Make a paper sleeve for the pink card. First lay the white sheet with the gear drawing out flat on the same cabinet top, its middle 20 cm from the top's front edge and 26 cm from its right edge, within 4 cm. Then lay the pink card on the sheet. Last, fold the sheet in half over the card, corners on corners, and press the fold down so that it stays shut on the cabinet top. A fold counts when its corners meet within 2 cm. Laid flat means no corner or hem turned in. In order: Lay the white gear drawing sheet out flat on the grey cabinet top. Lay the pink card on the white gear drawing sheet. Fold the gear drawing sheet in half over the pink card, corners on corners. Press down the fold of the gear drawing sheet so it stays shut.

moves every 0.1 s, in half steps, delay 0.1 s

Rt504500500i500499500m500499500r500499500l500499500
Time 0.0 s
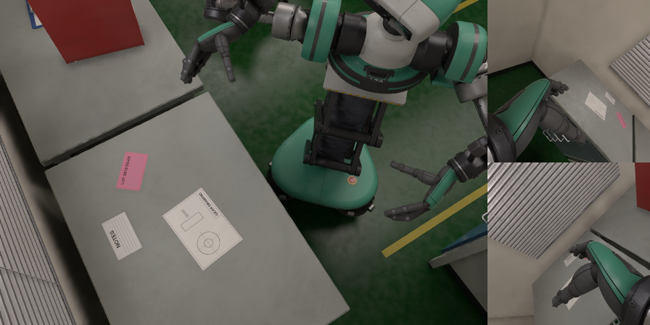C566 R476700393493535407405526517096t515488623i521606624m504606625r487607622l472604602e480739486 L587726333414545524514475596096t515512623i521394624m504394625r487393622l472396602e682761375

Rt522514500m500494500r500494500l500496502
Rt522523501i500497501m500494500l500496502
Rt516529500i500495501l500497502
Rt509523499
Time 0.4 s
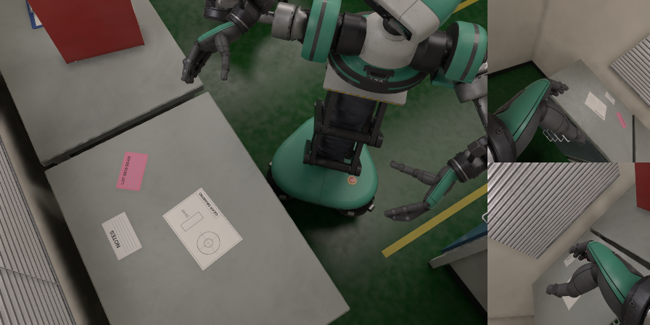C566 R476700393493535407405526517082t536505624i521603625m504601625r488601622l472600604e480739486 L587726333414545524514475596096t515512623i521394624m504394625r487393622l472396602e682761375

Rt506514498i500498500
Rt506506498
Rt506502498
Rt507501498
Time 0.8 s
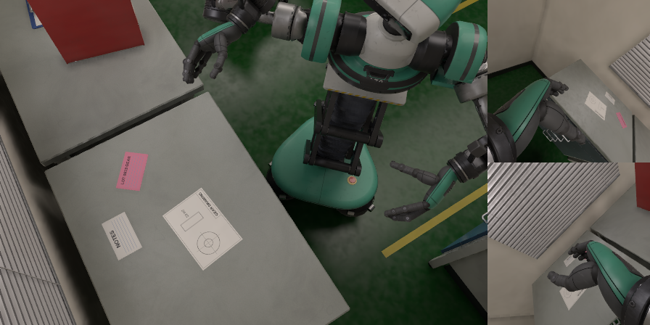C566 R476700393493535407405526517061t546524622i521600625m504600625r487601622l472599605e480739486 L587726333414545524514475596096t515512623i521394624m504394625r487393622l472396602e682761375

Rt508501498
Rt509501497
Rt510501496
Rt510501496
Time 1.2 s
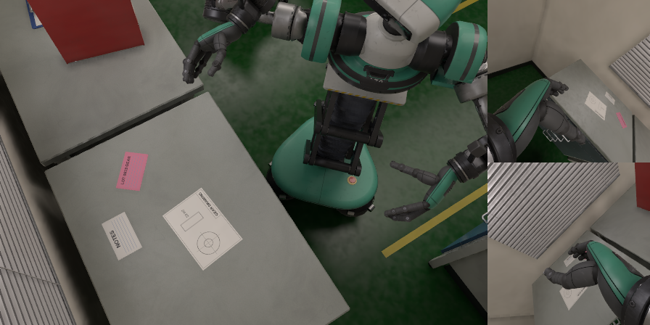C566 R476700393493535407405526517060t557525618i521600625m504600625r487601622l472599605e480739486 L587726333414545524514475596096t515512623i521394624m504394625r487393622l472396602e682761375

Rt510501495
Rt510501495
R496500501501500502500t510502495
R489502501505498505500t510502494
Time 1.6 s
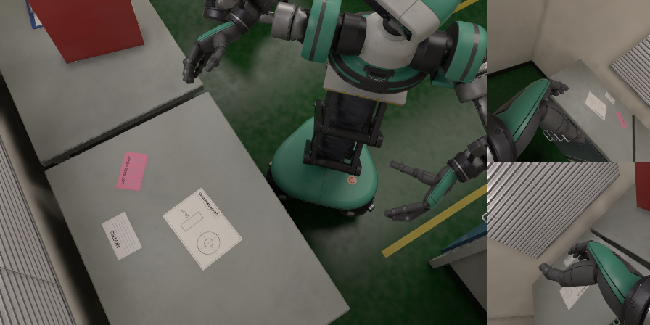C566 R476700393493535407405525517059t569526613i521600625m504600625r487601622l472599605e480739486 L587726333414545524514475596096t515512623i521394624m504394625r487393622l472396602e682761375

R483506504508498508500t509502494l500501500
R476508504512496511500t509502493
R470512505515496514500t509503493
R463516507520494517500t508503493e500516502 Le500500500
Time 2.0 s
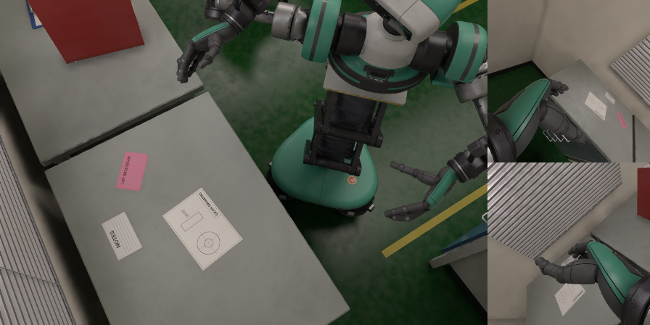C566 R472701394493541409403518516056t581529605i521600625m504600625r487601622l472599605e480740487 L587726333414545524514475596096t515512623i521394624m504394625r487393622l472396602e682761375

R459520508524492518500t509504491e502520500
R452524509526490521500t511505488e502526499
R449532506529488524500t512506485e503526503
R445536507533486525500t511507484e502528499
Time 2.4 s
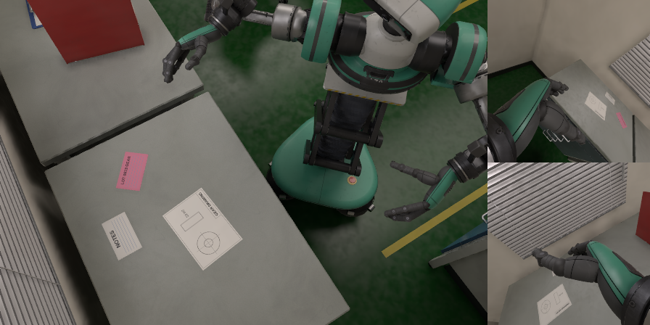C566 R463707396492555417401502511050t594535592i521600625m504600625r487601622l471600605e480744487 L587726333414545524514475596096t515512623i521394624m504394625r487393622l472396602e682761375

R445542507537484526500t510508484e502530492
R443554504541482527500t508507485e502538492
R443560498544478530500t505507487e502538484
R440570493545478528500t504506488e503544480
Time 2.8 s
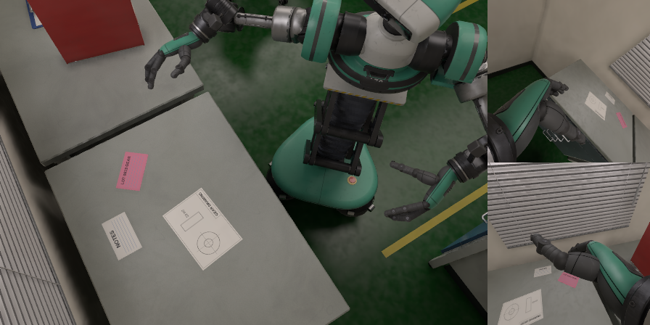C566 R450719397488576436402480493040t608545569i521600625m504600625r487601622l471599605e481753486 L587726333414545524514475596096t515512623i521394624m504394625r487393622l472396602e682761375

R439580487542482523500e504552474
R442592477535488517500t501502496e508558467
R448604462524496510500e513566458
R460612445512504503500e519574449
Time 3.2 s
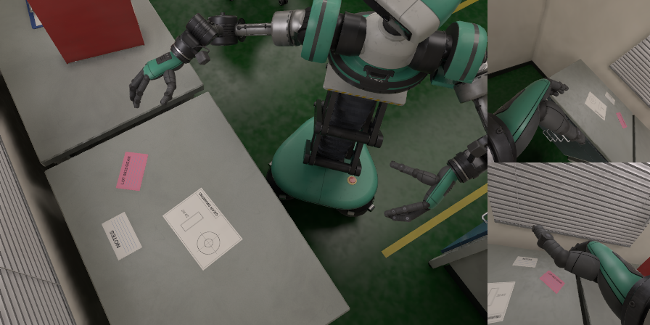C566 R439735395484588454407472478036t610549561i521600625m504600625r487601622l471599605e482761481 L587726333414545524514475596096t515512623i521394624m504394625r487393622l472396602e682761375

R478618424501512496500t500500499l501501500e526578438
R501612405491518494500t500501499l501501500e534578430
R528602387486518497500t500501499e541572419
R553586377485514500500t500501499l501500500e546562417
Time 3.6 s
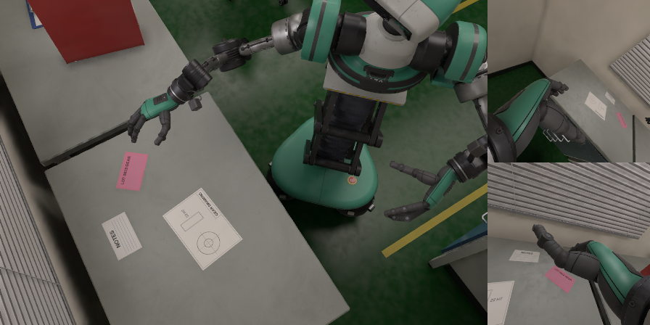C566 R436759378482588456404474487036t610549560i521600625m504600625r487601622l471600604e486775469 L587726333414546524514475596096t515512623i521394624m504394625r487393622l472396602e682761375

R573570374488508505500e546548417
R584558379493502511500e544536422
R589552390502496517500e542526432
R589548407511494521500
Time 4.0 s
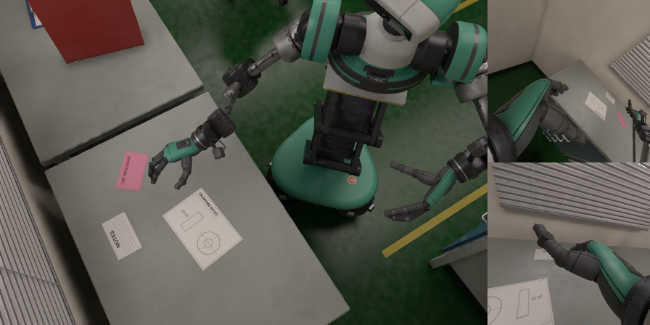C566 R451773352476584452405469492035t610550560i521600625m504600625r487601622l471600605e495786452 L587726333414546524514475596096t515512623i521394624m504394625r487393622l472396602e682761375

R585548424517492525500
R579548441520492528500
R569546453522490528500t500500499
R561544464522490528500
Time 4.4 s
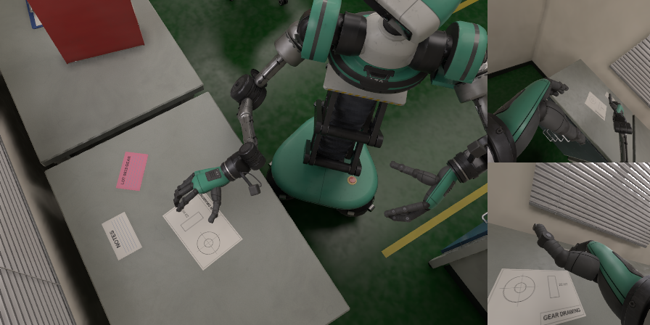C566 R467783338462584461414453482035t610550560i521600625m504600625r487601622l471600605e502789441 L587726333414546524514475596096t515512623i521394624m504394625r487393622l472396602e682761375

R552538472520492526500
R546532481517494523500e510500486
R537524484514494520500t500500501
R528516488511494515500
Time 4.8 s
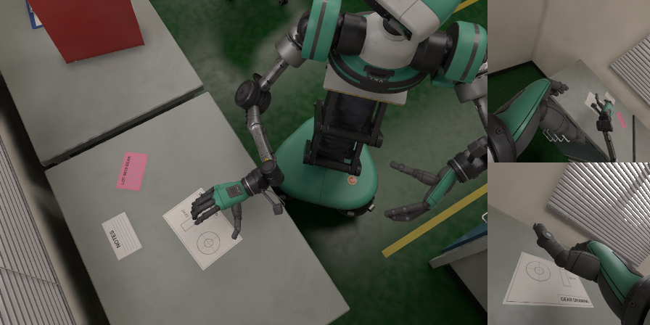C566 R478791332448580471426441469035t610550559i521600625m504600625r487601622l471600605e506789436 L587726333414545524514475596096t515512623i521394624m504394625r487393622l472396602e682761375

R520512493508496510500t500501500
R511506497504498507500t500500499
R504502499t500499500
Rt500499501
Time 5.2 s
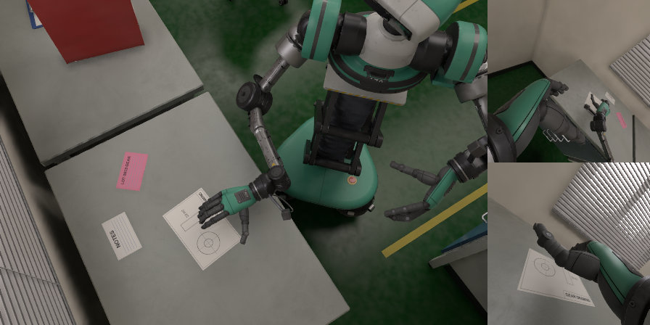C566 R481792331444578473430438466035t610550559i521600625m504600625r487601622l471600604e507790435 L587726333414545524514475596096t515512623i521394624m504394625r487393622l472396602e682761375

R500500500t501500500
Rt500501500
R500504502
R495528503
R490556506t500499500
R488566505t500499501
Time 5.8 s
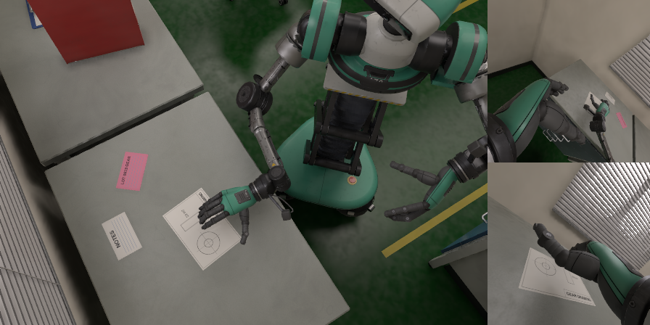C566 R480794331444578473430438466034t610551559i521600625m504600625r487601622l471600604e507790436 L587726333414545524514475596096t515512623i521394624m504394625r487393622l472396602e682761375

R491558504
R495544503
R500534502t500500499e499504504
R502524500
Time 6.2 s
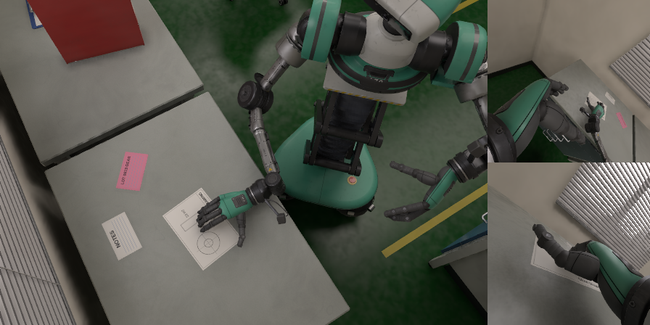C566 R478807332444578473430438465035t610550560i521600625m504600625r487601622l471600604e509793439 L587726333414545524514475596096t515512623i521394624m504394625r487393622l472396602e682761375

R500516500
R500508500
hold
R500504500
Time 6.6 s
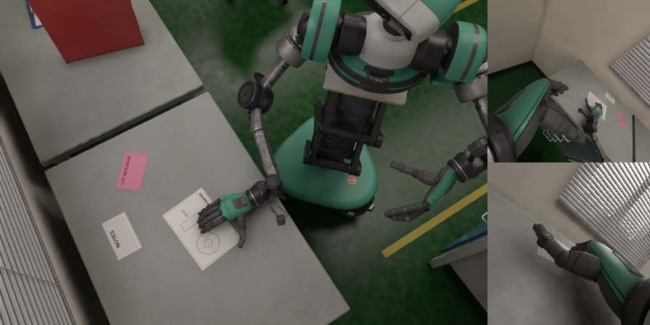C566 R479810332444578472430437466036t610550559i521601625m504601625r487601622l471600604e508793439 L587726333414545524514475596096t515512623i521394624m504394625r487393622l472396602e682761375

Rt500501499
R500504502
R491504520500488498500t500500501
R481504543502476499500
R472502561502468499500
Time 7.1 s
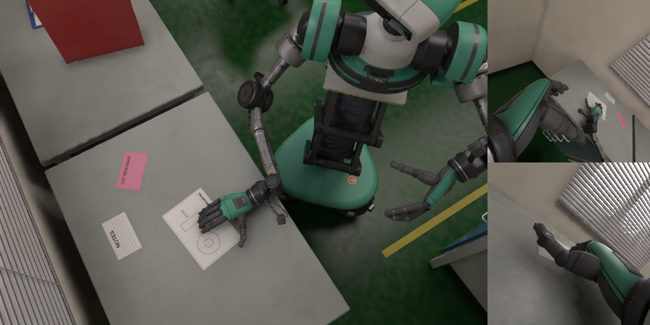C566 R478810333445578471431437464037t610550558i521602625m504602625r487601622l471600604e507794441 L587726333414545524514475596096t515512623i521394624m504394625r487393622l472396602e682761375

R470502569502464499500
R470502571500462498500t500500499e425436617
R470502569502460499500t500500499
R471500567503460497500
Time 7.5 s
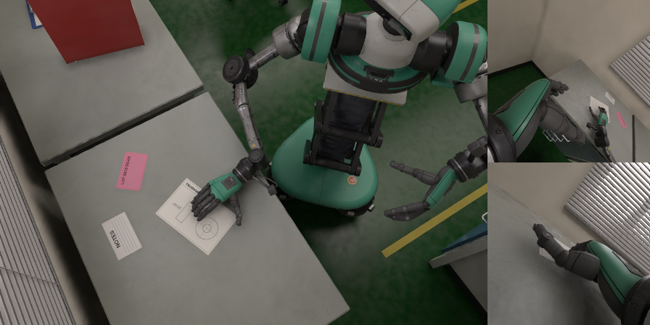C566 R473811346453578459441438448037t610550560i521602625m504602625r487601622l471600604e493786463 L587726333414545524514475596096t515512623i521394624m504394625r487393622l472396602e682761375

R471500565503462497500
R474500555502466499500t500500501
R479502544502472499500e464362520
R485504535502476499500t500500499e472336481
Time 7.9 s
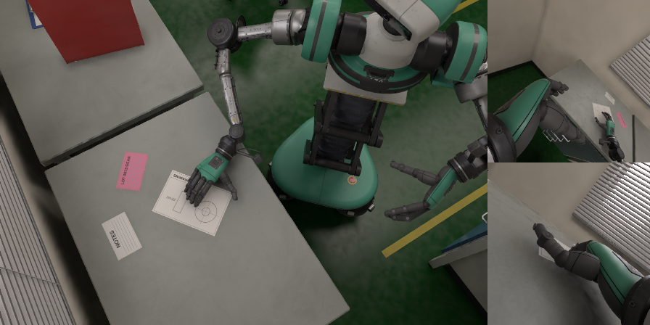C566 R467810360468579448458439433037t610550559i521602625m504602625r487601622l471600604e480756482 L587726333414545524514475596096t515512623i521394624m504394625r487393622l472396602e682761375

R484504537500472498500t500500499
R473502549502466499500t501500500
R468502552502468499500t500500501
R472502545502476499500t500501500
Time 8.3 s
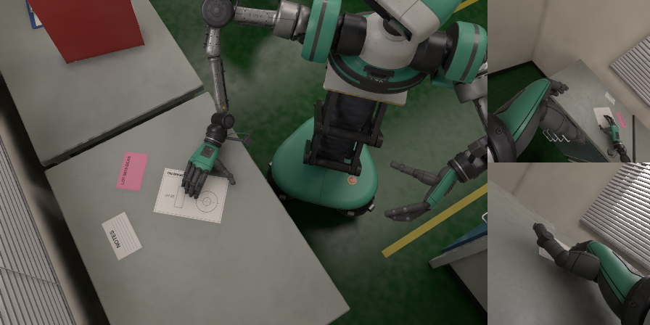C566 R464810367478579443471439426038t610550559i521602625m504603625r487601622l471600604e479731475 L587726333414545524514475596096t515512623i521394624m504394625r487393622l472396602e682761375

R477500535502482499500e504494524
R481502526502484499500t500499500e502518540
Rt500499501e500524531
R499500504
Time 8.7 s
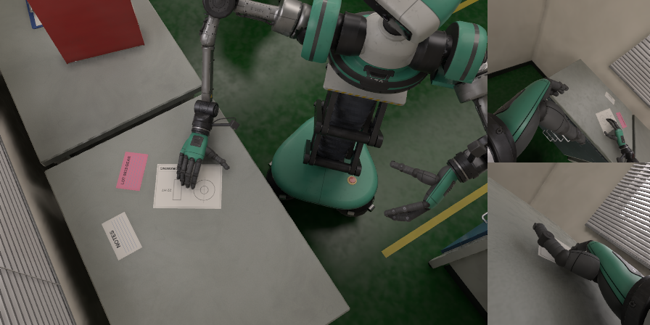C566 R459810375486580442482440422037t610551559i521602625m504602625r487601622l471600604e480727480 L587726333414545524514475596096t515512623i521394624m504394625r487393622l472396602e682761375

R502486500t500500499e503496513
R502472500t500500499e506490518
R500474498t500500501e504494516
R500488500t500500501e502494507
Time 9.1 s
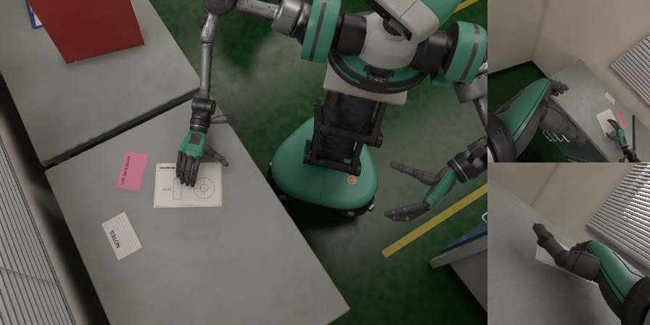C566 R459807376488581442483441421035t610550559i521600625m504601625r487601622l471600604e480727483 L587726333414545524514475596096t515512623i521394624m504394625r487393622l472396602e682761375

hold
Rt500501499
R498496500500502498500
R484480500504518491500
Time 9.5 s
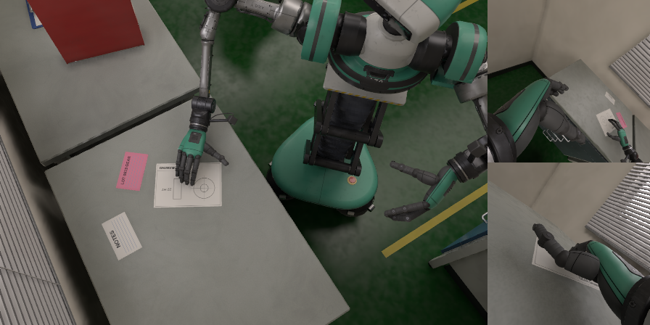C566 R459806376488581442483441421035t610550560i521600625m504600625r487601622l471600604e481726484 L587726333414545524514475596096t515512623i521394624m504394625r487393622l472396602e682761375

R468464502511534482500
R460458502513542474500
R458462504511544472500t500499500e513446483
R454466501507546471500t500499501
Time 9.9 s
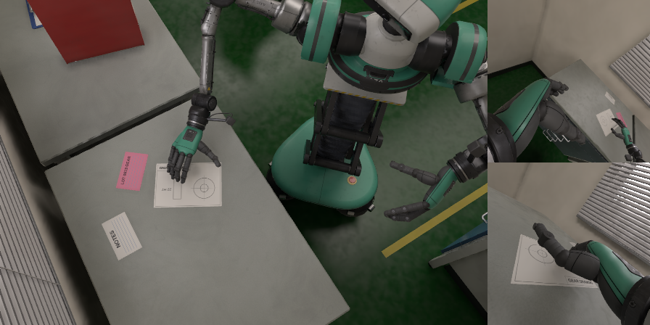C566 R452799376487586450457450425035t610551559i521600625m504600625r487601622l471600604e483717483 L587726333414545524514475596096t515512623i521394624m504394625r487393622l472396602e682761375

R451470500505546470500
R447476497503546470500t500500499e516448452
R445480497501546469500t500500499e515456448
R443484496498546468500t500500501e513466448
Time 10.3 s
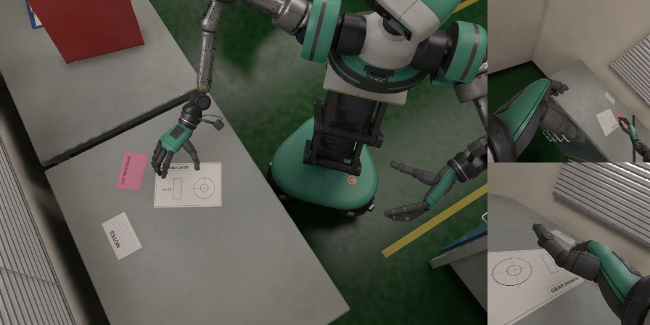C566 R443794376490589456430462440035t610550559i521600625m504600625r487601622l471600604e485709476 L587726333414545524514475596096t515512623i521394624m504394625r487393622l472396602e682761375

R441488496493546469500e510478451
R437492497489546468500t500500501
R433494496487546470500
R429494495484544473500e500504457
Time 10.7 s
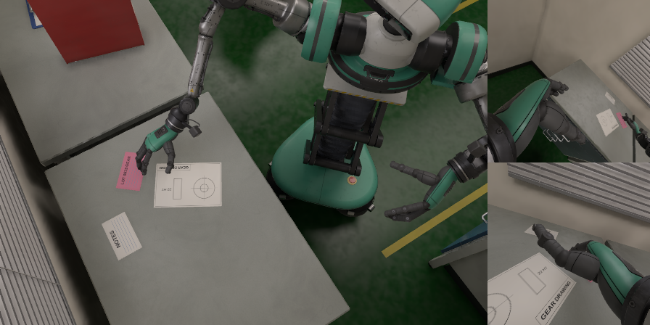C566 R432791375496589455408479468035t610550560i521600625m504600625r487601622l471600604e487704466 L587726333414546524514475596096t515512623i521394624m504394625r487393622l472396602e682761375

R429498497482544475500e495516462
R426502500477544478500e489528470
R428506499476542482500e485536476
R452506501484528488500e488528489
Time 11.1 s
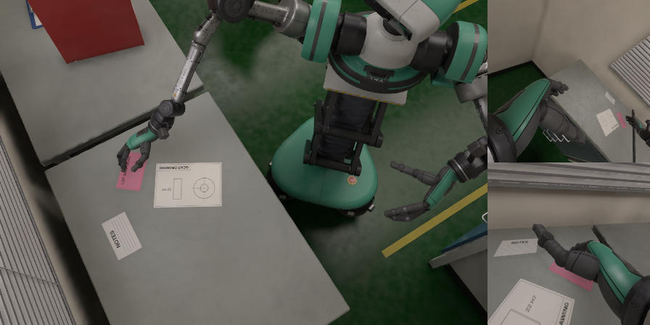C566 R417790374496583444400495500035t610550560i521600625m504600625r487601622l471600604e487706457 L587726333414545524514475596096t515512623i521394624m504394625r487393622l472396602e682761375

R481502501e495512497
Re500502502
hold
Rt500500498
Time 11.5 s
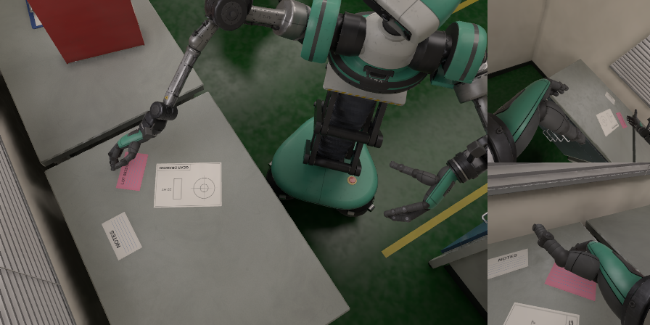C566 R410791373493579439401500512035t610550560i521600625m504600625r487601622l471600604e486709455 L587726333414545524514475596096t515512623i521394624m504394625r487393622l472396602e682761375

Rt499493507i499501500m500493500r500498500
Rt489474530i497503499m500472493r500481499l501493503
Rt468458549i496504499m501451472r501452484l505466504
Rt439454550i496504499m502456457r502446459l507443484
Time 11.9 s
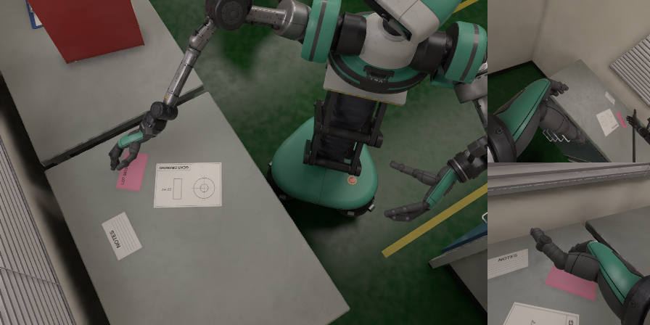C566 R411791374493579439401500512040t608540572i520601625m504588624r487594622l471598605e486710455 L587726333414545524514475596096t515512623i521394624m504394625r487393622l472396602e682761375

Rt417464531m501476463r502465448l507450458
Rl512479456
Ri499500500m501498493l504500477
Rm501500495r500500497l500502492
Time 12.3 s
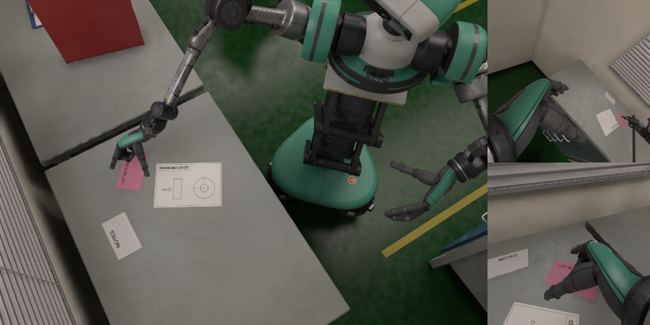C566 R411791374493579439401500512070t524490624i516606624m506544579r490540570l479537570e486710455 L587726333414545524514475596096t515512623i521394624m504394625r487393622l472396602e682761375

Rl500501496
Rt499499500m500500498l500501497
Rl500500498
Rl500500499
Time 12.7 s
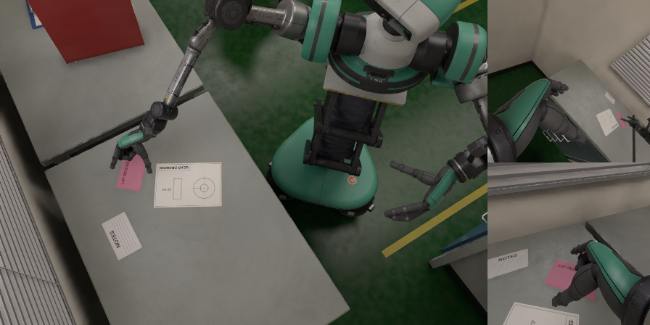C566 R411791374493579439401500512072t515487623i515605624m506544574r490540567l479539561e486710455 L587726333414545524514475596096t515512623i521394624m504394625r487393622l472396602e682761375

hold
R500502500t500509502i500498501
R500520500t500511502i500492502
R498538500i500489501
R498542500t500505500i500493501
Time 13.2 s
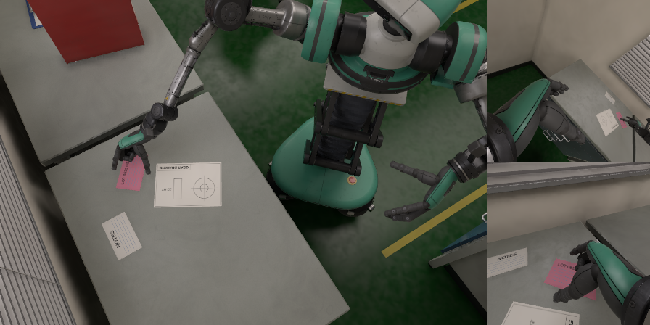C566 R411794374493579439401500512060t515496625i515599625m506544574r490540567l478539560e485711455 L587726333414545524514475596096t515512623i521394624m504394625r487393622l472396602e682761375

R498536500t500499500i500499500
R500526500t500509501i500492501m500500499r500500498l501500499
R500520500t500501500i500499500m499500500r500500499l501500500
R501516502t500507501i500494501m500500499l500500499
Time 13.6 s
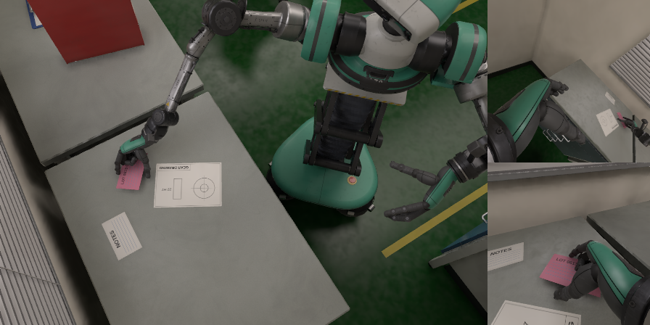C566 R410800373493579439401500512053t516500625i516593626m506544574r490540566l479539559e482717456 L587726333414545524514475596096t515512623i521394624m504394625r487393622l472396602e682761375

R500518500t498508501i499492501m500500498r500500498l500501498
R498518500t498509501i499490501m500500497r500500497
Rt497509500i499489500m500500497l501500497
R500518500t497509500i499489501m500500497r500501498l501500498
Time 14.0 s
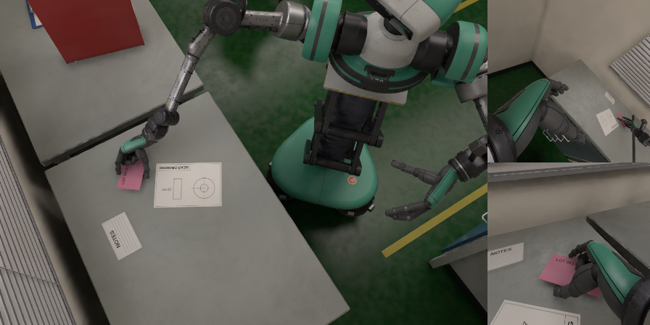C566 R410800374492578438401499512050t519503626i517592626m506544571r490540563l478540557e482719457 L588726334414545524514475596096t515512623i521394624m504394625r487393622l472396602e682761375

Rt497510500i499489501m500500497r500501498l500501498
Rt497505500i499493500m500500497r500500497l500501498
R502510500t497505500i499492500m500500497r500500497l500501498
R502504500i499492500m500500497l500501498
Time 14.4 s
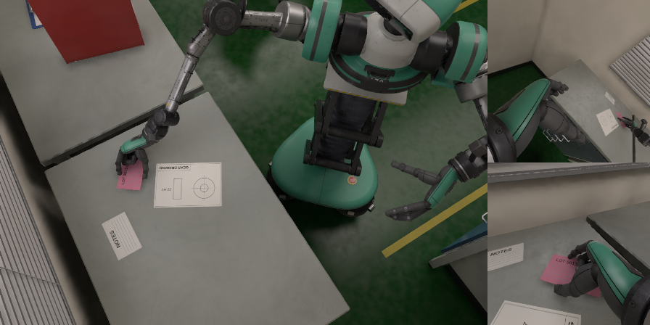C566 R410800373492578438401499512044t519508626i517589627m506544568r490540560l478540555e482719457 L588726334414545524514475596096t515512623i521394624m504394625r487393622l472396602e682761375

R500502500t497506499i499491499m500500497r500501497l500501498
Rm500500497l500501498
Rt498507499i499491499m500501498r500501498
Rt498507499i499493499r500501499l500500499
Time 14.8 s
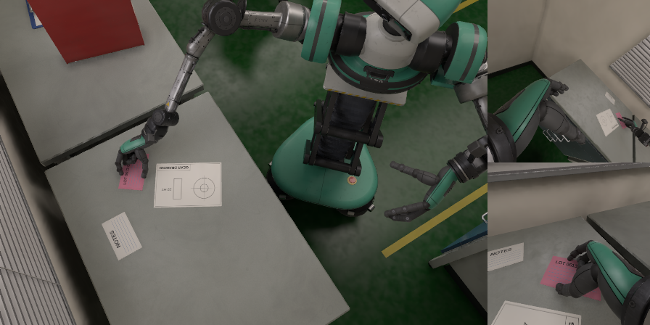C566 R410800373492579439401500512036t517512625i517583626m506544564r490541557l478542552e482718457 L587726333414545524514475596096t515512623i521394624m504394625r487393622l472396602e682761375

Ri499493500r500501499
Rr500501499
Rt499506500
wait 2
R501498502
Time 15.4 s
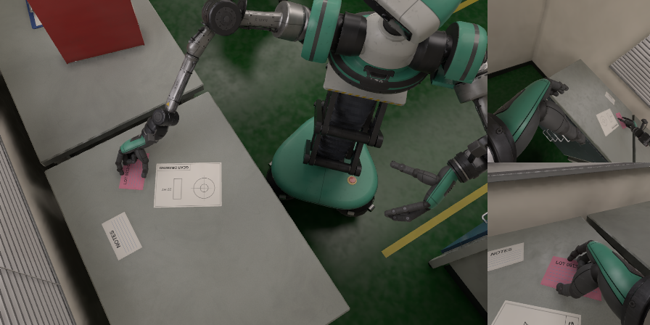C566 R410800373492579439401500512037t516512625i516582626m506545563r490543556l478542551e482718457 L587726333414545524514475596096t515512623i521394624m504394625r487393622l472396602e682761375

R501488502
R504472499
R509458498
R520452493500498500500
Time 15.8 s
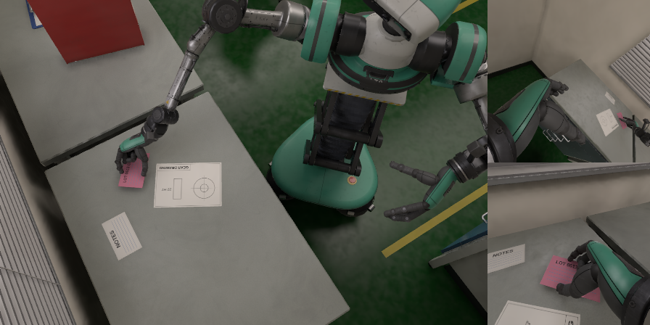C566 R411796373493579439401500512037t516512625i515582626m506545563r490543556l478542551e483716457 L587726333414546524514475596096t515512623i521394624m504394625r487393622l472396602e682761375

R536452486
R564462477500494500500e516462510
R586472470500492500500e514468512
R597488466500490500500e510478511
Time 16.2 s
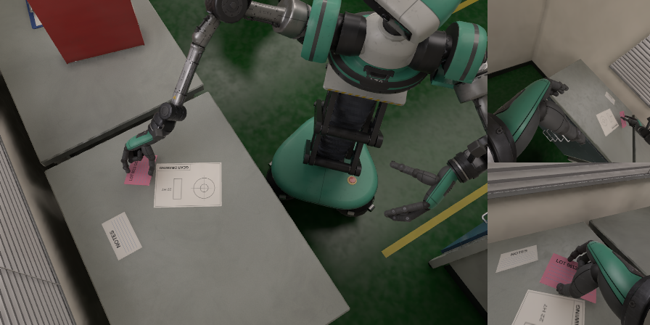C566 R420788370494579439400500509036t516512625i515582626m506545563r490543556l478542551e486708459 L587726333414545524514475596096t515512623i521394624m504394625r487393622l472396602e682761375

R595500466500490500500e498502516
R581512471500490500500e487522517
R561520478e485528511
R536530486500496500500e482536506
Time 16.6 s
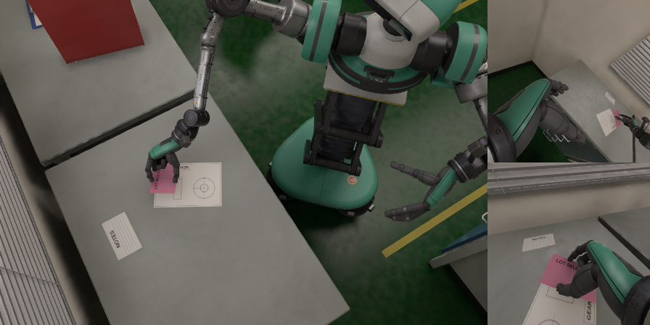C566 R438788363498579439400500503036t516512625i515582626m506545563r490543556l478542551e486708462 L587726333414545524514475596096t515512623i521394624m504394625r487393622l472396602e682761375

R518538494e480544505
R505540497e482542506
R500534498498500500500e484542504
R500526500e488534507
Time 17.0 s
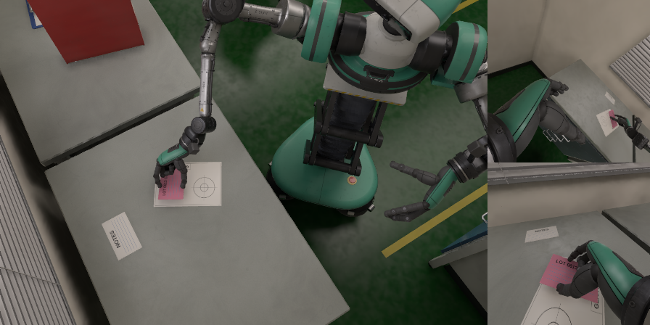C566 R442796362499579439400500502037t516512625i515582626m506545563r490543556l478542551e482715463 L587726333414545524514475596096t515512623i521394624m504394625r487393622l472396602e682761375

R500520502e492526508
Re495516503
R500504500
hold
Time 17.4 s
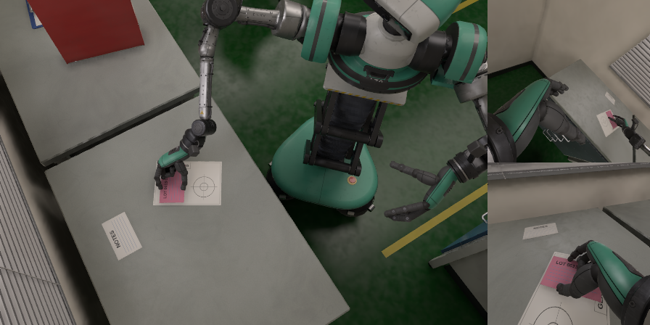C566 R442800362499579438400500502037t516512625i515582626m506545563r490543556l478542551e480721464 L587726333414545524514475596096t515512623i521394624m504394625r487393622l472396602e682761375

hold
Ri501494500
Rt500502500i501498500m500500502r500499502l501500501
Rt499494500i500506500m500499507r500499503l501497503
Rt499489500i499511500m500500508r500498508l501498507
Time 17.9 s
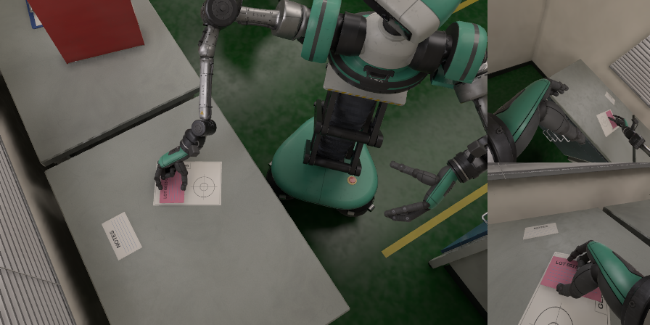C566 R442800362499579438400500502037t516511625i516582626m506545564r490542557l478541552e480721464 L587726333414545524514475596096t515512623i521394624m504394625r487393622l472396602e682761375

Ri499511499m500500506r500499505
Rm500500505l500500504
Rr500500502
Rl500500501
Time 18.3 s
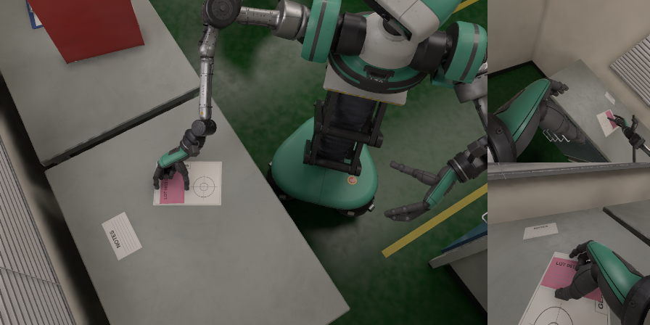C566 R442800362499579438400500502053t515501625i515594625m506544574r490540564l478539559e480721464 L587726333414545524514475596096t515512623i521394624m504394625r487393622l472396602e682761375

Rr500500502
Rr500500502
hold
R500498502
R500486502
R502470500
R502444500
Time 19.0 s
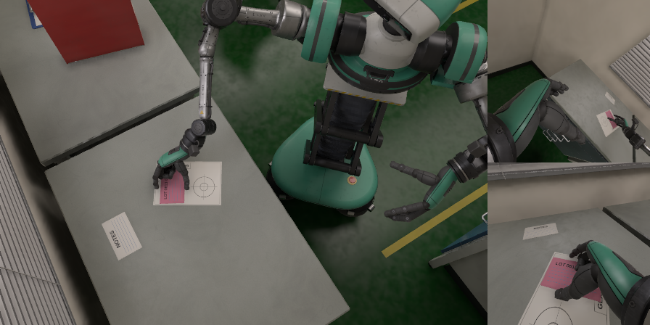C566 R442799362499579438400500502053t515501625i515594625m506544574r490540566l478539559e480721464 L587726333414545524514475596096t515512623i521394624m504394625r487393622l472396602e682761375

R502430500e513460514
R500448500e511468507
R500480500
hold
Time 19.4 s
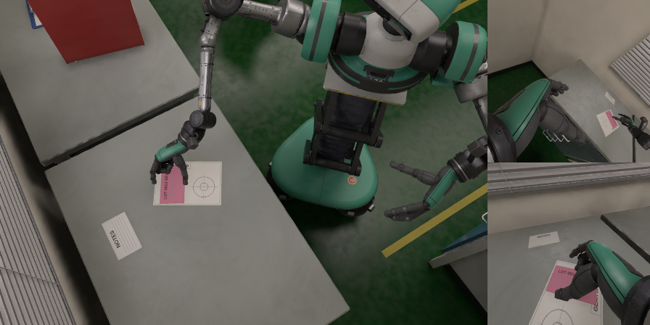C566 R442787362499579438400500502053t515501625i515594625m506544574r490540566l478539559e482715467 L587726333414545524514475596096t515512623i521394624m504394625r487393622l472396602e682761375

hold
hold
hold
Rt518512499i506505500m500497504r500498506l501499505
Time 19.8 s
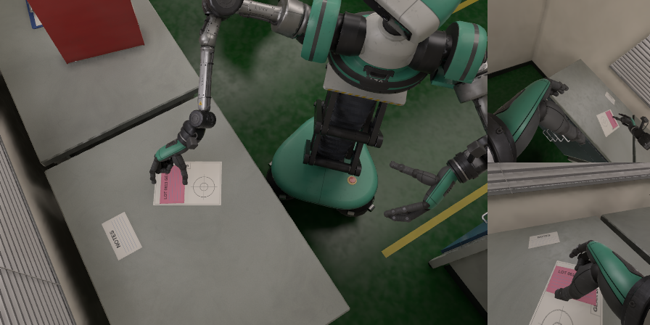C566 R442787362499579438400500502053t515501625i515594625m506544574r490540566l478539559e482715467 L587726333414546524514475596096t515512623i521394624m504394625r487393622l472396602e682761375

Rt521524499m500502509r499502510l501502508
Rt519521498i505505500m499504511r498503510l499501509
Rt515512497m499505511r498504510l498502509
Rt513504497m499507510r499505510l498503509
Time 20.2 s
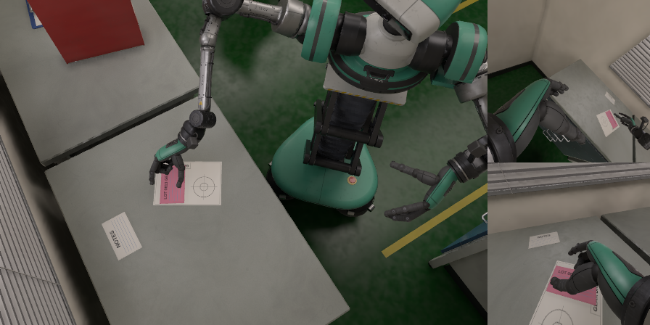C566 R442787362499579438400500502037t535520624i521599625m506545583r489541576l479540567e482715467 L587726333414545524514475596096t515512623i521394624m504394625r487393622l472396602e682761375

Rt511501497m500508510r500506510l499505509
Rt510501497m500509510r500507510l499506508
Rt510501497m500510509r500508509l500507508
Rt509501497m500511509r500509509l499508508
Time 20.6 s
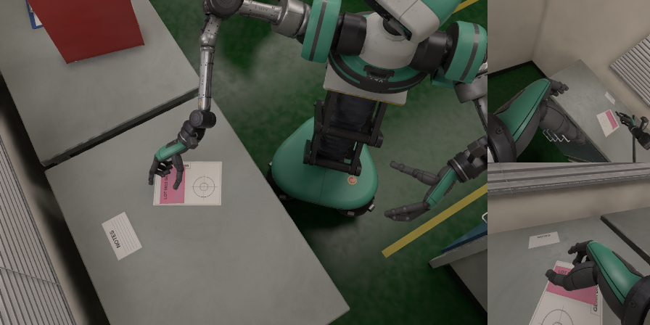C566 R442787362499579438400500502039t552524620i522600625m505555598r488549591l477546580e482715467 L587726333414545524514475596096t515512623i521394624m504394625r487393622l472396602e682761375

Rt509501496m500512508r500510508l499507507
Rt509501496m500513507r500511508l500506506
Rt508501496m500514506r500512507l501504505
R503498503502498500500t508501496m500511505r500512506l501503504
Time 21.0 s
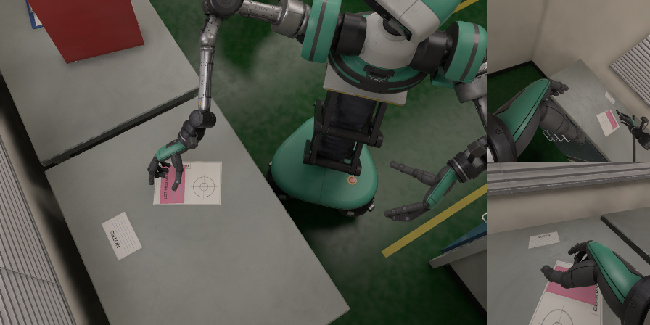C566 R442787362499579438400500502044t563525616i521600625m505569608r488561600l476554589e482715467 L587726333414545524514475596096t515512623i521394624m504394625r487393622l472396602e682761375

R521494507512484509500t509502495m500508505r500509505l501503504
R538490514522468520500t510502494m499505504r500506504l500503504
R547490518524458529500t510502493m499505504r500504504l500503504e517460513
R549494520521458530500t510503493m500505504r500504504l500503504e517464515
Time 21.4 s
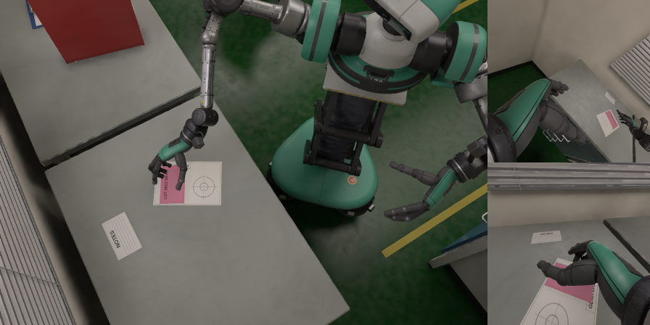C566 R447786364500584446401491487048t576528608i521600625m504582615r488574609l477559595e484710469 L587726333414545524514475596096t515512623i521394624m504394625r487393622l472396602e682761375

R545500519517458531500t509503493m500505504r500504504l500503503e512476519
R540504520515458532500t509503492m500505503r500504504l500503503e508488525
R536508519510456533500t509504491m500505503r500504503l500504503e502502532
R534512519506456534500t508504491m500505503r500505503l500504503e497512536
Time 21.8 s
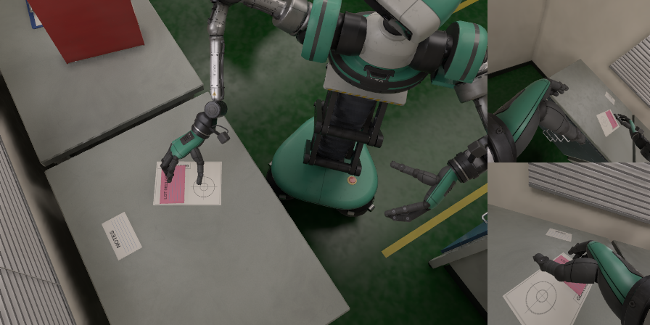C566 R455786368495589455412475460048t587531600i521600625m504588620r488579613l477562599e486706472 L587726333414545524514475596096t515512623i521394624m504394625r487393622l472396602e682761375

R531514518501456535500t508505490m500505503r500505503l500504503
R529518517500456535500t510506486m500505502r500505503l502504503
R527522517496456534500t510507484m500506502r500505502l503504502
R523524514492456533500t508507484m500505502r499506502l503505502
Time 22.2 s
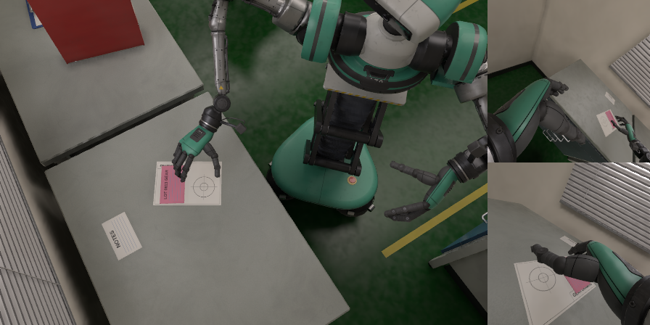C566 R461790372486589456437458435045t599537586i521600625m504595624r488586618l473568604e485711480 L587726333414545524514475596096t515512623i521394624m504394625r487393622l472396602e682761375

R522526512490456533500t506507486m500503501r499506502l503506502
R518528509489458528500t504506488r500505502l503506501
R513520505494472517500t503505491r500505501l503506501
R505510503498488508500r500506501l503506501
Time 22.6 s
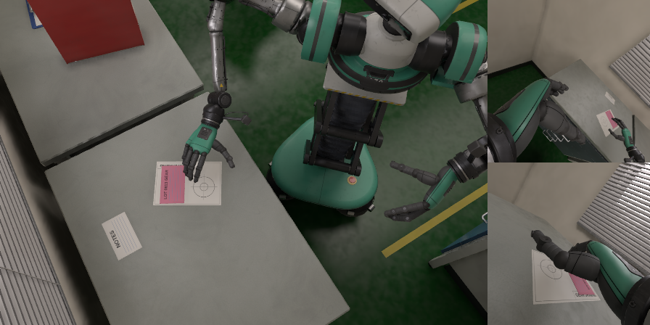C566 R465795374482582446470443423039t608546566i521600625m504600625r488593620l473576607e483721488 L587726333414545524514475596096t515512623i521394624m504394625r487393622l472396602e682761375

Rr500506501l502505501
R500498500l502506500
Rr500501500l502507499
Rl501507499
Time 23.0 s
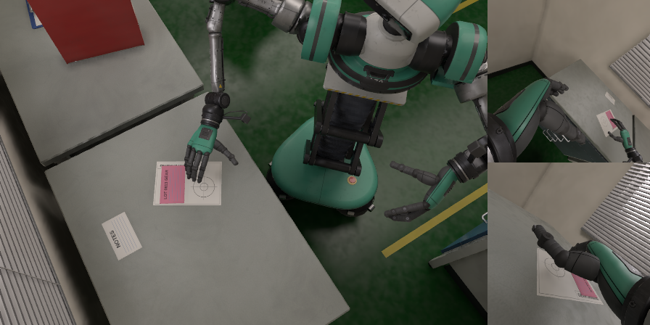C566 R466796374483581444476441422036t610549561i521600625m504600625r488601622l473585609e483723489 L587726333414545524514475596096t515512623i521394624m504394625r487393622l472396602e682761375

Rt500501498l501506499
R500498500l501505499
Rl501506499
Rl500506498
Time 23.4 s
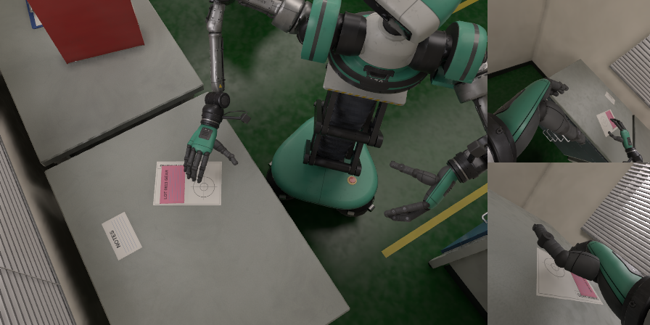C566 R466796374483581444476441422035t610550560i521600625m504600625r488600621l472592607e483723489 L587726333414545524514475596096t515512623i521394624m504394625r487393622l472396602e682761375

Rt500500501l500505498
hold
R500518500496500501500
R498552500491500502500t500500499l501501500
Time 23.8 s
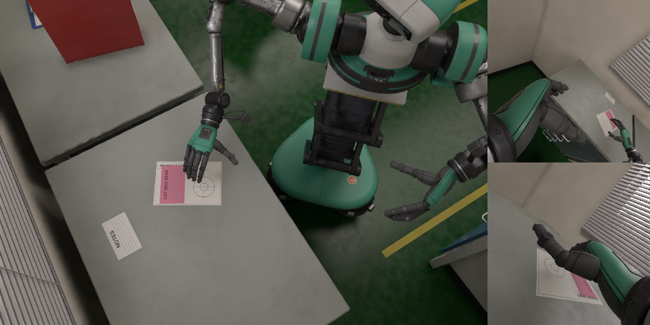C566 R466796374483581444476441423035t610550560i521600625m504600625r488600621l471599605e483724489 L587726333414545524514475596096t515512623i521394624m504394625r487393622l472396602e682761375

R498570500491500502500
R500560500494500500500
R500542500
R502526500
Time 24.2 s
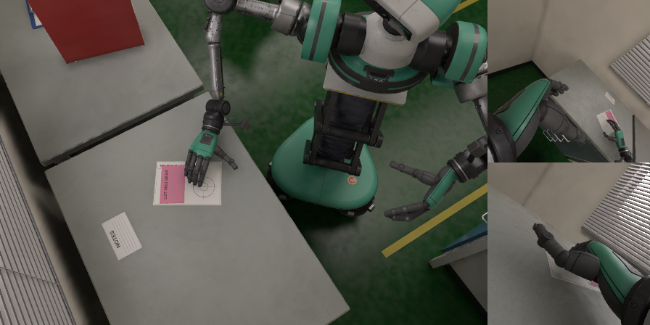C566 R466808374482578440477437426035t610550559i521600625m504600625r488600621l471600605e480733486 L587726333414546524514475596096t515512623i521394624m504394625r487393622l472396602e682761375

R502514500t500500501
hold
hold
Rt500500499
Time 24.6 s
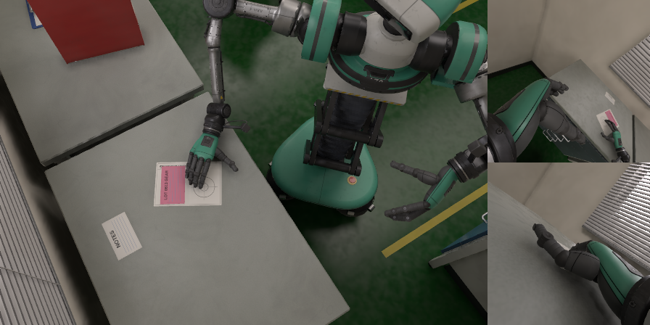C566 R466811374482577439477436426037t610550560i521602625m504602625r488600621l471600604e480734485 L587726333414545524514475596096t515512623i521394624m504394625r487393622l472396602e682761375

R500504500
R506502500502498500500
R516500500t500500501
R531498501502494499500
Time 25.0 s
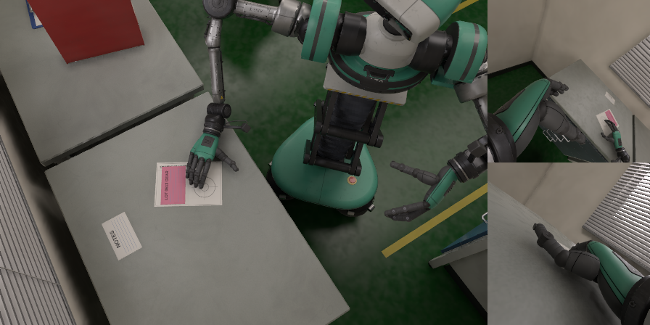C566 R467811374482577439478436426037t610550559i521602625m504602625r488600621l471600604e480735485 L587726333414545524514475596096t515512623i521394624m504394625r487393622l472396602e682761375

R547498501502488499500t500500501
R557500502502484500500
R559500504500480500500t500500499
R557500504500478500500
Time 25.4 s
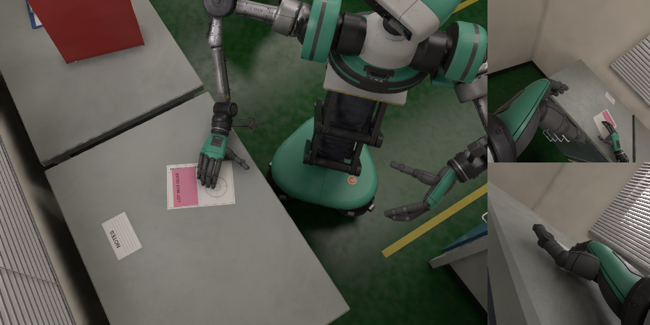C566 R478810374488578438486437424036t610550560i521601625m504601625r488600621l471600604e480733485 L587726333414545524514475596096t515512623i521394624m504394625r487393622l472396602e682761375

R552500505500476500500
R553500503500474500500
R550500504500472500500t500500501
R553500503500472498500
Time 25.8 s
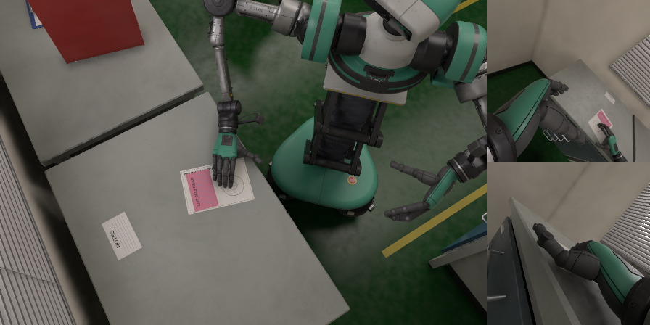C566 R488810375497577437498437423036t610550559i521601625m504601625r488600621l471600604e480733486 L587726333414545524514475596096t515512623i521394624m504394625r487393622l472396602e682761375

R555502501500472498500
R547502501500476500500t500500499
R531500501500484500500
R518500500502492500500
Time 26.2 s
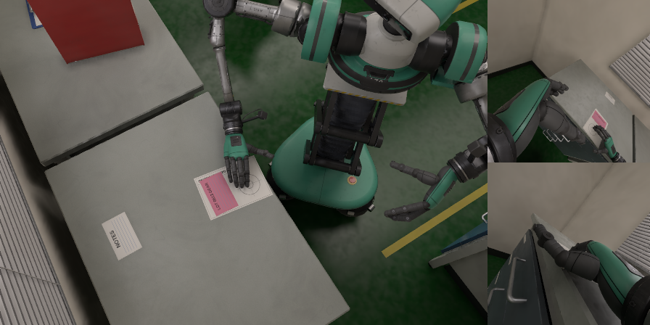C566 R498811375509577437511437423036t610550560i521601625m504601625r488600621l471600604e480733485 L587726333414545524514475596096t515512623i521394624m504394625r487393622l472396602e682761375

R513500499502496500500t500500501
R505498503e500480485
R503498505500496500500t500500501e498460467
R515502500500494500500e497454446
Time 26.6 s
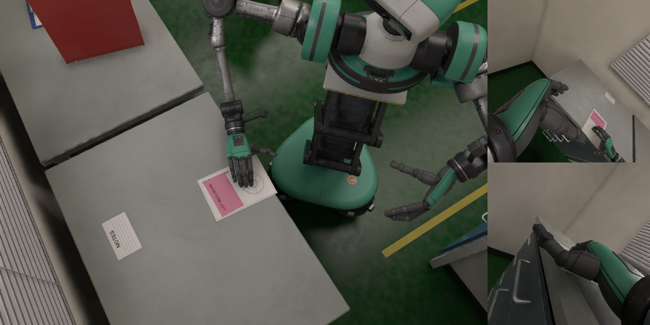C566 R500810376510578438514437423036t610550560i521601625m504601625r488600621l471600604e480732484 L587726333414546524514475596096t515512623i521394624m504394625r487393622l472396602e682761375

R526502494500492500500e498466442
R532504496500492498500e499476452
R525502498500492498500e500488473
R512502501e501496488
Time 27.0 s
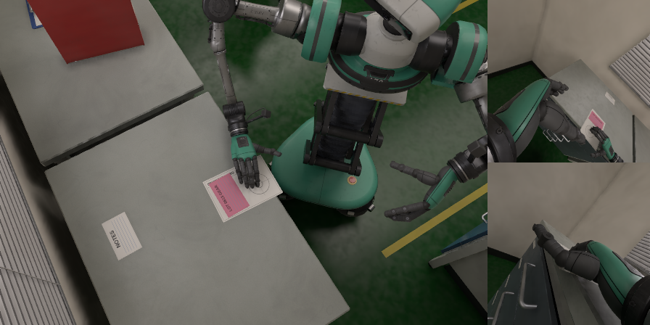C566 R505810375514578438517437424036t610550560i521601625m504601625r488600621l471600604e480724474 L587726333414546524514475596096t515512623i521394624m504394625r487393622l472396602e682761375

hold
hold
R500502500
hold
hold
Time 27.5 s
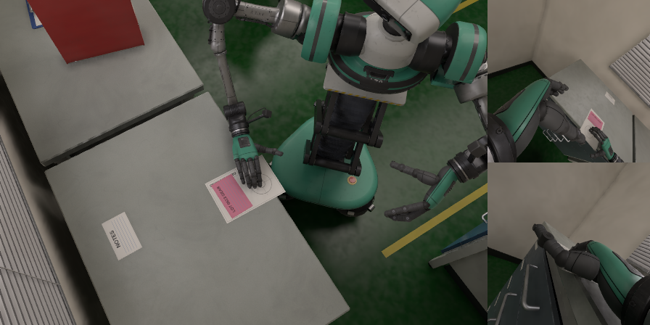C566 R506811375515577438518437425036t610550560i521601625m504601625r488600621l471600604e480724473 L587726333414545524514475596096t515512623i521394624m504394625r487393622l472396602e682761375

hold
R500494500e500500508
Re500500508
hold
hold
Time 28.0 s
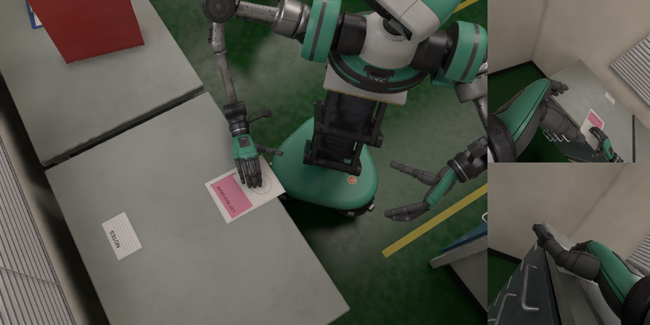C566 R506810375515577439518437425035t610550560i521600625m504600625r488600621l471600604e480724474 L587726333414545524514475596096t515512623i521394624m504394625r487393622l472396602e682761375

hold
R504484499500510500500
R508470500500518500500
R506458500500522500500
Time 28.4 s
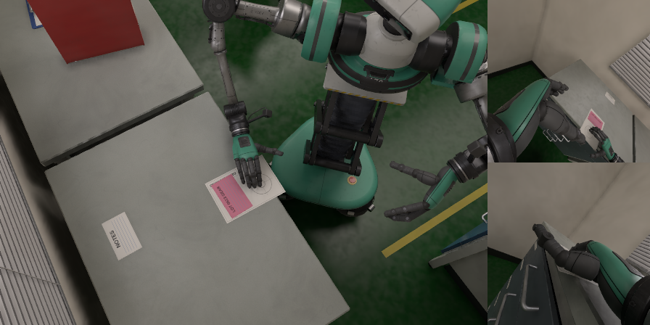C566 R506809375514578438516437424035t610550560i521600625m504600625r488600621l471600604e480723474 L587726333414546524514475596096t515512623i521394624m504394625r487393622l472396602e682761375

R502458499500520502500
R499472498500514502500
hold
hold
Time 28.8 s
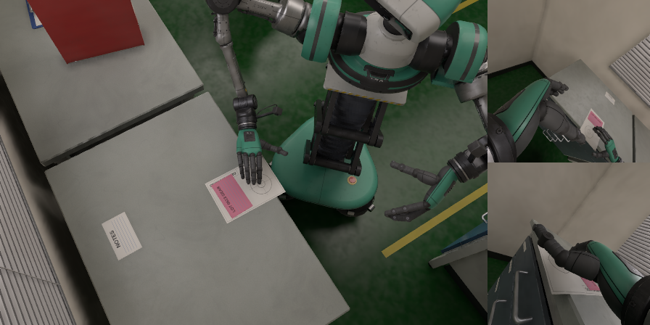C566 R507801375505578437507437423035t610550560i521600625m504600625r488600621l471600604e482717474 L587726333414545524514475596096t515512623i521394624m504394625r487393622l472396602e682761375

hold
hold
R499498498502498500500
R495500488501498502500
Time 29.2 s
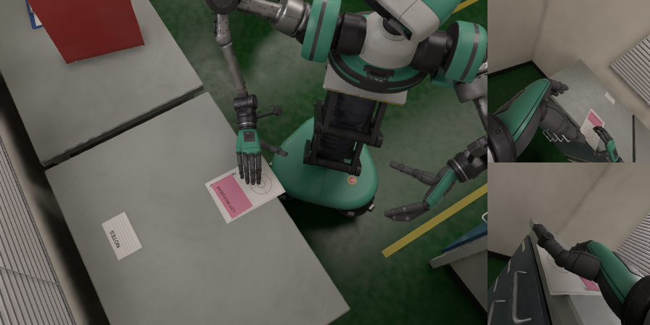C566 R507801374505578437506437423035t610550560i521600625m504600625r488600621l471600604e482717474 L587726333414545524514475596096t515512623i521394624m504394625r487393622l472396602e682761375

R485500478500498506500e494522509
R475500467502498509500e491536518
R466496456503496511500e490544516
R457492448505496514500e490554516
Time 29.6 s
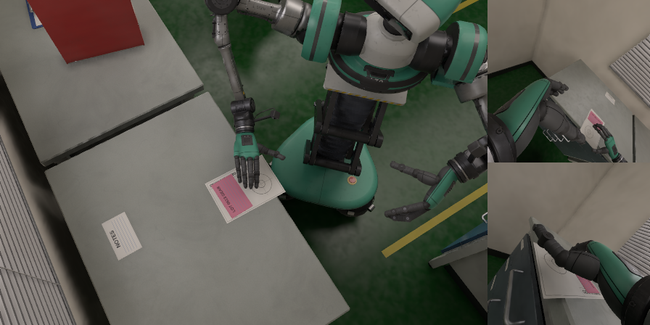C566 R504802370503578438510438422035t610550560i521600625m504600625r488600621l471600604e481721476 L587726333414545524514475596096t515512623i521394624m504394625r487393622l472396602e682761375

R449486442506496516500e490564516
R443484440506494516500e491578512
R436478441505494514500
R435476447506494510500
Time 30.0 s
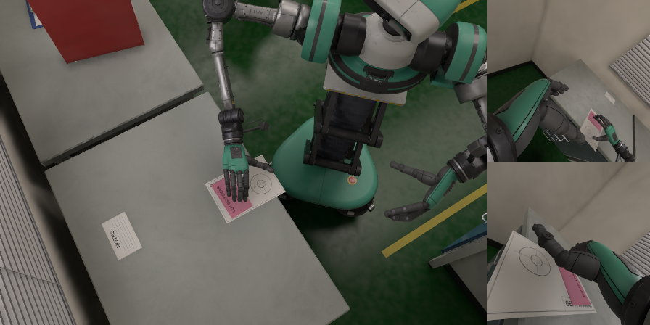C566 R494800359497581442519443420035t610550560i521600625m504600625r488600621l471600604e479734479 L587726333414545524514475596096t515512623i521394624m504394625r487393622l472396602e682761375

R434478457509492506500
R439476464508490502500
R449480475507486498500
R461486484506482493500e516582469
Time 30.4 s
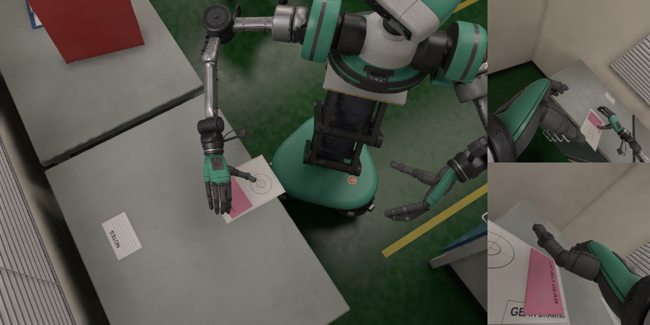C566 R481795350497584446526449418035t610550560i521600625m504600625r488600621l471600604e479752477 L587726333414545524514475596096t515512623i521394624m504394625r487393622l472396602e682761375

R471490491504480491500e520578462
R483496496503478488500e523570458
R494498500501478486500e523558458
R503502505500478485500e522548462
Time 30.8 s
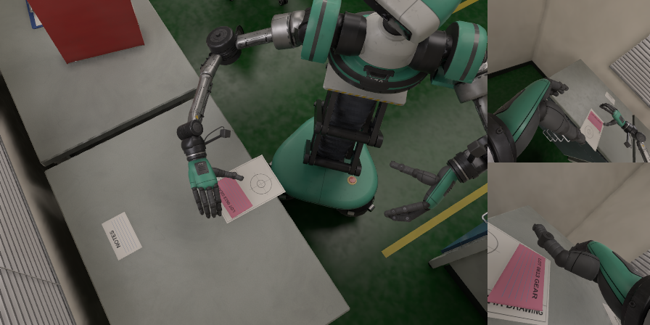C566 R475793347513585449536448422035t610550560i521600625m504600625r488600621l471600604e484771467 L587726333414545524514475596096t515512623i521394624m504394625r487393622l472396602e682761375

R507500504497478487500e521538466
R509500504496482491500e516528469
R509502504498486493500e512520478
R506500501499492496500e507510487
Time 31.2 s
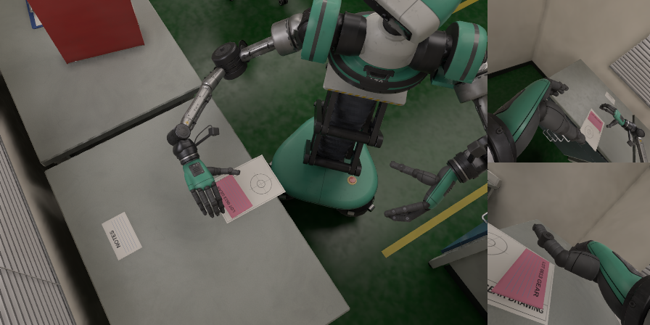C566 R477793348526583450541444428035t610550560i521600625m504600625r488600621l471600604e487776462 L587726333414545524514475596096t515512623i521394624m504394625r487393622l472396602e682761375

hold
R500498500
hold
hold
Rt501498500l501500501
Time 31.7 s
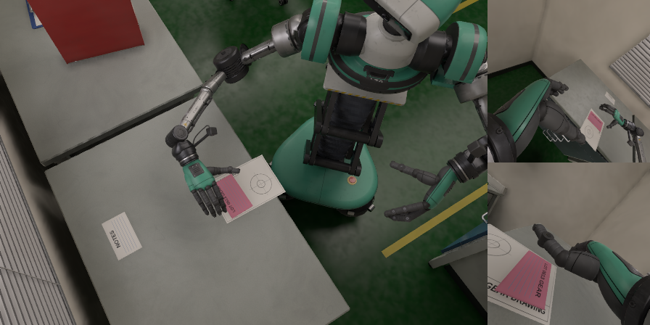C566 R478793348530582451542443430035t610550560i521600625m504600625r488600621l471600604e488778460 L587726333414545524514475596096t515512623i521394624m504394625r487393622l472396602e682761375

Rt498504502i500506498m500502500
Rt489519509i502516494m500516499r499507499l500502499
Rt474537510i504533481m500530494r498522494l497505498
Rt456545510i504531479m500539484r496532486l492517488
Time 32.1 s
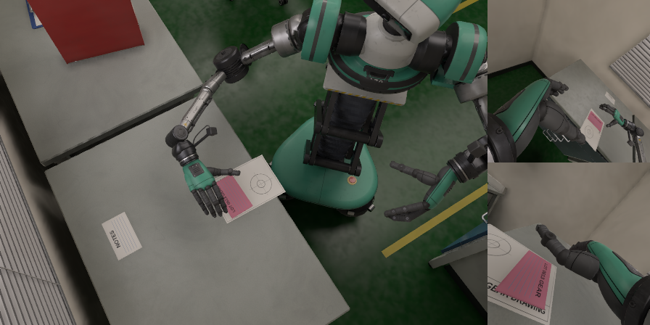C566 R478793348530582451542443430036t604561566i522612621m504611625r487605621l471600604e488778460 L587726333414545524514475596096t515512623i521394624m504394625r487393622l472396602e682761375

Rt461534505i504524480m500534480r496527485l490520483
Rt471519503m500518488r497521484l493516486
Rt489505501i501505495m500507494r499511491l496508492
Rt501497504i497492508m500495504r500504496
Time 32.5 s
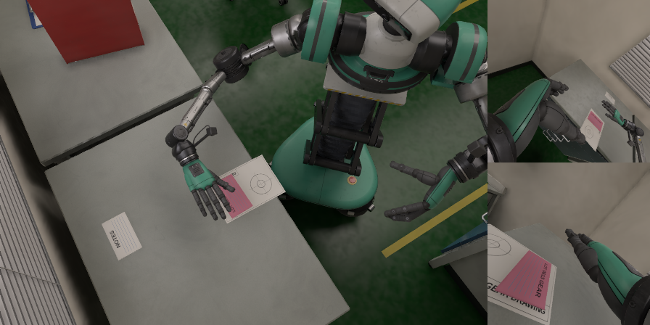C566 R478793348530582451542443430029t560603574i527643598m504650606r483643600l461619590e488778460 L587726333414545524514475596096t515512623i521394624m504394625r487393622l472396602e682761375

Rt499486511i491465525m500459519r501480514l500496503
Rt490473514i490433529m500412505r504430517l504463516
Rt476462509i494423516m502408467r506405483l513429499
Rt466457495i500442501m503443450r506428450l515431469
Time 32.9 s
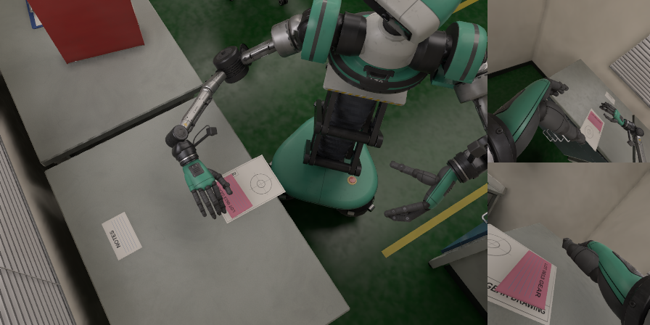C566 R478793348529582451542443430000t548576589i516578629m504561610r487569614l471577605e488778460 L587726333414545524514475596096t515512623i521394624m504394625r487393622l472396602e682761375

Rt476469493i501472496m502483465r503470456l506462456
Rt487484495l505491474
Rt495495498i500495499r500499494l503500490
Rt496497498r500501495l501500496
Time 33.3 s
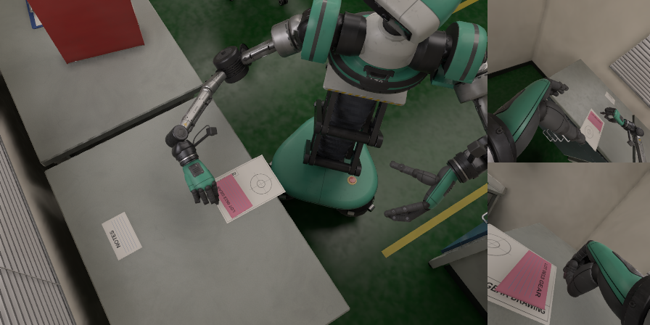C566 R478793348529582451542443430000t524547582i517550625m506544575r490539571l477538563e488778460 L587726333414545524514475596096t515512623i521394624m504394625r487393622l472396602e682761375

Ri500498500 Lt514491502i501494498m500497500
Ri500499500 Lt545465498i502482491m500486497r499494498l499499499
Ri500501500 Lt558435481i504473484m500477494r498484493l497496498
Ri500501500 Lt539415461i504471477m500466485r496470483l493489492
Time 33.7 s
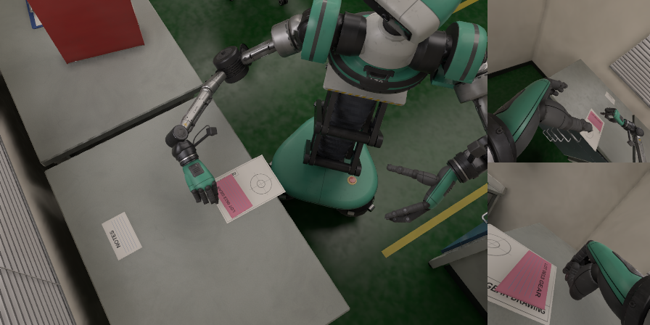C566 R478793348530582451542443430000t521544580i517547624m506544575r490540566l478538560e488778460 L587726333414545524514475596092t549491624i523383619m504384624r487389620l472396603e682761375

Lt500420454i503482484m500472484l490481483
Lt479449470i502492492m500480485r497482485l491485485
Li501495495m501491491r499491491
Lt488493497m501496495r499494494l498497496
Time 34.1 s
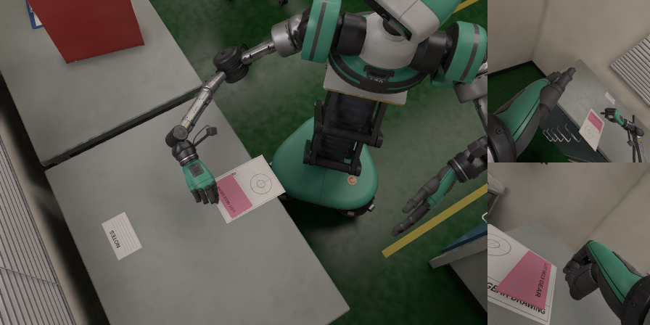C566 R478793348530582451542443430000t521544580i517548624m506544575r490540566l478538560e488778460 L587726333414545524514475596031t563400576i526359600m504349605r483359601l462380589e682761375

Lt495497499i499505506m500506505r501506506l501501501
Li497509509m499516514r503515513l505510509
Li496509509m499517514r503516513l505509509
Li497515512m500518512r503517511l503510508
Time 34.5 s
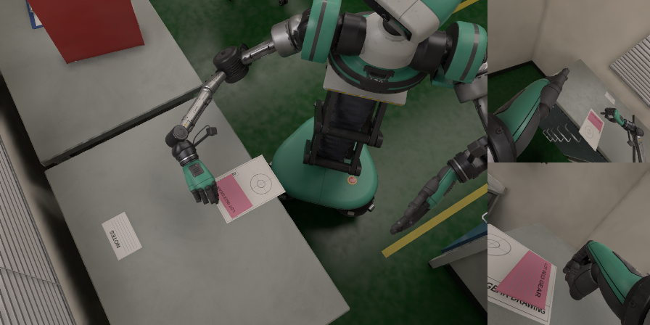C566 R478793348530582451542443430000t521544580i517548624m506544575r490540566l478538560e488778460 L587726333414545524514475596019t556396574i524366607m504359613r485367609l464387596e682761375

Li498516511m500519510r502518509l502511507
Li499517510m500518508r501518508l502511506
Li499518509m500514505r501515505
Li499515506m500509502r501511502
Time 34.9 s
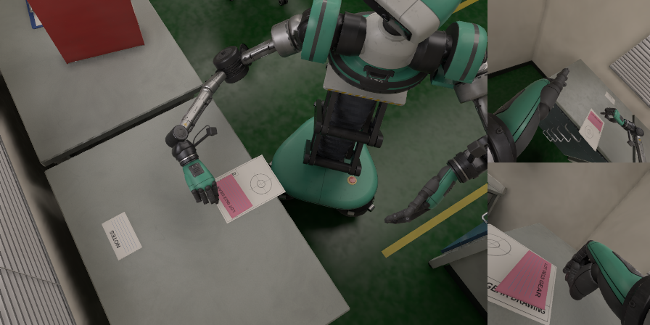C566 R478793348530582451542443430000t521544580i517548624m506544575r490540566l478538560e488778460 L587726333414545524514475596000t556396574i522385620m504382626r487390620l468402606e682761375

Li499511504m500507500r500508501
Li500505501m500506500r500504500
Li500503500m500506499
Lm500506499
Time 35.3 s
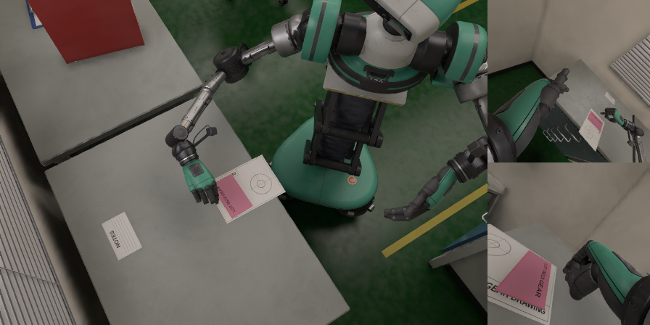C566 R478793348530582451542443430000t521544580i517548624m506544575r490540566l478538560e488778460 L587726333414545524514475596000t556396574i521399625m504392627r487399622l468405607e682761375

Lm500506499
L497500503m500504499
L476514521495504488500
L450532543490508475500
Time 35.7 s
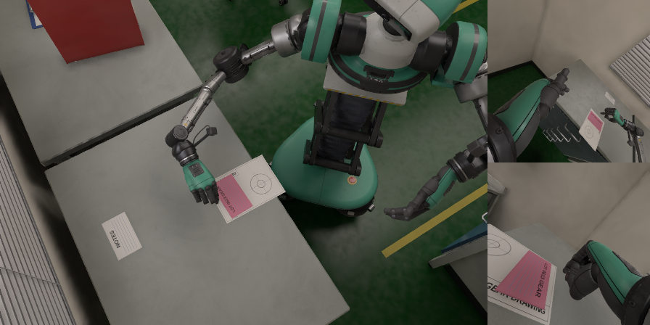C566 R478793348529582451542443430000t521544580i517548624m506544575r490540566l478538560e488778460 L587726334415546524514475596000t556396574i521400625m504400625r487400622l469405607e682761375

L436542556485512468500
L436546558482512467500
L440548557479514470500
L445550556476514471500
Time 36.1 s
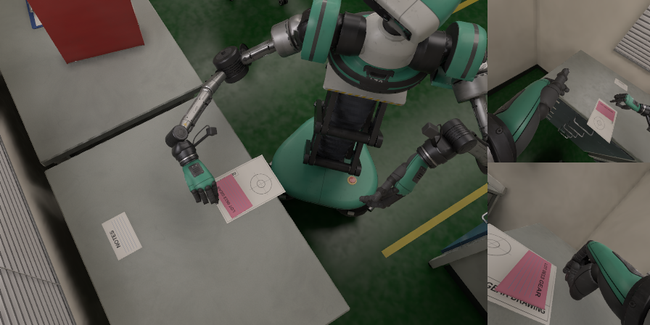C566 R478793348530582451542443430000t521544580i517548624m506544575r490540566l478538560e488778460 L575736345429566524517483597000t556396574i521400625m504400625r487400622l469405607e676758372

L448552553473514475500
L450554553472516479500
L452554552472518481500
L455554549469518482500
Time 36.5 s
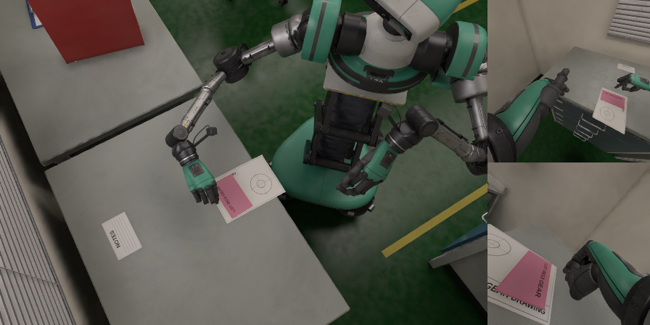C566 R478793348529582451542443430000t521544580i517548624m506544575r490540566l478538560e488778460 L564747355444581517526497597000t556396574i521400625m504400625r487400622l469405607e669757370

L455556547468518486500
L458558545468518488500
L460560544467518490500e481508501
L463560542467518492500e483508502
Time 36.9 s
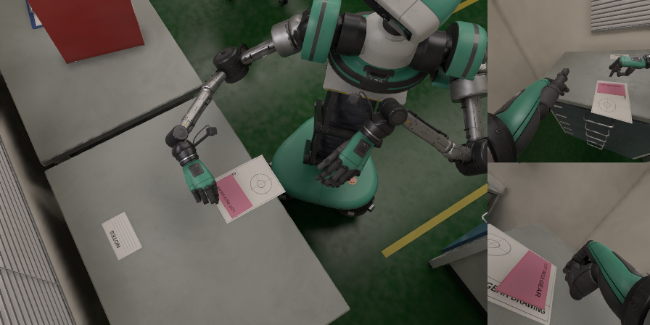C566 R478793348529582451542443430000t521544580i517548624m506544575r490540566l478538560e488778460 L556760364455589504538516591000t556396574i521400625m504400625r487400622l469405607e663759370

L465560541468520494500e487514503
L466562539470522497500e488522505
L467562535469522499500e492524506
L467562533469522500500e492524508
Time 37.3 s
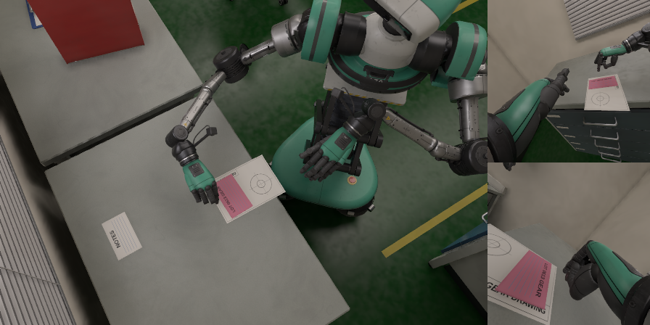C566 R478793348530582451542443430000t521544580i517548624m506544575r490540566l478538560e488778460 L547774373458590488553536577000t556396574i521400625m504400625r487400622l469404607e660763371

L469564532468522502500e496528509
L470564530470522505500e497530512
L470566528472522505500e499532512
L471564524471522507500e499532514
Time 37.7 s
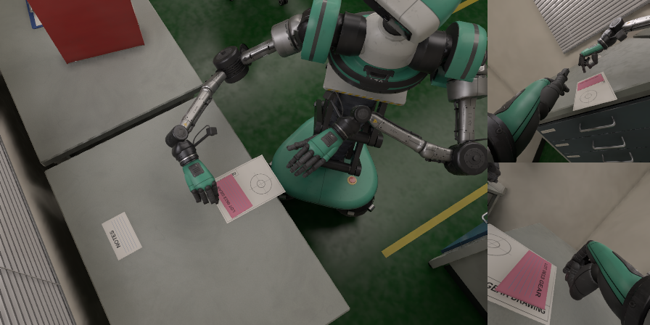C566 R478793348529582451542443430000t521544580i517548624m506544575r490540566l478538560e488778460 L541785378454586477562550560000t556396574i521400625m504400625r487400622l469404607e659767372

L472566522473522508500e500534515
L474562520475520508500e500534516
L482540514484514504500
L492516506
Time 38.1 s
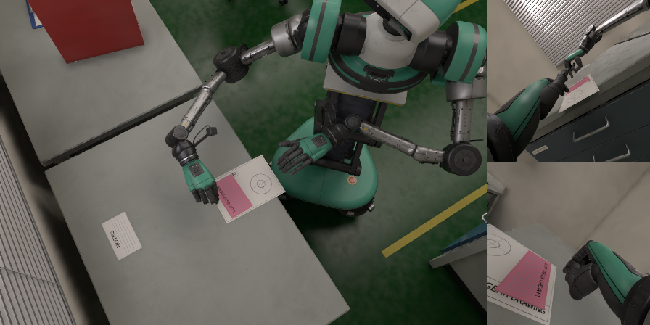C566 R478793348529582451542443430000t521544580i517548624m506544575r490540566l478538560e488777460 L536799382446578469567562540000t556396574i521400625m504400625r487400622l469404607e658774375

hold
hold
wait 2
R503518511 L515524508
R503536519 L525548516500500502500
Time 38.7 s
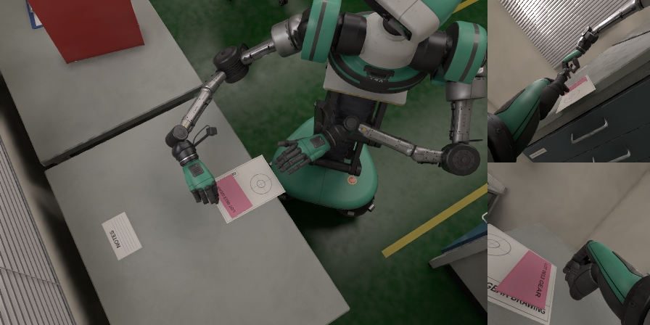C566 R478793348530582451542443430000t521544580i517548624m506544575r490540566l478538560e488777460 L535799382446578469568563539000t556396574i521400625m504400625r487400622l469404607e658775376

R504540517 L521562516
R502532509 L507560506500500502500e508530518
R501528502 L497562497500500502500e500524516
R500524500 L491556496500500502500e494524515
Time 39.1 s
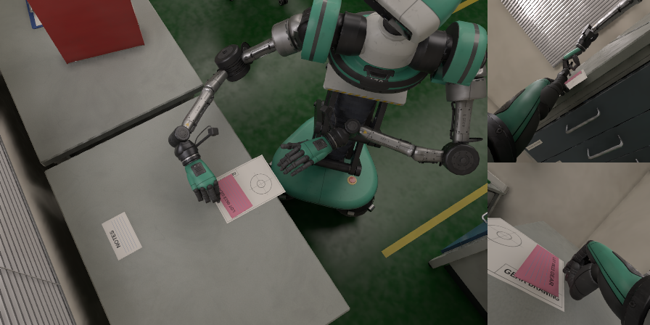C566 R478800351529582451542443430000t521544580i517548624m506544575r490540566l478538560e489780464 L538810384445577468567564538000t556396574i521400625m504400625r487400622l469404607e662781380

L478540488e483518512
Ri499503501 L467526482498500501500l499498499e471510507
L463506476
R500508498 L466490479500500502500
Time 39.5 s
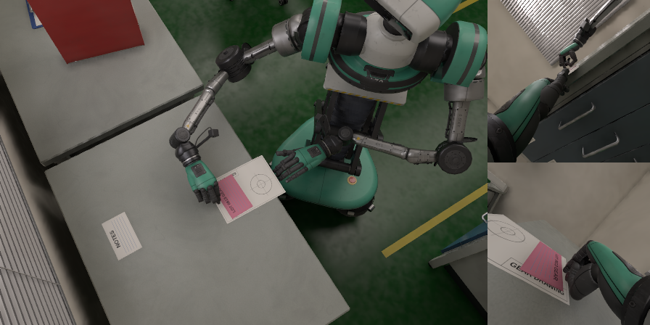C566 R478802351529582450542442430000t521544580i517550625m506544575r490540566l478538560e490781464 L534819382444576468566565538000t556396574i521400625m504400625r487400622l468403606e659785382

L477468486
Ri500498500 L486452490500500502500
Ri500497499 L489446493e490474483
Ri501495499 L485450492e486472482
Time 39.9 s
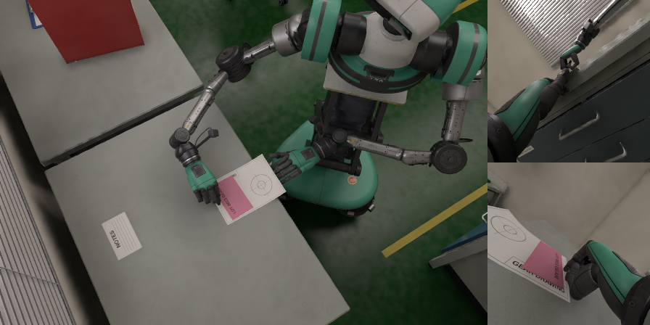C566 R478803351530582451542442430000t521544580i516553626m506544575r490540566l478538560e490781463 L529814379443575467566566537000t556396574i521400625m504400625r487400622l468403606e655783381

Ri501492497 L480454489500500498500
Ri501492497 L477458486501500496500
Ri501493498 L473460485
Ri501492497 L471464484
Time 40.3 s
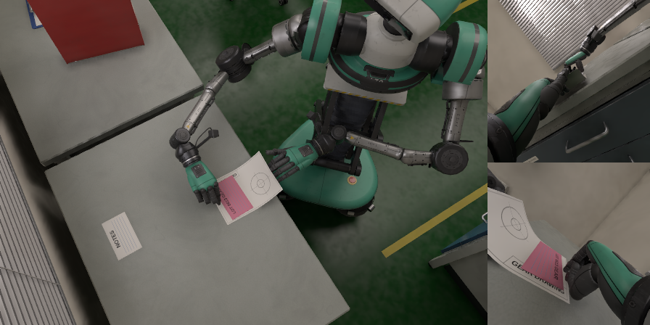C566 R479802351530582450542442430000t521544580i517551625m506544575r490540566l478538560e490781463 L526804377444576468566565538000t556396574i521400625m504400625r487400622l468403606e651777378

L480476489
hold
Ri501494498
Ri501495498
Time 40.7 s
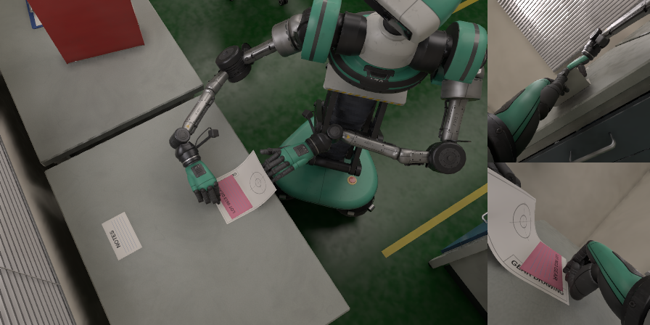C566 R479802351530582450542442430000t521544580i517549625m506544575r490540566l478538560e490781463 L522799375444576468567564538000t556396574i521400625m504400625r487400622l468403606e647774377

Ri501494498
R500508500i501493497 L497498497
R500504500i501493497 L486486490503500497500
R500502500i502491497 L471474483503500495500e472468489
Ri501495498 L462472480503500495500e463464491
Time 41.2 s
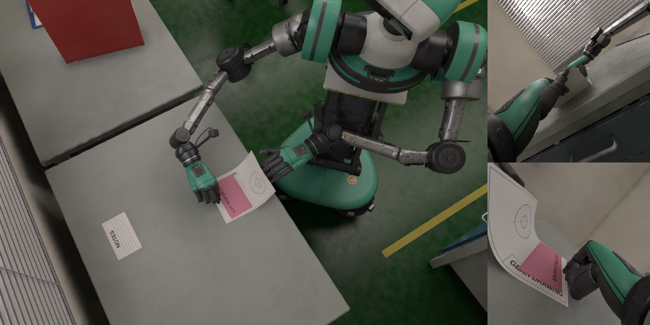C566 R479802351530582451542442430000t521544580i517546624m506544575r490540566l478538560e490781463 L520797374445577469567563538000t556396574i521400625m504400625r487400622l468403606e647773376

Ri501495498 L458480477503500495500
Ri501494497 L458486477503500495500
Ri501494497 L458492477503500495500
Ri501494497 L462500478503500495500
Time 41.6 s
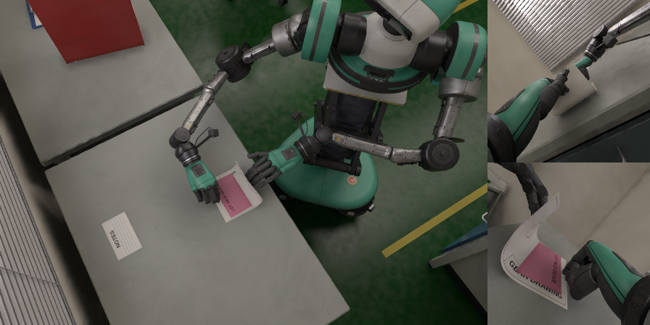C566 R478802351529582451542442430000t521544580i519543622m506544575r490540566l478538560e489781463 L511794369449581471570559540000t556396574i521400625m504400625r487400622l468403606e637766376

R500504500 L466508479
Ri500495498 L473516483501500496500
Ri500495498 L480522489501500496500
L487526495
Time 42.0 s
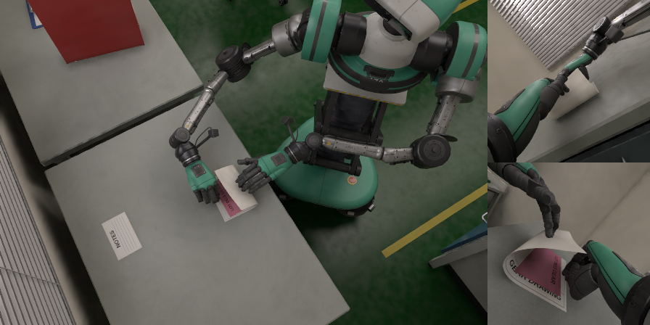C566 R478802351530582451542442430000t521544580i518541622m506544575r490540566l478538560e489781463 L505796365451583472572556541000t556396574i521400625m504400625r487400622l468403606e632765377

R500504500 L491528496
R498498500i501497498 L493522496e492506506
R497490497i500497499 L495516497e493502502
R487484493i500499500 L495512497
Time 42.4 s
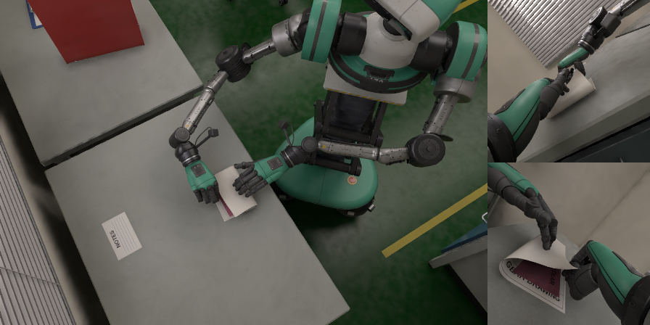C566 R478801351529582451542443430000t521544580i519539621m506544575r490540566l478538560e489780463 L504801365451583472572556541000t556396574i521400625m504400625r487400622l468403606e629767379

R479482486i499503502 L495510497
R464482479i499506502 L497504497
R457486475i499505502
R467490482
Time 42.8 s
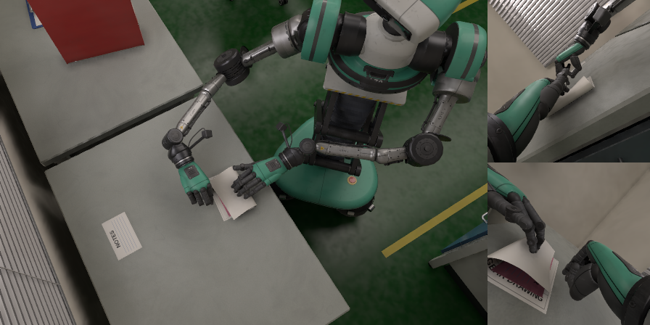C566 R473798348530582451542443430000t521544580i518545623m506544575r490540566l478538560e488778459 L503803364451583472572556541000t556396574i521400625m504400625r487400622l468403606e628767379

Ri500502501
Ri500501500
L500498502
hold
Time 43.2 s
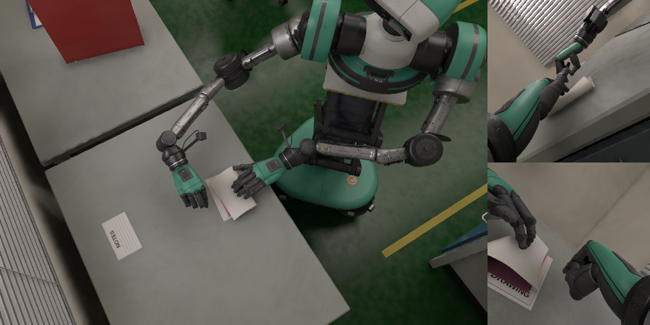C566 R470797346530582451542443430000t521544580i518547624m506544575r490540566l478538560e488777454 L503803364451583472572556541000t556396574i521400625m504400625r487400622l468403606e628767379

hold
R522504512
R542508523
R541512525
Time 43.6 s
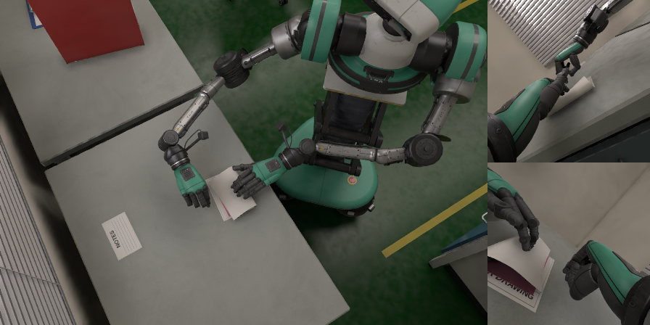C566 R473798347530582451542443430000t521544580i517548624m506544575r490540566l478538560e488777455 L502803364451583472572556541000t556396574i521400625m504400625r487400622l468403606e628767379

R527514517
R515520508
R506522501
R502516499 L500502498500506500500
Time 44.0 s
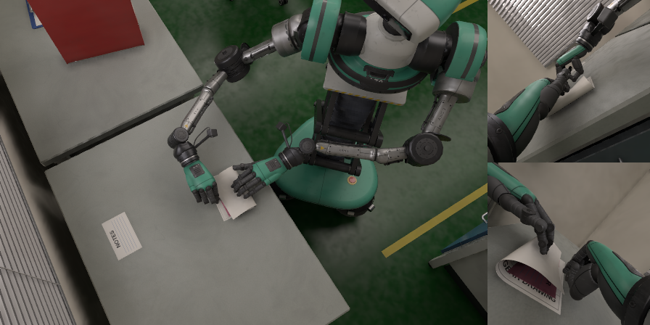C566 R478801350529582451542443430000t521544580i517548624m506544575r490540566l478538560e489780463 L502803364451583472572556541000t556396574i521400625m504400625r487400622l468403606e628767379

L500504500500512500500
Ri499503501 L500506498500516500500
L499506498500516500500
L499506496502512500500
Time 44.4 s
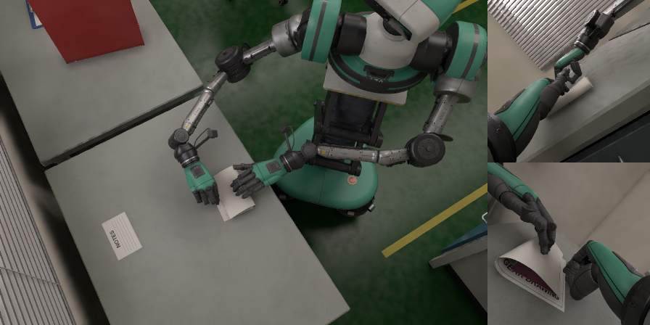C566 R478802350529582451542443430000t521544580i517550625m506544575r490540566l478538560e489780463 L502803364449583476575556534000t556396574i521400625m504400625r487400622l468403606e629766378

Ri500501501 L499506498500510500500
L499504498500506500500
Ri500498499
Ri501494498
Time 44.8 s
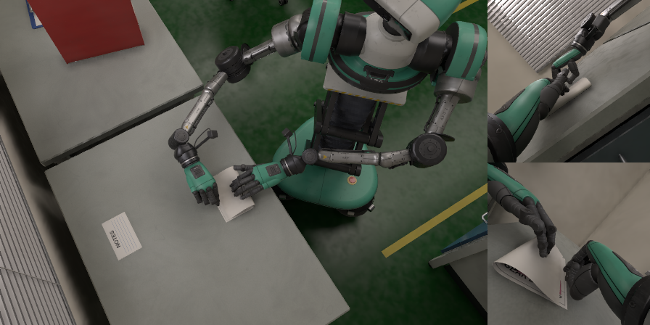C566 R478802350530582451542443430000t521544580i517552626m506544575r490540566l478538560e489780463 L502804364448583479577556530000t556396574i521400625m504400625r487400622l468403606e630765378

hold
hold
hold
L494506499
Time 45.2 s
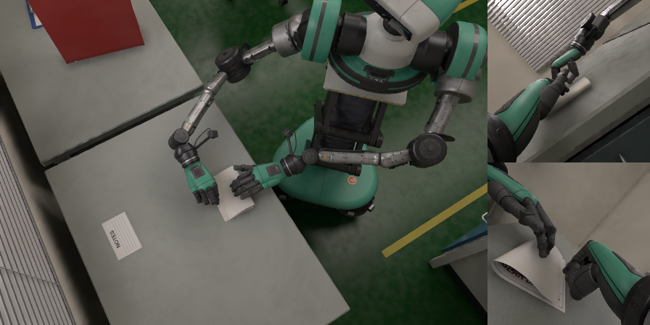C566 R478802350530582451542442430000t521544580i517547624m506544575r490540566l478538560e489780462 L502804364448583479577556530000t556396574i521400625m504400625r487400622l468403606e630765378

L490512498500498500500
Ri500499500 L490516498
L494516499500498500500
L496512499
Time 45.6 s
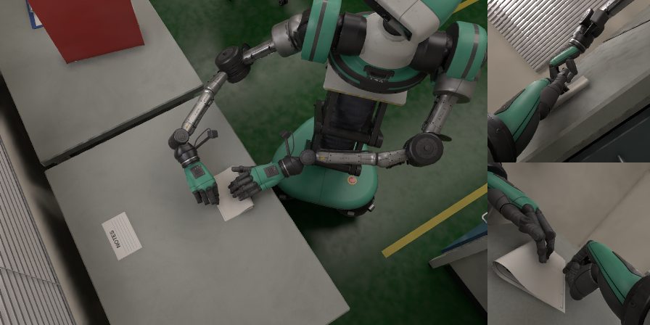C566 R478802350530582451542442430000t521544580i517548625m506544575r490540566l478538560e489780462 L501807363448583479577556531000t556396574i521400625m504400625r487400622l468403606e628767379

hold
hold
Lm500502501
hold
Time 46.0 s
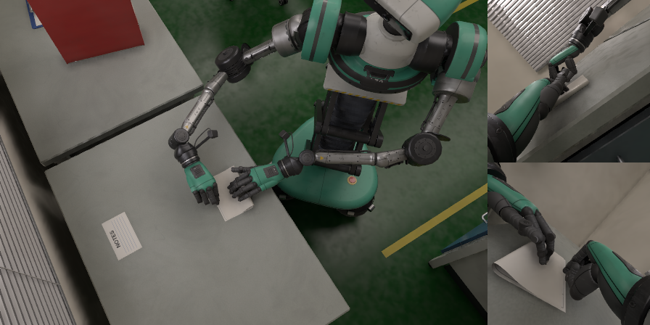C566 R478802350530582451542443430000t521544580i517548625m506544575r490540566l478538560e489780462 L500808363448582478576557531000t556396574i521399625m504399625r487400622l468403606e628768380

Ri500497499
Lm500503500
hold
R500504500
R498494500
R496482499
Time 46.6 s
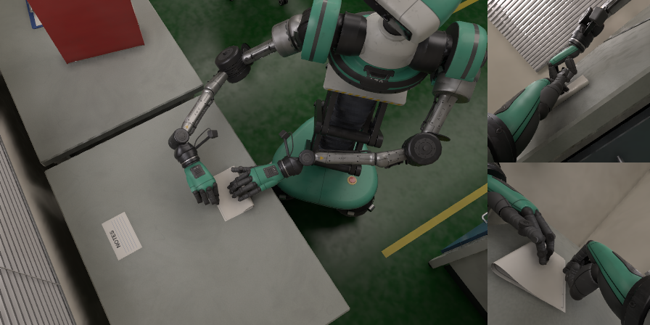C566 R478802350530582451542442430000t521544580i517548625m506544575r490540566l478538560e489780463 L500808363448582478576557531000t556396574i521399625m504399625r487400622l468403606e628768380

R501472502 Li500502501
R512472509i500501500e499496514
R518490519i500502501 Lm500502501
R519510523i500502501
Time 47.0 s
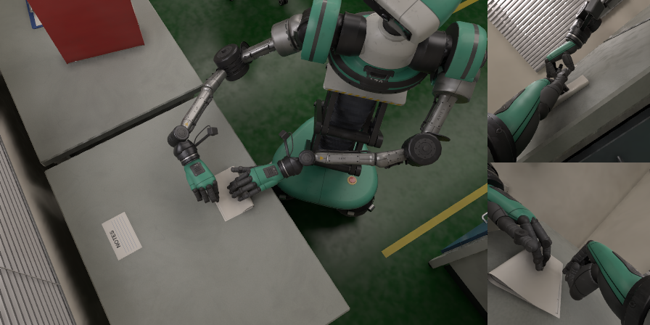C566 R479797352529582451542443430000t521544580i518546624m506544575r490540566l478538560e489779465 L500807363448582478576557531000t556396574i521399625m504399625r487400622l468403606e628768380

R514522518 Li500501500
R506522508 L500504498
R501514502
R500506500
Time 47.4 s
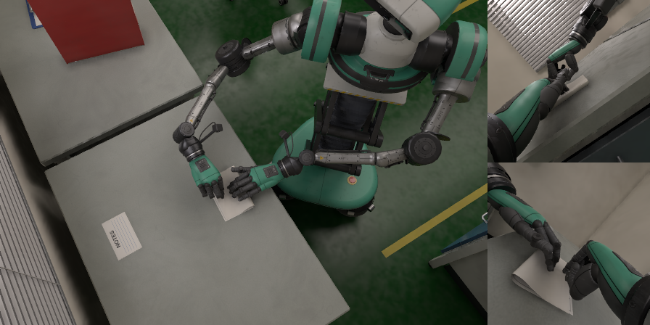C566 R481801355529582451542443430000t521544580i518548624m506544575r490540566l478538560e489780468 L500807363448582478576557531000t556396574i521399625m504399625r487400622l468403606e628768380

hold
Lm500503500
hold
Ri499500500
hold
R500502498 Lm499503500
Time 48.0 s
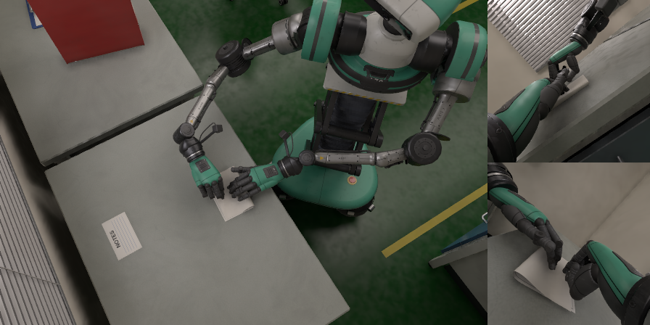C566 R481801355530582451542443430000t521544580i517548625m506544575r490540566l478538560e489781469 L500808363448582478576557531000t556396574i521399625m504399625r487400622l468403606e628768380

hold
hold
Li500502501m500503501
hold
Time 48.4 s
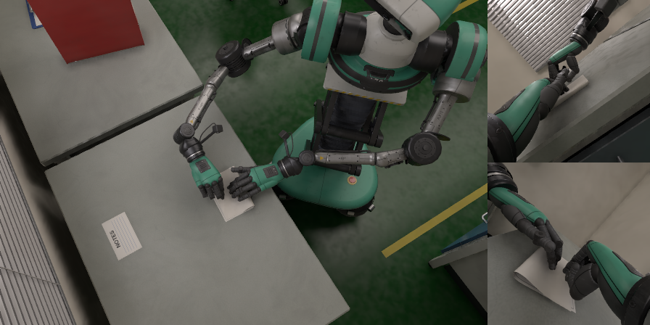C566 R482801355530582451542443430000t521544580i517548625m506544575r490540566l478538560e489781468 L500808363448582479577557531000t556396574i521399625m504399625r487400622l468403606e628768380

hold
hold
hold
hold
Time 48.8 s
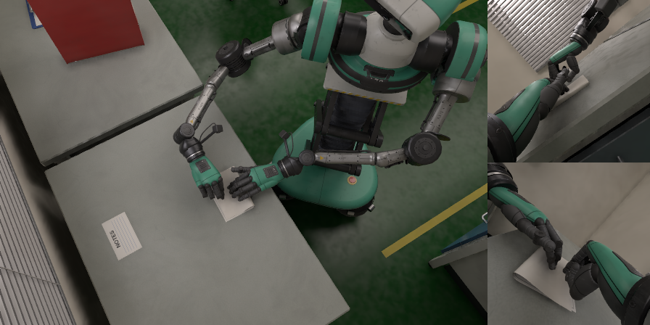C566 R482802355530582451542443430000t521544580i517548625m506544575r490540566l478538560e489781468 L500807363448582478576557531000t556396574i521399625m504399625r487400622l468403606e628768380

hold
hold
hold
Lm500502500
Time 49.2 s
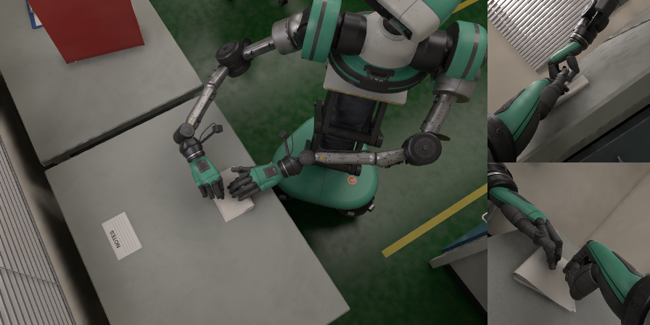C566 R482801355530582451542443430000t521544580i517548625m506544575r490540566l478538560e489781468 L500807363448582478576557531000t556396574i521399625m504399625r487400622l468403606e628768380

hold
hold
Li500502500
hold
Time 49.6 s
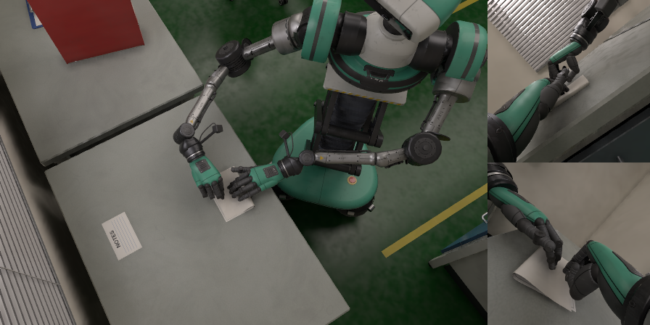C566 R482802355530582451542443430000t521544580i517548625m506544575r490540566l478538560e489781468 L500807363448582478576557531000t556396574i521399625m504399625r487400622l468403606e628768380

hold
hold
hold
Lm500504501
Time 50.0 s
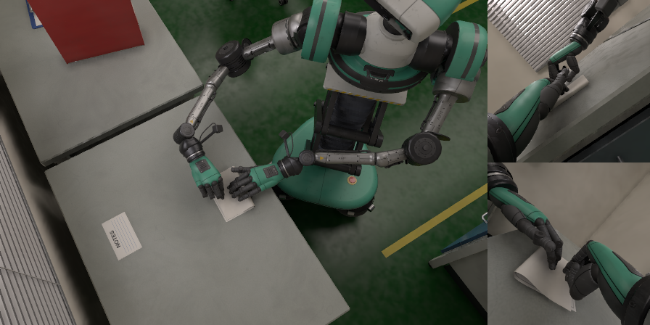C566 R482801355530582451542443430000t521544580i517548625m506544575r490540566l478538560e489781468 L500808363448582478576557531000t556396574i521399625m504399625r487400622l468403606e628768380

Lm500503501
hold
hold
Lm500504500
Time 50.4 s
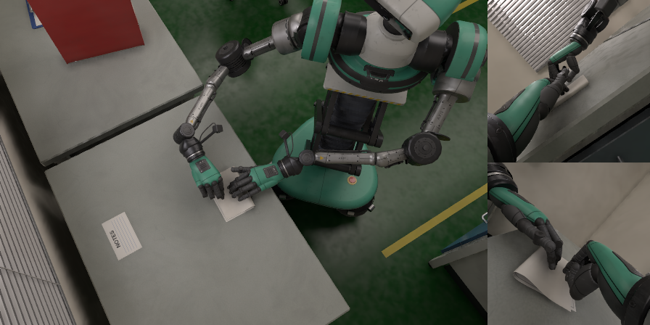C566 R482801355530582451542443430000t521544580i517548625m506544575r490540566l478538560e489781468 L500807363448582478576557531000t556396574i521399625m504399625r487400622l468403606e628768380

Li500501501m500505500
hold
hold
Li500502500m500504500
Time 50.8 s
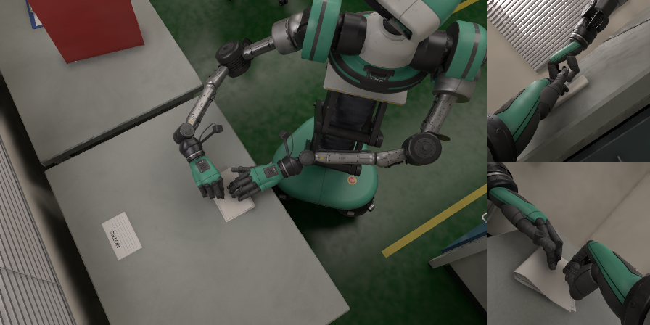C566 R482801355530582451542443430000t521544580i517548625m506544575r490540566l478538560e489781468 L500807363448582478576557531000t556396574i521399625m504400625r487400622l468403606e628768380

Lm500503500
hold
Lm500502501
hold
hold
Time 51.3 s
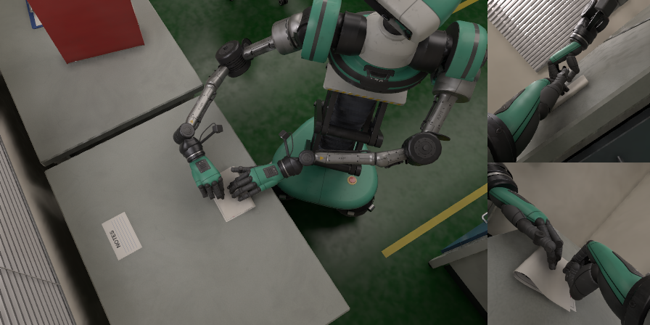C566 R482802355530582451542443430000t521544580i517548625m506544575r490540566l478538560e489781468 L500807363448582478576557531000t556396574i521399625m504400625r487400622l468403606e628768380

hold
hold
Lm499502500
hold
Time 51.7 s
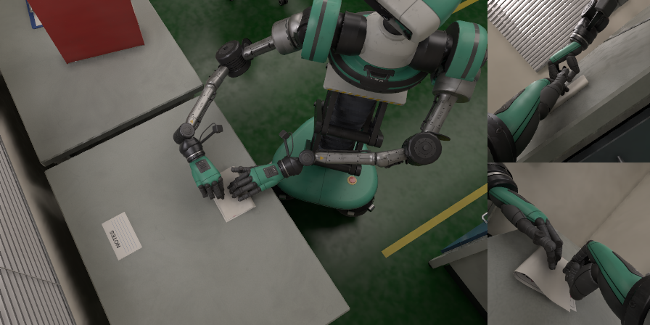C566 R482802355530582451542443430000t521544580i517548625m506544575r490540566l478538560e489781468 L500807363448582478576557531000t556396574i521399625m504400625r487400622l468403606e628768380

hold
Lm500503501
hold
hold
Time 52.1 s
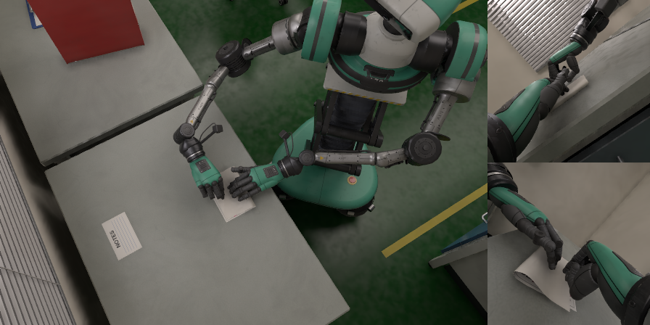C566 R482802355530582451542443430000t521544580i517548625m506544575r490540566l478538560e489781468 L500807363448582478576557531000t556396574i521399625m504400625r487400622l468403606e628768380

hold
hold
Lm500503500
Lm500502500
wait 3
L499486504500488498500
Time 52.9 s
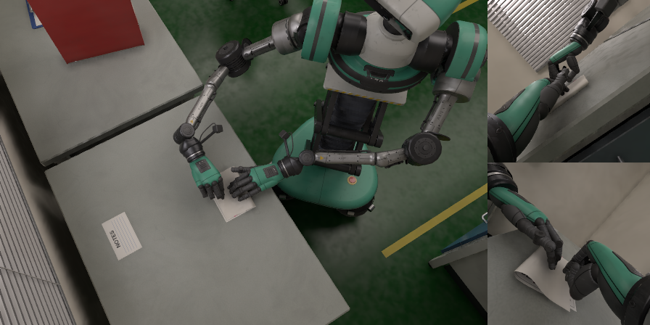C566 R482802355530582451542443430000t521544580i517548625m506544575r490540566l478538560e489781468 L500807363448582478576557531000t556396574i521399625m504400625r487400622l468403606e628768380

L500470508500480498500
L519466507500484500500m500501500
L543474500m500499500
Ri500499500 L559492496
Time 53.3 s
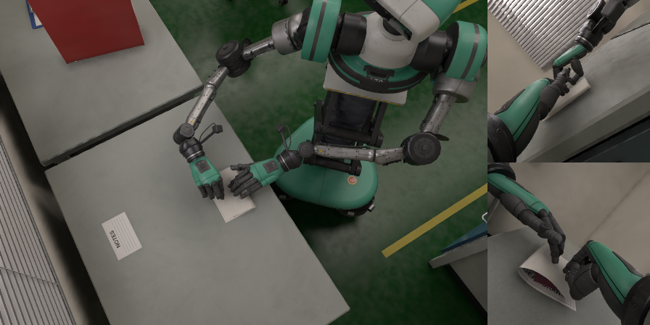C566 R481802355530582451542443430000t521544580i517548625m506544575r490540566l478538560e489781468 L501803364450583474573556538000t556396574i521401625m504401625r487400622l468403606e628768380

L557508496
L536524497
L511530499
L498528501
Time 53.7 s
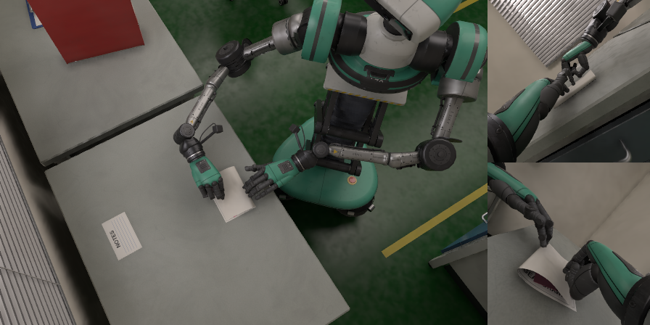C566 R482802354529582451542443430000t521544580i517548625m506544575r490540566l478538560e489781468 L512804363450582473573557538000t556396574i521401625m504400625r487400622l468403606e638771377

Ri500499500 L498522501
L502516500
L502504500
L500484500502500499500m500503501
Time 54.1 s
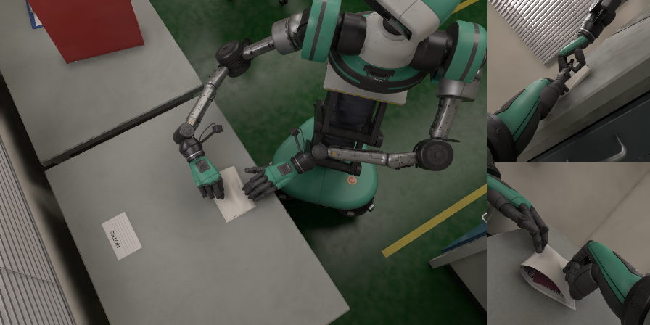C566 R482802355530582451542443430000t521544580i517548624m506544575r490540566l478538560e489781468 L512808364450582473573557538000t556396574i521399625m504398625r487400621l468403606e638773378

L501468496m500506501
L506464485m500504500e506468483
L513472472m500500499
L519494466m500498500
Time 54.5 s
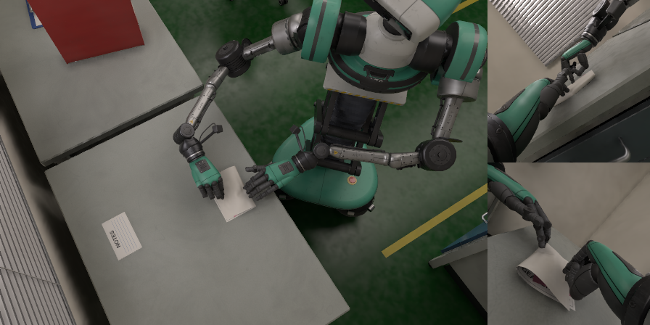C566 R481802354530582451542443430000t521544580i517547624m506544575r490540566l478538560e489781468 L512803363450583474573556539000t556396574i521401625m504403626r487400622l468403606e639770377

L519514466m500498500
L512524476
L502524492m500499500
Ri500501500 L500524500
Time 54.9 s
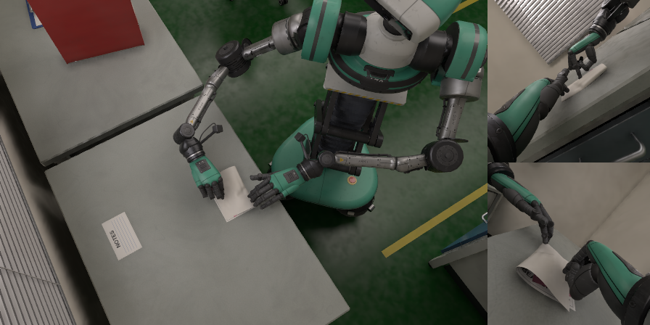C566 R482802354530582451542443430000t521544580i517547624m506544575r490540566l478538560e489781468 L516804356450583474573556539000t556396574i521401625m504401625r487400622l468403606e642769375

L500520502
L500512500
Ri499502501 L500504500m500501500
L498486500m500503500
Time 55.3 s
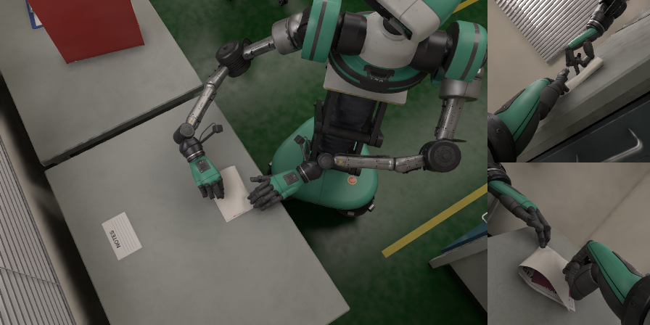C566 R482801355529582451542443430000t521544580i518546624m506544575r490540566l478538560e489781468 L516808356450582474573557538000t556396574i521399625m504398625r487400622l468403606e642771376

Ri499503501 L497470505
L483464529e483478494
L470474554m500500501e468488502
L462494571m500499500
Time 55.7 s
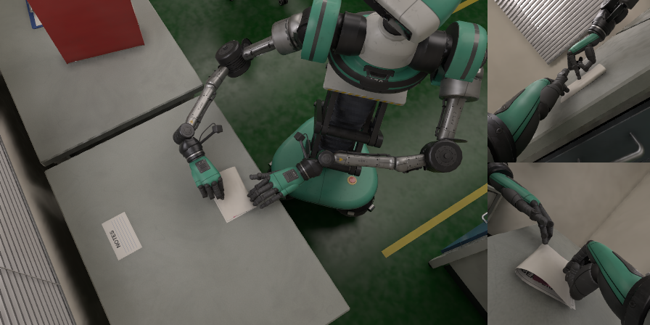C566 R481802354530582451542443430000t521544580i517549625m506544575r490540566l478538560e489781468 L515803358450583474573556539000t556396574i521401625m504401625r487400622l468403606e641769375

L465512567m500499500
L477524544
Ri500499499 L492526516
L500524500
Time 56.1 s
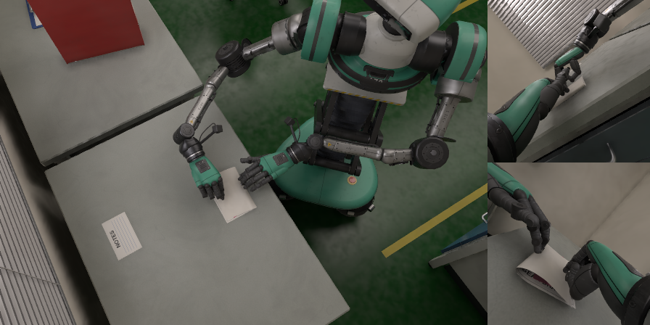C566 R481802355530582451542443430000t521544580i517550625m506544575r490540566l478538560e489781468 L508804371450583474573556539000t556396574i521401625m504400625r487400622l468403606e634772379

Ri500499499 L500520498
Ri500502500
R498502500i500501500 L500508500i500502501
Ri499502501 L500484500
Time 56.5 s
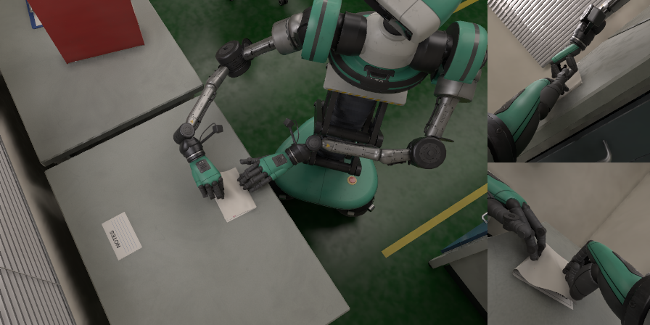C566 R482801354529582451542443430000t521544580i517546624m506544575r490540566l478538560e489781468 L508808371450583474573556538000t556396574i521398625m504398625r487399621l468403606e634774380

L500468502m500504501e497476489
Ri499503501 L493464513m500502500
L483474527
L479494534
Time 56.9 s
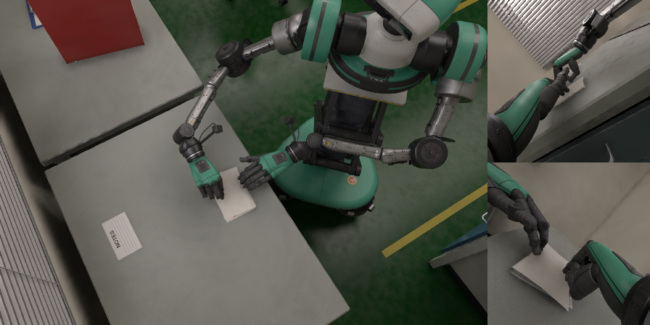C566 R481802354530582451542443430000t521544580i517548625m506544575r490540566l478538560e489781468 L507803372450583474573556539000t556396574i521400626m504401625r487399621l468403606e633771379

L480512532
Ri500499499 L488524522
L496526507
L500524500
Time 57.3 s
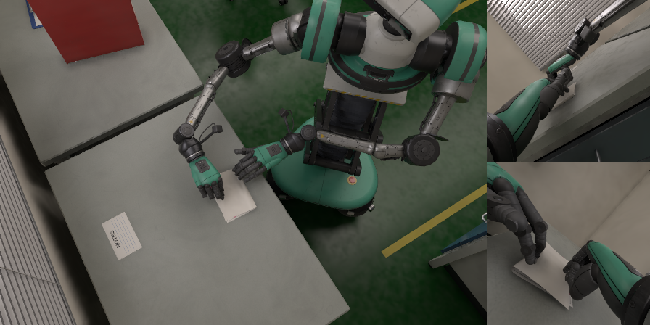C566 R481802354530582451542443430000t521544580i517549625m506544575r490540566l478538560e489781468 L503804378450583474573556539000t556396574i521400626m504401625r487399621l468403606e629773382

Ri500502500 L500518500
L500510500
L500506500
hold
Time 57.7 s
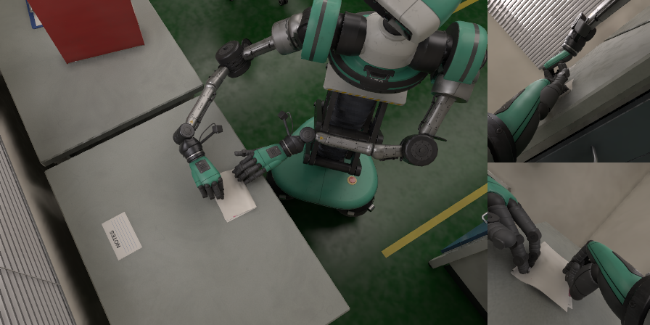C566 R481801354530582451542443430000t521544580i518547624m506544575r490540566l478538560e489781468 L503808378450583474573556538000t556396574i521399626m504399625r487399621l468403606e629775383

Ri499504501
hold
Ri499505501
Ri499505501
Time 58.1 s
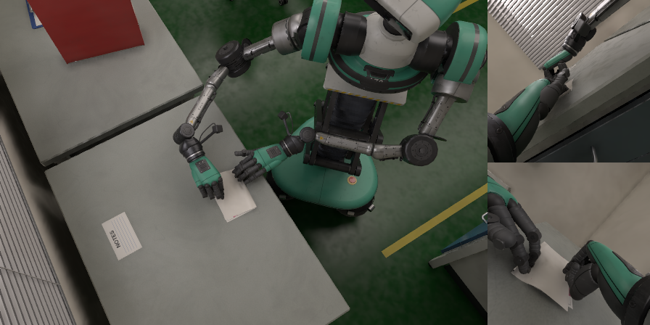C566 R481802354530582451542443430000t521544580i517547624m506544575r490540566l478538560e489781468 L503808378450583474573556538000t556396574i521399625m504399625r487399621l468403606e629775383

Ri499506501
Ri499506501
Ri499506501
Ri499506501
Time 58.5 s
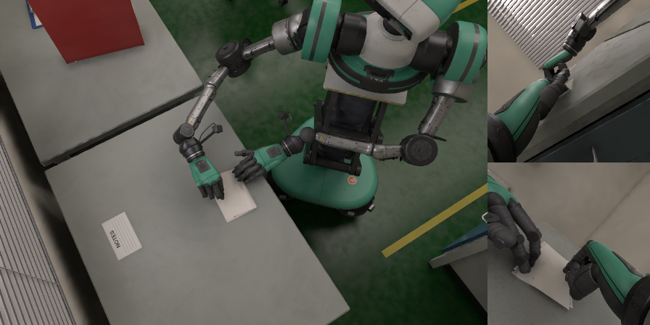C566 R481802354530582451542443430000t521544580i517549625m506544575r490540566l478538560e489781468 L503808378450583474573556538000t556396574i521399625m504399625r487399621l468403606e629775383

hold
Ri499504501
Ri499505501 L500500500
L500486498e498486491
L502470500e499478487
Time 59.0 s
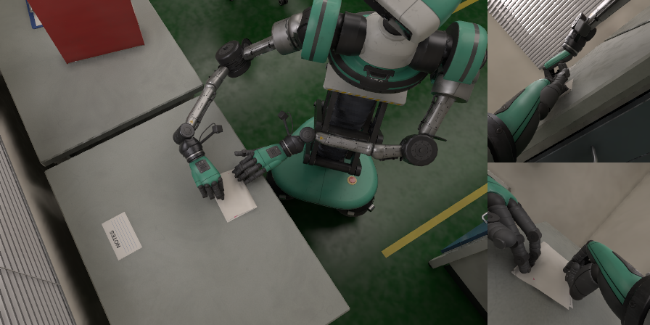C566 R481802354530582451542443430000t521544580i517550625m506544575r490540566l478538560e489781468 L503808378450583474573556539000t556396574i521399625m504399625r487399621l468403606e629775383

Ri499505501 L513456507e508476484
L523450516
R491500504 L533452510
R476500506 L537454501
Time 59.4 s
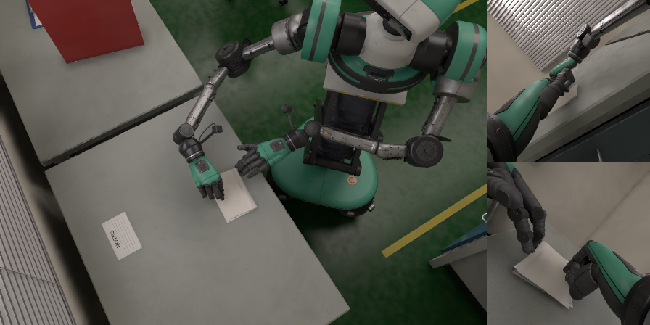C566 R481802354530582451542443430000t521544580i517551625m506544575r490540566l478538560e489781468 L506799380450583474573556539000t556396574i521400626m504400625r487399621l468403606e631771380

R458500512500504500500 L541456492
R447502516500510500500 L542456488
R435500519500514500500 L549460485e545472476
R431500522500516500500i499503500 L554460483
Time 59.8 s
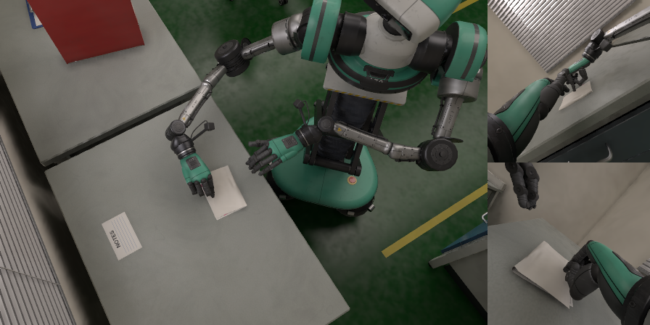C566 R472802357528582450539443428000t521544580i517551625m506544575r490540566l478538560e489779468 L515790378450583474573556539000t556396574i521400626m504400625r487399621l468403606e638768376

R426500523500518500500 L559460478
R427502521500518500500i500500499 L563462472
R431500520500516500500i500501500 L568464467
R440500518500512500500i500501500 L568468466e573470487
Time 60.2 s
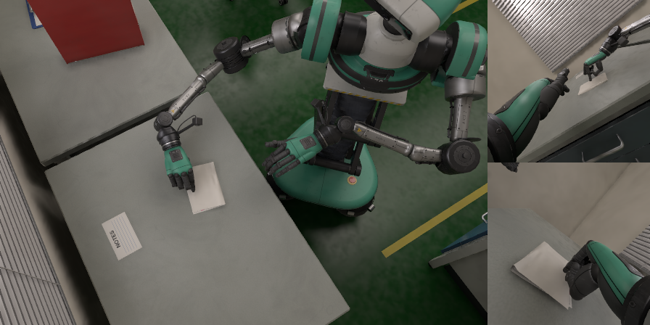C566 R457802362522582446530442424000t521544580i517549625m506544575r490540566l478538560e488777470 L527782373450583474573556539000t556396574i521400626m504400625r487399621l468403606e650763372

R453502513i500501500 L547480477
R467502508 L519492490
R480502505
hold
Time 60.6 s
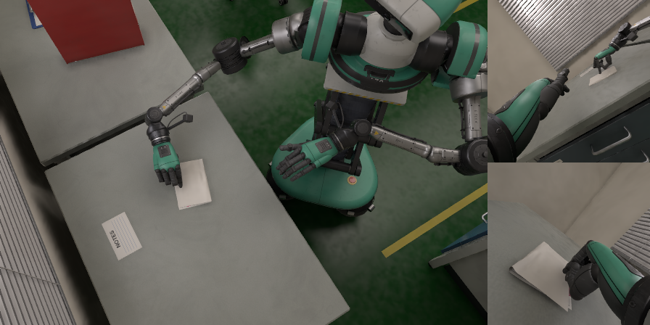C566 R448801364519581445527442423000t521544580i517547624m506544575r490540566l478538560e487776468 L536778370450583474573556539000t556396574i521400626m504400625r487399621l468403606e660759370

hold
Ri499503500
R502500499
R502488499
R502472500502502500500i499504501
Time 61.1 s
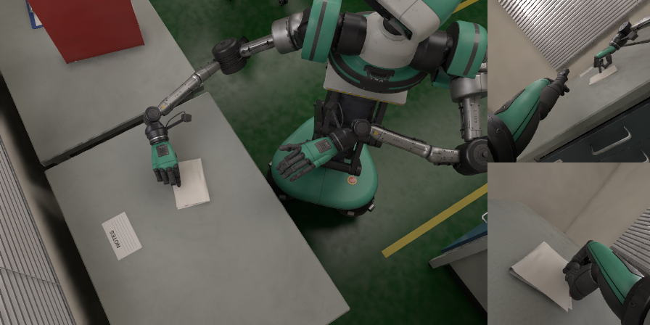C566 R448801364519582446527442423000t521544580i517547624m506544575r490540566l478538560e486775468 L535778369450583474573556539000t556396574i521400626m504400625r487399621l468403606e660759370

R502458509500504500500i499502501e494492523
R508452518500506500500i500501500e497494536
R517448537500512500500e506500565
R525444558500520500500e516504593
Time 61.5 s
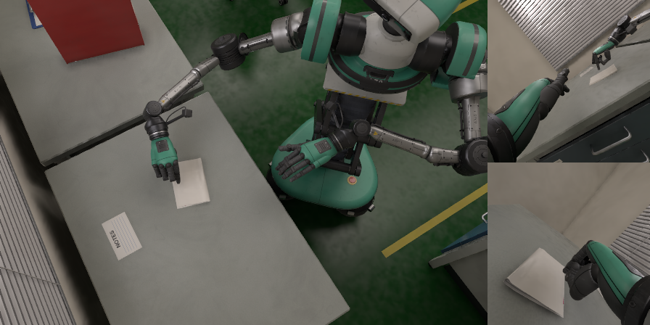C566 R448795366518582446525443422000t521544580i517548625m506544575r490540566l478538560e485774472 L535779369450583474573556539000t556396574i521400626m504400625r487399621l468403606e660759370

R533446576500526500500i500498500e533514609
R536448587498530500500
R536448594498532500500i500499500
R534452593500532500500i500501501
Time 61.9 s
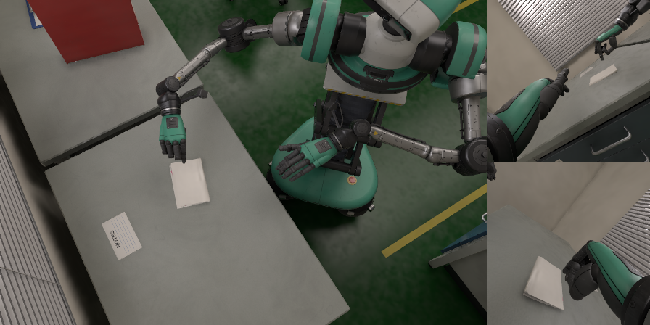C566 R454782382506582443509442419000t521544580i517546624m506544575r490540566l478538560e495777498 L535778369450583474573556539000t556396574i521400626m504400625r487399621l468403606e660759370

R521468563502520500500
R508488525
R500502502500500498500
hold
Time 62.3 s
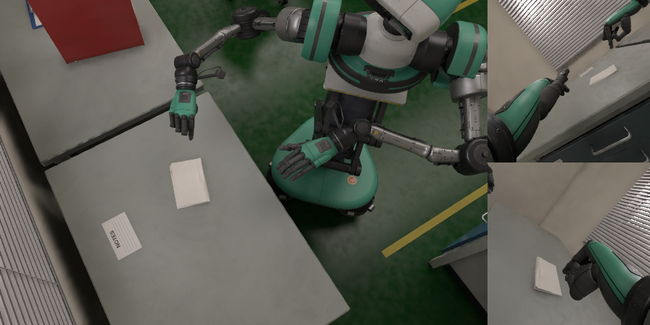C566 R458776393498582443499443418000t521544580i518546624m506544575r490540566l478538560e500778505 L536778370450583474573556539000t556396574i521400626m504400625r487399621l468403606e660759370

hold
Rt500501507i499509503m500500503r500500501
Rt499495525i498522505m499504520r500498511l501499504
Rt496473541i499544503m498525542r499509538l501499523
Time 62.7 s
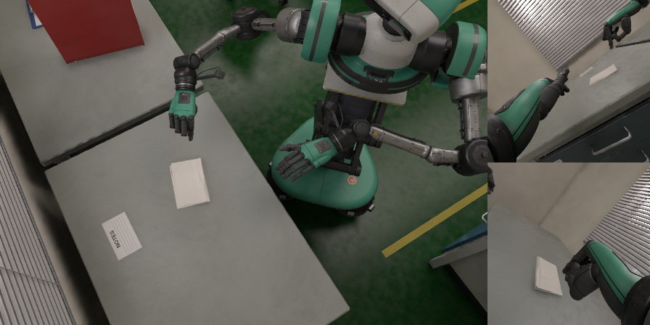C566 R458777393499582443499443418000t521544582i517548625m506543575r490540566l478538560e500779505 L535779369450583474573556539000t556396574i521400626m504400625r487399621l468403606e660759370

Rt495450534i502548498m498549543r497538552l497522544
Rt497455517i503531497m499556526r498564539l493557539
Rt498470501i502518496m500531508r499555515l494559518
Rt499487497i503509497m500517500r500524501l498541496
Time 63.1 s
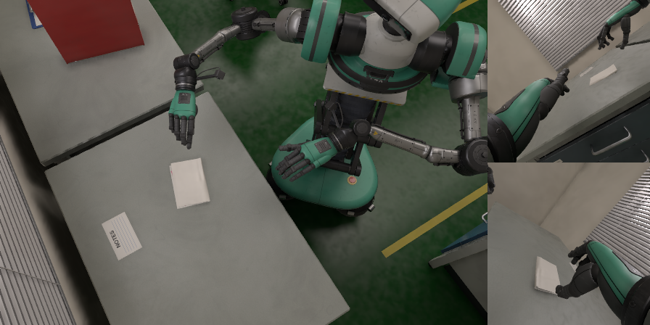C566 R458777392499582443499443418078t516500625i518597627m504589625r488576622l474562607e500779505 L535779369450583474573556539000t556396574i521400626m504400625r487399621l468403606e660759370

Rr500510498
Rt500498499i502503499l500507496
Rt500499500
hold
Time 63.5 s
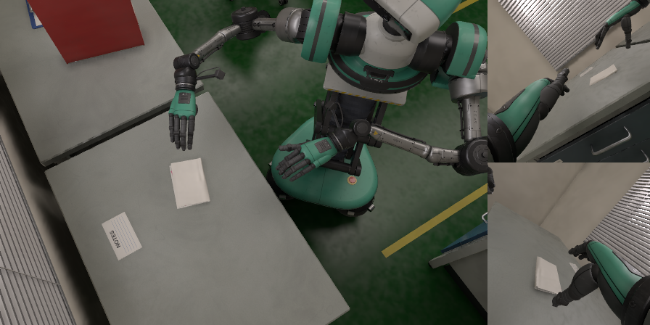C566 R458777393499582443499443418096t515488623i521602625m504606625r487606622l472602603e500779505 L535778369450583474573556539000t556396574i521400626m504400625r487399621l468403606e660759370

hold
hold
hold
hold
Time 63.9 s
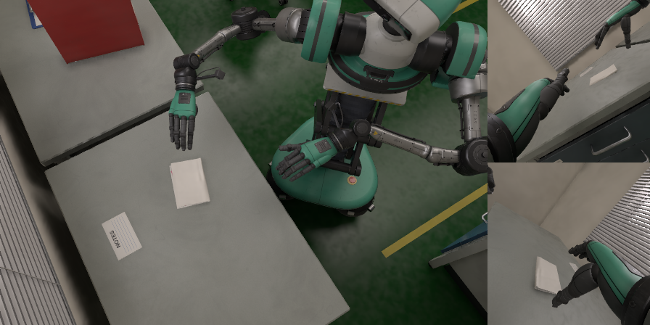C566 R458777393499582443499443418096t515487623i521603625m504606625r487607621l472601604e500779505 L535778369450583474573556539000t556396574i521400626m504400625r487399621l468403606e660759370

hold
hold
hold
hold
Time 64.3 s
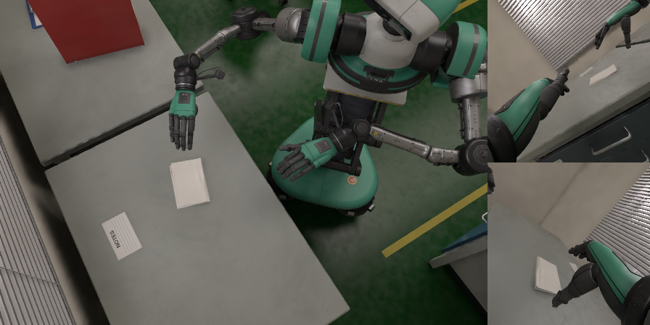C566 R458777393499582443499443418096t515488623i521603625m504606625r487607621l472601604e500779505 L535779369450583474573556539000t556396574i521400626m504400625r487399621l468403606e660759370

hold
hold
hold
hold
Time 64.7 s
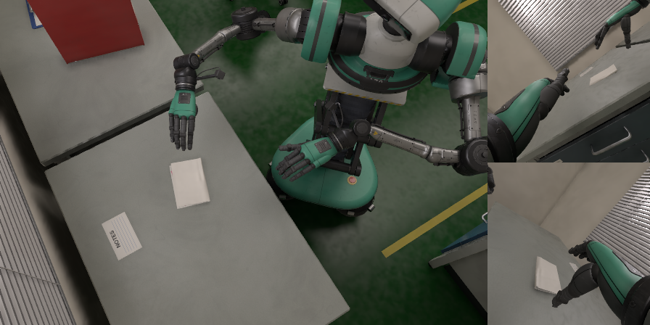C566 R458777393499582443499443418096t515488623i521603625m504606625r487607621l472601604e500779505 L535778369450583474573556539000t556396574i521400626m504400625r487399621l468403606e660759370

done
